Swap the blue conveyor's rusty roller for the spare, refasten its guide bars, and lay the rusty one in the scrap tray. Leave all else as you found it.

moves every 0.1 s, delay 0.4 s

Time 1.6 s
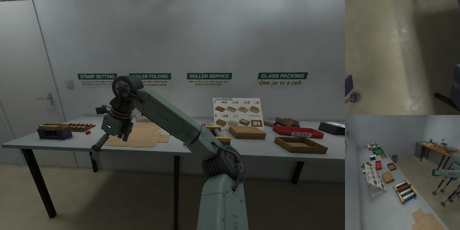C516 R442559342458590513525498597120e538560319

hold
R500498500
R500494500e500494500
R500488500e500488500
R500483500e500483500
R500478500e499479500
R500474500e499476500
R500476500e499476500
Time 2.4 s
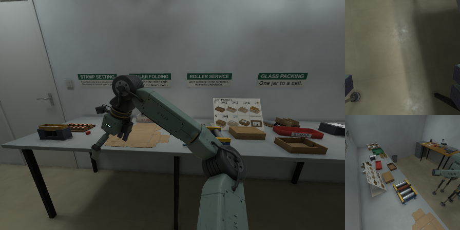C516 R442558342457590513525498597120e538560319

R500477500e500477500
R500478500e500478500
R500479500e500479500
R500480500e500479500
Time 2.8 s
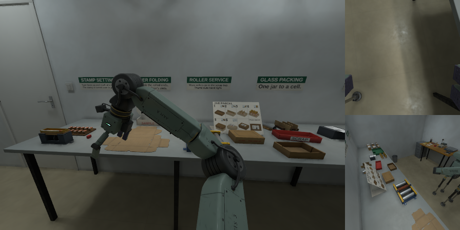C516 R442557342457590513525498597120e538560319

R500479500e500478500
R500479500e500479500
R500480500e500480500
R500480500e500479500
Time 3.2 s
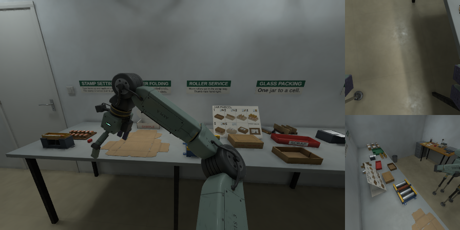C516 R442557342458590513525498597120e537560319

R500479500e500479500
R500479500e500479500
R500479500e500479500
R500479500e500479500
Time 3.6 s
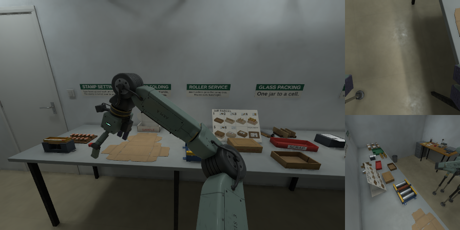C516 R442557342458590513525498597120e537560319

R500481500e501480500
R500486500e502484501
R500492500e502490501
hold
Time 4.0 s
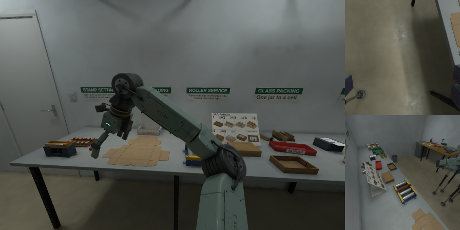C516 R442557342458590513525498597120e537560319

hold
hold
hold
R500499500
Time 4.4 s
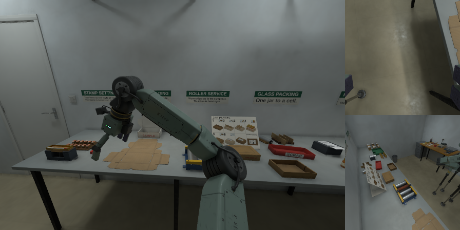C516 R442559342458590513525498597120e538560319

hold
B502498500
B504495501
B507491502
B510488502
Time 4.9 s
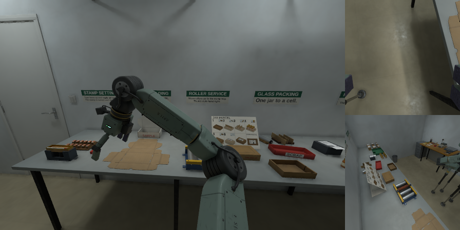C516 R442559342458590513525498597120e538560319

B512486502
B514483503
B517479504
B520476505
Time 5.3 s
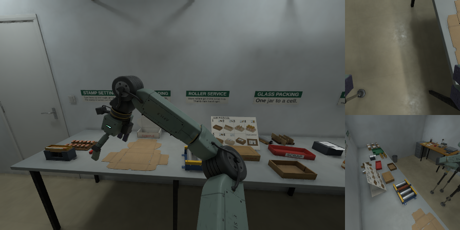C516 R442559342458590513525498597120e537560319

B522474505
B523472505
B525470505
B527468506
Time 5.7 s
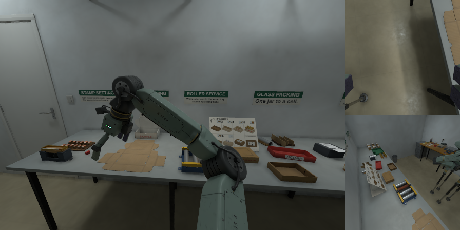C516 R442559342458590513525498597120e537560318

B529466506
B531463507
B532461507
B533460507
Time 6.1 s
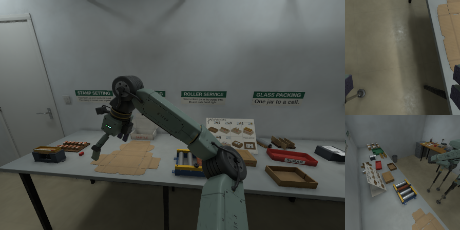C516 R442559342458590513525498597120e536560318

B535459507
B535459508
B536457508
B536456508
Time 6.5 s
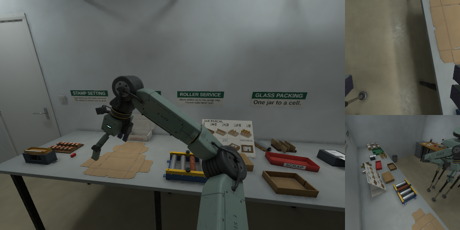C516 R442559342458590513525498597120e536560318

B537455508
B538455508
B538455508
B537456508
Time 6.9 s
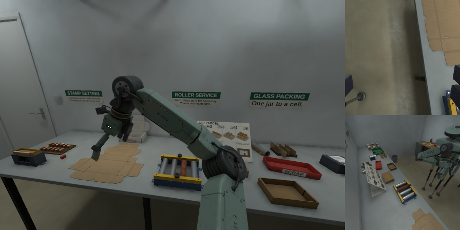C516 R442559342458590513525498597120e536560318

B537456508
B537456508
B537456508
B535458508
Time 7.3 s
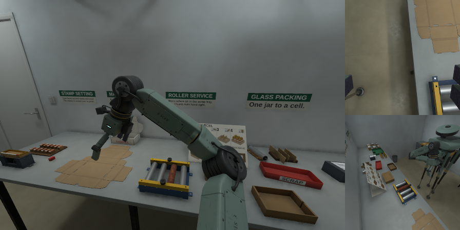C516 R442559342457590513525498597120e535560317

B535459508
B534459508
B533460507
B531463507
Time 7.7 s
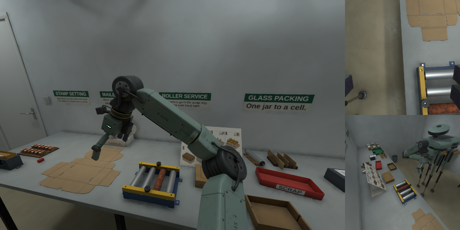C516 R442559342457590513525498597120e536560318

B529465506
B527467506
B526470506
B524472505
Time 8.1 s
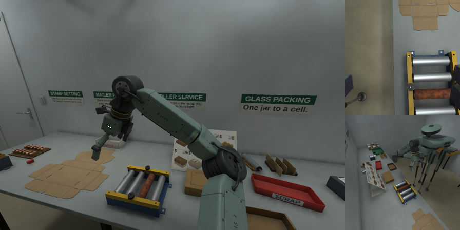C516 R442559342457590513525498597120e536560318

B522474504
B519476504
B517480504
B514483504
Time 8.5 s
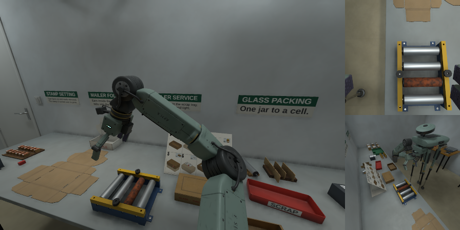C516 R442559342457590513525498597120e536560318

B512485503
B510487502
B508491501
B505494501
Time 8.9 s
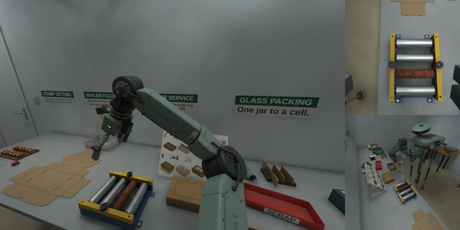C516 R442559342457590513525498597120e537560318

hold
hold
hold
hold
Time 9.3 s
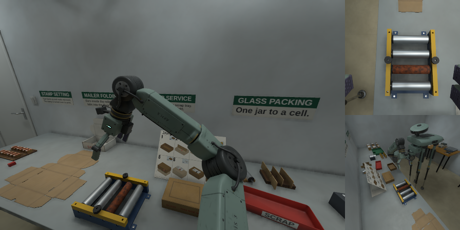C516 R442559342457590513525498597120e538560319

hold
hold
hold
R497508505498509498500
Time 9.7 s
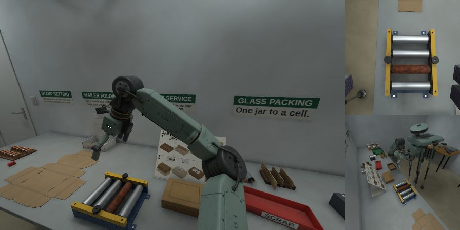C516 R442559342458590513525498597120e538560319

R494517510496519496500
R491526515495530495500
R489531519495537494500
R488534520497541495500e482486500
R488535521499543496500
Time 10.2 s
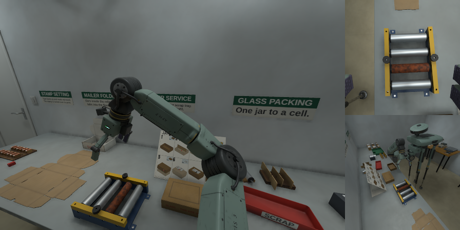C516 R442561344461591515534499594120e538559319

R488535521501542498500
R488534521504542499500e471503509
R488533520506541500500e469510512
R489531519507538501500e470506508
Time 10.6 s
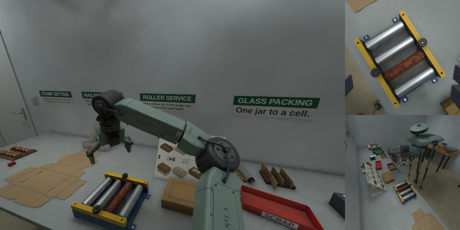C516 R437575352480594526579500561120e532553318

R491524514507529502500
R494515509506519502500
R497509506504512501500
R498506503502507500500
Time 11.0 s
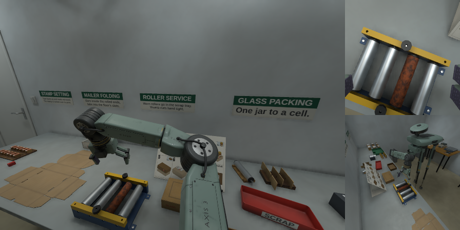C516 R432590361501593537600497504120e520553321

R499503501
hold
hold
hold
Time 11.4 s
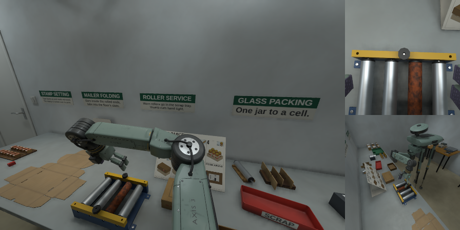C516 R429596365511590543597500476120e511553323

R501505504498509505460
R503510508496520511460
R504515511493529514460
R505518513491535515460
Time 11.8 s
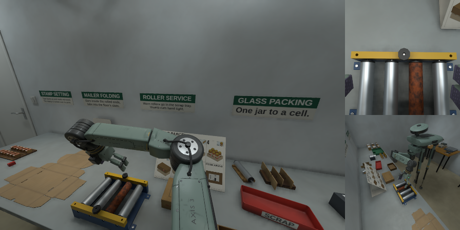C516 R429597365511590543597500475120e511553323

R505519514491537515460
R505519514491538513460
R505519514490538511460
R504519514489539510464
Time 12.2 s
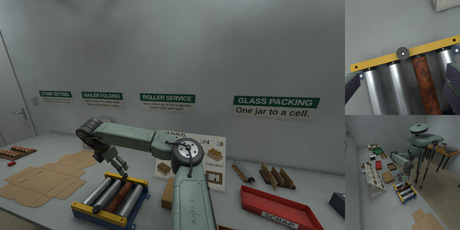C516 R431601368509594532583511445103e511557324

R503517512489538508500
R503516510490535505500
R503516507494522502500
R502516504498508501500
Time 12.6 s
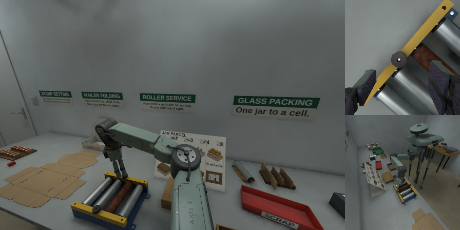C516 R433610375504599514536511407066e511564327

R501517502
R500516501500500500500
R500513500
R500509500500500500473
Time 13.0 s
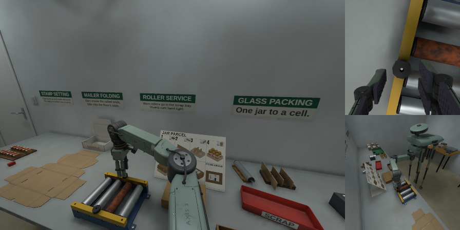C516 R434617378500600500494500400044e508570329

R500505500
R500502500
hold
hold
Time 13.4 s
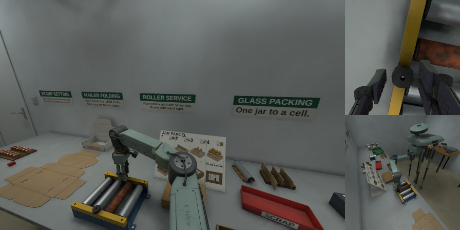C516 R434623379500600500494500400044e509573329

R500500500
hold
R500500500500496500500
R500500500500476500500
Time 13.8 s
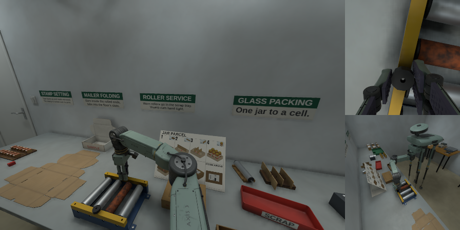C516 R434624379500600500494500400028e509574329

R500500500500455500500e500506501
R499500500500444500500
R499500500500443500500
R499500499500443500500
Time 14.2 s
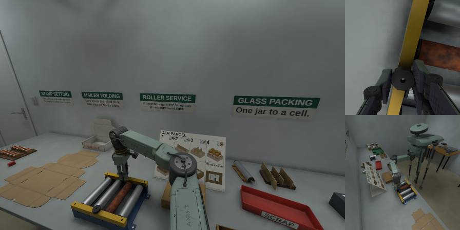C516 R434624379500600500500500400027e509574329

R500500499500444500500
R500500499500443500500
R500500499500443500500
R500500499500442500500
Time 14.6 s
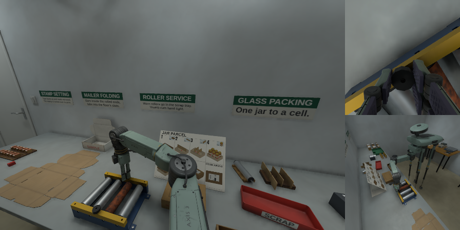C516 R434624379500600500573500432027e509576330

R500500499500443500500
R500500499500443500500
R500500499500444500500
R500500499500443500500
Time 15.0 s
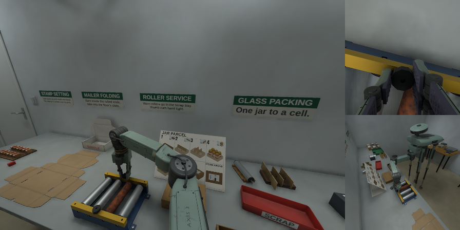C516 R434624379500600500599500510027e509576330

R501500499500442500500
R501500499500442500500
R501500499500442500500e500505501
R501500499500443500500
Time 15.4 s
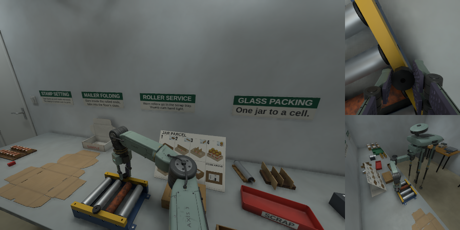C516 R434624379500600500558500582027e509577330

R501500499500444500500
R501500500500442500500
R501500500500443500500
R501500500500442500500
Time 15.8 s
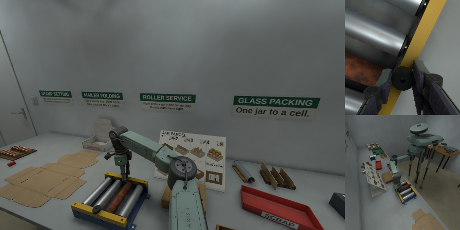C516 R434624378500600500476500597027e509578330

R501500500500442500500
R501500500500443500500
R501500500500442500500
R501500500500444500500
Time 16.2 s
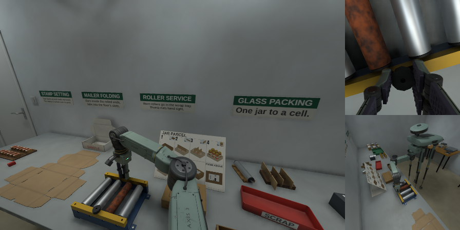C516 R434624379500600500411500545027e509579330

R500500500500447500500
R500500500500466500500
R500500500500487500500
hold
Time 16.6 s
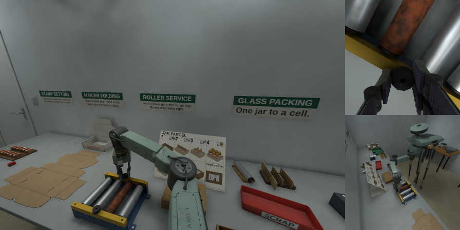C516 R434624379500600500407500462027e509579330

hold
R500500500500499500510
R500500500500502500500
R501500500500523500500e501503500
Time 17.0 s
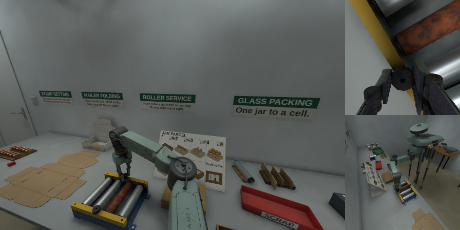C516 R434624379500600500430500428027e509579330

R501500500500546500500
R500500500500556500500
R500500499500558500500
R500500499500559500500
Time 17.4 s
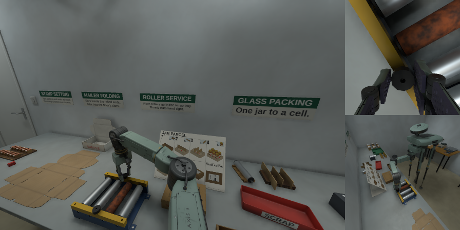C516 R434624379500600500427500432035e509579330

R500500500500558500500
R500500500500558500500
R499500499500558500500e500502500
R499499499500559500500
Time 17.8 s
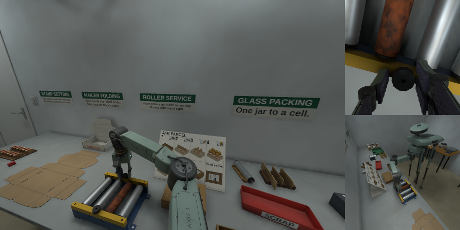C516 R434624378500600500400500509037e509579330

R499500500500558500500
R500500500500558500500
R500500500500559500500
R500500500500558500500
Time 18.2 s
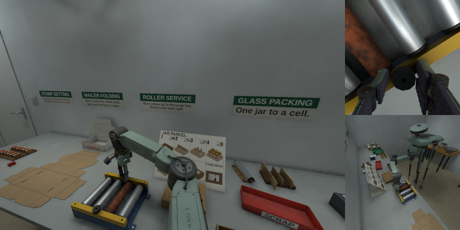C516 R434624378500600500443501582037e509579330

R499500501500559500500
R499500501500558500500
R500500500500558500500e501501500
R500500500500559500500
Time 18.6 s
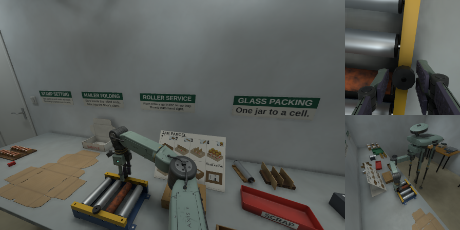C516 R434624378500600499527501596037e509578330

R500500500500558500500
R500500501500558500500
R500500501500558500500
R500500501500558500500
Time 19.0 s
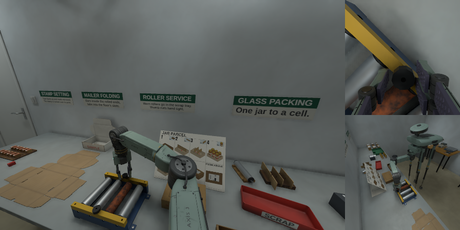C516 R434624378500600500591501541037e509577330

R500500500500558500500
R501500500500558500500
R501500500500560500500e501500500
R501500500500558500500
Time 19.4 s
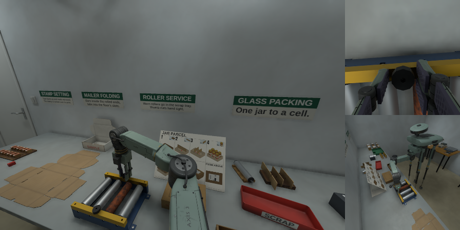C516 R434624379500600500590500456037e509576330

R500500500500555500480
R500500500500534500500
R500500500500510500500
R500500500500479500500
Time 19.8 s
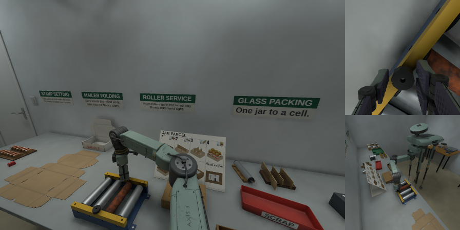C516 R434624379500600500524501403037e509575330

R500500500500454500500
R500500500500444500500
R500500500500443500500
R499500500500441500500
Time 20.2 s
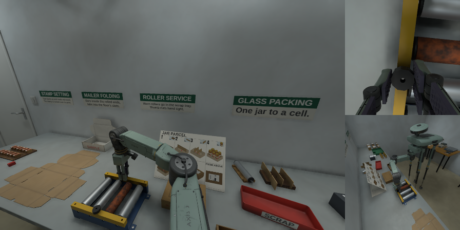C516 R434624379500600501488501401028e509574329

R499500500500440499500
R500500499500442499500
R500500499500442500500
R500500499500441500500
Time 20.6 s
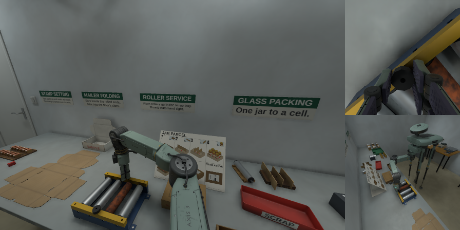C516 R434624379499600500565501424027e509575330

R500500499500441500500e499505501
R500500499500442500500
R500500499500441500500
R500500499500441500500
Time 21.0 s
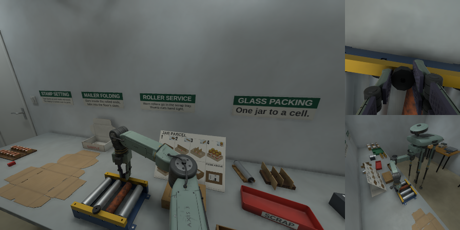C516 R434624379499600500600501502027e509576330

R500500499500442500500
R501500499500443500500
R501500499500442500500
R501500499500442500500
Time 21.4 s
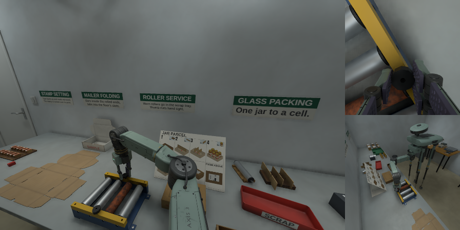C516 R434624379500600500562501579027e509578330

R501500499500442500500
R501500499500441500500
R501500500500441500500
R501500500500442500500e501505500
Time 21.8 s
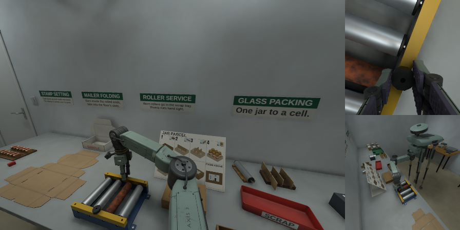C516 R434624378500600499480501598027e509578330

R501500500500441500500
R501500500500441500500
R501500500500441500500
R501500500500442500500
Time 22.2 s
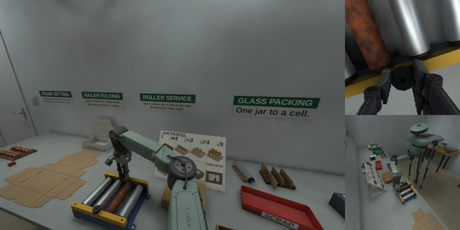C516 R434624379500600500412501548027e508578330

R501500500500445500500
R500500500500466500500
hold
R501500500500498500500
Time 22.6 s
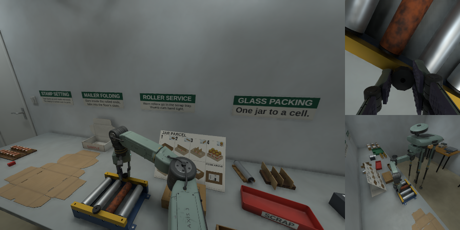C516 R434624379501600500407501462027e508579330

hold
R501500500500500500510
R500500500500499500500
R500500500500502500500
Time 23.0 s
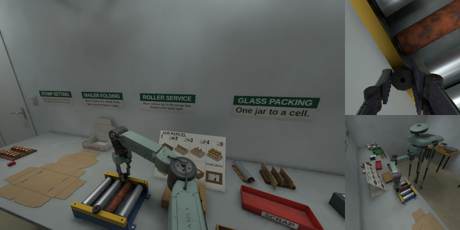C516 R434624379500600500430501428027e508579330

R500500500500523500500
R500500500500546500500
R500500500500556500500
R500500499500557500500e501503500
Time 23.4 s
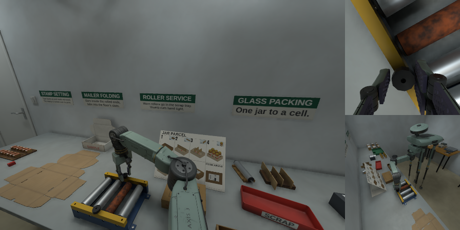C516 R434624379500600500431501428037e509579330

R500500499500558500500
R500500500500558500500
R500500500500558500500
R500500499500558500500
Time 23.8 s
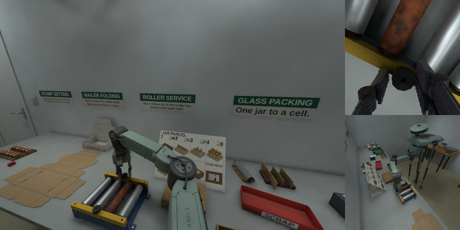C516 R434624379501600500401501486037e508579330

R500500500500559500500
R499500500500558500500
R499500500500558500500
R499499500500559500500
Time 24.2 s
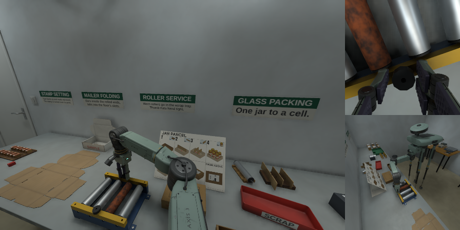C516 R434624378501600500426501567037e508579330

R500499500500559500500
R500500500501558500500e501501500
R500501500501558500500
R499501500500558500500
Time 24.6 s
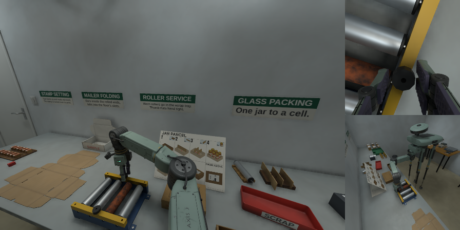C516 R434624378500600499504501600037e508578330

R499500501500559500500
R500500501500558500500
R500500500500558500500
R500499500500558500500
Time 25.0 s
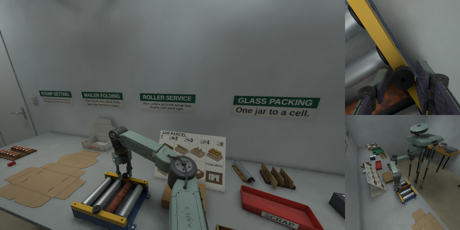C516 R434624378500600500579500561037e509578330

R500499500500558500500
R501500501500558500500e501500500
R501501501500558500500
R500501500500559500500
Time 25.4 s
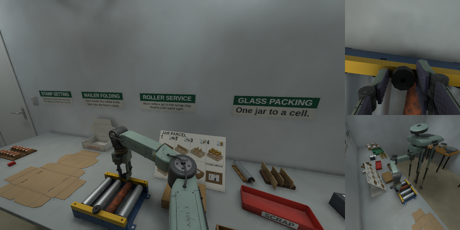C516 R434624379500600500597500477037e509576330

R500500500500559500500
R501499500500555500480
R501500500500535500500
R500500500500509500500
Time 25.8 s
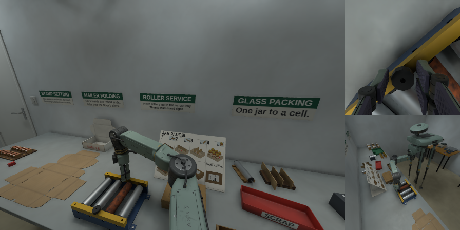C516 R434624379500600500546500411037e509576330

R500500500500479500500
R500500500500455500500
R499500500500444500500
R499500500500441500500
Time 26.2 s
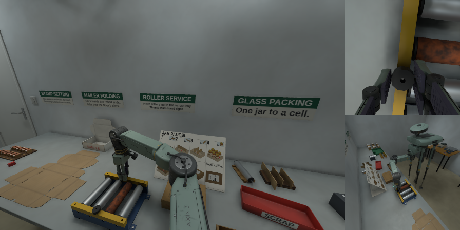C516 R434624379500600500484500401028e509574329

R499500500500441500500
R499500499500442500500e499506501
R499500499500441500500
R500500499500441500500
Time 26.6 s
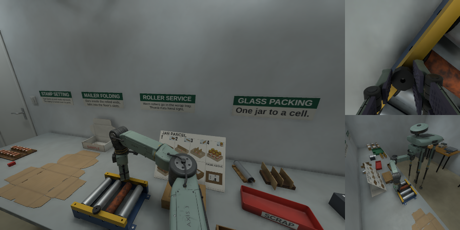C516 R434624379500600500548500412027e509575330

R500500499500440500500
R500500499500442500500
R500500499500441500500
R500500499500441500500
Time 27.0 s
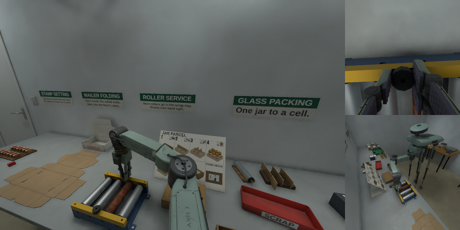C516 R434624379500600500598500480027e509577330

R500500499500441500500
R501500499500442500500
R501500499500441500500
R501500499500441500500
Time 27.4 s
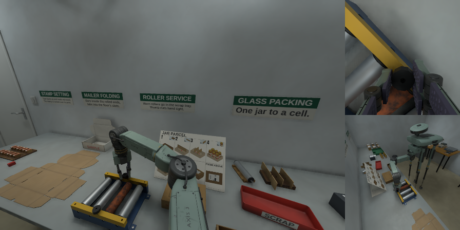C516 R434624379500600500578500563027e509577330

R501500499500441500500
R501500499500442500500e500505501
R501500500500442500500
R501500500500441500500
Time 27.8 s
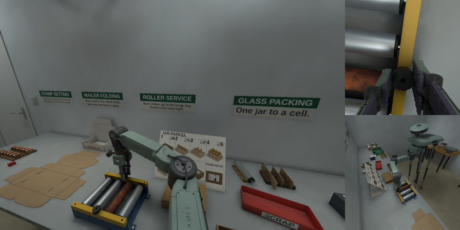C516 R434624378500600500501500600027e509578330

R501500500500441500500
R501500500500443500500
R501500500500441500500
R501500500500442500500
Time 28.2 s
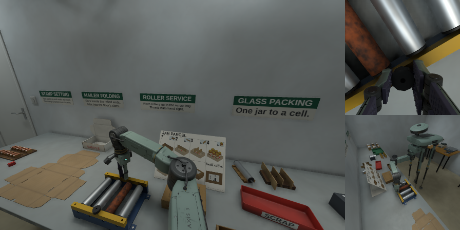C516 R434624378500600500424500564027e509579330

R501500501500441500500
R500500501500445500500
R500500500500465500500
hold
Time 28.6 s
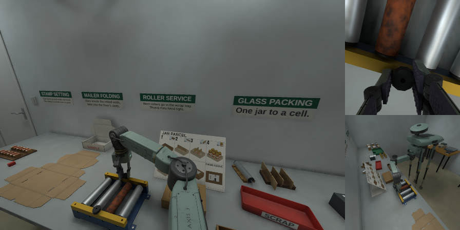C516 R434624379500600500401500483027e509579330

R500500500500498500500
hold
hold
R500500500500499500510
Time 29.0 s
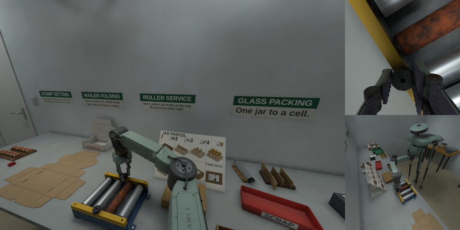C516 R434624379500600500430500428027e509579330

R500500500500502500500
R501500500500523500500
R501500500500546500500e501503500
R500500500500556500500
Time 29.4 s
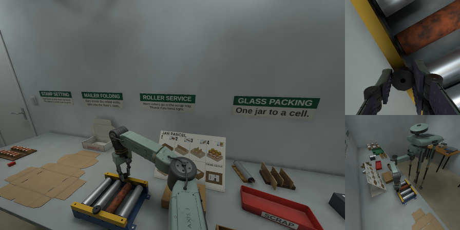C516 R434624379500600500431500428027e509579330

R499500499500557500500
R499500499500559500500
R500500499500559500500
R500500500500558500500
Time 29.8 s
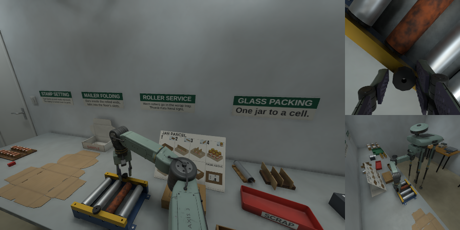C516 R434624379500600500406500465037e509579330

R500500500500558500500
R500500500500558500500
R500499500500558500500
R499499500500559500500e501501499
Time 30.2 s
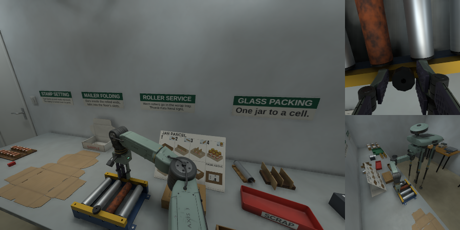C516 R434624378500600500413500549037e509579330

R499500500500559501500
R499501500500559500500
R500500500500558500500
R499500500500557500500
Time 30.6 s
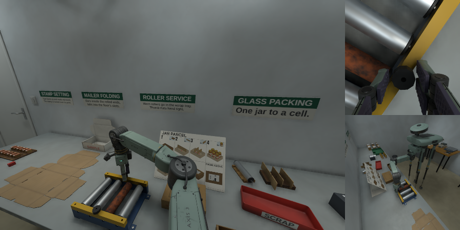C516 R434624378500600500482500598037e509578330

R500500501500559500500
R500500500500558500500
R500500500500559500500e501501500
R500500500500558500500
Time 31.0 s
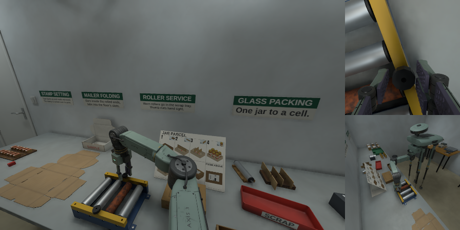C516 R434624378500600500565500576037e509577330

R500500501500559500500
R501500501500558500500
R500500500500559500500
R500500500500559500500
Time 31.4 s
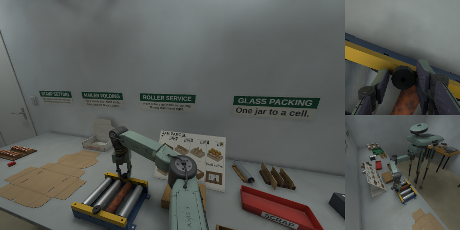C516 R434624378500600500600500499037e509577330

R500500501500559500500
R501500501500558500500
R501500500500555500480e500500500
R500500499500535500500
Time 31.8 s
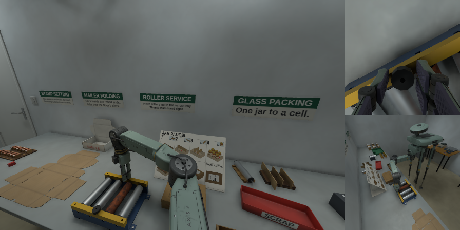C516 R434624379500600500563500423037e509576330

R500500500500511500500
R500500500500479500500
R500500500500454500500
R500500500500443500500
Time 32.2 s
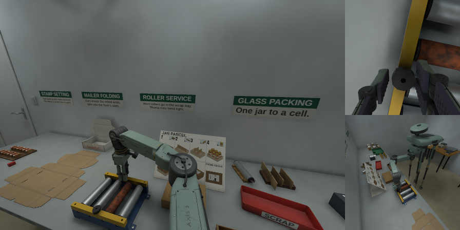C516 R434624379500600501487501401035e509574329

R500500500500442500500
R500500500500442500500
R499500500500441500500
R499499500500441500500
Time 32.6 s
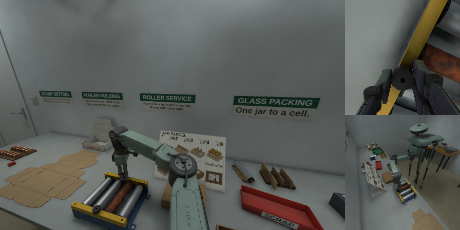C516 R434624379500600501527501404027e509575329

R500499499500441500500
R500500499500441500500
R500500499500443500500
R500500499500441500500
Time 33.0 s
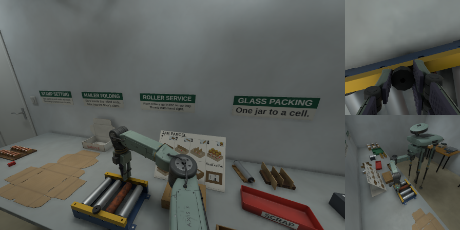C516 R434624379500600500591501459027e509576330

R500500499500442500500
R500499499500442500500e498504501
R500499499500442500500
R500499499500442500500
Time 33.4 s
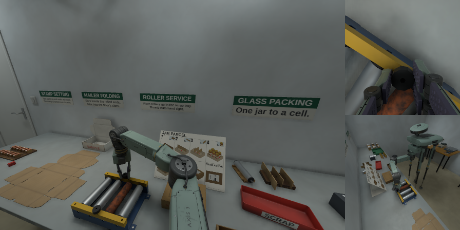C516 R434624379499600500590501544027e509577330

R501499499500442500500
R501499499500442500500
R501500499500441500500
R501499499500441500500
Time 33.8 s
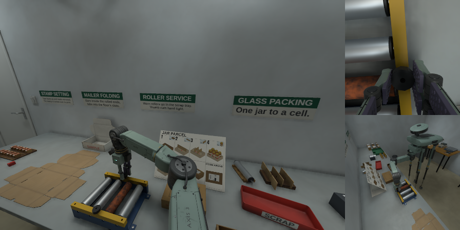C516 R434624378500600499523501597027e509578330

R501499499500443500500
R501499500500442500500
R501499500500440500500
R501499500500441500500
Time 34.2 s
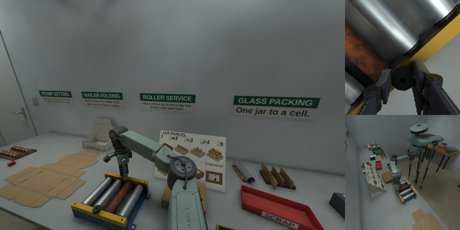C516 R434624379500600500440501580027e508578330

R501500500500441500500
R501500500500442500500e500506501
R501499500500446500500
R501500500500465500500
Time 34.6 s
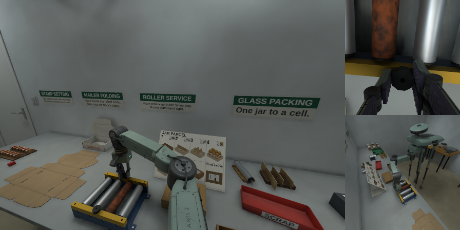C516 R434623379501600500400501505027e508578330

R501500500500487500500
hold
hold
R501500500500499500510
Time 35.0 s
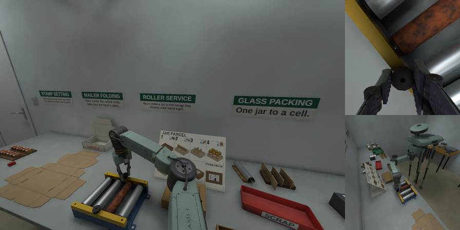C516 R434624379500600500427501432027e508580330

R501500500500502500500
R501500500500523500500
R500500500500545500500
R500500500500555500500
R500500499500555501500
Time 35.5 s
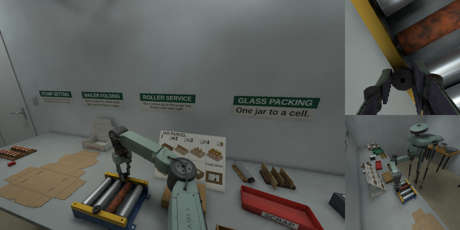C516 R434624379500600501431501427027e508580330

R500500499500557501500
R500500499500557500500
R500500500500556500500
R500500500500557500500
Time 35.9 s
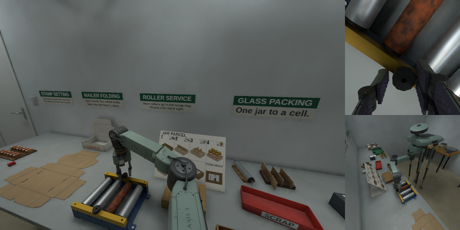C516 R434624379501600500404501473037e508579330

R500499500500556500500
R499499500500556500500e499502500
R499500500500556501500
R499501500500556501500
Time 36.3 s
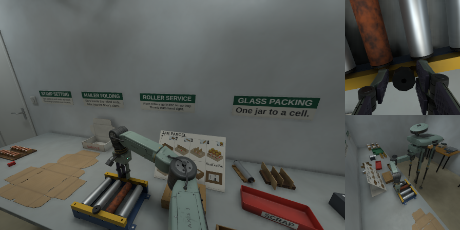C516 R434624378500600500417500555037e509578330

R500500500500557500500
R500500500500553500480
R499500500500535500500
R500500500500509500500
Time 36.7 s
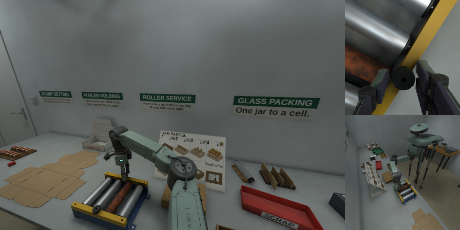C516 R434624378500600500485500599037e509579330

R500500500500480500500
R500500499500456500500
R500500499500445500500
R500500499499444500500
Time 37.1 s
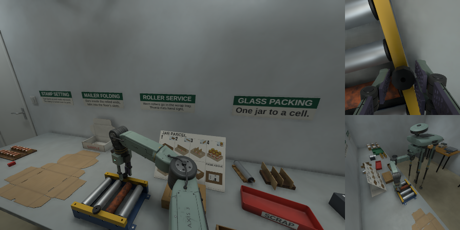C516 R434624378500600500554500584030e509578330

R501500499500443500500
R501500499500443500500
R501500500500443500500
R500500500500443500500
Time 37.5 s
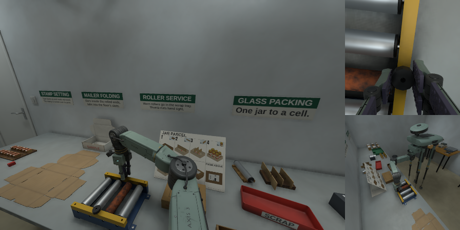C516 R434624378500600500504500600027e509578330

R500500500500443499500
R500500500500444500500e498504501
R501500500500443500500
R501500500500444499500
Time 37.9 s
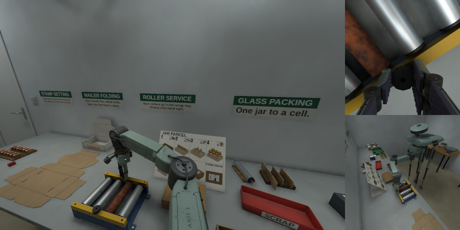C516 R434624379500600500428500570027e509578330

R500500500500443500500
R500499500500447500500
R500498500500468500500
R500496500500487500500
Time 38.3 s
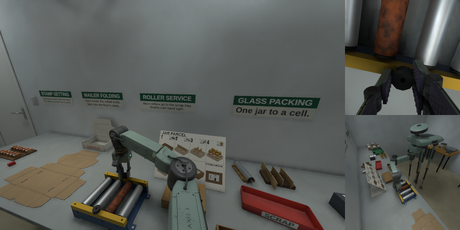C516 R434623379500600500400500492027e509579330

hold
hold
hold
R502489498500505500500
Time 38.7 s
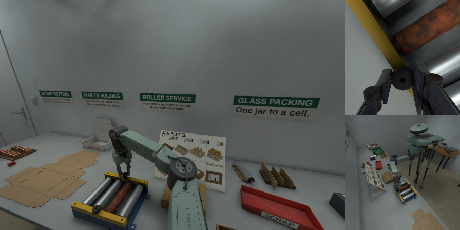C516 R434623379500600500429500430027e509579330

R505479495500512500500
R516482485500527500500e521481496
R528492474500541500500e541484493
R536499467499547500500
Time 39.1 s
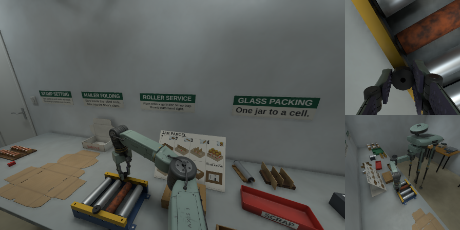C516 R434622379500600500430500428027e508578330

R540500462499551500500
R541500460499553500500
R542500459499553500500
R541501460498552500500
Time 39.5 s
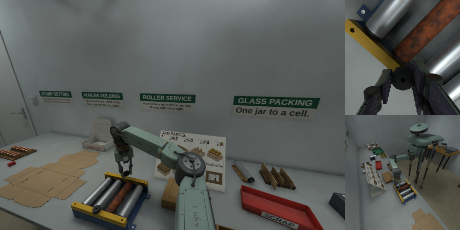C516 R441616373500600501409501459027e518572328

R539501462498551500500
R534504467499552500500
R526511475499551500500
R520527481499551500500
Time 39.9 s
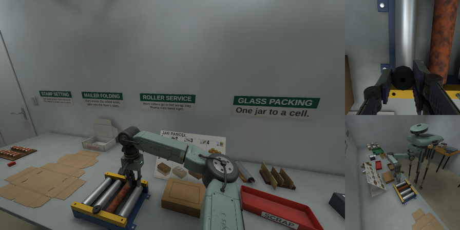C516 R458616356500600501406500534027e540570321

R515540486499549500500
R508541492499541501500
R503536497500533501500
R500527500500518500500
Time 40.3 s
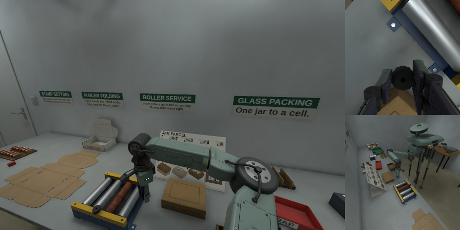C516 R472618342500600501455500590027e556565311

R499520500
R500514500
R500508500501500500517
R500504500
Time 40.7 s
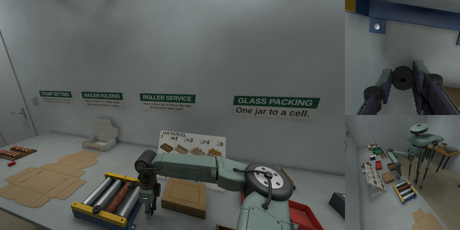C516 R476635338500600499517501599027e561568307

R500502500
R500501500
hold
hold
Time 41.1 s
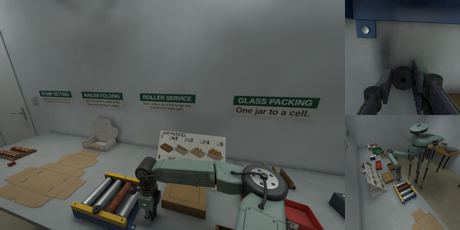C516 R476642338500600500522500598028e561570308

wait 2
R500489500
R500476500500502500500
R500465500500515500500
R498458500500529500500
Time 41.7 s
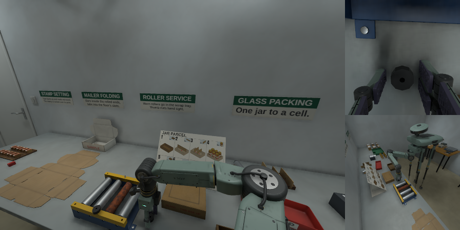C516 R476642338500600500522500598044e561570309

R491455499500540500500e490479499
R481457499500548500500e484487507
R472472499499551500500e478495515
R465486498499553500500e472500520
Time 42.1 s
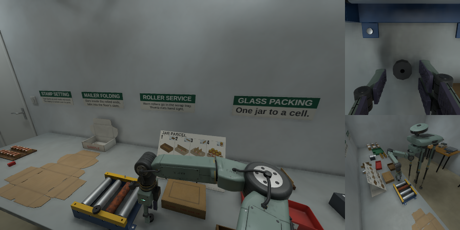C516 R476633338500600500531500595044e561565307

R455496496500554500500e463498523
R448499496500553500500e455498524
R443500496500554500500e450498523
R443501496500553500500e449505521
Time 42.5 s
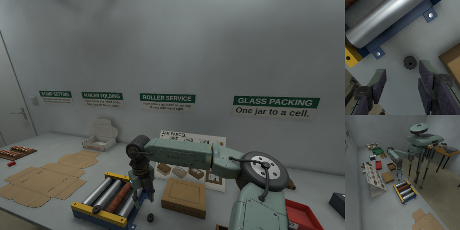C516 R469616338500600500583500555044e555559309

R443500496501553500500e447501516
R445501496501552501500e449493509
R458506497501546501500
R474512498500536501500
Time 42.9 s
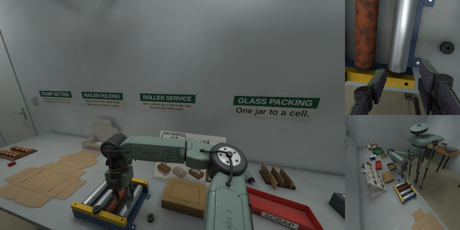C516 R448615336500600500598500479044e536558319

R489517500500520501500
R497518501
R500514500
R501509500500500500473
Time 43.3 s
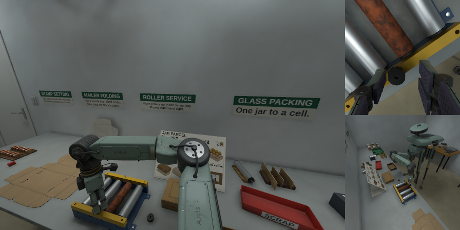C516 R425616334501600500557500418044e515556324

R501505500
R500503500
hold
hold
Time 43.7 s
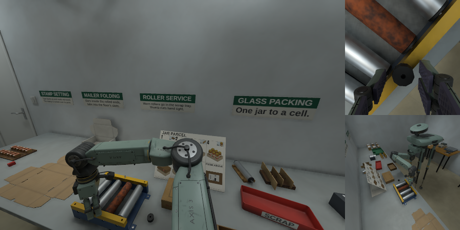C516 R422623334500600500541500409044e512558325

hold
hold
hold
R499500500500476500500
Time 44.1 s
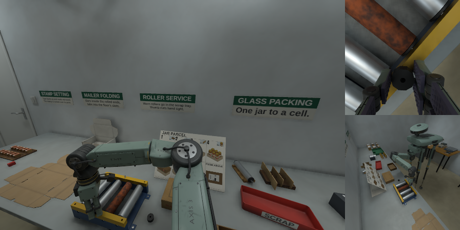C516 R422624334500600500541500409028e512558325

R499500500500452500500
R499500500500444500500
R499500500500443501500
R499500500500442501500
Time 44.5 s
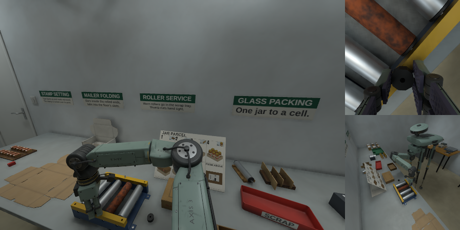C516 R422624334500600500541500409027e512558325

R499500500500443500500e501515504
R499500499500442500500
R499499499500443501500
R499500499500442500500
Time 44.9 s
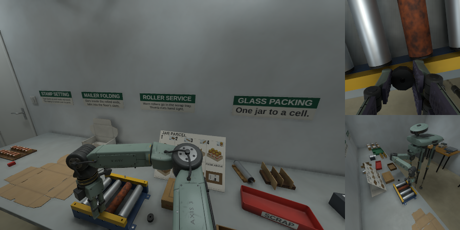C516 R422624334500600500593500464027e512563327

R499500499500443500500
R499500499500442500500
R500500499500442500500
R500500499500443500500e498514503
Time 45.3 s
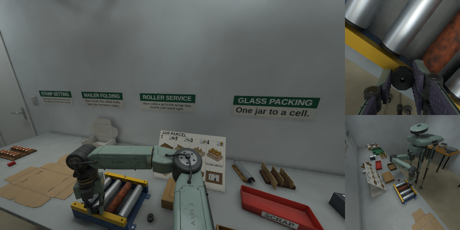C516 R422624334500600500589500546027e512569328

R500499499500443500500
R500500499500442500500
R500500499500442500500
R500500499500444500500
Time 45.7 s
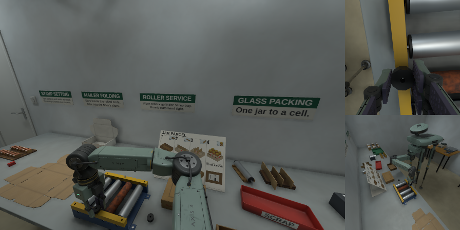C516 R422624334500600500524500597027e512573329

R500500499500442500500e499499500
R500500499500443500500e500493499
R501500500500442500500
R501500500500443500500
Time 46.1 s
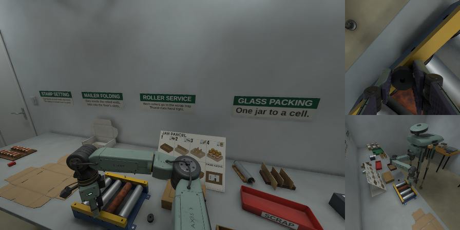C516 R422625334500600500443500582027e512578330

R500500500500442500500
R500500500500443499500
R500500500500444500500e499493499
R500500500500444500500
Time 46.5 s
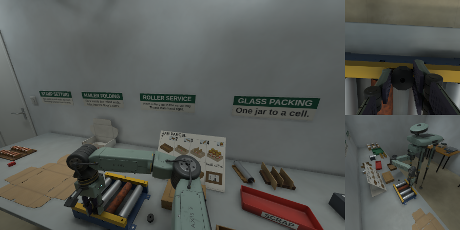C516 R422625334500600500401500510027e512577330

R500500500500446500500
R500500500500466500500
hold
hold
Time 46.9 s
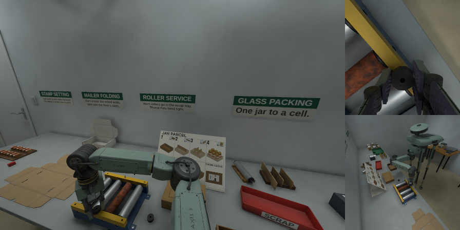C516 R422624334500600500427500432027e512578330

hold
R500500500500499500510
R500500500500502500500
R500500500500522500500
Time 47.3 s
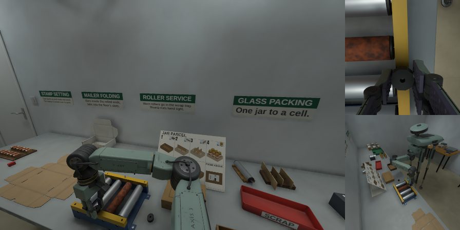C516 R422624334500600500470500405027e511578330

R501500500500545500500
R501499500500555500500
R500499500500558500500
R500500500500558500500
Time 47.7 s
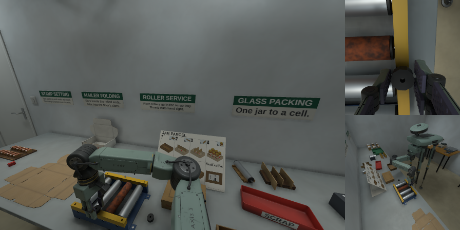C516 R422624334500600500470500405035e511578330

R500501500500558500500
R500500499500559500500
R500499499500559500500
R500500500500558500500
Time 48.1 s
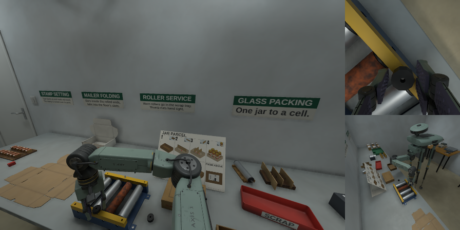C516 R422624334500600500413500451037e512575329

R500500500500557500500
R500500500500557500500
R500500499500558501500
R499500500500558501500
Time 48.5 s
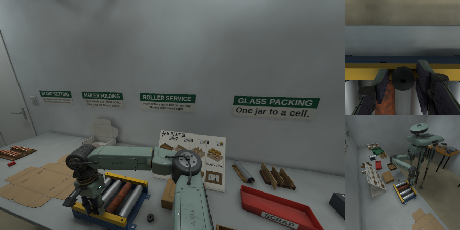C516 R422624334500600500407500536037e512570328

R499500500500558500500
R499499500500558500500
R500500500500558500500e501498499
R500500500500557501500
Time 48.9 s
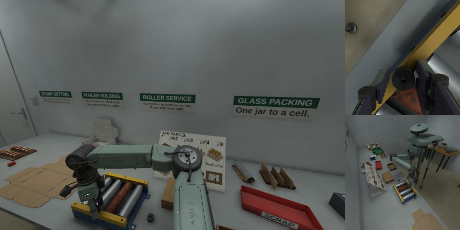C516 R422624334500600500467500594037e512565327

R500500501500559500500e500498499
R500499501500557500500e499502501
R499500500500558500500
R500501500500558500500e500502501
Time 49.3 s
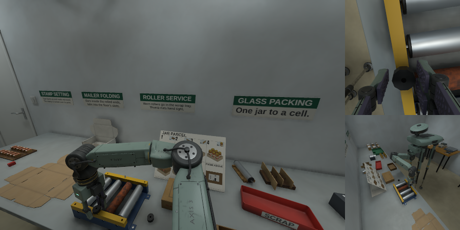C516 R422624334500600500550500587037e512561326

R500500500500557500500e500503501
R500500501500557500500e501498499
R500499501500557500500e500503501
R500500500500557500500
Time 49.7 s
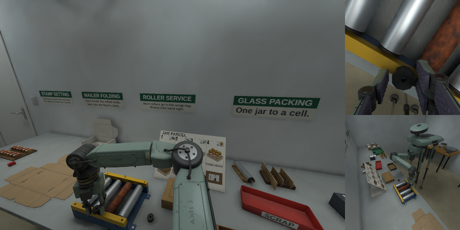C516 R422624334500600500599500517037e512560325

R500501500500555500480
R500500500500535500500e499494498
R500500500500510500500
R500500500500479500500
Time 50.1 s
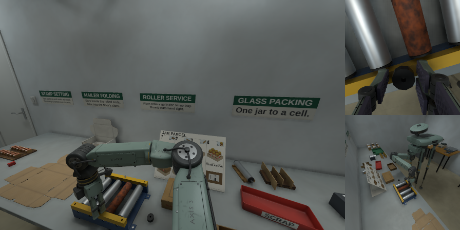C516 R422624334500600500578500437037e512561326

R500500501500454500500
R500500500500443500500
R499500500500442500500
R499500500500441500500
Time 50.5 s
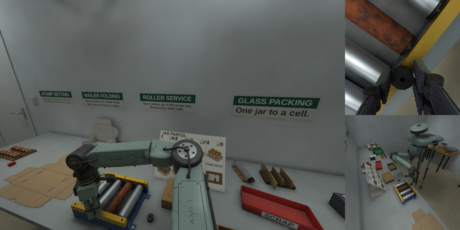C516 R422624334500600500536500407028e512559325

R499500500500441500500
R499500500500442500500
R499500500500442500500
R499500500500442500500e498516504
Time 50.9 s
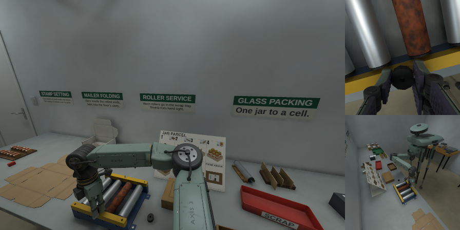C516 R422624334500600500590500457028e512564327

R499500500500442500500
R499500499500442501500
R499500499500442501500
R499500499500441500500
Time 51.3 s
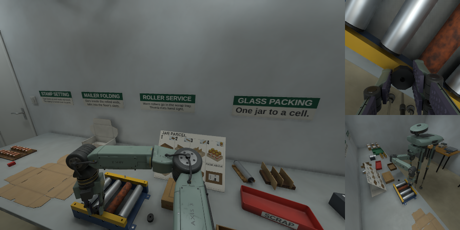C516 R422624334500600500590500543027e512569328

R499500499500440500500
R499500499500442500500
R500500499499441500500
R500500499499442500500
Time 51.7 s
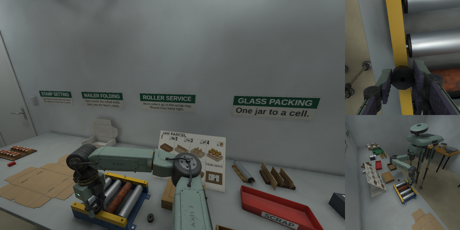C516 R422624334500600500526500596027e512574329

R500500499499442500500e501495499
R500500499499441500500
R500500499500441500500
R500500499500441500500
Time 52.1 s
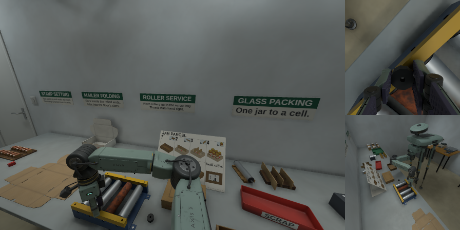C516 R423624334500600500441500581027e512577330

R500500499500441500500
R500500499500441499500e500493499
R500500500500441499500
R500500500500442499500
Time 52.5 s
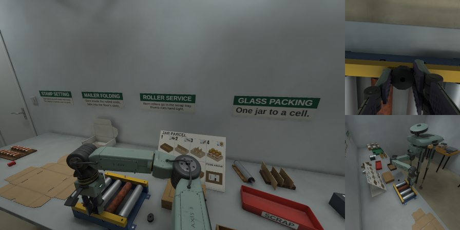C516 R422624334500600500400500508027e512577330

R500500500500446499500
R500500500500466500500
hold
R501500500500498500500
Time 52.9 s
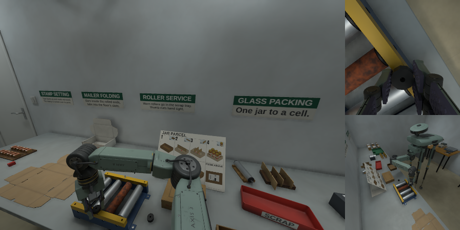C516 R422624334500600500431500428027e512577330

hold
hold
R500500500500499500510
R500500500500502499500
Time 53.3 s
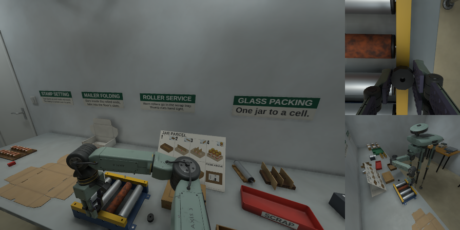C516 R422624334500600500476500403027e511578330

R500500500500523500500
R500500500500546500500
R501500500500557500500
R501500499500557500500
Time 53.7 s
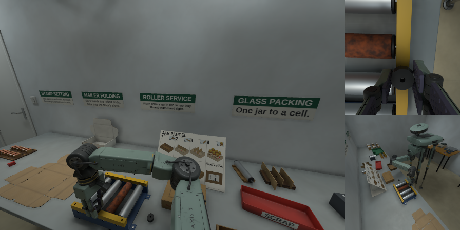C516 R422624334500600500477500403029e511578330

R500500499500559500500
R500500500500559500500
R500500500500559500500
R500499500500559500500
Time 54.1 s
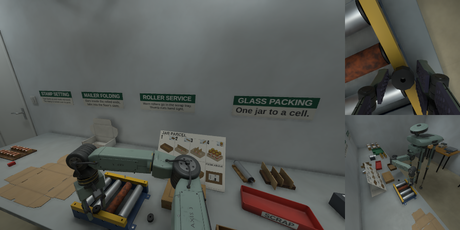C516 R422624334500600500429500430038e511576330

R500500500500559500500
R500500499500559500500
R500500499500559500500
R500500500500558501500
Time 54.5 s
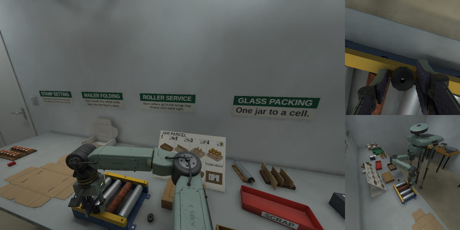C516 R422624334500600500400500510038e512572329

R500500500500558501500
R500500500500559500500
R499499500500559500500
R499499500500559500500e500494498
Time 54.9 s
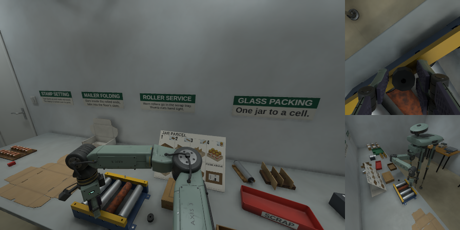C516 R422624334501600500444501583038e512566327

R499500500500559500500e500500500
R499500501500558500500
R499500501500558500500e500503501
R500500500500559500500e501503501
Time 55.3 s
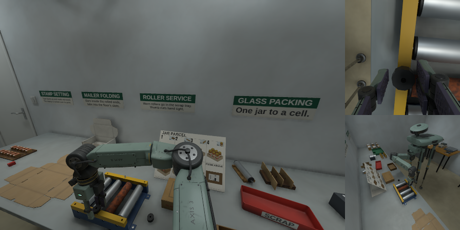C516 R422624334500600500528500596038e512561326

R501501500500559500500e501497499
R500499501500559500500e500500500
R500500500500559500500e500501500
R500501501500558500500e500502501
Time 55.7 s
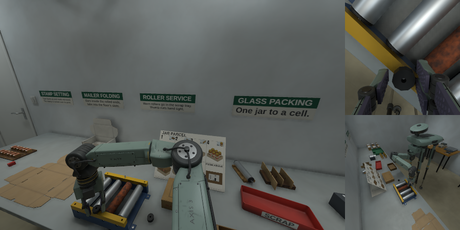C516 R422624334500600500592500540038e512560326

R500500501500558500500e500502501
R500500500500555500479
R501500500500534500500
R501499500500510500500
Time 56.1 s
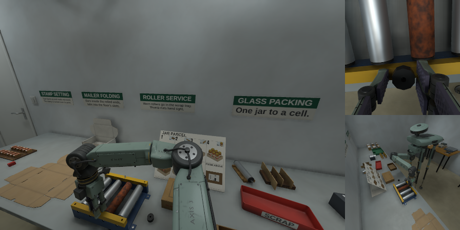C516 R422624334500600500589500454038e512560326

R500500500500479500500
R499500500500454500500
R499500500500443500500e501516505
R499500500500441500500
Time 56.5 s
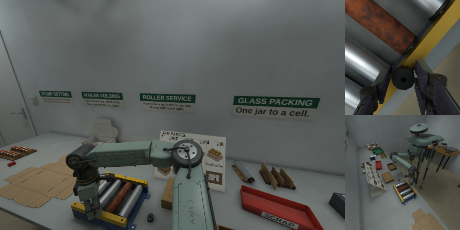C516 R422624334500600500536501407031e512559325

R499500500500441500500
R499500500500441500500
R499500500500442500500
R499500500500441500500
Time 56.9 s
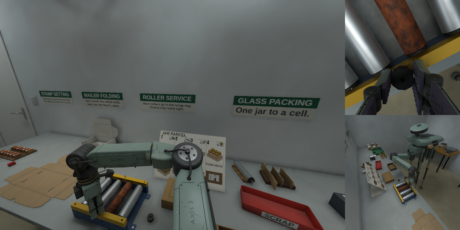C516 R422624334500600500579500438028e512563326

R499500499500441500500e500513503
R499500499500442500500
R499500499500441500500
R499500499500442500500
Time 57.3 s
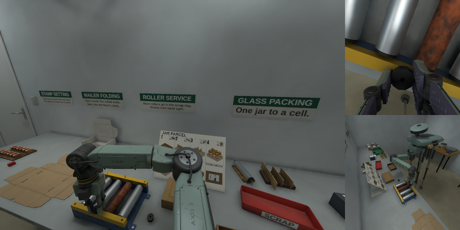C516 R422624334500600500598500521027e512568328

R499500499500441500500
R500500499500442500500
R500500499500440500500e499512502
R500500499500441500500
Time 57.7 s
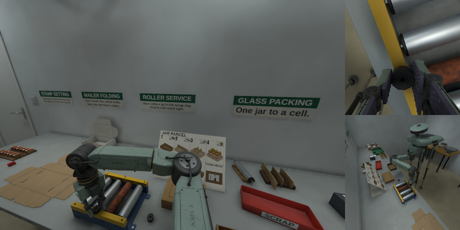C516 R422624334500600500546500589027e512573329

R500500499499441500500e499499500
R500500499499440500500e500493499
R500500499500440500500
R500500499500441500500
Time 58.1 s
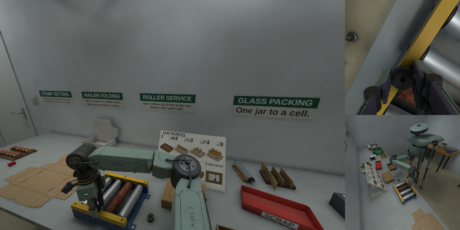C516 R422624334500600500462500592027e511577330

R500500500499442500500
R500500500500442500500e501494499
R500500500500441500500
R500500500500441500500
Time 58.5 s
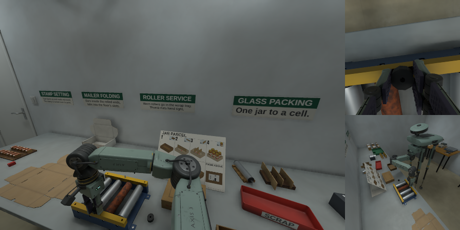C516 R422624334500600500404500528027e512577330

R500500500500442500500
R500500500500445499500
R500500500500466500500
R500500500500488500500
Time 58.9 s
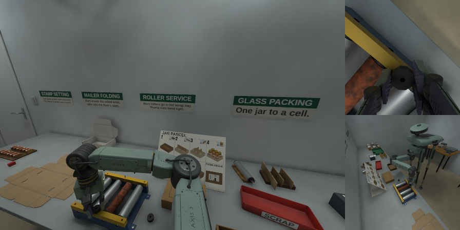C516 R422624334500600500417500445027e512576330

hold
hold
R500500500500499500510
R500500500500502500500
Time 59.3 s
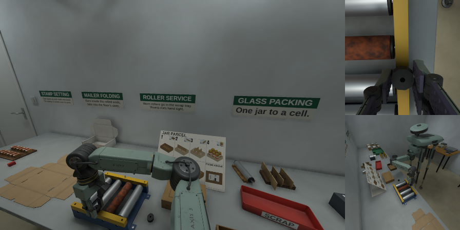C516 R422624334500600500474500403027e511579330

R500500500500523500500
R501500500500546500500
R501500500500555500500
R501500500500559500500
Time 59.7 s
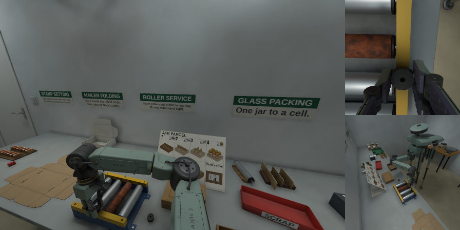C516 R422624334500600500477500403029e511579330

R500500500500558500500
R500499500500559500500
R500500499499558500500
R500500499500559500500
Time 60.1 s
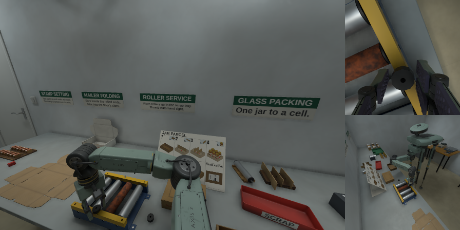C516 R422624334500600500429500430037e512576330

R500500500500559500500
R500500499500558500500
R500500500500557500500
R500500500500558500500
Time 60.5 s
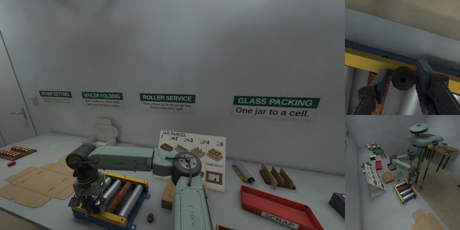C516 R422624334500600500401500510037e512572329

R499500500500559501500
R499500500500559501500
R500500500500559500500
R499499500500558500500
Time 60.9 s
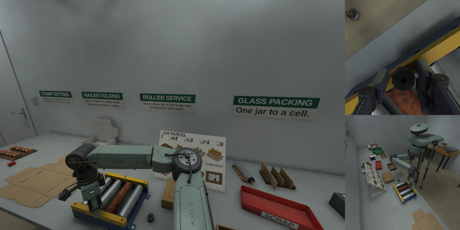C516 R422624334501600500444500583037e512567328

R499500500500559500500e499499500
R500500500500558500500
R500501501500559500500e501501500
R500499501500558500500e500504501
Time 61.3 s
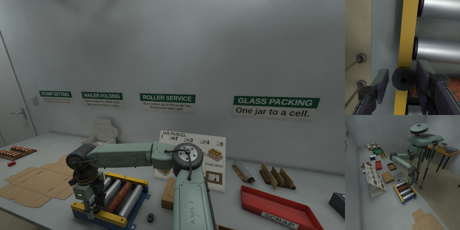C516 R422624334500600500527500596037e512561326

R500500500500557500500
R500500501500559500500e500499500
R500499500500559500500e500503501
R500500500500560500500
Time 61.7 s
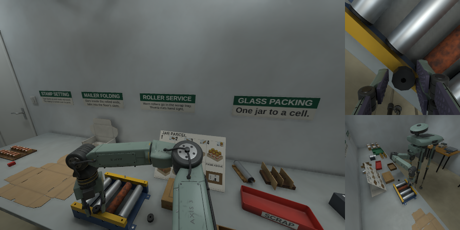C516 R422624334500600500592500539037e512560326

R500500501500559500500
R500500500500554500480
R500500500500534500500
R501500500500511500500
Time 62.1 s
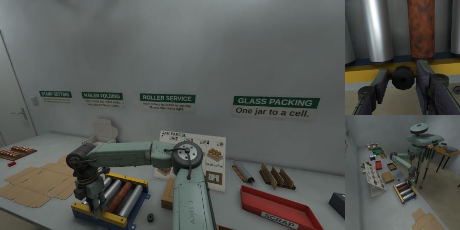C516 R422624334500600500590500456037e512561326

R500500500500479500500
R500500501500454500500
R499500500500443500500e502519507
R499500500500441500500
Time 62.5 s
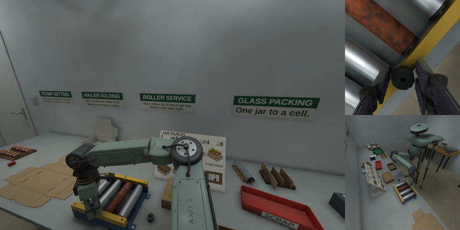C516 R422624334500600500536500407032e512555324

R499500500500441500500
R499500500500441500500
R499500500500442500500
R499500500500441500500
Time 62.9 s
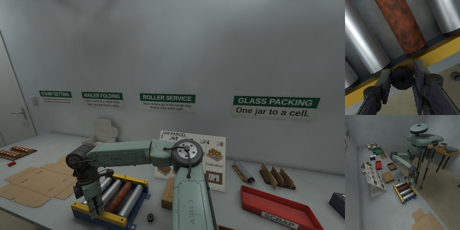C516 R422624334500600500579500439028e512560325

R499500500500441500500
R499500499500441500500
R499500499500442500500
R499500499500440500500
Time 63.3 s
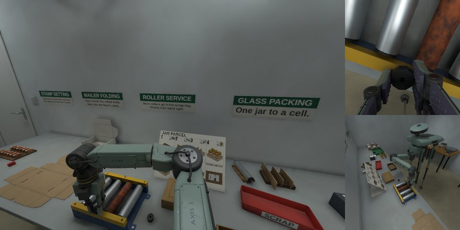C516 R422624334500600500598500522027e512566327

R499500499500441500500e498514503
R499500499500440500500
R499500499500440500500
R500500499499440500500
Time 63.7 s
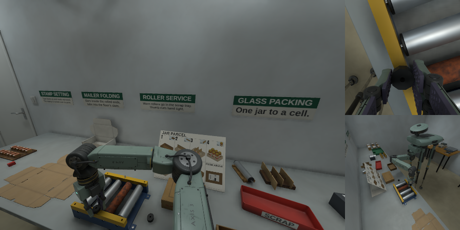C516 R422624334500600500546500589027e512570328

R500500499499441500500
R500500499500441500500
R500500499500441500500e501495499
R500500499500442500500
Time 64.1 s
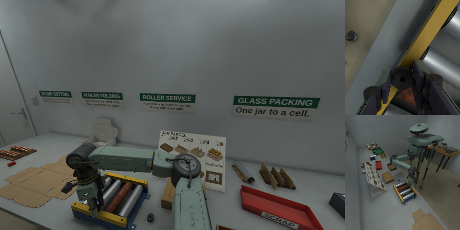C516 R422624334500600500461500592027e512575329

R500500499500442500500
R500500499500441499500
R500500500500441499500
R500500500500441500500e501493499
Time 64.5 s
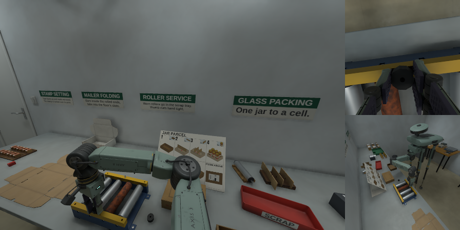C516 R422623334500600500404500529027e512576329

R500500500500441500500
R500500500500446499500
R500500500500467500500
R501500500500487500500
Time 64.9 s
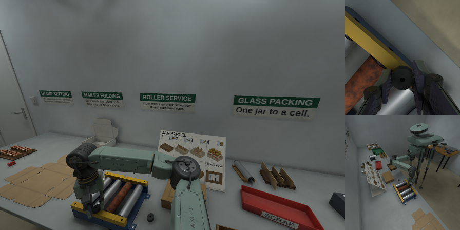C516 R422623334500600500417500445027e511578330

hold
hold
R500500500500499500510
R500500500500502500500
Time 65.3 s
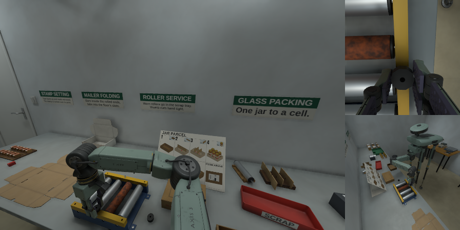C516 R422623334500600500474500403027e511577330

R501500500500523500500
R501500500500545500500
R500500500500555500500
R500500500500556500500
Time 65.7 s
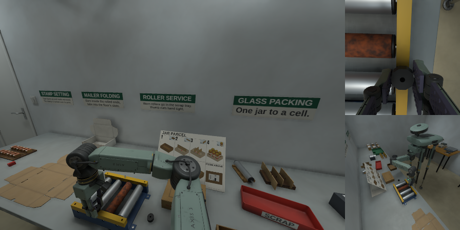C516 R422623334500600500477500403028e511577330

R500500500500556500500
R500500499500557500500
R500499500500558500500
R501499500500556500500
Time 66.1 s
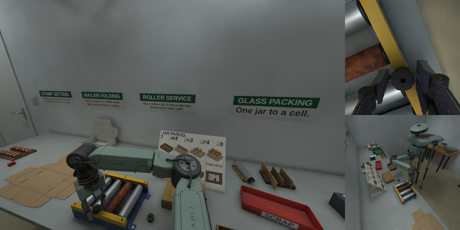C516 R422624334500600500430500429038e512575329

R500500500500556500500
R500500499500556500500
R499500499500557500500
R500500500500556501500
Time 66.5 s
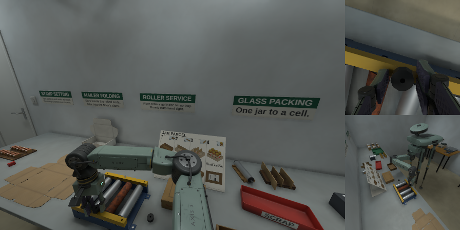C516 R422623334500600500400500507038e512570328

R500500500500557501500
R500500500499553500479
R499500500500535500500
R499500500500509500500
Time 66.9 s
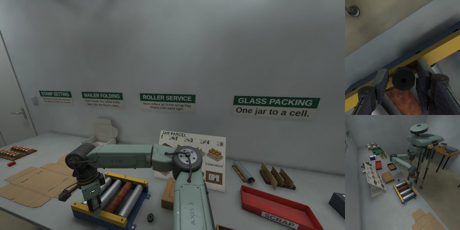C516 R422623334501600500439500579038e512565327

R500500500500479500500
R500499499500455500500
R500499499500445500500
R500499500500444500500
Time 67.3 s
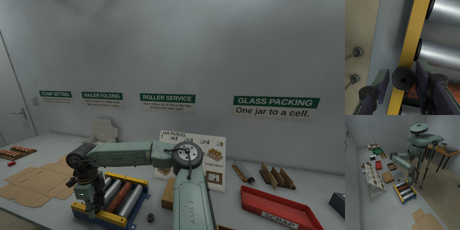C516 R422623334500600500506500600033e512561326

R500499500500444500500
R500499500500443500500
R500499500500443500500
R500499500500442500500
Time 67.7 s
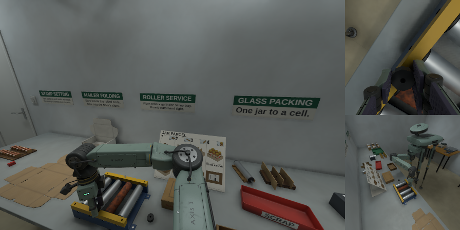C516 R422623334500600500455500589027e512564327

R500499500500444500500
R500499500500445500500
R500499500500444500500
R500499500500442500500
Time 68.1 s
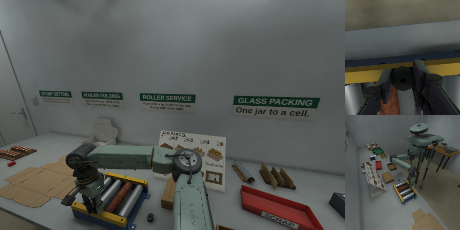C516 R422623334500600500403500524027e512570328

R499499500500442500500
R500500501500447500500
R500499501500468500500
R500497500
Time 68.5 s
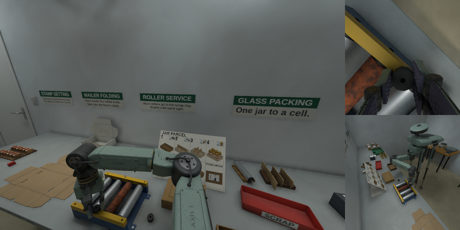C516 R422623334500600500417500444027e512574329

hold
R500499500
hold
hold
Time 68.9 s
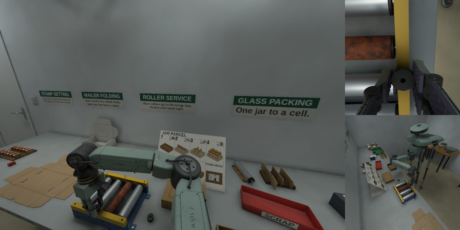C516 R422623334500600500474500403027e512577330

R503488499500506500500
R508479497500515500500
R520483494500531500500
R532493491500546500500
R541499489499553500500
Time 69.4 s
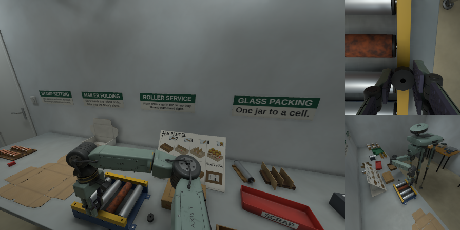C516 R422622334500600500475500403027e511576330

R545500487499554500500
R547500486499555499500
R546500486499554499500
R545500487499554500500
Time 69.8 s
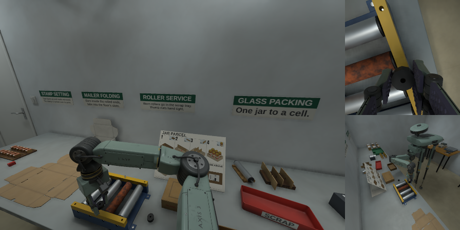C516 R431616332500600501436501423027e520571328

R545501487499555500500
R537504489499554500500
R528510492499553499500
R522523494499554499500
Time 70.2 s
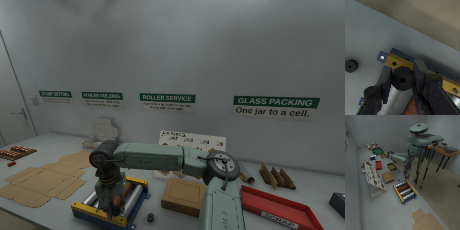C516 R450616326500600501400500493027e540566320

R518535496500554500500e517508490
R511539498500549500500e511516498
R503537499500542500500e503510502
R500529499501526500500
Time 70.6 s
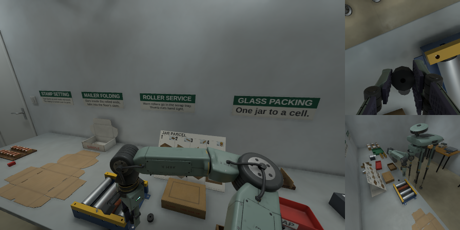C516 R467618321500600500427500568027e556560309

R499522500501510500500
R500515500
R500509500500500500517
R500505500
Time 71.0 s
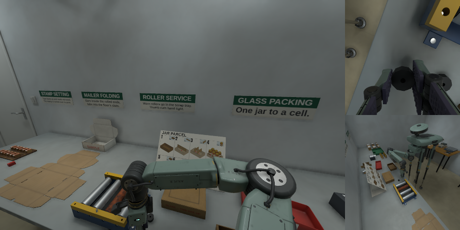C516 R472634320500600499491501600027e560563307

R500502500
R500501500
hold
hold
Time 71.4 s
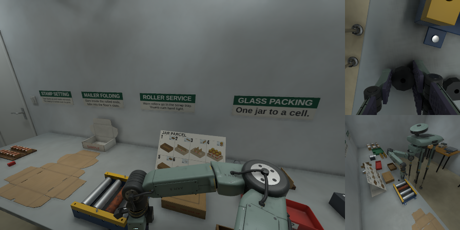C516 R472641320500600500500500600028e560566308

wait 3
R500488500
R500475500500500501492
R500464500501501503500
R499457501501503505500
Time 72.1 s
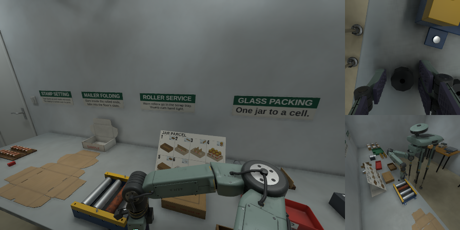C516 R472642320500600500500500600044e560566308

R494450509501504507500
R488450518502504509500
R478466533502505511500
R470483546502506513500
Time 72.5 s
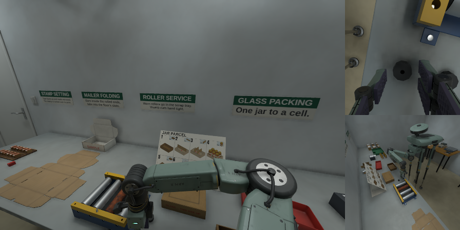C516 R472633320498600501501499600040e562562305

R466495552501506512500
R465499554502505511500
R465500554502505511500
R465501554502505511500
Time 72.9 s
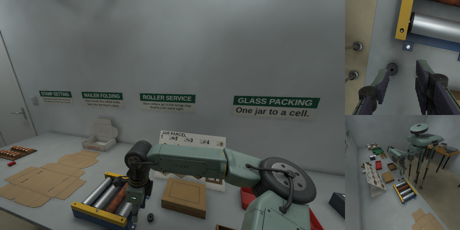C516 R466613328485599504508497600036e563559303

R466501554502505511500
R466502553502504511500
R469509548502504511500
R475518539502505510500
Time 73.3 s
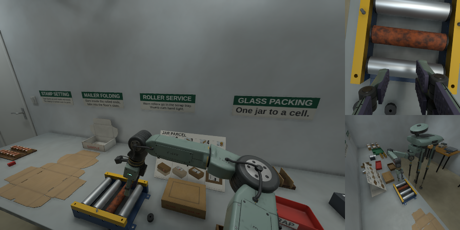C516 R452612351469595507516498599036e554565313

R485523524501504508500
R494524509
R499523502501501502500
R500521500
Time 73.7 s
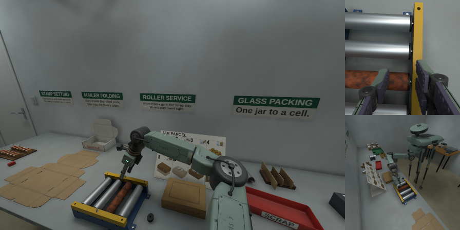C516 R438613372455589510522500598036e542573321

R500515500
R500510500500500500472
R500506500
hold
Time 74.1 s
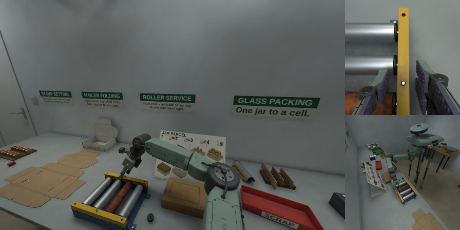C516 R434623379449585513525501597036e541580323

hold
hold
R500500500
hold
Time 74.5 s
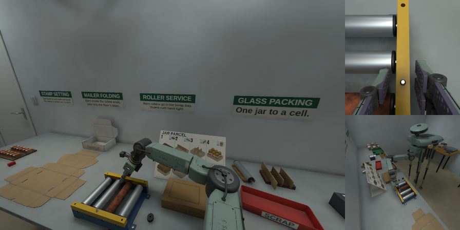C516 R434628379449585513526501597031e541583323

hold
hold
R500492500
R500483500
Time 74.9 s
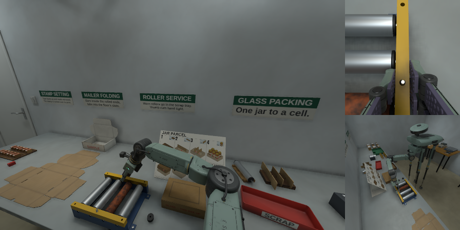C516 R434628379449585513526500597018e541583323

R500478500
R499477501
R498475505
R497474513
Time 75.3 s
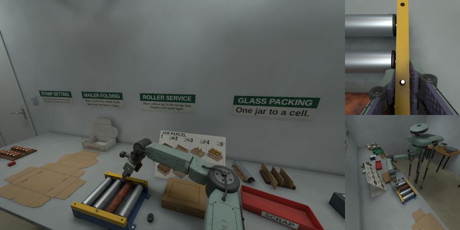C516 R434627379449585513526501597018e541582323

R494482531
R489493549
R487503556
R488512556
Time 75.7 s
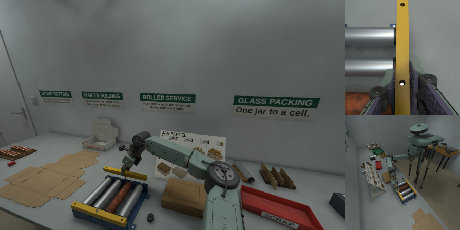C516 R433617380449585513526500597018e540577323

R491530542
R494546525
R498548512
R500541504
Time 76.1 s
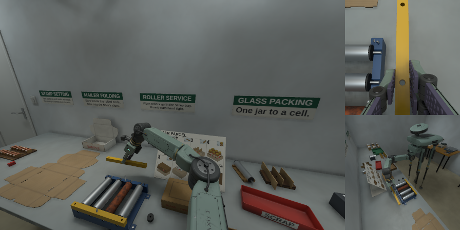C516 R429612397449585512525502597018e524577328

R500530500
R501522500
R501515500
R500510500500500500518
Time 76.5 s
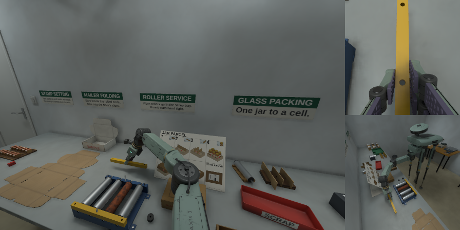C516 R427628410449585512525501597018e512585330

R500505500
hold
R501501500
hold
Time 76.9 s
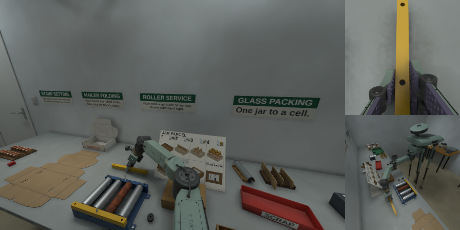C516 R427639410449585513526501597018e513591330

hold
hold
hold
hold
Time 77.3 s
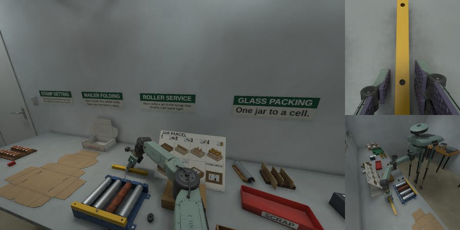C516 R427640410449585513525500597036e513591330

R500488500
R500474500
R500460500
R499453497
R498451485
R498455469
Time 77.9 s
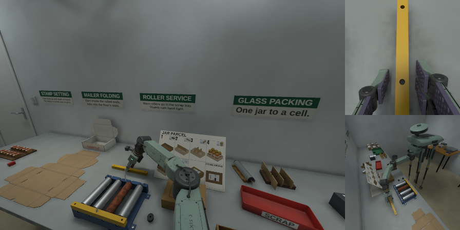C516 R427637410449585513525501597036e513591330

R498471453500500499500
R497490442
R495499436
R496500435
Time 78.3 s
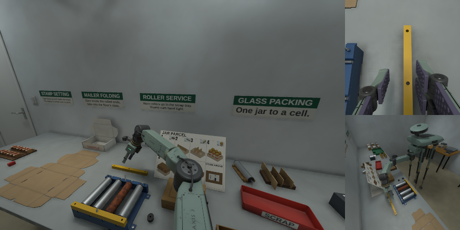C516 R426617406449585513526500597036e514581330

R496501435
R496501434
R495501434e515491492
R495501435e511491493
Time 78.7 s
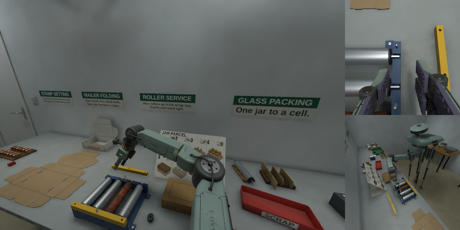C516 R425612381450585514526499597036e530574326

R496507439
R497514448499499499500
R498521468
R498525487
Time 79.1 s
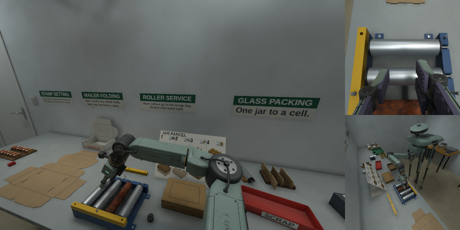C516 R423612353450586514526499597036e540570321

R499524497
R499521500
R500516500
R500511500499500500472
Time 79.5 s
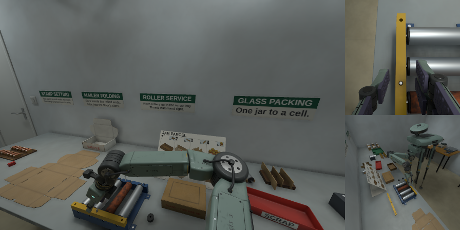C516 R422619334451586514526499597036e542567320

R500505500
R500502500
hold
hold
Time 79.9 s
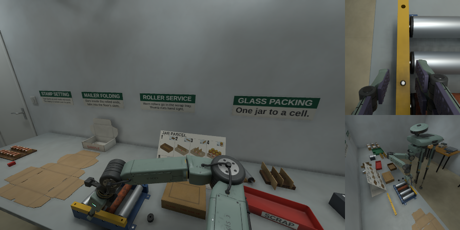C516 R422627334451586513525500597036e542571321

hold
hold
hold
R500492500
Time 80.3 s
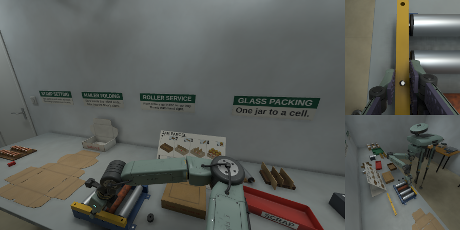C516 R422628334451586512525500597018e542571321

R500483500
R500477500
R500476501
R500474508
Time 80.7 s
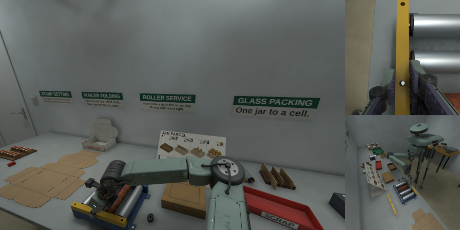C516 R422628334451586512525500597018e542571321

R500474518
R501483536
R501493554
R502500562
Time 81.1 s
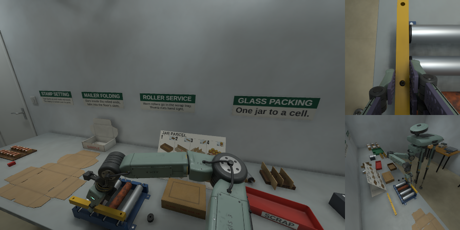C516 R422618335451586512525501597017e542568320

R501500563
R501500563
R502501562
R502503564
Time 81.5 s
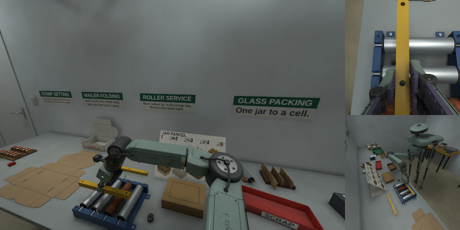C516 R422612353451586512525501597017e540568321

R501508561
R500526547
R501543532
R501548517
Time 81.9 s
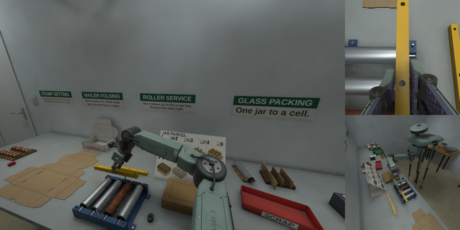C516 R423612380451586511525502597017e531573325

R500542505
R499532499
R500524499
R500515500
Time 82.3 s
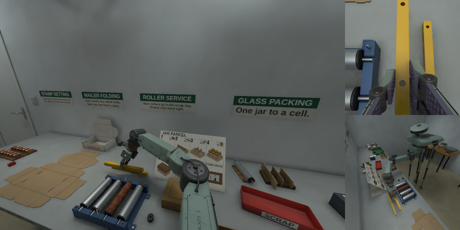C516 R424625398451586511525501597017e519581329

R500509500500500500518
R500505500
R500503500
hold
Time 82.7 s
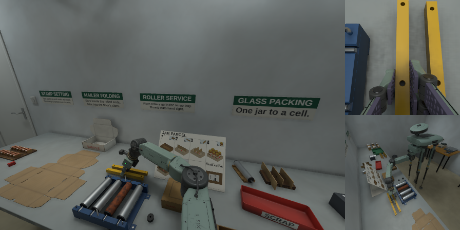C516 R423638398451586512525501597017e520588330

hold
hold
R500489500
R500477500500502500517
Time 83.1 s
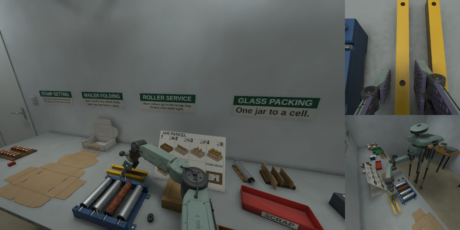C516 R423640399451586512525501597036e520590330

R501466500499508498500
R501460499497515496500
R501455492495522495500
R503455484495527494500
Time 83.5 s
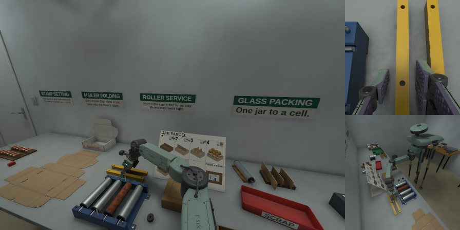C516 R423637399451586513526501597036e520589329

R507466472496532494500
R510482461497535494500
R512495451498535495500e513474489
R512499445500533497500e513491494
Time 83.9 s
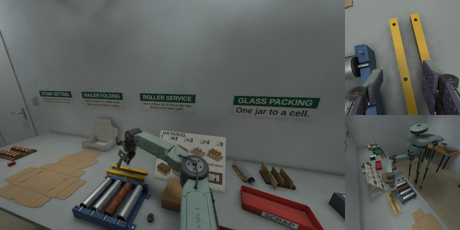C516 R424619396460590520550503587053e519576329

R513501443502532498500e510500498
R513501445503532499500e503502500
R511506452505533500500e494499501
R509513461506533500500e485505505
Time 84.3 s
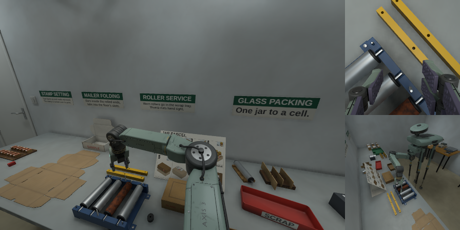C516 R428612378481593532586500552053e523560324

R506525473507529501500e481512508
R503535483506523501500e481516509
R502533491504515501500e485514507
R501525496502508501500e491509504
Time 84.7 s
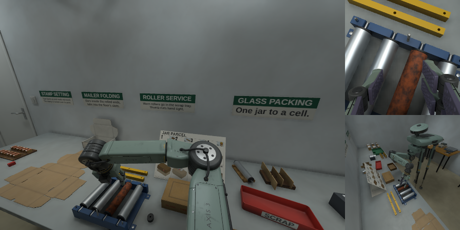C516 R433614356500590544600498505053e525559323

R500521499e494501501
R500519500e496500500
R500513500
R500508500500500500473
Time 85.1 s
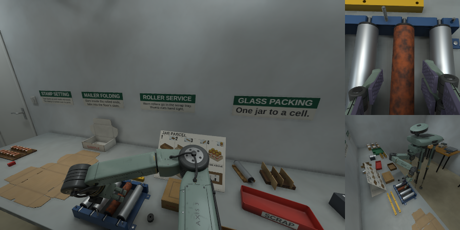C516 R435626350512586550597500476053e518564326

R499505500
hold
R500501500
hold
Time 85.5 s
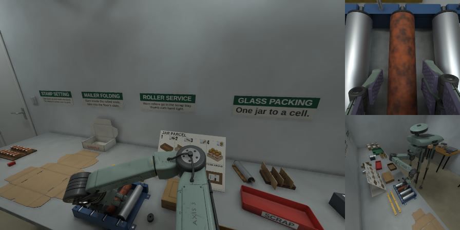C516 R435633350513586550597501474053e516565327

hold
hold
hold
R500491500
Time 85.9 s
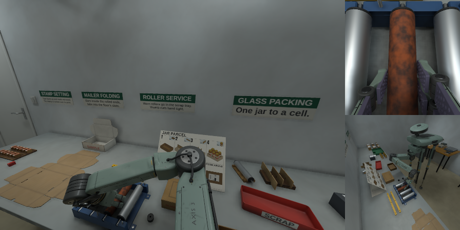C516 R435634350513586550597501474038e516566327

R500482500
R500476500
R500475500
R497470501
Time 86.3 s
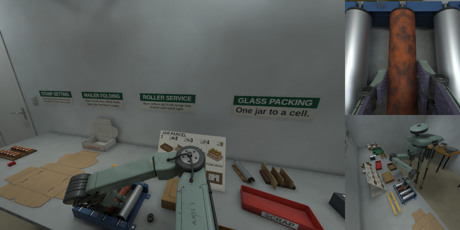C516 R435634350513586550597500474037e516566327

R491466503
R473469508
R455477513
R444487517
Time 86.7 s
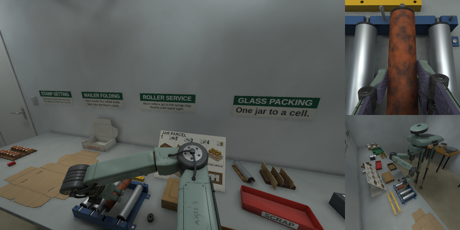C516 R435624350513586550597501474037e517561325

R441495518
R440499518
R438500519
R438503519
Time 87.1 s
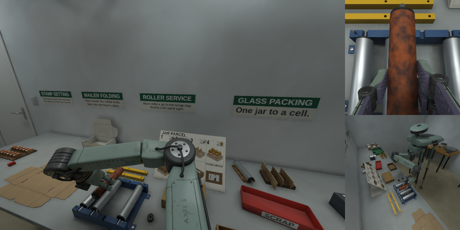C516 R421612354513586549597500474037e506557325

R444509517
R456526513
R470543510
R486548506
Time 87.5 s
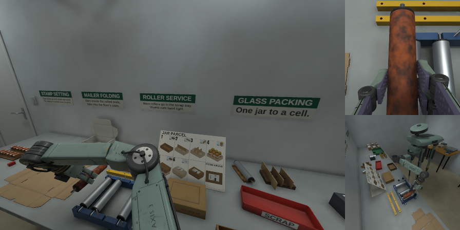C516 R395612362514586549596499474037e479561322

R496544502
R500533500
R501523500
R500515500
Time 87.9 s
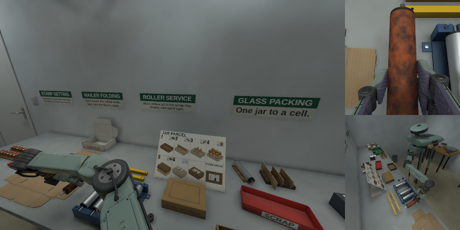C516 R378625367513586549597500474037e458571315

R500511500500500500516
R500505500
R500501500
hold
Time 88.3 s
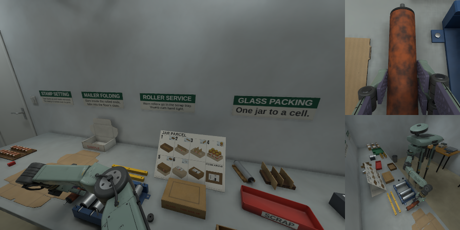C516 R377638367513586550597500474037e457578316

hold
hold
hold
hold
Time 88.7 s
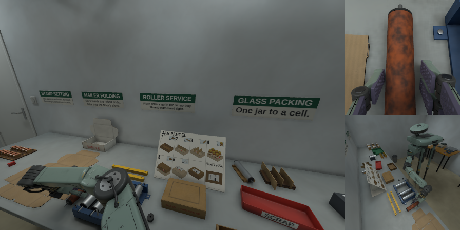C516 R377640368513586550597501474052e457580317

hold
hold
hold
hold
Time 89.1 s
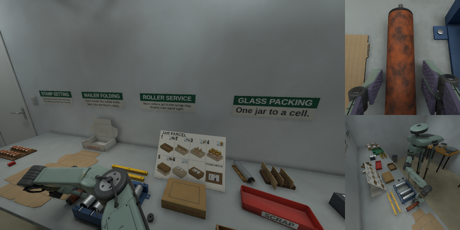C516 R377640368513586550597501474053e457580316

hold
R500489500
R500476500500500500505
R500465500
R502459499500499500500
R510452498
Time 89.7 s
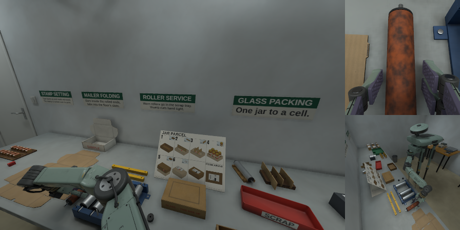C516 R377640367513586550597500474053e457580316

R523451497500499500500
R540465494499498500500
R554485492499498499500
R561496492500498499500
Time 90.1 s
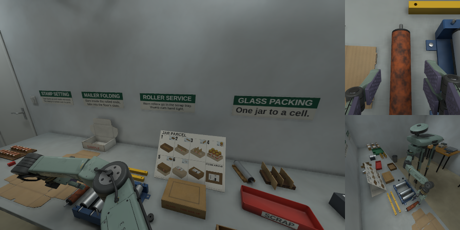C516 R378624367512586550597501475058e458573316

R562499491
R563499490499499500500
R563500490e565494503
R563500490499499499500
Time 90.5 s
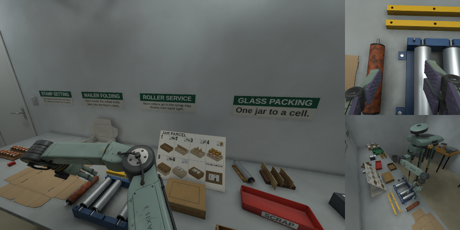C516 R397611364511586551598501478058e476562321

R562500490499499499500
R564500490499499499500
R564500490499499500500
R563500491499499500500
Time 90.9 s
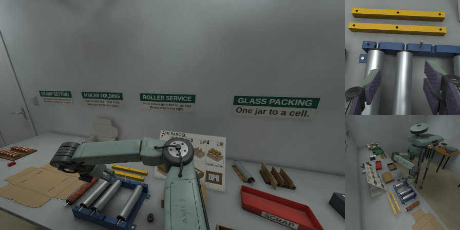C516 R424611360509585551598501480058e505557325

R561500491499498499500
R564500490e561508468
R563499490499499500500
R563499490499499500500
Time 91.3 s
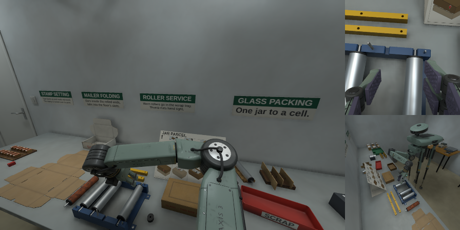C516 R451610356508585552598501483058e533555319

R563499490499499500500
R562499491499499500500
R561499491500498500500
R563499490
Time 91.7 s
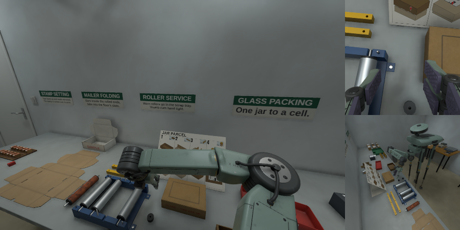C516 R478609352507586551599501485058e559557305

R562499490500499499500
R562499491499499499500
R562499491499499500500e519528443
R561499491500499500500
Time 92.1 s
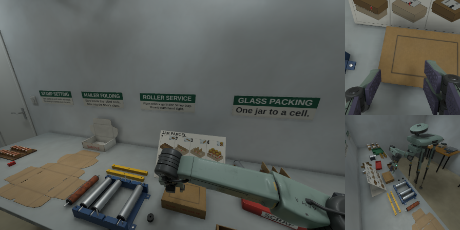C516 R505609347505586551599501488058e581565282

R562499490500499499500
R561499490500498499500
R562499490
R561499491500499499500
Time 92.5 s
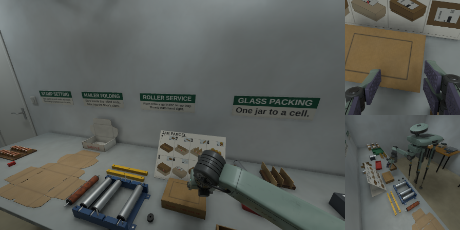C516 R532609343504586551599501490058e593576255

R561499491500499499500
R562499492500498500500
R561499495
R561499504500498499500
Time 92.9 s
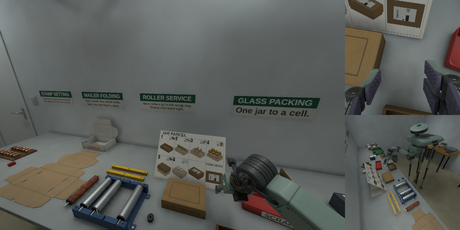C516 R559608339503586551600501492058e595587233

R557500515500498499500
R550502532500498499500
R540503545
R528504554500499499500
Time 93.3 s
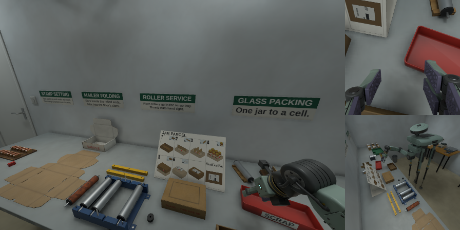C516 R586608336502586552600501495058e593592223

R520504560500499499500
R515504563501499498500
R512503563501499498500
R512503564501499499500
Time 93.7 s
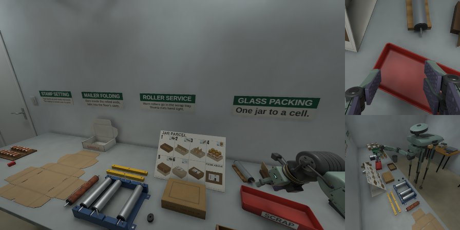C516 R607608350500586551600502498058e595591233

R512505563501499499500
R511514556501499499500
R509523549501499498500
R505528532501499498500
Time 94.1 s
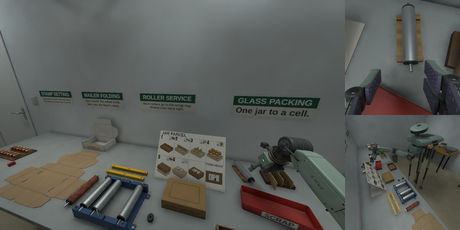C516 R614610377499586551600501501058e593587259

R501526517
R500518506501500499500
R498511503
hold
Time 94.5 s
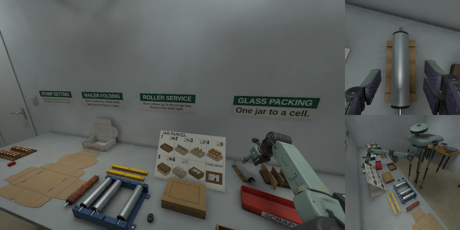C516 R619618398497586551600501503058e583585285

R499501501
hold
hold
R496511499500500500493
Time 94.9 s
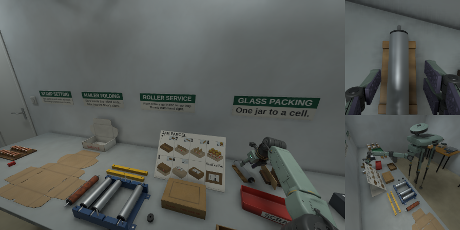C516 R619625400498585552600500504058e581589289

R494521497500501500500
R495526497
R499522499
R499518500
R500511500500500500475
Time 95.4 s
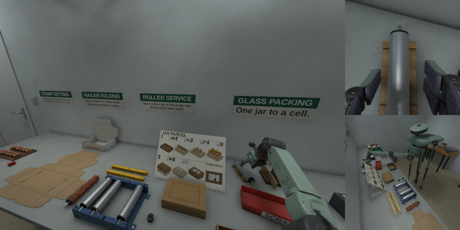C516 R619627400498585552600500503058e582590288

R500506500
R500503500
hold
hold
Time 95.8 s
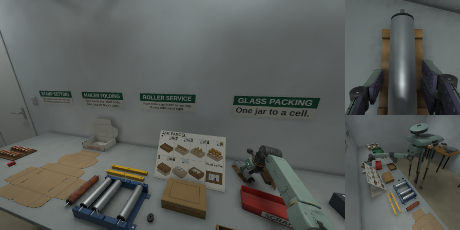C516 R617637400499585552600500503051e583596285

R500489500
R500477500
R499465500
R499459498
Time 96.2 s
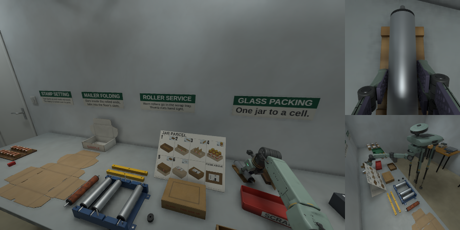C516 R617638400499585552600500502038e583596285

R497453489500501500500e504483491
R494453476500502500500e512487478
R491466460500502500500e520494455
R487479446501502501500
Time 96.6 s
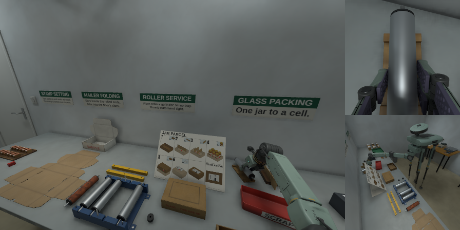C516 R617630400499586552600500502037e583592285

R485493439500502501500
R485495440
R484496441499501501500
R483496440499502501500
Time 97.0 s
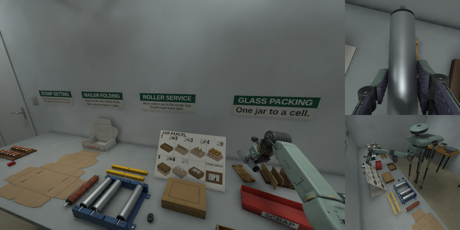C516 R615612390501585552600499500037e588586276

R478496440500502501500
R472496445500502501500
R462497455499502501500
R452499465
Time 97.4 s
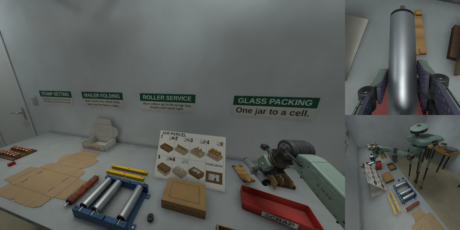C516 R608609364502585552600499497037e595589249

R443500479499502501500e498503485
R439501491
R436501500500502501500
R436500505500502501500
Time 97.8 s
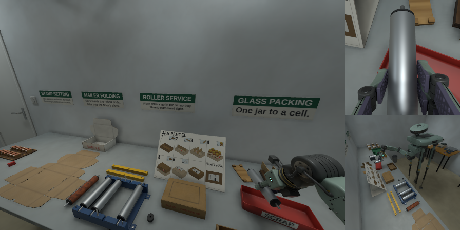C516 R596607341504585552600499493037e594591226

R437501506
R437502507500501501500
R437502506501502500500e501482543
R437502506e498480549
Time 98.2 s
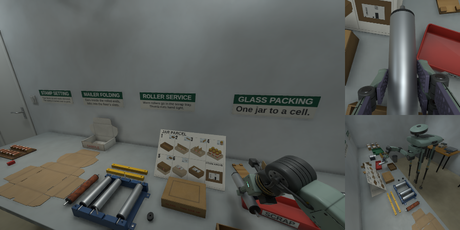C516 R571606336506586551599500490037e594588225

R439501506500501501500
R439502506500502501500
R438501506
R439501506500502500500
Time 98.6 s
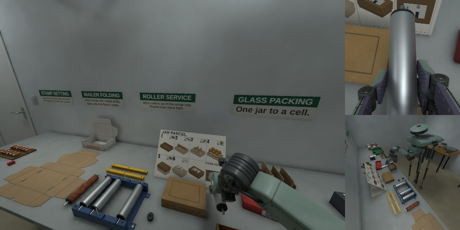C516 R544608338507586551599500487037e595580240

R438501506500502501500
R437501506
R439501506501501501500
R439500506501502500500e449482554
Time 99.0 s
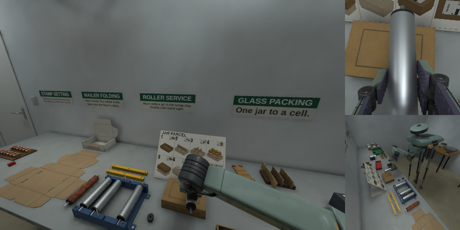C516 R517610341509586551599500484037e589569265

R439500506500502500500e446500556
R438501506500502501500e442508552
R439502506e441503541
R438501506501501500500
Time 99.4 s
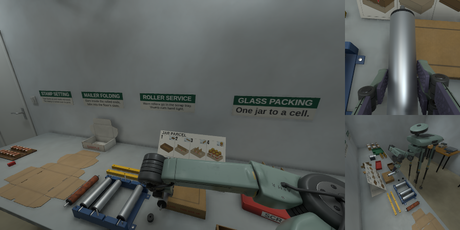C516 R490611344510586551598500481037e572558292

R438502506501502500500
R441506506501502501500
R455519504501501501500
R470531502501501501500
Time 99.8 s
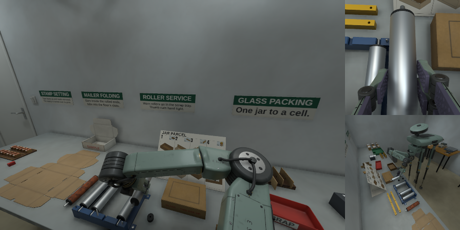C516 R463611347511586550598500478037e547558314

R485531502
R496525501
R501516500
R501510499
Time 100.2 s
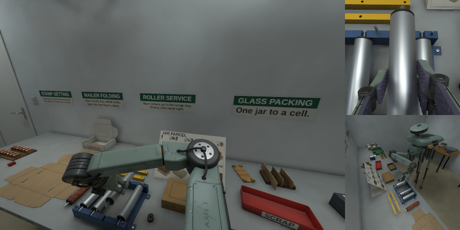C516 R439616349513585550597500475037e521558324

R500505500
hold
hold
hold
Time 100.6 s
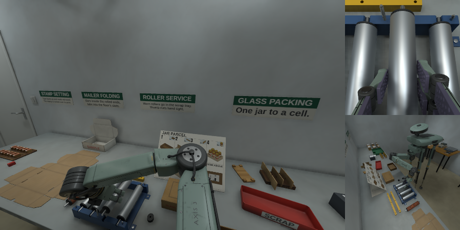C516 R435627350513585551597501474037e516563326

R501499499
R501500499
R501501500
R500504500
R500505500
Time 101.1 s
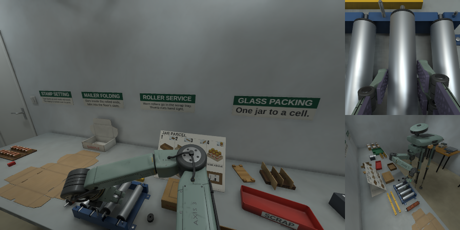C516 R435629350513585551597501475037e516564326

R500505499
R500504499
R500505500
R500505500
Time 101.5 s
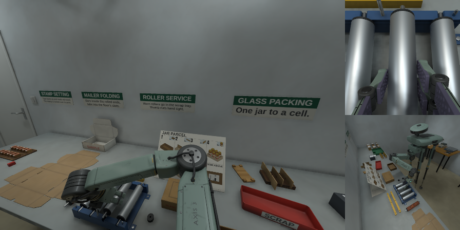C516 R435630350513585551597501474037e516564326

R500505500
R500503500
hold
hold
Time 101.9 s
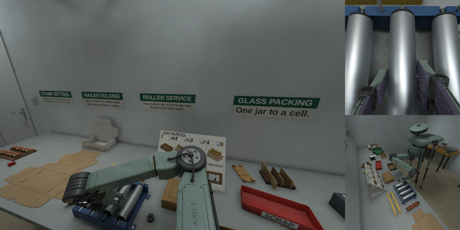C516 R435632350513585551597501475037e516565327

R500500499500500500516
hold
hold
hold
hold
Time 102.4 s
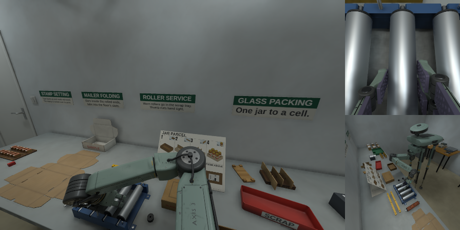C516 R435634350513585551597501474037e516566327

hold
R500498500
R500488500
R500477501499499499483
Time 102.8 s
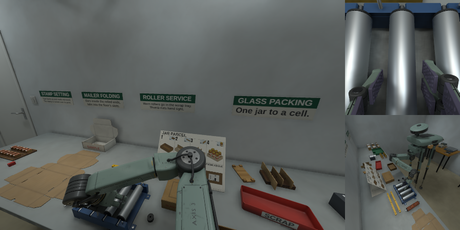C516 R435634350513585551597501474054e516566327

R500467502497494499500
R499463505495487499500
R496464515493478499500
R493471527492471498500
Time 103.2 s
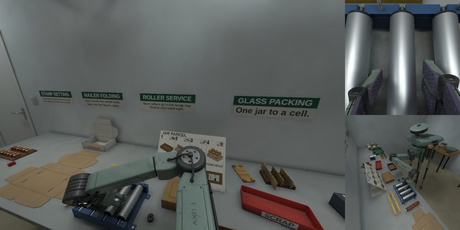C516 R435632349513585551597501474053e516565327

R491484539492467499500
R489494547493465500500
R488499554495464502500
R487501558498463503500
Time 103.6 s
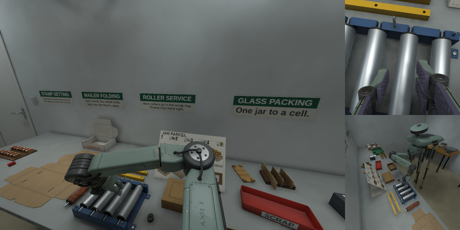C516 R434617353505588546600498494036e522560324

R487502555501463504500
R488505550502463505500
R490516541504466506500
R492526532505469507500
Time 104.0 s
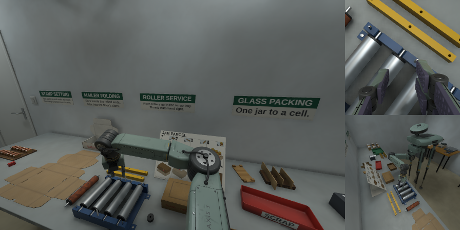C516 R430612372484593533590500543036e525567326

R495530518506475506500
R497528508505482505500
R498521501504488503500
R499514500502493502500
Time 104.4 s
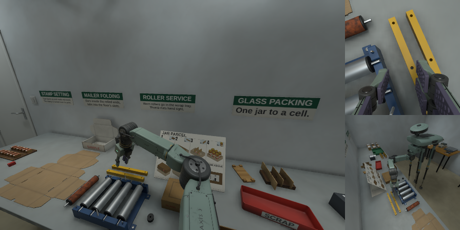C516 R425615394463591520555504583036e519578329

R500507499501497501500
hold
hold
R500500500
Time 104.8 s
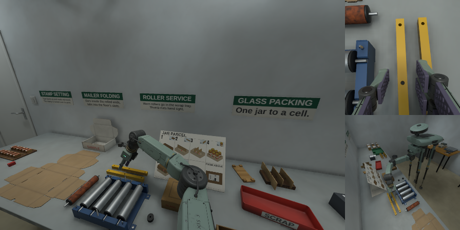C516 R423626399452587513528501596036e518589330

R500502500
R500511500
R500521500
R500525500
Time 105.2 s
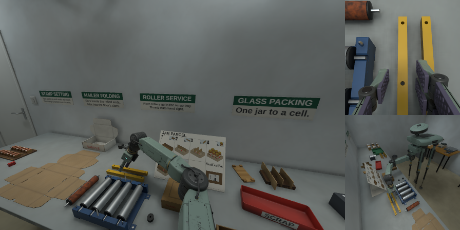C516 R423628398450586513526500597036e519590330

R500522501
R500517500
R500511500500500500472
R500506500
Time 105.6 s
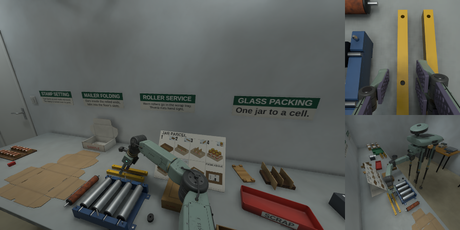C516 R423634398451586513526500597036e519593330

hold
hold
hold
hold
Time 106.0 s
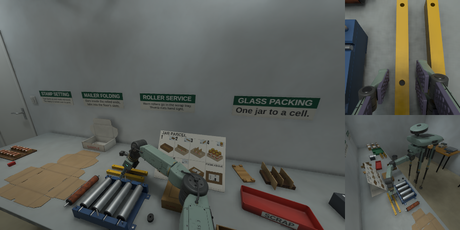C516 R423640399451586513526500597036e520597329

hold
hold
R500488500
R500475500
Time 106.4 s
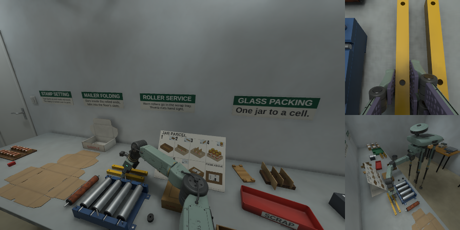C516 R424640399451586513526500597018e520597329

R500465499e498485501
R500461498e498482501
R499454490e501479500
R499450478
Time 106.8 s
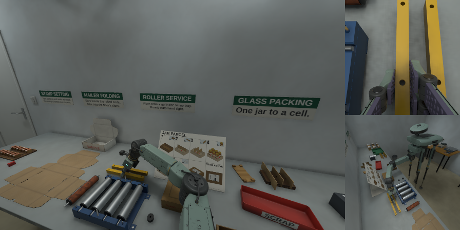C516 R424637399450586513526500597018e520596329

R499466460
R499483445
R499496438
R499500436
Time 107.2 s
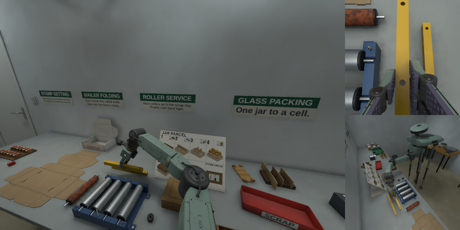C516 R423619395451586513526500597018e519588330

R499501436
R498501435
R498500437
R499502440e510498496
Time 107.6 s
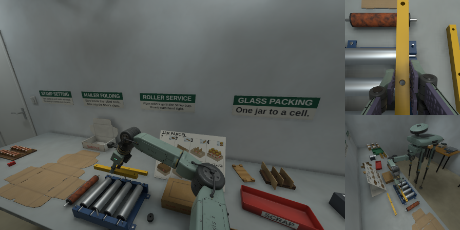C516 R423611372451586514526499596017e531583327

R499508455e506502498
R499514472e504506499
R499515487
R500512496
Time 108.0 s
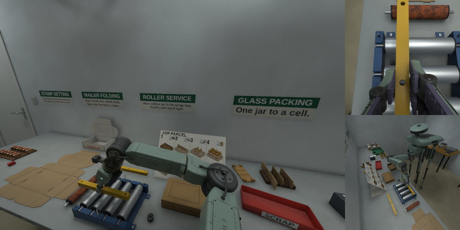C516 R422612345451586514526499597017e539581324

R500506500
R500502500
hold
hold
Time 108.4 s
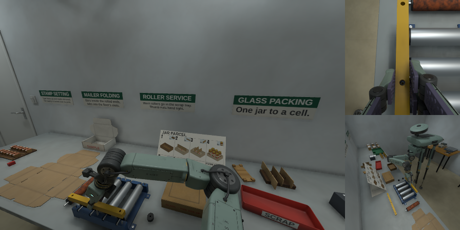C516 R422616334451586513526500597017e541582323

R500500500
R500501500500499500500
R501503500
R501504501
R500505500
R500505500
R500505500
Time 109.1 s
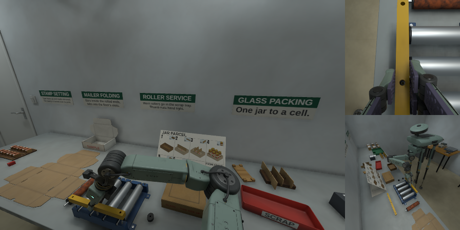C516 R422618334450586513525500597017e541583323

R500505500
R500505500
R500505500
R500505500
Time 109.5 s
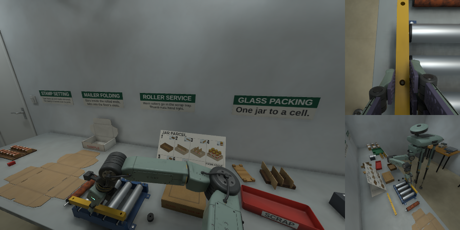C516 R422620334450586512525500597017e541584323

R500505500
R500505500
R500505500
R500505500
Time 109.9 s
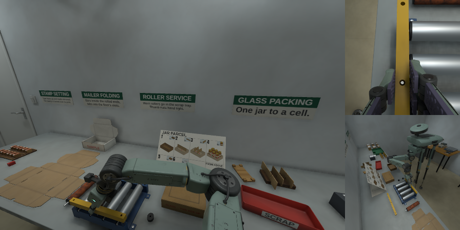C516 R422622334450586512525500597017e541585323

R500505500
R500505500
R500505500
R500504500
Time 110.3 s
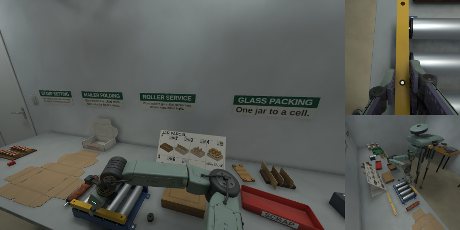C516 R422624334450586512525500597017e541587323

hold
hold
R500501500500500500518
hold
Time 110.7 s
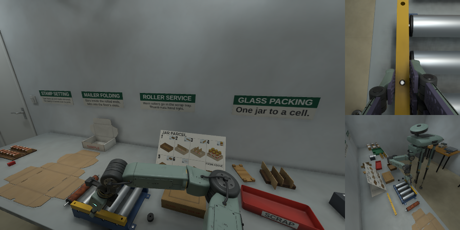C516 R422627334450586512525500597017e542588323

hold
hold
hold
hold
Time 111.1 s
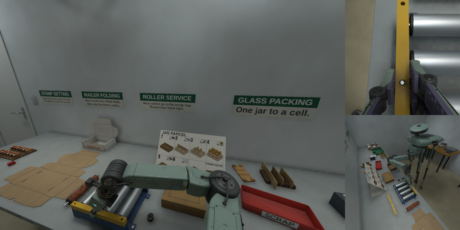C516 R422627334450586512525500597019e542588323

R500493500
R500483499
R500473501
R500466505
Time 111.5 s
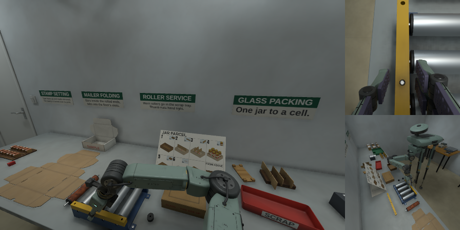C516 R422627334450586512525500597036e542588323

R501469519
R502480540
R504491556
R504498560
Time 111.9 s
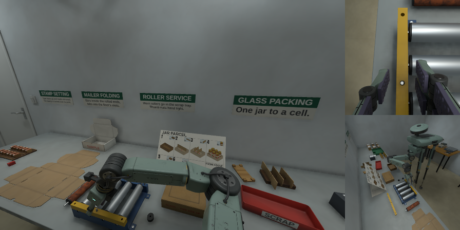C516 R422619335450586513525500597036e541584323

R503500560
R503501561501501501500
R504501560
R504501560
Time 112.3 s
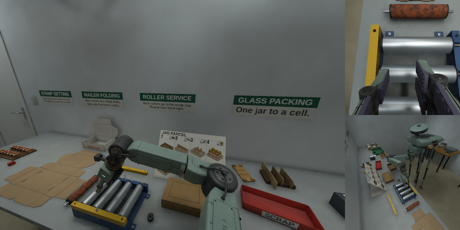C516 R423611353450586512525501597036e539581324

R504501561
R503501560
R503508556
R502521548
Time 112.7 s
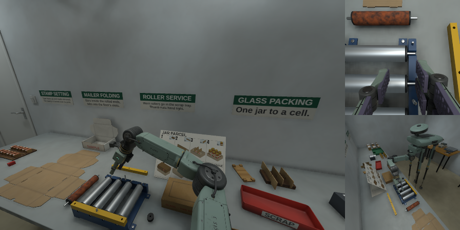C516 R425611379450586512525501597036e532583326

R502530533502501500500
R501530516
R500524506
R500517502
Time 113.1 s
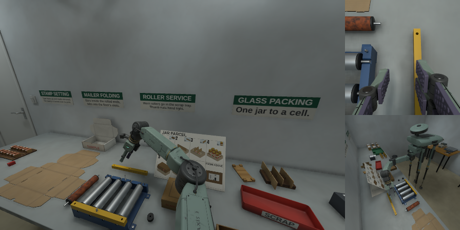C516 R426614404449586512525502597036e516582330

R500509500
hold
hold
R500500500
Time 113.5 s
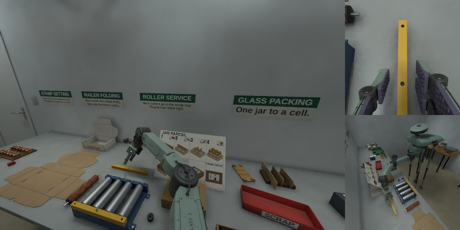C516 R426625410449585513525500597036e510587331

hold
R500506500
R499517500
R499524500
R500525500500500501500
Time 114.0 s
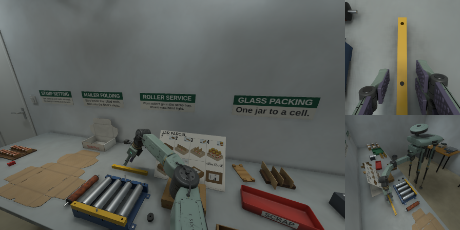C516 R427627410450585513526500597036e511589331

R500521499
R500514500
R500508500500500500472
hold
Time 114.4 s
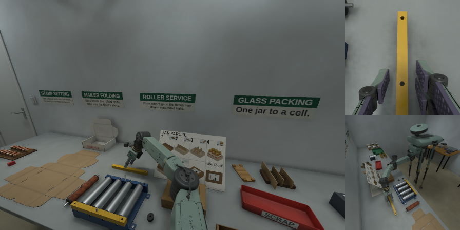C516 R426633410450585513526500597036e511592331

R500501500
hold
hold
hold
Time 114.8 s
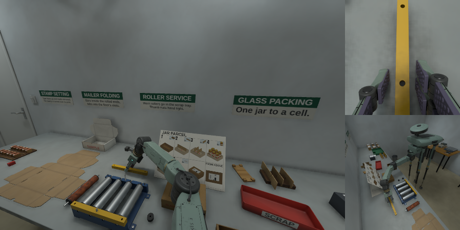C516 R426639410449585513525500597035e512596330

hold
hold
R500489500
R500477500
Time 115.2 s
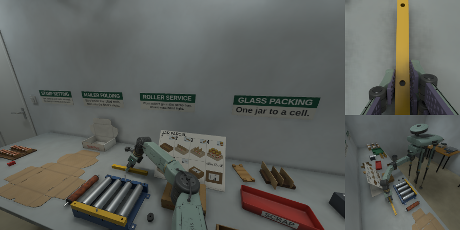C516 R426640410449585513525500597018e512596330

R500467500
R500463499
R502455493
R504450483
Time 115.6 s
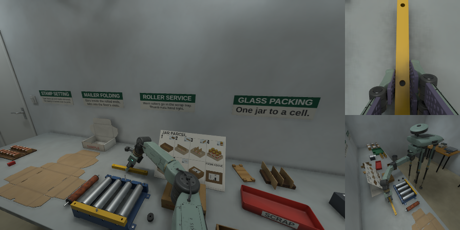C516 R426638410449585513526500597018e512595330

R508463466e533489495
R511482451e545500493
R513494446e547506490
R513500447e541506489
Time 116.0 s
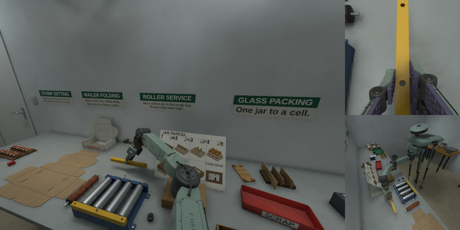C516 R427622409449585514526500597017e512586330

R509508460
R505515477
R502517490
R501512497
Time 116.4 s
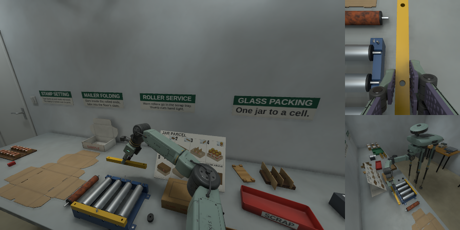C516 R431612391449585515526499597017e530585327

R500506499
hold
hold
hold
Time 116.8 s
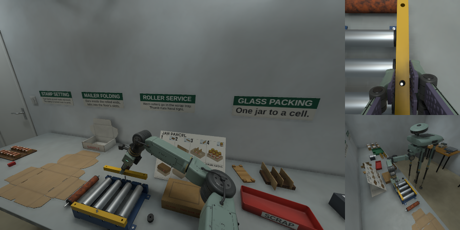C516 R434617379449585514526500597017e539589324

hold
R500501501
R500502501
R500504500
R500505500
R500505500
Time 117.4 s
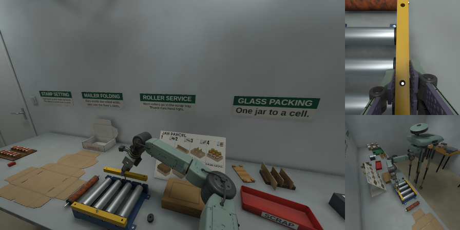C516 R434619379449585513526500597017e539590324

R500505500
R500505500
R500505500
R500505500
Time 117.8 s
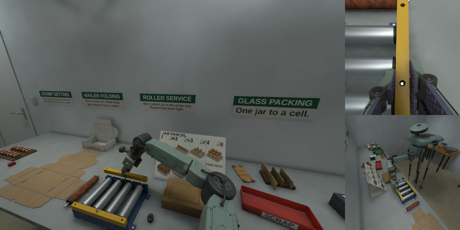C516 R434621379449585513526500597017e539590324

R500505500
R500505500
R500505500
R500505500
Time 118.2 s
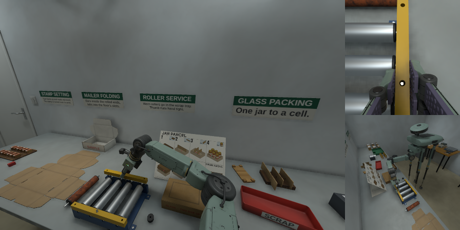C516 R433623379449585513526500597017e539592324

R500505500
R501505499
R500505500
R500505500
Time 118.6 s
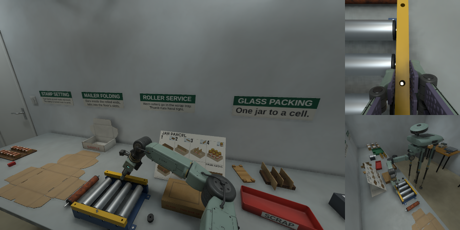C516 R433625379449585513525500597017e540593324

R500504500
hold
hold
R500500500500500500518
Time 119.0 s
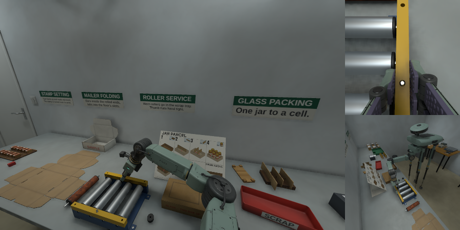C516 R433628379449585513525500597017e540594324

hold
hold
hold
hold
hold
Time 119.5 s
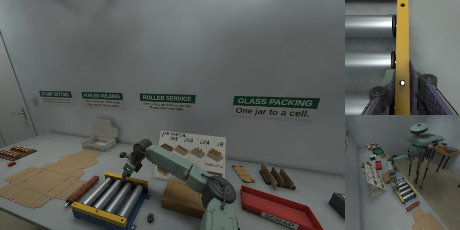C516 R433628379449585513525500597018e540595324

R500498500
R500489500
R501479500500499499510
R505471496502496497500
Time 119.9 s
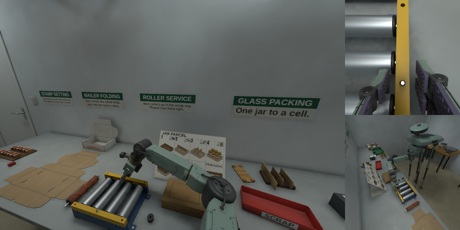C516 R433628379449585513525500597036e540595324

R511470489504491494500
R522481478506483489500
R533492469508477486500
R540499463508475486500
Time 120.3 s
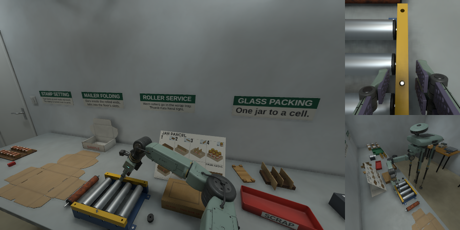C516 R434624379449585513525500597036e539592324

R542501461506475486500
R543501459505474486500
R544501458503474486500e525495483
R543503460502472485500
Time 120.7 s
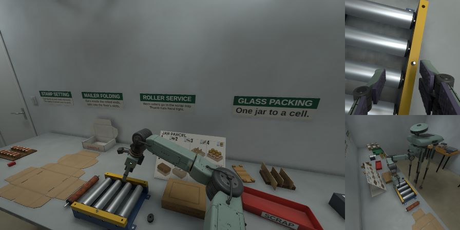C516 R443615370459591511501489599046e544584322

R540507462501470484500
R532519469500472486500
R524530477499476488500
R514532488498482491500
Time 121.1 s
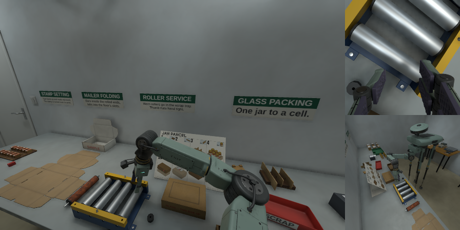C516 R461615353475596507462484591046e557580314

R505526496498487494500
R501518499499491496500
R500511500500494498500
R500505500
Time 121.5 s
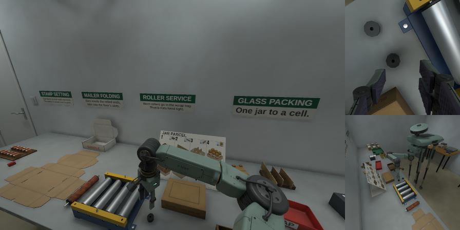C516 R475622339493600502427493568046e563581309

R500502500
hold
hold
R499509499500500499500
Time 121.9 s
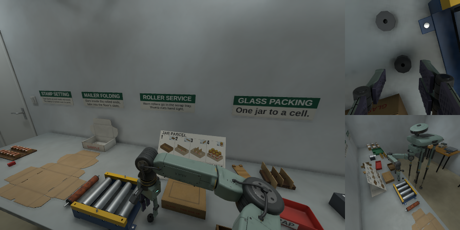C516 R477631338499600500417500556046e562583310

R499519499
R499522499
R500519500
R500514500
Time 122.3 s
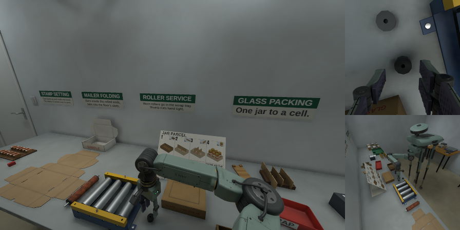C516 R477632338500600500417500556046e562583310

R500510500500500500471
R500505500
hold
hold
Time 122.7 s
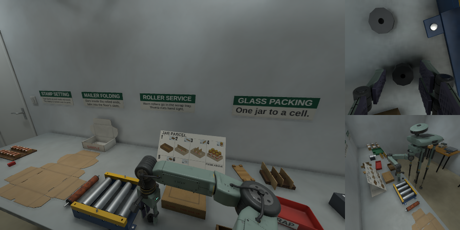C516 R476640338500600500417500556046e562587311

hold
hold
hold
hold
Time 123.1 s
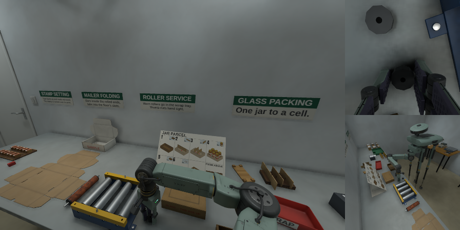C516 R476642338500600500417500556029e562588311

R500490500
R500477500500499500500
R500466500500494500500e498487501
R499459501500487500500e497474500
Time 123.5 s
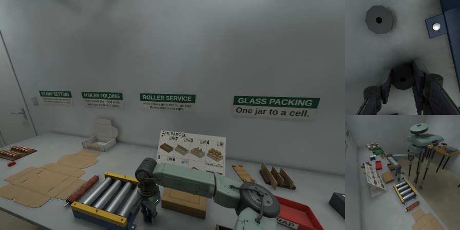C516 R476642338500600500417500556027e562588311

R493455507500480500500e489463503
R484454515500475500500e480458507
R472468526499470500500e468468515
R463485535500468500500e458487523
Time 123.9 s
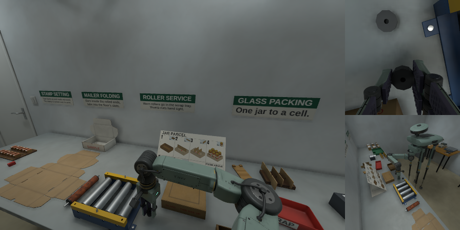C516 R476631338500600500414500550027e562585311

R458496540501469500500e453501526
R458500541501472500500
R458502541501473500500
R457502542501474501500
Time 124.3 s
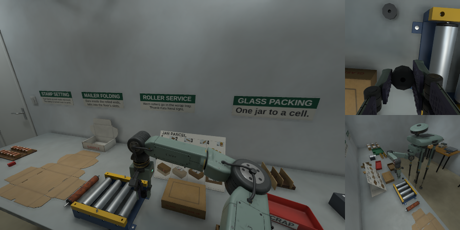C516 R468615347500600499401500512027e553569314

R458502541501474500500
R461503538502476500500
R472509527502481500500
R484514516502486500500
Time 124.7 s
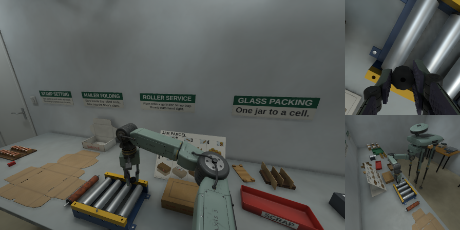C516 R449614364500600499404500470027e532570324

R494515508501492501500
R498512503
R500507500500500500500
hold
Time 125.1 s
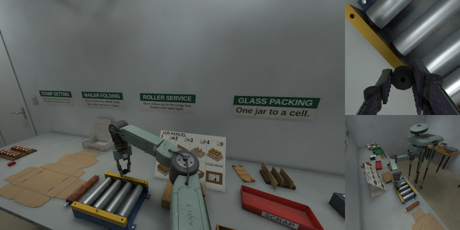C516 R435616377501600499419500442027e510571329

hold
hold
hold
R500501501
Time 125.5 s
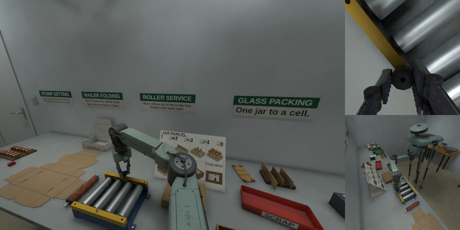C516 R434620379500600500421500438027e508574329

R500502501
R499504500
R499505500
R500506500
R500505500
hold
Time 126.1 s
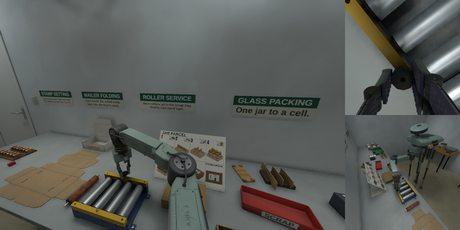C516 R434621379500600500421500438027e508574329

hold
R500499500
hold
R500500500500513500500
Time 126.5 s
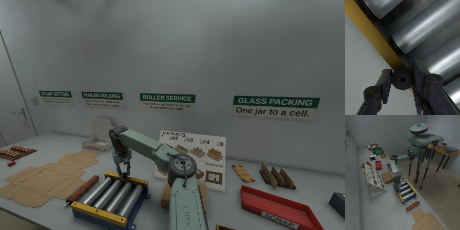C516 R434623379500600500421500438027e508575330

R500501500500536500500
R500501500500552500500
R501501500500556500500
R501501500500557500500
R501501500500557500500
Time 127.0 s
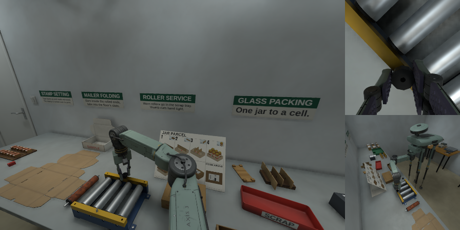C516 R434623379500600500413500451027e508575330

R501501500500558500500
R501501500500558500500
R501501500500557500500
R500501500500558500500
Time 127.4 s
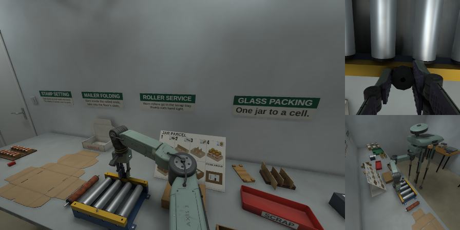C516 R434623379500600500405500531027e509574329

R500501500500558500500
R501501500500557500500
R501501500500556500500
R501501500500558500500
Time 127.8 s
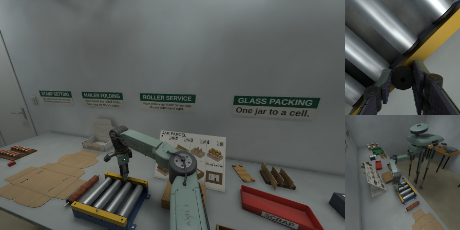C516 R434623379500600500462500592027e509572329

R500501500500557500500
R500501500500557500500
R500501500500558500500
R500501500500556500500
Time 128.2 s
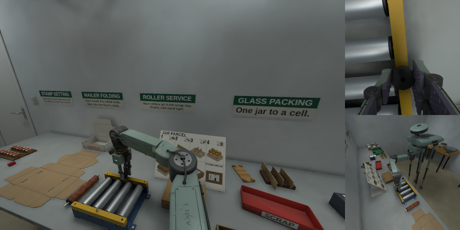C516 R434623379500600500545500589027e509570329

R500501500500557500500
R500501500500557500500
R500501500500557500500e499498500
R500501500500558500500
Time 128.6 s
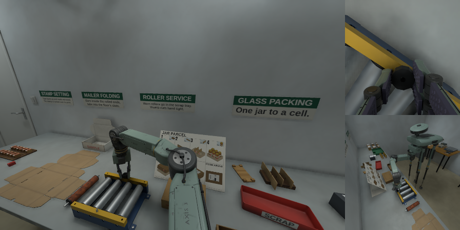C516 R434623379500600500597500525027e509568328

R500501500500558500500
R500501500500557500500
R500501500500556500500
R500501500500558500500
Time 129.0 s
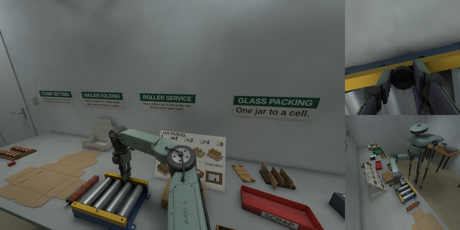C516 R434624379500600500582500443027e509566327

R500501500500544500500
R500501500500522500500
hold
hold
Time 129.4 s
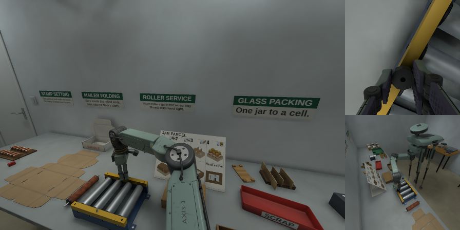C516 R434624379500600500511500401027e508563327

R501501500500501500510
R501500500500498500500
R501500500500477500500
R499500500500454500500
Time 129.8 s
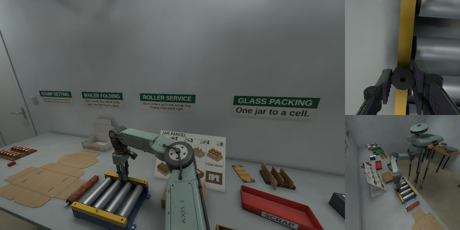C516 R434624379500600500481500402027e507561326

R499500500500444500500
R499500500500443500500
R499500500500442500500
R500500500500441500500
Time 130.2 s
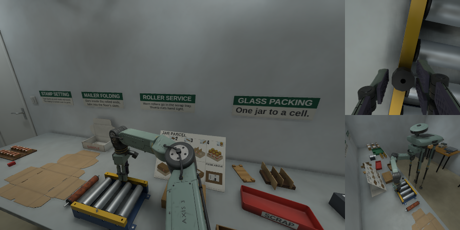C516 R434624379500600500504500400037e508562326

R500499500500442500500
R500500500500443500500
R500500499500442500500
R500500499500442500500
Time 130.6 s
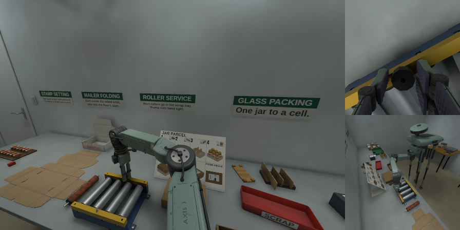C516 R434624379500600500578500438037e508565327

R500500499500443500500
R500501500500442500500
R501500500500442500500
R501500500500441500500
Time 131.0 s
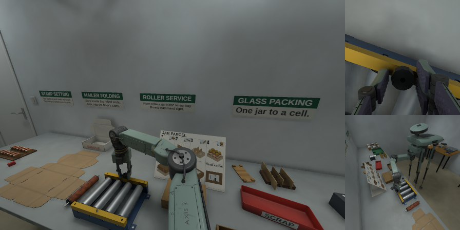C516 R434624379500600500598500520037e509568328

R501500500500442500500
R500500500500442500500
R500500500500442500500
R500500500500441500500
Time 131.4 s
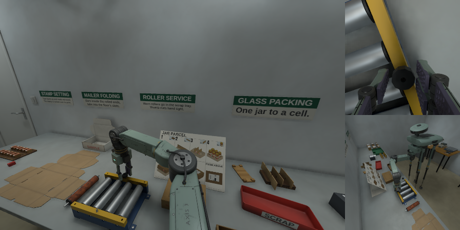C516 R434623378500600500549500587037e509570329

R501500500500442500500
R500500500500442500500
R500500500500443500500
R500500501500441500500
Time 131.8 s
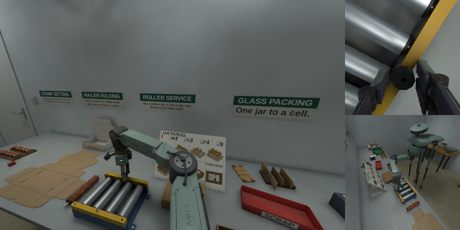C516 R434624378500600500464500593037e509572329

R501500501500441500500
R500500501500442500500
R500500500500443500500
R499501500501445500480
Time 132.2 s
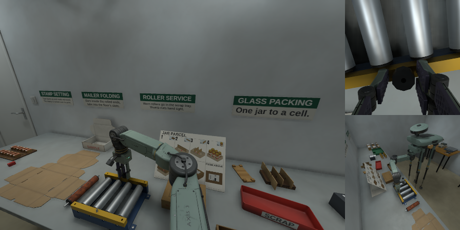C516 R434624378500600500406500533037e509574329

R500501500501464500500
R500500500500490500500
R500500500500521500500
R500500500500546500500
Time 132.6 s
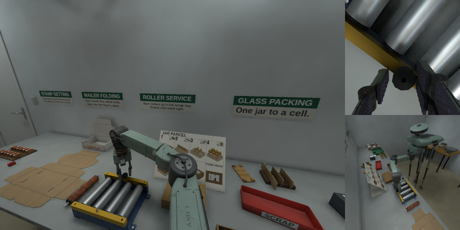C516 R434623379500600500414500449037e509575330

R500500500500558500500
R501500500500560500500
R501500500500559500500
R501500500500558500500
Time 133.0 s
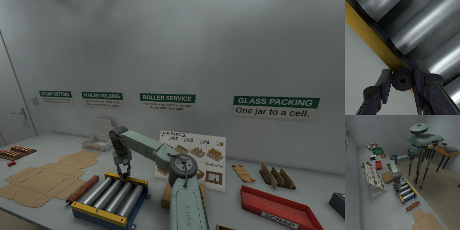C516 R434624379500600500413500451028e509575330

R501500500500558500500
R501500500500559500500
R501500500500560500500
R501500500500560500500
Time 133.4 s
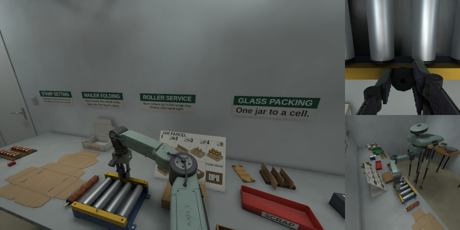C516 R434624378500600500407500536027e509574329

R501500500500558500500e500499500
R501500500500558500500
R501500500500558500500
R501500500500560500500
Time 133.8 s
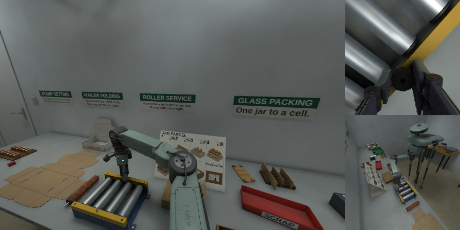C516 R434624378500600500468500595027e509572329

R501500500500558500500
R501500499500559500500
R501500499500559500500
R500500499500559500500
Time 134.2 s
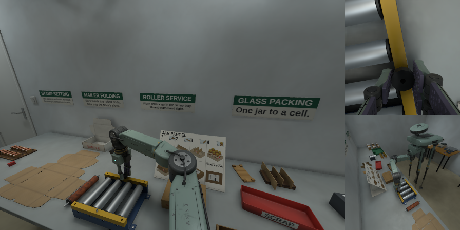C516 R434624379500600500552500585027e509571329

R500500500499558500500
R500500500499559500500
R500500500500559500500
R500500500500559500500
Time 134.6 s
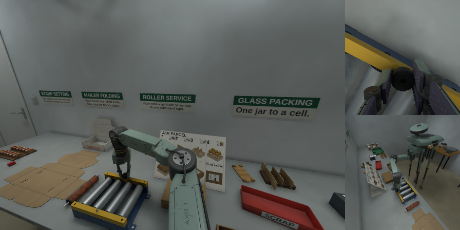C516 R434624379500600500599500515027e509568328

R500500500500558500500
R500500500500559500500
R500500500500559500500
R500500500500555500500
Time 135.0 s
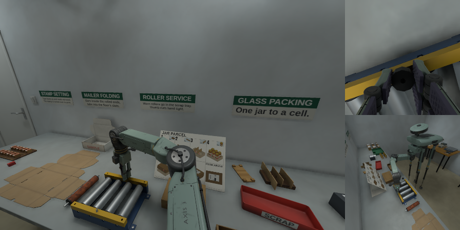C516 R434624379500600500574500433027e508565327

R500500500500535500500
hold
R500500500500502500500
hold
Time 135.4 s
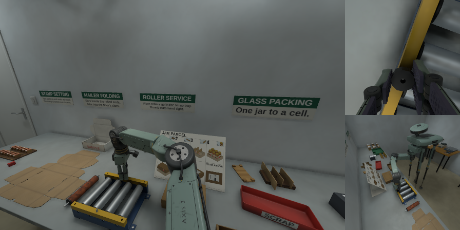C516 R434624379500600500496500400027e508562327

hold
R500500501500501500510
R500500501500498500500
R499500500500477500500
R499500500500454500500
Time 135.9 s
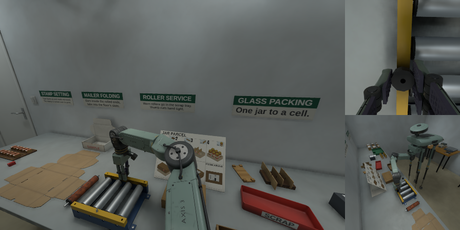C516 R434624379500600500476500403027e508561326

R500500500500444500500
R500500500500443500500
R500500499500441500500
R500500500500442500500
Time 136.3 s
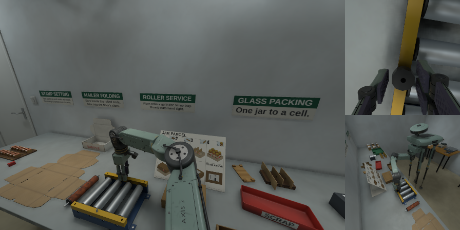C516 R434624379500600500500500400037e508561326

R500500500500441500500
R499500499500442500500
R500500499500441500500
R500500500500442500500
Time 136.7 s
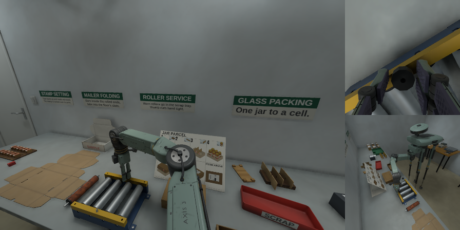C516 R434624379500600500576500435037e508565327

R500500500500441500500
R500500499500442500500
R501500499500441500500
R501500500500442500500
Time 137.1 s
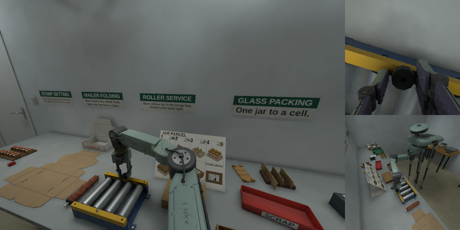C516 R434624379500600500599500517037e509568328

R500500500500442500500
R500501500500442500500
R500500500500442500500
R501500500500441500500
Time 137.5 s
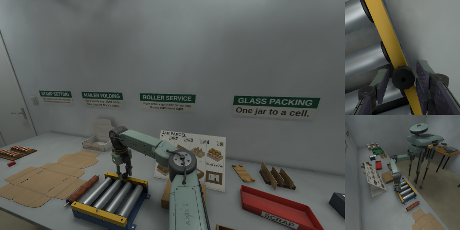C516 R434624378500600500550500587037e509570329

R501500500500442500500
R501500500500442500500
R500500501500442500500
R500500501500443500500
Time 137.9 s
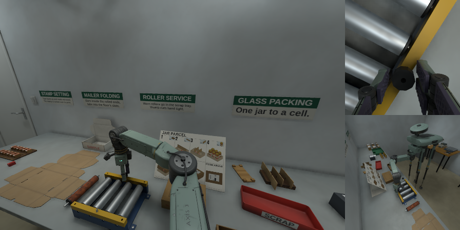C516 R434624378500600500465500594037e509572329

R500500501500441500500
R500500500500442500500
R500500500500442500500
R500500500500445500480
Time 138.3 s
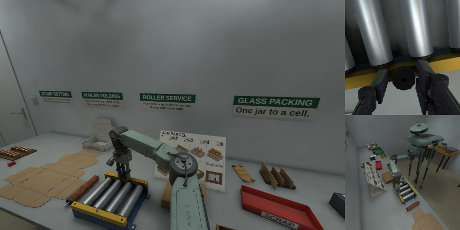C516 R434624379500600500406500534037e509574329

R500500500500464500500
R499500500500489500500
R500500500500521500500
R500501501501546500500
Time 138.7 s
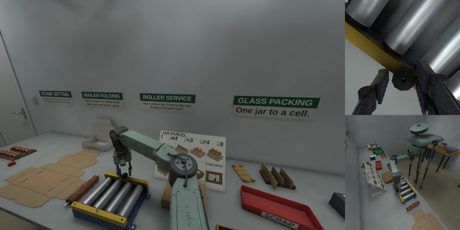C516 R434624379500600500413500450037e509575330

R500501500500556499500
R500501500500559500500
R501501500500559500500
R501501500500558500500
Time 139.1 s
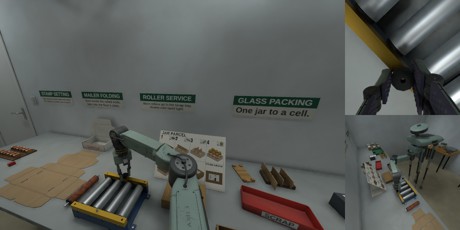C516 R434624379500600500413500451028e509575330

R501501500500559500500e501499500
R501501500500558500500
R501501500500559500500
R501501500500558500500
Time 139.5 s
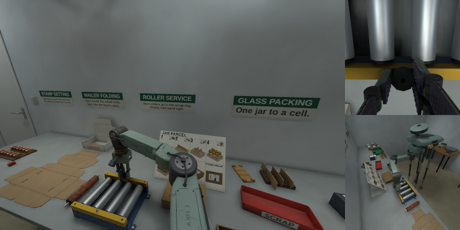C516 R434624378500600500407500537027e509574329

R501501500500558500500
R501501500500559500500
R501501500500559500500
R501501500499559500500
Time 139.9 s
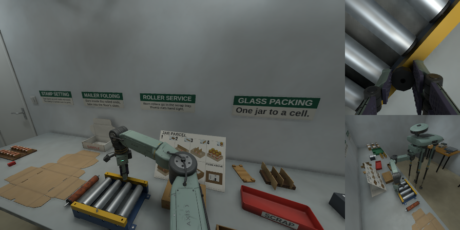C516 R434624378500600500468500595027e509573329

R501501500499559500500
R501501499499559500500
R501501499499558500500
R500501499499559500500
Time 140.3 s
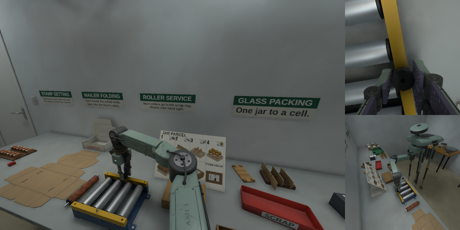C516 R434624379500600500552500585027e509571329

R500501500499559500500
R500501500500558500500e500497499
R500501500500558500500
R500501500500558500500
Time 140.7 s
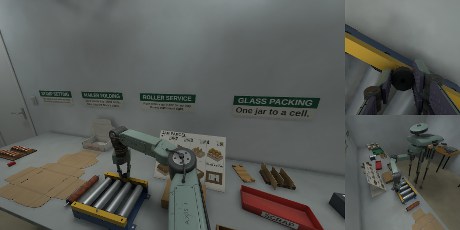C516 R434624379500600500599500514027e509568328

R500501500500559500500
R500500500500558501500
R500500500500558501500
R500500500500555500500
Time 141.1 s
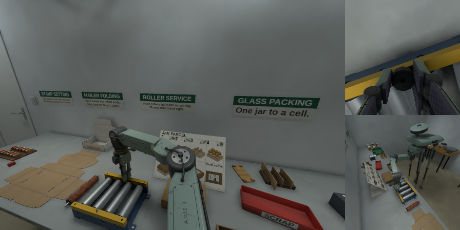C516 R434624379500600500574500433027e508566328

R500500500500534500500
hold
R500500500500502500500
hold
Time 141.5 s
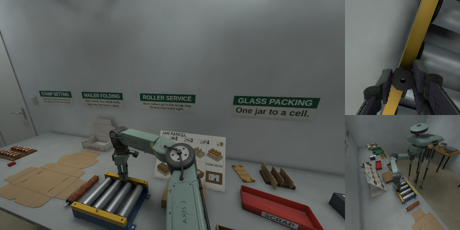C516 R434624379500600500496500400027e508563327

hold
R500500501500501500510
R500500501500498500500
R499500500500477500500
R499500500500454500500
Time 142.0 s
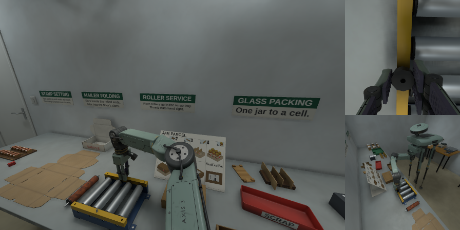C516 R434624379500600500476500403027e508562326

R500500500500444500500
R500501500500442500500
R499501500500441500500
R500500500500441500500
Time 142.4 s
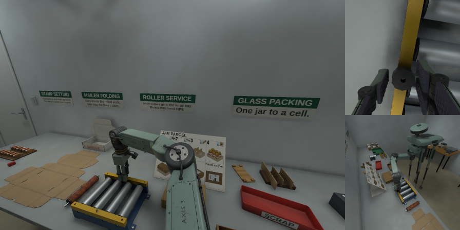C516 R434624379500600500499500400037e508562326

R500500499500441500500
R500500499500441500500
R500500500500442500500
R500500500500441500500
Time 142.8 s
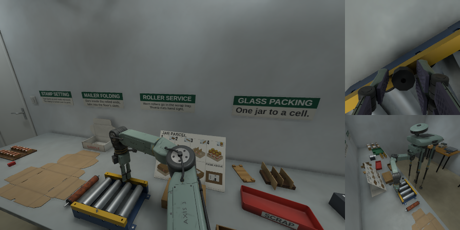C516 R434624379500600500575500434037e508566327

R500500499500442500500
R501500499500442500500
R501500500500441500500
R500500500500442500500
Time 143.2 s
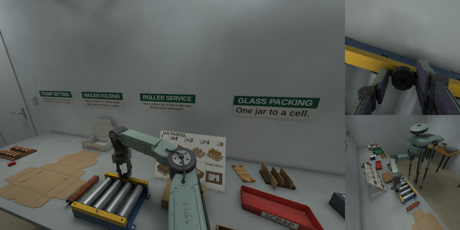C516 R434624379500600500598500517037e509568328

R500500500500442500500
R500500500500442500500
R501500500500441500500
R501500500500441500500
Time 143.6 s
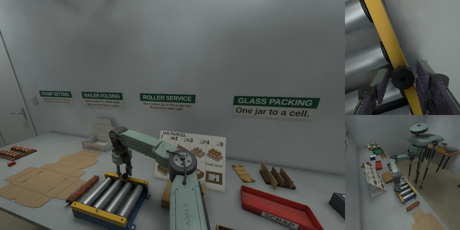C516 R434624378500600500550500587037e509571329

R501500500500441500500
R500500500500441500500
R500500500500442500500
R500500501500442500500
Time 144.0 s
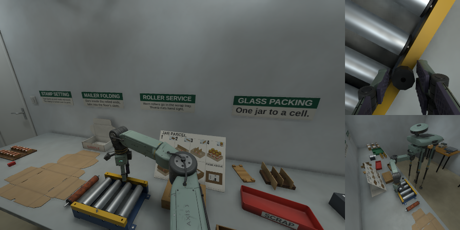C516 R434624378500600500466500594037e509573329

R500500501500441500500
R500500500500441500500
R500501500500443500500
R500501501500445500480
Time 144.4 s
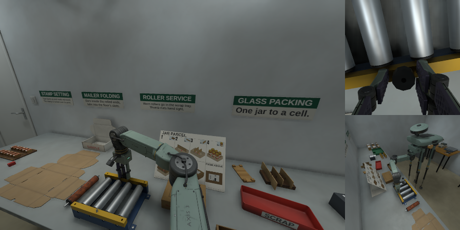C516 R434624378500600500406500534037e509574329

R500500501500464500500
R500500500501490500500
R500500500501521500500
R501500500500546500500
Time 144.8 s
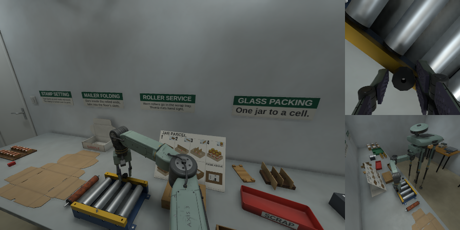C516 R434624379500600500414500450037e509575330

R500500500500557500500
R500500500500558500500
R501500500500558500500
R501500500500558500500
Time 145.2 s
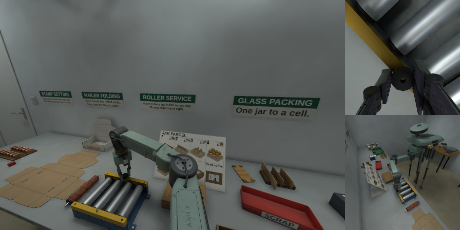C516 R434624379500600500412500452028e509576330

R501500500500559500500e500500500
R500500500500559500500
R500500500500558500500
R500500500500559500500
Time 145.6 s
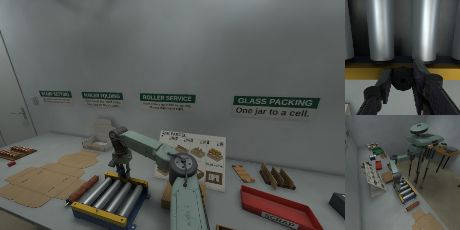C516 R434624378500600500406500535027e509574329

R501500500500560500500
R500500500500559500500
R500500500500559500500
R500500500500559500500
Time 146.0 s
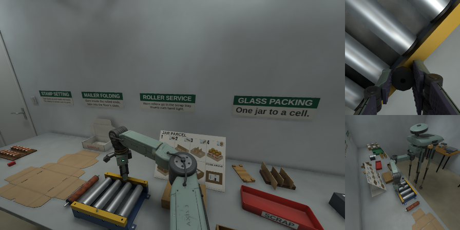C516 R434624378500600500467500594027e509573329

R500500500500558500500
R500500500500558500500
R500500500500559500500
R500500500500558500500
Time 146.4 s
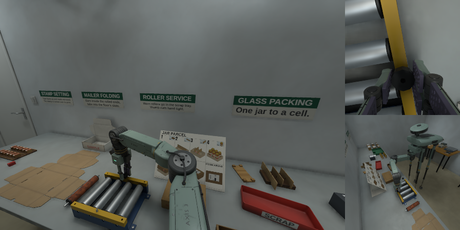C516 R434624379500600500553500585027e509571329

R500500500500558500500
R500500500500560500500
R500500500500558500500
R500500500500558500500
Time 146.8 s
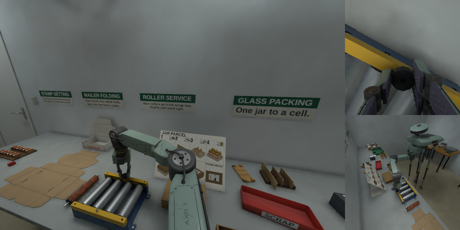C516 R434624379500600500599500515027e508569328

R500500500500559500500
R500500500500558500500
R500500500500559500500
R500500500500553500500
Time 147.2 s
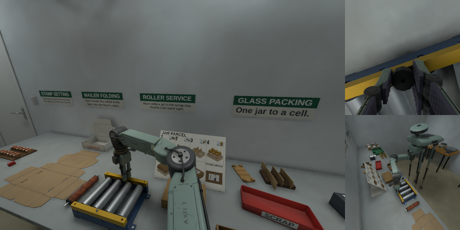C516 R434624379500600500574500433027e508566328

R500500500500535500500
hold
hold
hold
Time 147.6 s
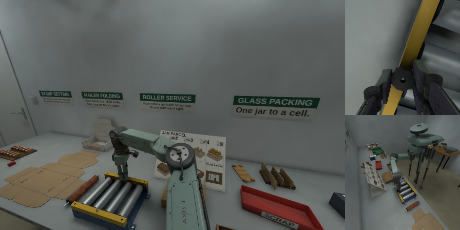C516 R434624379500600500497500400027e508563327

R500500500500501500510
R500500500500498500500
R500500500500479500500
R500500500500457500500
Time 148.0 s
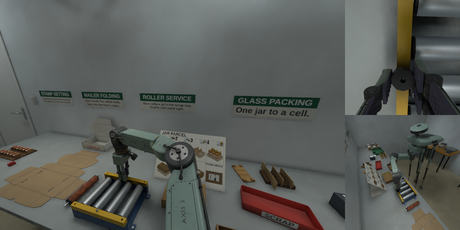C516 R434624379500600500477500403027e508561326

R500500500500447500500
R500500500500444500500
R499500500500443500500
R500500500501444500500
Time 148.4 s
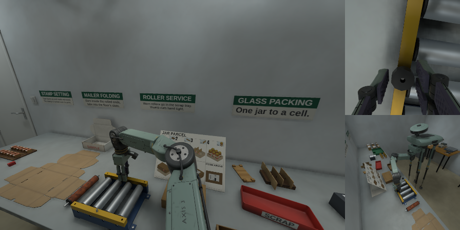C516 R434624379500600500497500400037e508562326

R500500500500445500500
R500500500500445500500
R499500499500445500500
R500500499500445500500
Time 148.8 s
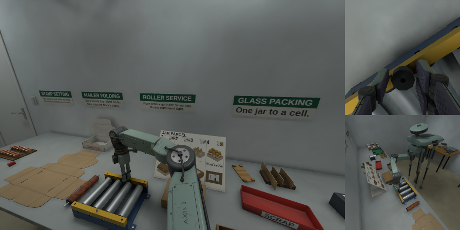C516 R434624379500600500573500432037e508565327

R500501500500444500500
R500500500500444500500
R501500500500444500500
R501500499500444500500
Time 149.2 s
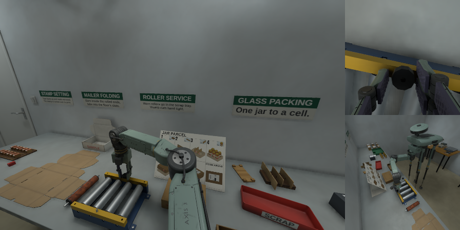C516 R434624379500600500600500507037e509568328

R501500500500445500500
R500500500500447500480
R500500500500467500500
R500500500500490500500
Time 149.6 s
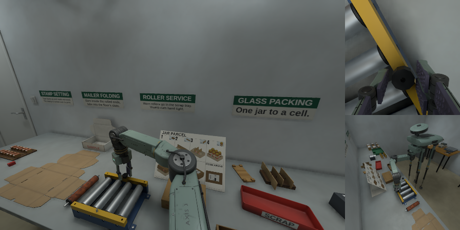C516 R434624378500600500562500579037e509570329

R500500500500520500500
R500500499500544500500
R500500500500555500500
R499500500500557500500
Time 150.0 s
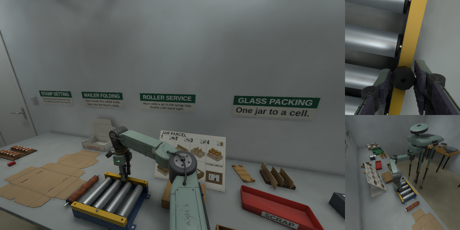C516 R434624378500600500506500600029e509572329

R499500500500556500500
R500500500500556500500
R500500500500558500500e500498500
R500500501500556500500
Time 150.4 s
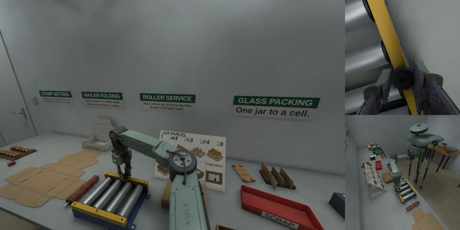C516 R434624378500600500564500577027e509570329

R500500501500557500500
R500500501500558500500
R500500501500557500500
R501500501500553500500
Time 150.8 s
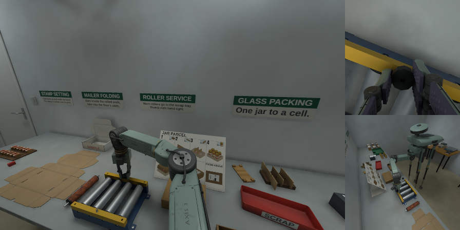C516 R434624379500600500600500503027e509569328

R501500501500544500500
R501500501500532500500
R500500501500518500500
hold
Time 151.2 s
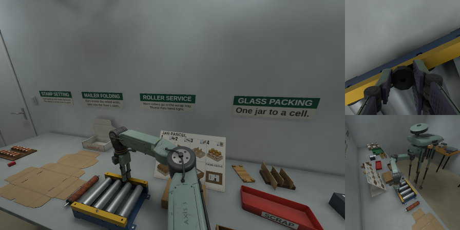C516 R434625379500600500569500427027e509567328

hold
R501500500500500500517
R501498500
R501488500
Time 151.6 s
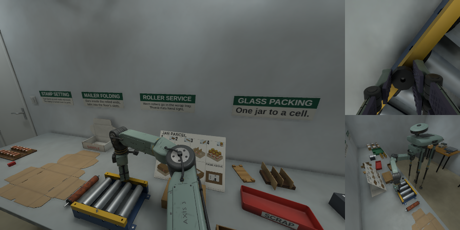C516 R434625379500600500536500407027e508565327

R501478497500497500514
R508480486500484500500
R516489475500469500500
R524495465500457500500
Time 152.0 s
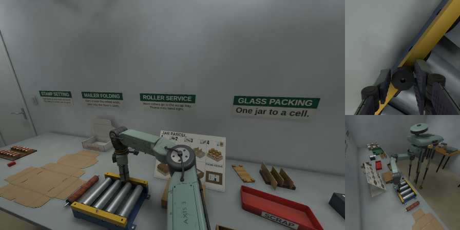C516 R434624379500600500536500407035e508565327

R527498458500449500500
R529499455500445500500
R530499454499444500500
R530499454499444499500e540511489
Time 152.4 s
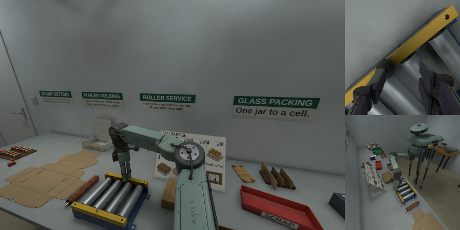C516 R439617371500600500563500423046e514561326

R529499454499444499500
R529499454499444500500
R529499454499443499500
R526501460499444499500
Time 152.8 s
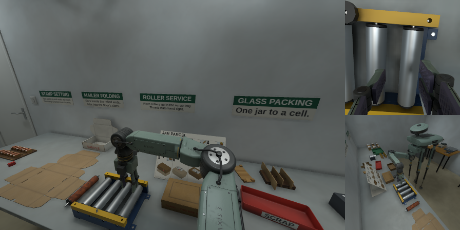C516 R451616352499600501600501492046e534560321

R522504465498444499500e524513489
R519514470498446499500e521512489
R516525475499449499500e518520492
R510530485499457500500
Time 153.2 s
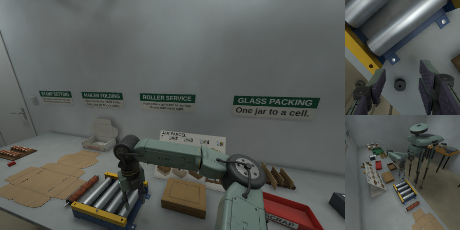C516 R463615333500600502573499568046e550566315

R504529493499465500500
R501522498499476500500
R500513499500486500500
R500506500500494500500
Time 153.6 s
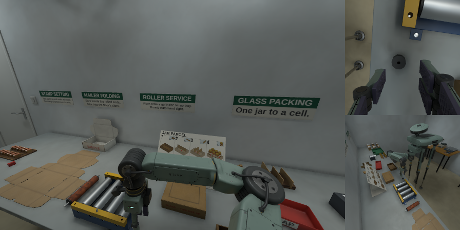C516 R471623321500600500504500600046e559572311

hold
hold
hold
R500509499
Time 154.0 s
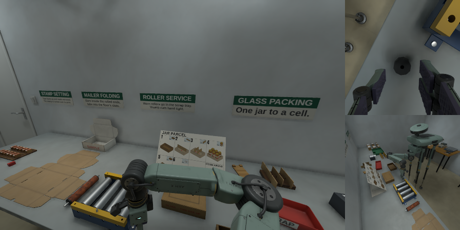C516 R472631320500600500472500596046e561581311

R501519499
R501522499
R501519500
R500514500501500500500
R500509500501500500471
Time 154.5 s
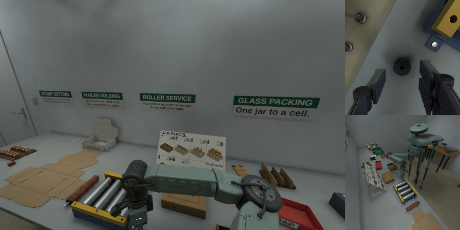C516 R472632320500600500472500596046e561582311

R500505500
R500502500
hold
hold
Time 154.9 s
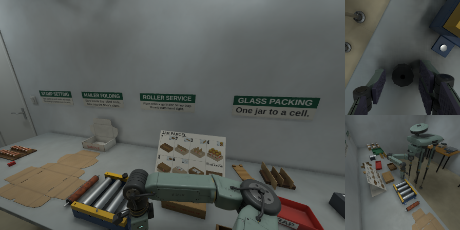C516 R472641320500600500472500596046e562586311

R500500500
hold
hold
hold
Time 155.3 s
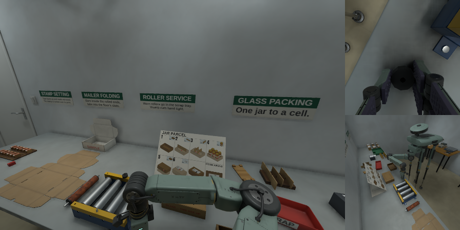C516 R472642320500600500472500596028e562586311

R500489500
R500476500500497500500
R500464500500484500500
R498458500500469499500e496475501
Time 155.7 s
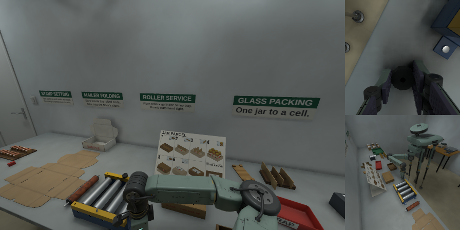C516 R472642320500600500472500596027e562586311

R491455502500457499500e488470505
R482458505499451499500e482464507
R474471508499447500500e472479514
R467486510500447500500e468487517
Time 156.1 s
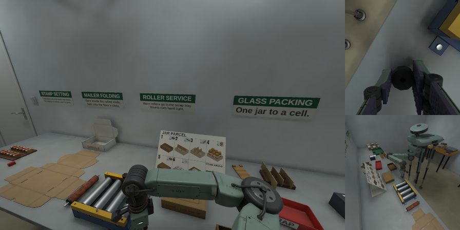C516 R472633320499600501463499593027e562582310

R458496512500446500500e460492521
R451499514500447500500e453501524
R447500515500446501500e448509524
R447501516501447501500e449501517
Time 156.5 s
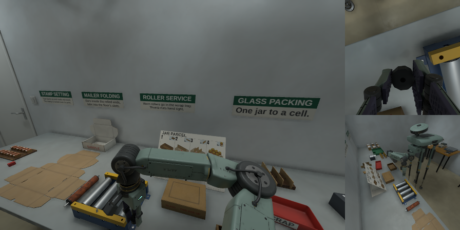C516 R465616322500600500412500547027e554570314

R447501516501447501500e450496512
R450501515501449501500e452499509
R464507510501459501500e466508507
R480513506501471501500
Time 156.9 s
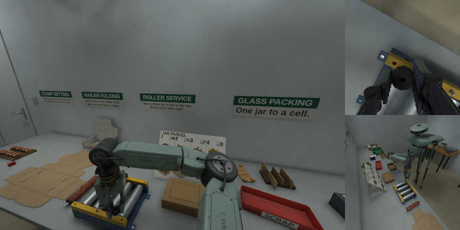C516 R445615328500600499405500468027e533570324

R492513503501485501500
R498511501
R500507500500499500500
hold
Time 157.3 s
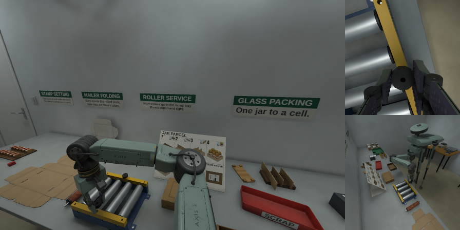C516 R425616333501600499451500413027e513570328

hold
hold
hold
R500501501
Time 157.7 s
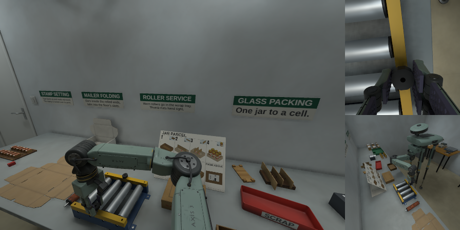C516 R422621334500600500463500407027e512573329

R500502501
R500504500
R500505500
R501505500
R501504500
R500502500
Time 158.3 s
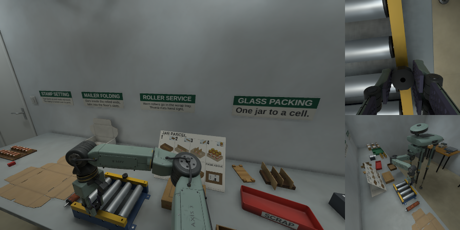C516 R422621334500600500464500407027e512573329

hold
hold
hold
R500501500500524500500
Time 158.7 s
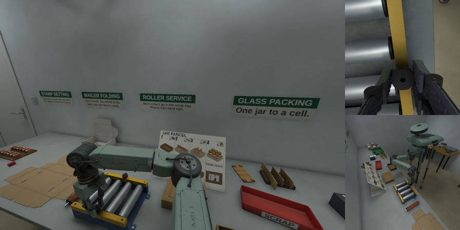C516 R422623334499600500464500407027e512574329

R501502500500548500500
R501501499500557500500
R501501499500557500500
R501501499500558500500
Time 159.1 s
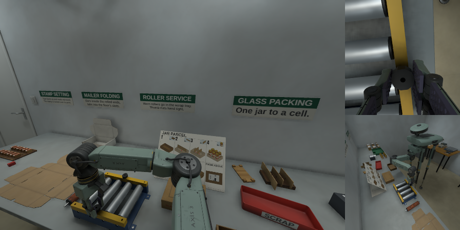C516 R422623334500600500460500408027e512574329

R501501499500557500500
R500501499500556500500
R500501499500557500500
R500501499500557500500
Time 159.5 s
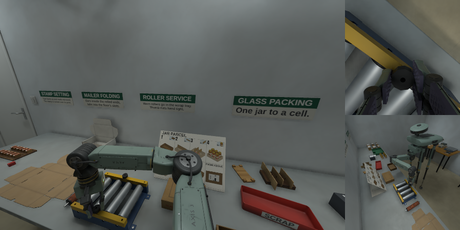C516 R422624334500600500405500470027e512571328

R500501499500558500500
R500501499500557500500
R500501499500557500500
R499501499500558500500e499500500
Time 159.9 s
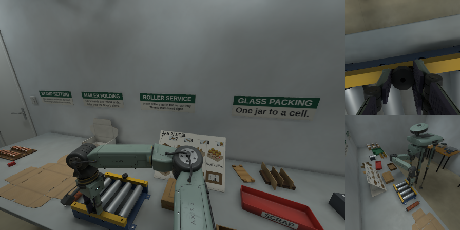C516 R422624334500600500414500552027e513566327

R499501499500557500500
R499501499500556500500e499500500
R499501500500558500500e499503501
R499501500500558500500
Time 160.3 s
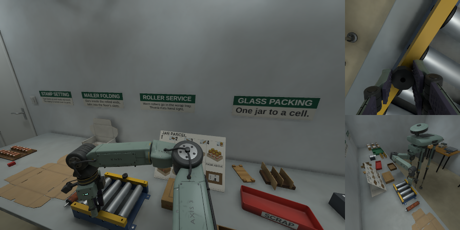C516 R422624334500600500484500599027e512560325

R499501500500557500500e499503501
R499501500500556500500e500505502
R499501500500558500500
R500501500500558500500e500500500
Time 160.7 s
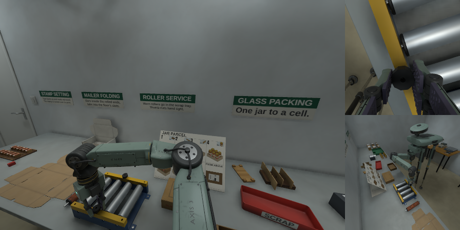C516 R422623334500600500564500577027e512561326

R500501501500558500500e500503501
R500501501500557500500
R500501501500558500500e500503501
R500501501500557500500
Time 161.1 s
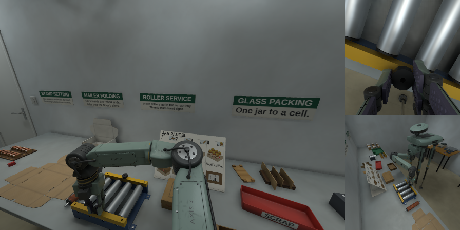C516 R422624334500600500600500502027e512560326

R500501500500554500500
R500501500500533500500
R500501500500512500500
R500501500500502500500
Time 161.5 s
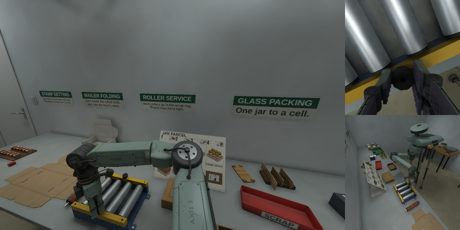C516 R422624334500600500567500426027e512560326

hold
R500501500500500500510
hold
R500500500500497500500
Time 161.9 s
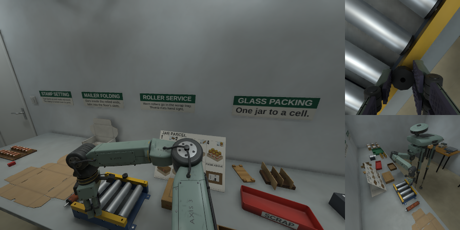C516 R422624334500600500532500405027e512557325

R500499500500477500500e501511504
R500499500500455500500
R500500500500444500500
R499500500500442500500
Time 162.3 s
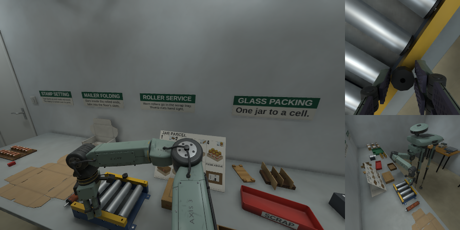C516 R422624334500600500532500405036e512557324

R500500499500443500500
R500500500500443500500
R500500500500442500500
R500500500500442500500
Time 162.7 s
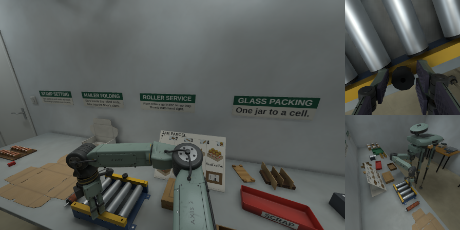C516 R422624334500600500584500445037e512562326

R500500499500443500500
R500500499500443500500
R500500500500443500500e498514503
R500500500500443500500
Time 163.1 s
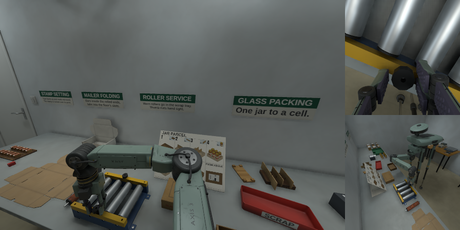C516 R422624334500600500596500528037e512568328

R501501500500441500500
R501500500500442500500
R501500500500443500500
R500500500500443500500
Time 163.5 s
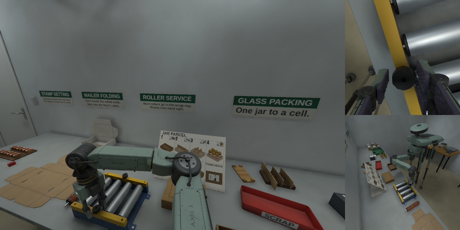C516 R422624334500600500541500591037e512572329

R500500500500443500500
R500500500500442500500e501494499
R500500500500442500500
R501500500500442500500
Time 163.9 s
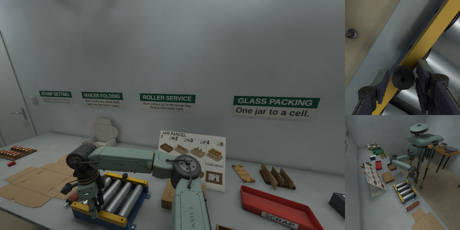C516 R423624334500600500457500590037e512576330

R500500501500443500500
R500501501500442500500
R500500500500442500500e502494499
R499500500500443500500
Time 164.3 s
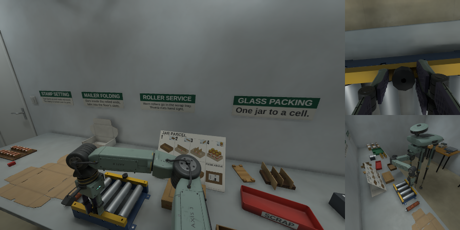C516 R423623334500600500403500525037e512576330

R500500501500442500500
R499500501500446500480
R500500500500464500500
R500500499500490500500
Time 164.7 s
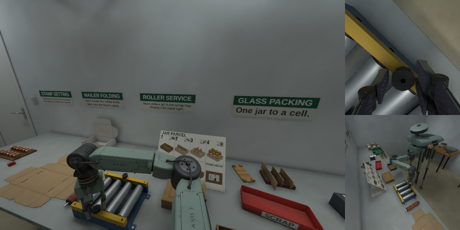C516 R423623334500600500419500442037e512577330

R500500500500521500500
R500500500500546500500
R500500500500556500500
R500500500500558500500
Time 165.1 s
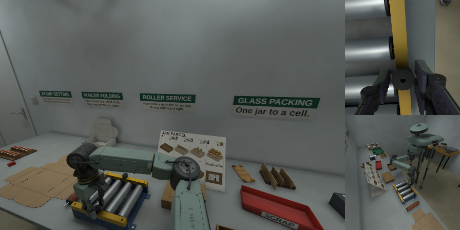C516 R422624334500600500468500405029e511578330

R500500500500559500500
R500500500500559500500
R501500500500558500500
R500500500500559500500
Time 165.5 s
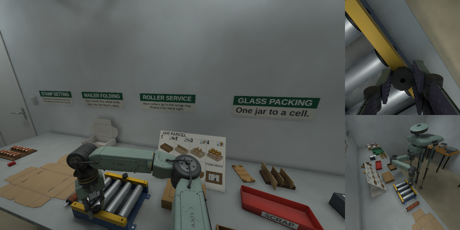C516 R422624334500600500417500444027e512576330

R500500500500560500500
R500500500500558500500
R500500499500558499500
R500500499500558500500
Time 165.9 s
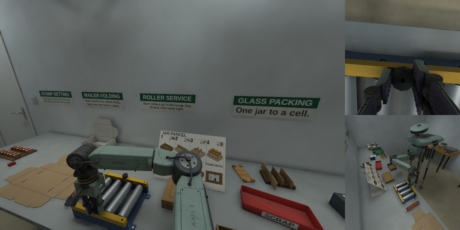C516 R422624334500600500404500529027e512572329

R500500499500558500500
R500500499500558500500
R500500499500559500500
R500500499499559500500e499497499
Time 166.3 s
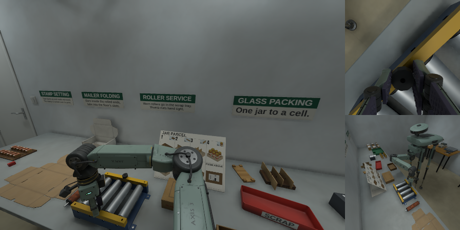C516 R422624334500600500461500592027e512567327

R500500499499558500500e500500500
R500500499499558500500
R500500499499559500500e499502501
R500500500499560500500
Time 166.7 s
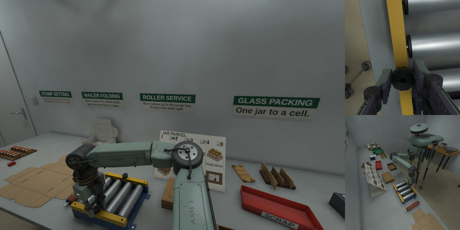C516 R422624334500600500546500589027e512561326

R500500500499559500500e500503501
R500500500500558500500e500506502
R500500500500558500500
R500500500500557500500
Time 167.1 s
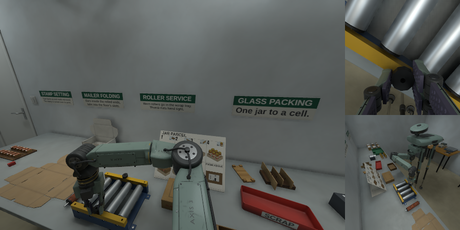C516 R422624334500600500598500521027e512560325

R500500500500558500500
R500500500500555500500
R500500500500535500500
R499500500500513500500
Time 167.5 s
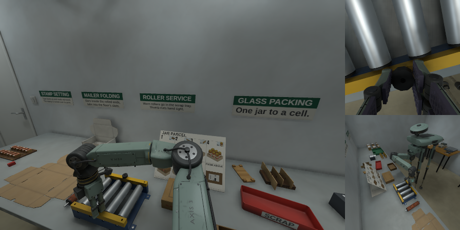C516 R422624334500600500579500439027e512560325

hold
hold
R500500500500501500510
R500500500500498500500
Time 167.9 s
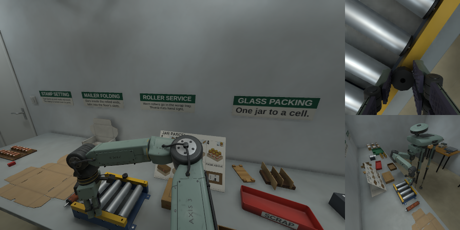C516 R422624334500600500528500404027e512554323

R499500500500477500500e501510504
R499500500500455500500
R500500500500444500500
R500500500500441500500
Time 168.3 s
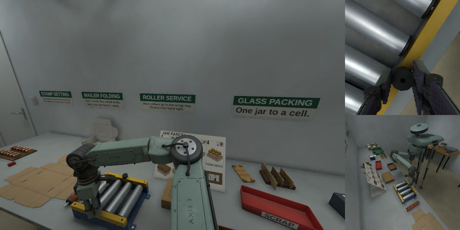C516 R422624334500600500527500404029e512554323

R500500500500441500500
R500500500500442500500
R500500499500443500500
R500500499500442500500
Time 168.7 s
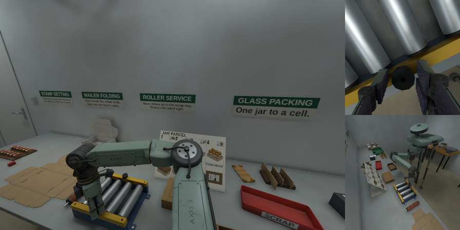C516 R422624334500600500581500441037e512559325

R500501499500443500500
R500501500500442500500e500515504
R500500500500442500500
R500500500500443500500
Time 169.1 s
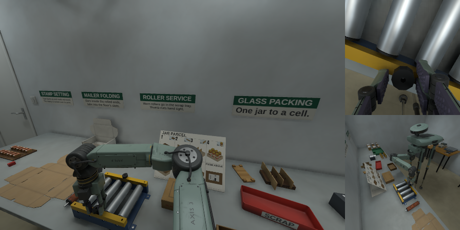C516 R422624334500600500597500524037e512565327

R501500499500441500500
R501500500500441500500
R501500500500442500500
R500500500500442500500
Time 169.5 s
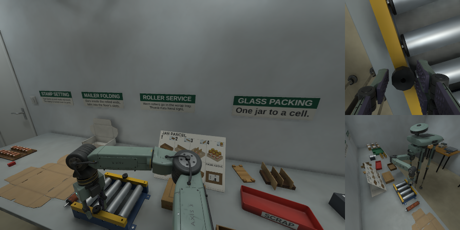C516 R422624334500600500545500589037e512571328

R500500500500442500500
R500500501500441500500e497512502
R500500501500441500500
R500501500500442500500e501495499
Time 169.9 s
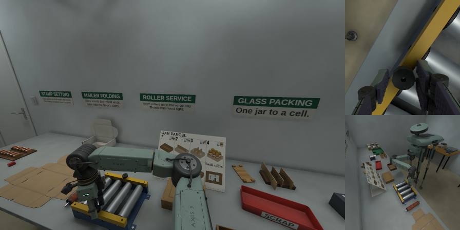C516 R422624334500600500460500592037e512574329

R500500500501443500500
R501499500500442500500
R500500501500441500500
R500501501500441500500
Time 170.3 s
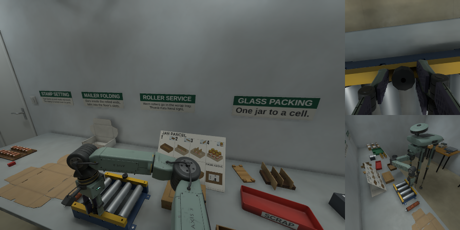C516 R423624334500600500404500527037e511579330

R499500500500442500500
R499499500500445500480
R499500500500464500500
R500501500500489500500
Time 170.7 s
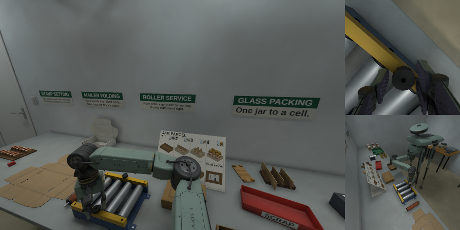C516 R423624334500600500417500445037e512578330

R500500500500521500500
R501500500500546500500
R501500500500556500500
R501500499500558499500
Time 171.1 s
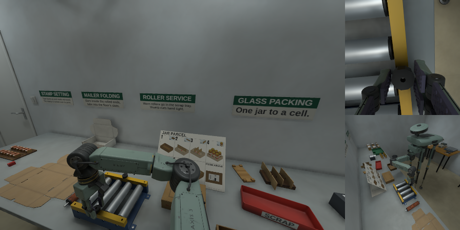C516 R422624334500600500466499406028e511580330

R501500499500558499500
R501500499500559500500
R501500499500558500500
R500500499500559500500
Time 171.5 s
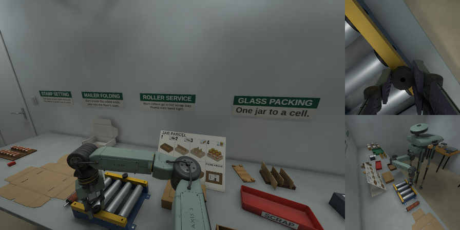C516 R422624334499600500415500447027e512578330

R500500499500559500500
R500500499500559500500e499494499
R500500499500559500500
R500500499500558500500
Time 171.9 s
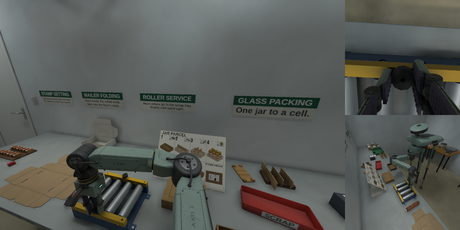C516 R422624334500600500405500531027e512574329

R499500499499558500500
R499500499499559500500
R499500499500560500500
R499500500500559500500
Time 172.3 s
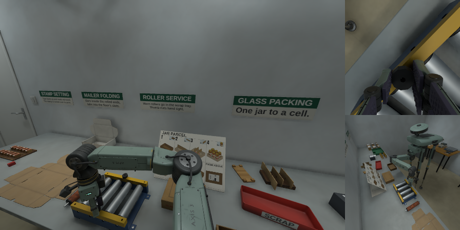C516 R422624334500600501463500593027e512571328

R499500500500558500500
R499500500500558500500
R499500500500558500500e499494498
R499500500500559501500e501501500
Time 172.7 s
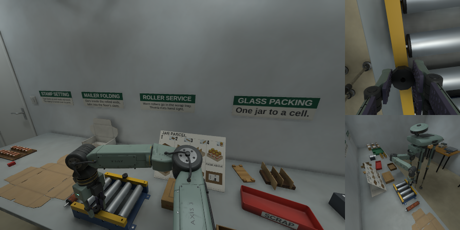C516 R422624334500600500548500588027e512565327

R499500500500559500500
R500500500500559500500e501503501
R500500501500558500500e502503501
R500500501500559500500
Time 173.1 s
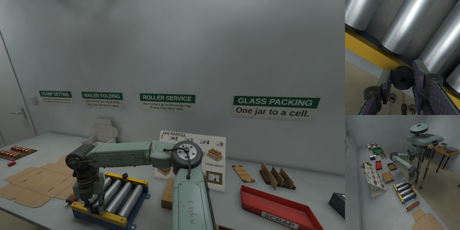C516 R422624334501600500598500520027e512560326

R500500501500559500500
R500500501500556500500e500487495
R500500500500534500500
R500500500500512500500
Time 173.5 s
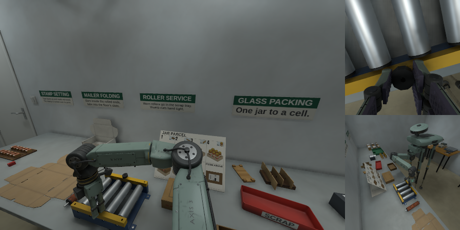C516 R422624334500600500578500438027e512560326

hold
hold
R500500500500501500510
R500500500500498500500
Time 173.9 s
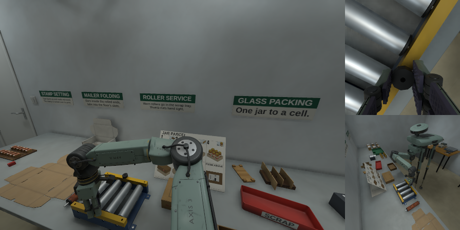C516 R422624334500600500525500403027e512555324

R500500500500477500500
R500500500500454500500
R500500500500443500500
R500500500500441500500
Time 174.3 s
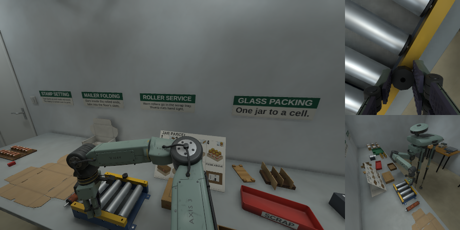C516 R422624334500600500524500403029e512555324

R500500499500440500500
R499500499500442500500
R500501499500441500500e500517505
R500500500500441500500
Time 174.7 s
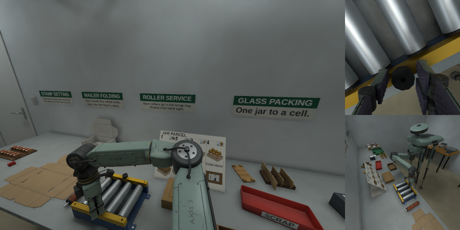C516 R422624334500600500579500439037e512559325

R501501500500441500500
R500500500500442500500
R500500500500442500500
R500500500500440500500
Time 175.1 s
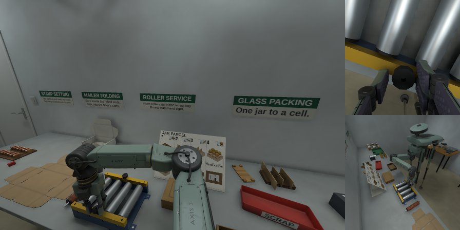C516 R422624334500600500597500522037e512566327

R500500499500441500500
R501500499500442500500
R501500500500442500500
R500500501500442500500
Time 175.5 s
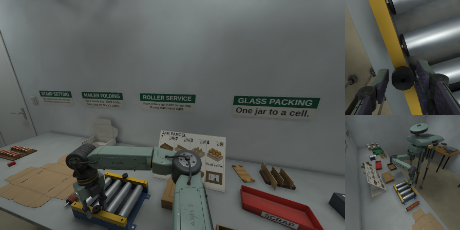C516 R422624334500600500545500590037e512571329

R500501500500442500500e499512502
R500500500500441500500
R500500500500440500500
R501500501500441500500e501493499
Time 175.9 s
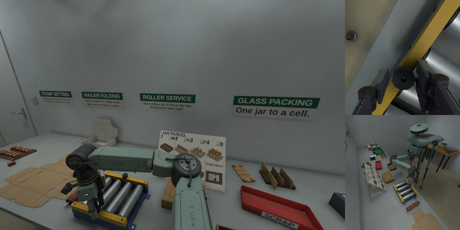C516 R422624334500600500460500592037e512574329

R500500501500442500500
R500500501500442500500
R500500500500442500500
R500500500500442500500
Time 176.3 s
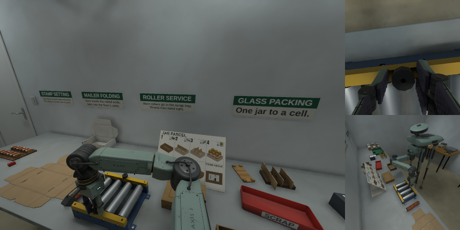C516 R422624334500600500404500527037e512579330

R500500500500441500500
R499500501500445500480
R499500500501465500500
R500500500501489500500
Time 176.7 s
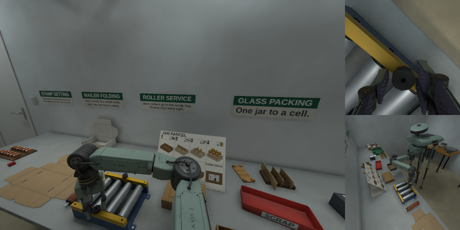C516 R423624334500600500417500444037e512578330

R500500500500521500500
R501500500500546500500
R501500500500557500500
R501500500500558500500
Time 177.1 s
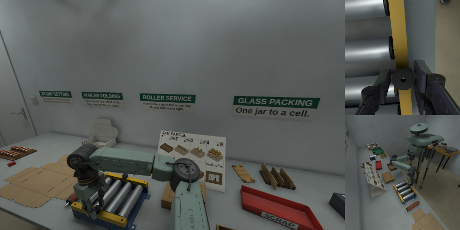C516 R422624334500600500467500406028e511580330

R501500500500558500500
R501500499500559500500
R501500499500559500500e501495499
R500500499500558500500
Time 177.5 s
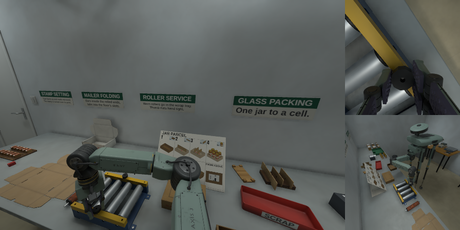C516 R422624334500600500416500445027e512578330

R500500499500558500500
R500500499500558500500
R500500499500558500500
R500500499500558500500
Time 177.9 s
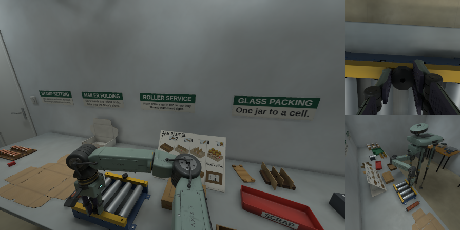C516 R422624334500600500405500531027e512575329

R500500499500558500500
R500500499500558500500
R499500499500559500500
R499500499500557500500
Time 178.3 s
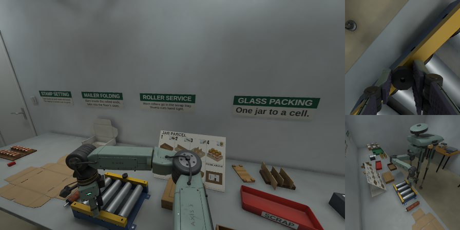C516 R422624334500600500463500593027e512571328

R499500500500559500500
R499500500500559500500
R499500500500559500500e500490497
R499500500500558500500e500503501
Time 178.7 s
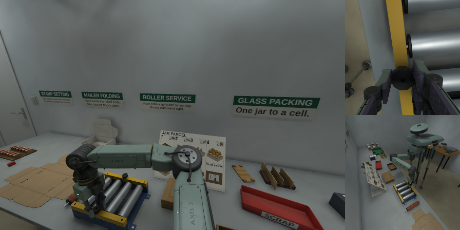C516 R422624334501600500547500588027e512565327

R499500500500558500500
R499500500500558500500e500497499
R500500500500558500500e500503501
R500500501500558500500
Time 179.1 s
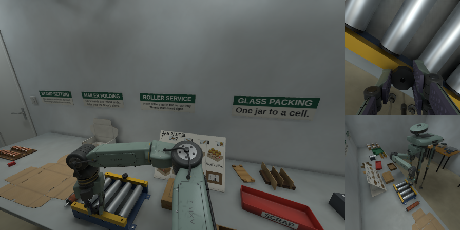C516 R422624334500600500598500520027e512560326

R500500501500558500500e499491497
R500500501500554500500
R500500500500535500500
hold
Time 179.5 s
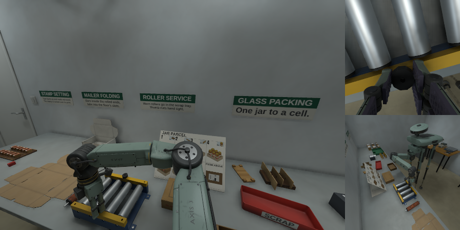C516 R422624334500600500578500437027e512560326

hold
hold
R500500500500501500510
R500500500500498500500
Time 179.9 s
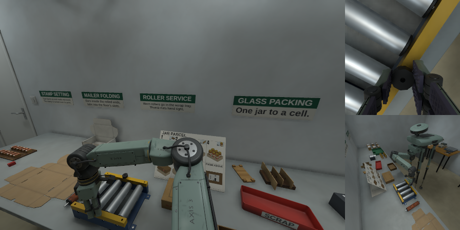C516 R422624334500600500527500404027e512556324

R500500500500479500500
R500500500500457500500
R500500500500446500500
R499500500500445500500
R499500500500444500500
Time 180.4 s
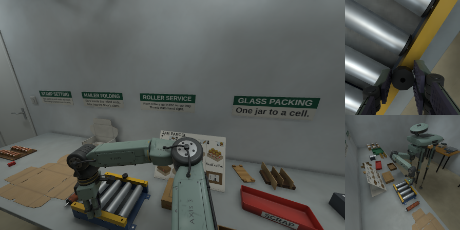C516 R422624334500600500527500404032e512556324

R500500500501445500500e500516505
R501500499501445500500
R500500499500445500500
R500500500500444500500
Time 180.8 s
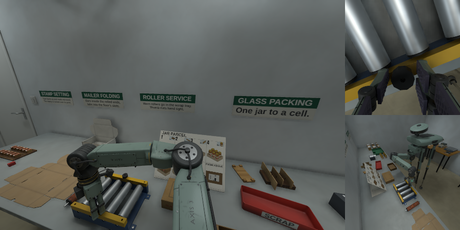C516 R422624334500600499584500446037e512562326

R500500500500445500500
R500501500500444500500
R500501499500444500500
R501500499500444500500
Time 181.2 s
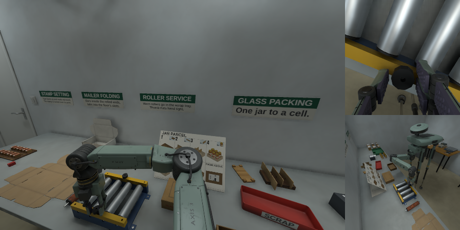C516 R422624334500600500596500526037e512568328

R501500500500444500500
R501500501500445500500e499511502
R500500500500449500480
R500500500500466500500
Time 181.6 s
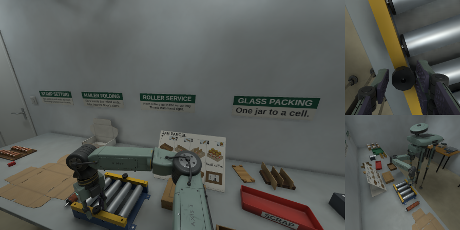C516 R422625334500600500546500589037e512572329

R500500500501490500500
R500500500500520500500
R500500499500544500500
R500500499500555500500
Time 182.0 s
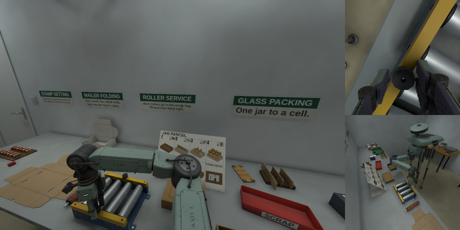C516 R422625334500600500467500594036e512576329

R500500499500557500500
R499500499499557500500e498494499
R499500499499557500500
R499500499500556500500
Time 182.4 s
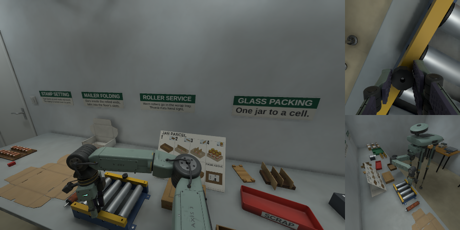C516 R422625334500600500488500599028e512575329

R499500500500557500500
R499500500500558500500
R499500500500556500500
R499500500500556500500
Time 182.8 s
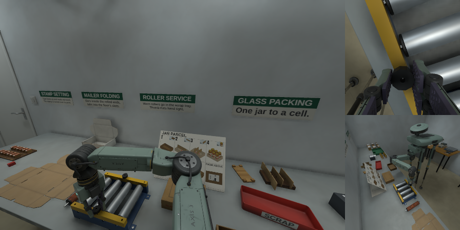C516 R422625334500600500565500576027e512571329

R499500500500555500500
R499500500500544501500
R500500500500531501500e501495498
R499500500500517500500
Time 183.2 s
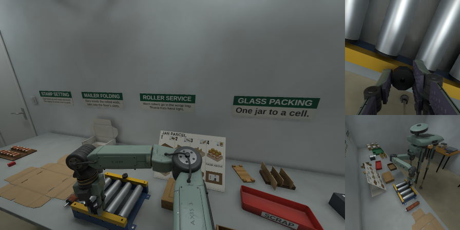C516 R422625334500600500600500501027e512566327

hold
hold
R499500500500507500500
R500500500500512500500
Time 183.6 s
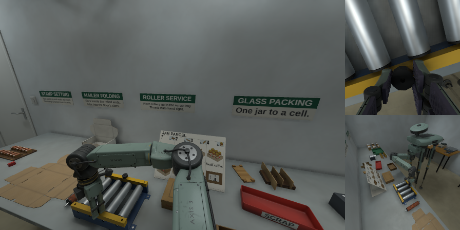C516 R422624334500600500580500440027e512561326

R499500500500509500500
hold
hold
R499500500500500500517
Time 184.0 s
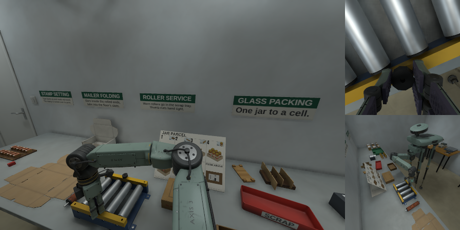C516 R422624334500600500574500433027e512561326

R499498500
R500488500
R499477501501499500525
R494473505503497500500e492493498
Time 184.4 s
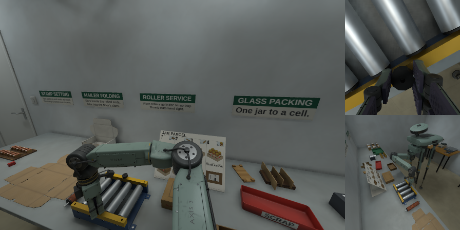C516 R422624334500600500569500428027e512560326

R486475512506494498500e482503502
R471485523509491497500e464504502
R457495532511488496500e449501499
R451500537512487495500e442501495
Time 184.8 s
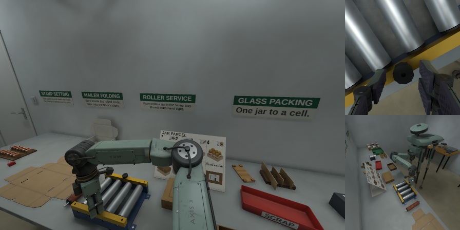C516 R422619334500600500570500428049e512558325

R450501539513487494500
R449501540514487494500
R450502539514487493500
R455513535515486491500
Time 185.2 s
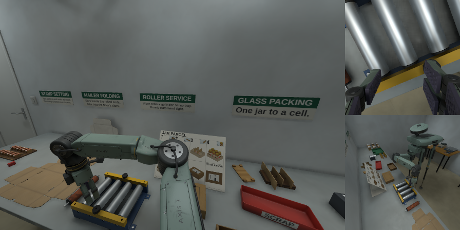C516 R410612344503599512579505438058e497559325

R462524530515485491500
R476529519512488493500
R490528509509492495500
R497523504506495497500
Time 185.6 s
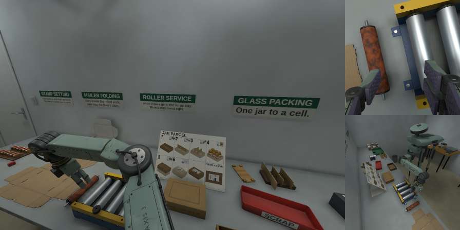C516 R389613360509595530589506455058e471561319

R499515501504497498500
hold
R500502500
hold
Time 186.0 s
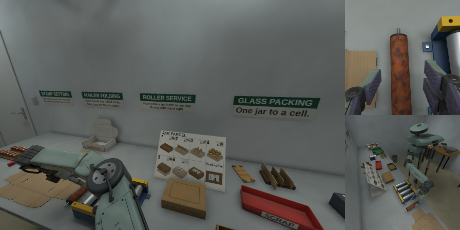C516 R378623369513587547596501471058e456569314

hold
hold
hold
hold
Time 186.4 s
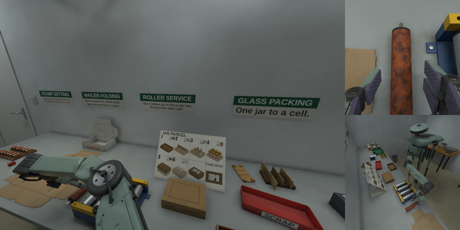C516 R378627369514585551597500474058e456570314

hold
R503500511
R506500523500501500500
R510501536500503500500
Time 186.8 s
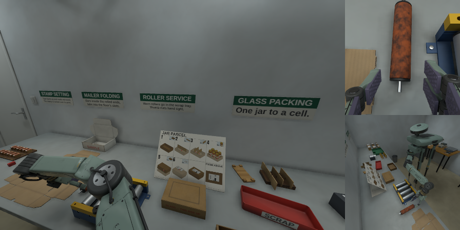C516 R378627369514585550597500474058e456570314

R510500541500503500500
R509500536501502500500
R506500527501502500500
R503500517
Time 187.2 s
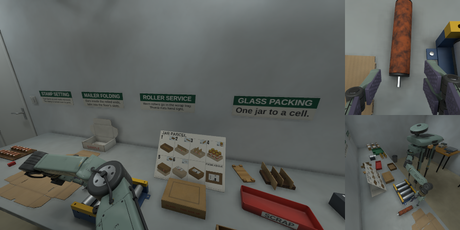C516 R379627374514585550596500473058e456571314

R502500509
R501499504501500500500
hold
hold
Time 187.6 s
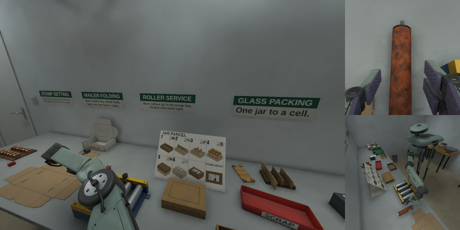C516 R383628389516585550595500469058e450577311

R500500500
R500502500500500500493
R499511497
R497521495
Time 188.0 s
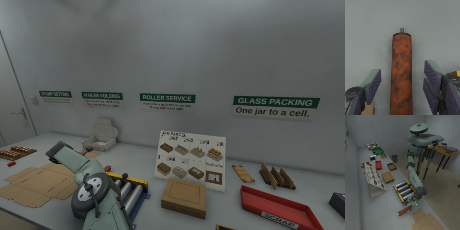C516 R384627392516585550595500469058e448578310

R498525496
R499522498
R500517499
R500512500500500500475
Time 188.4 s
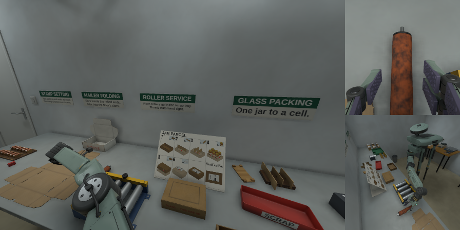C516 R383629391516585550595500469053e449578310

R500506500
R500502500
hold
hold
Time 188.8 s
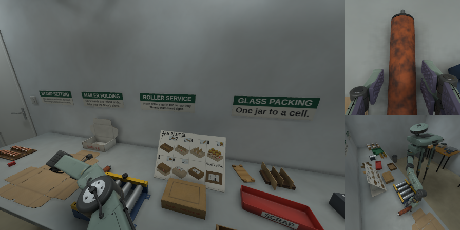C516 R383639390517585550595500469051e449582311

hold
hold
R500488500
R500476500500501500500
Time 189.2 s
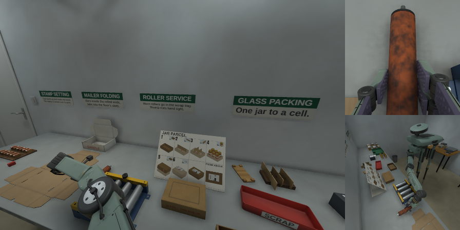C516 R383640390517585550595500469038e449583312

R500464500500502501500
R501458499499504501500
R509451496499506502500
R518451491498508502500
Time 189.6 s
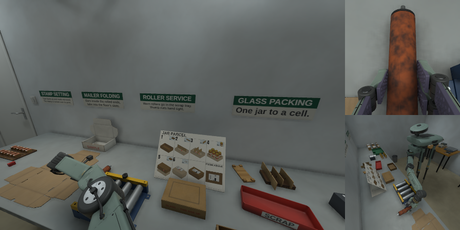C516 R383639390517585550595500469037e450582311

R530463489497511503500
R537483484497512503500
R545493482497511502500
R552496478497511502500
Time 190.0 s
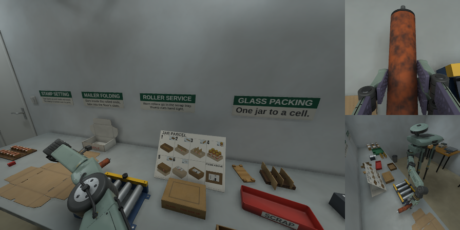C516 R384622389517586548593501464037e449575309

R557497476497512502500
R561498474496512502500
R559498475496512502500
R560498475497512501500
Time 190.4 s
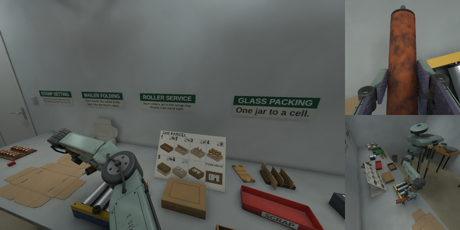C516 R399612383521588542586504449037e468563318

R560498474497512501500
R560498474497512501500
R560498474497512500500e553494491
R559498474497512500500e553505492
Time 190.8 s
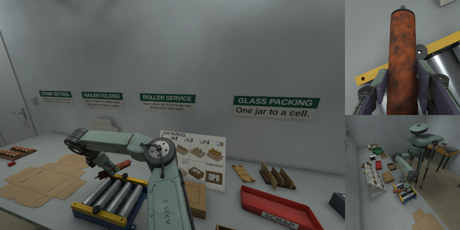C516 R424610372523591535576505435037e496555323

R559498475497513500500e552505488
R559498475497513500500
R559498475498512499500
R559498475498512499500
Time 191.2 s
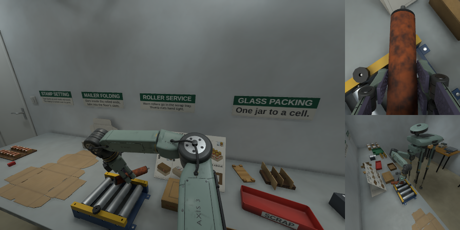C516 R450610361527592527564504423037e520551321

R561498474498512499500
R561498475498513499500e547500465
R560498479498513499500e542503465
R561499484498513498500e539504463
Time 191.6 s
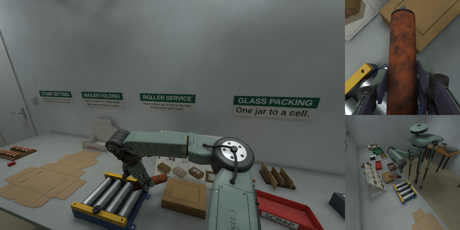C516 R475608351531593520549502413037e542551313

R563500487498513498500
R563501492499512498500
R563501497499511498500e524497459
R563502503499511497500
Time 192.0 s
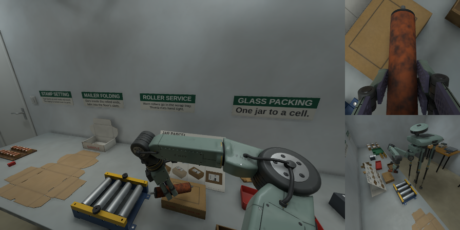C516 R501608341534593512532500405037e563550298

R563502507499512497500
R562502509499512497500
R562502509500511497500
R563503510500511496500
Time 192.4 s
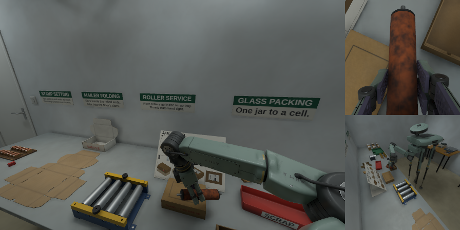C516 R528608337537593503515498401037e577551280

R562503510500511496500
R562503510501511496500
R563503510501512496500
R562502510500511495500e503509503
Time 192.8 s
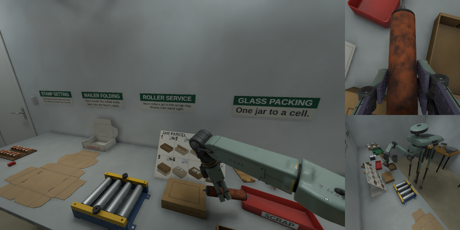C516 R555609341540591495497496400037e582553269

R560503511500511495500
R559504510501512494500
R553507509501511494500
R536514506501508495500
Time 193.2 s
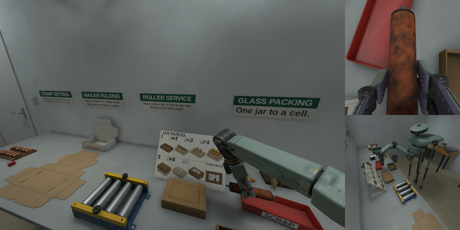C516 R583611345543589488479496402037e584555267

R520518504501505497500
R507515503500502498500
R502509501500501499500
R500504500
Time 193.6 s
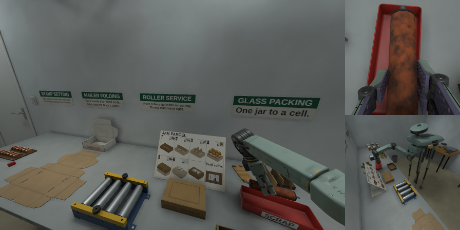C516 R608613349546586480463498407037e584559271

hold
hold
R503512498
R506524496
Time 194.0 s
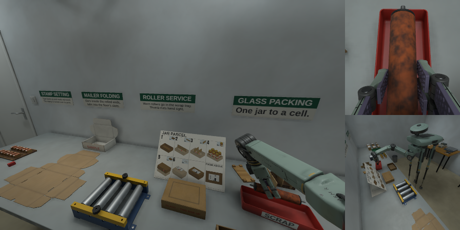C516 R613619350548585478458500409037e585563273

R506528496
R503526498
R501525499500500499500
R500523500
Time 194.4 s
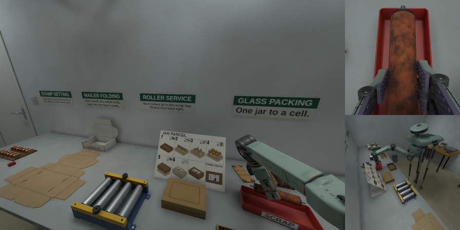C516 R614622350548585478458500409037e585564273

R500517500
R500511500500500500513
R499505500
R499502500
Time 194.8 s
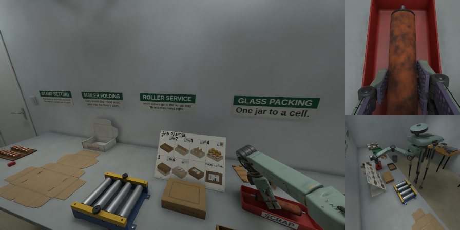C516 R616634348548585478458500409037e587569272

hold
hold
hold
hold
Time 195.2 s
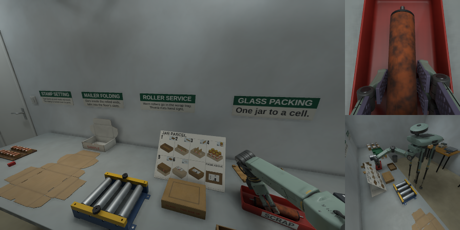C516 R616639348548585478458500409041e587572273

hold
R500489500
R500477500
R498466501
R496462502500500500530
R489459505
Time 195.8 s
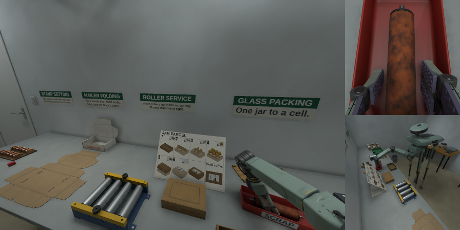C516 R616640348548585478458500409050e588572273

R482456508
R478458510
R478462511
R482471509
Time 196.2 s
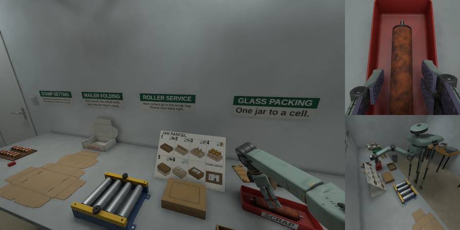C516 R615627349548585478458500409052e586566272

R488481505
R493487504
R496493502
R498497501
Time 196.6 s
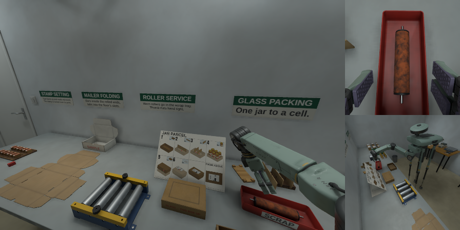C516 R606608353548585478458500409081e581557276

hold
hold
hold
hold
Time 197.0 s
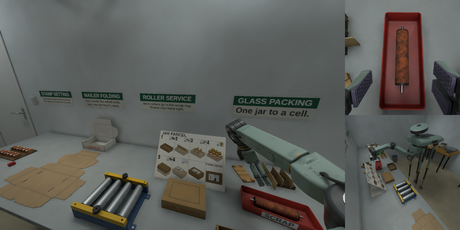C516 R602602355548585478458500409080e579554278

hold
hold
hold
hold
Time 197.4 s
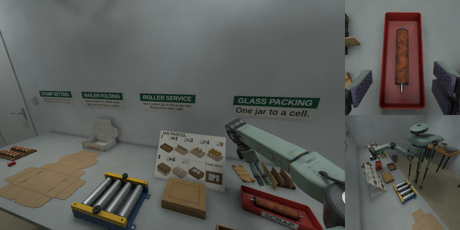C516 R602602355548585478458500409080e579554278

hold
hold
hold
hold
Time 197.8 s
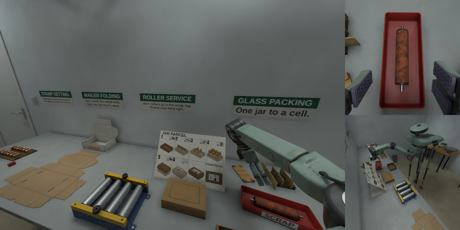C516 R602602355548585478458500409080e579554278

done
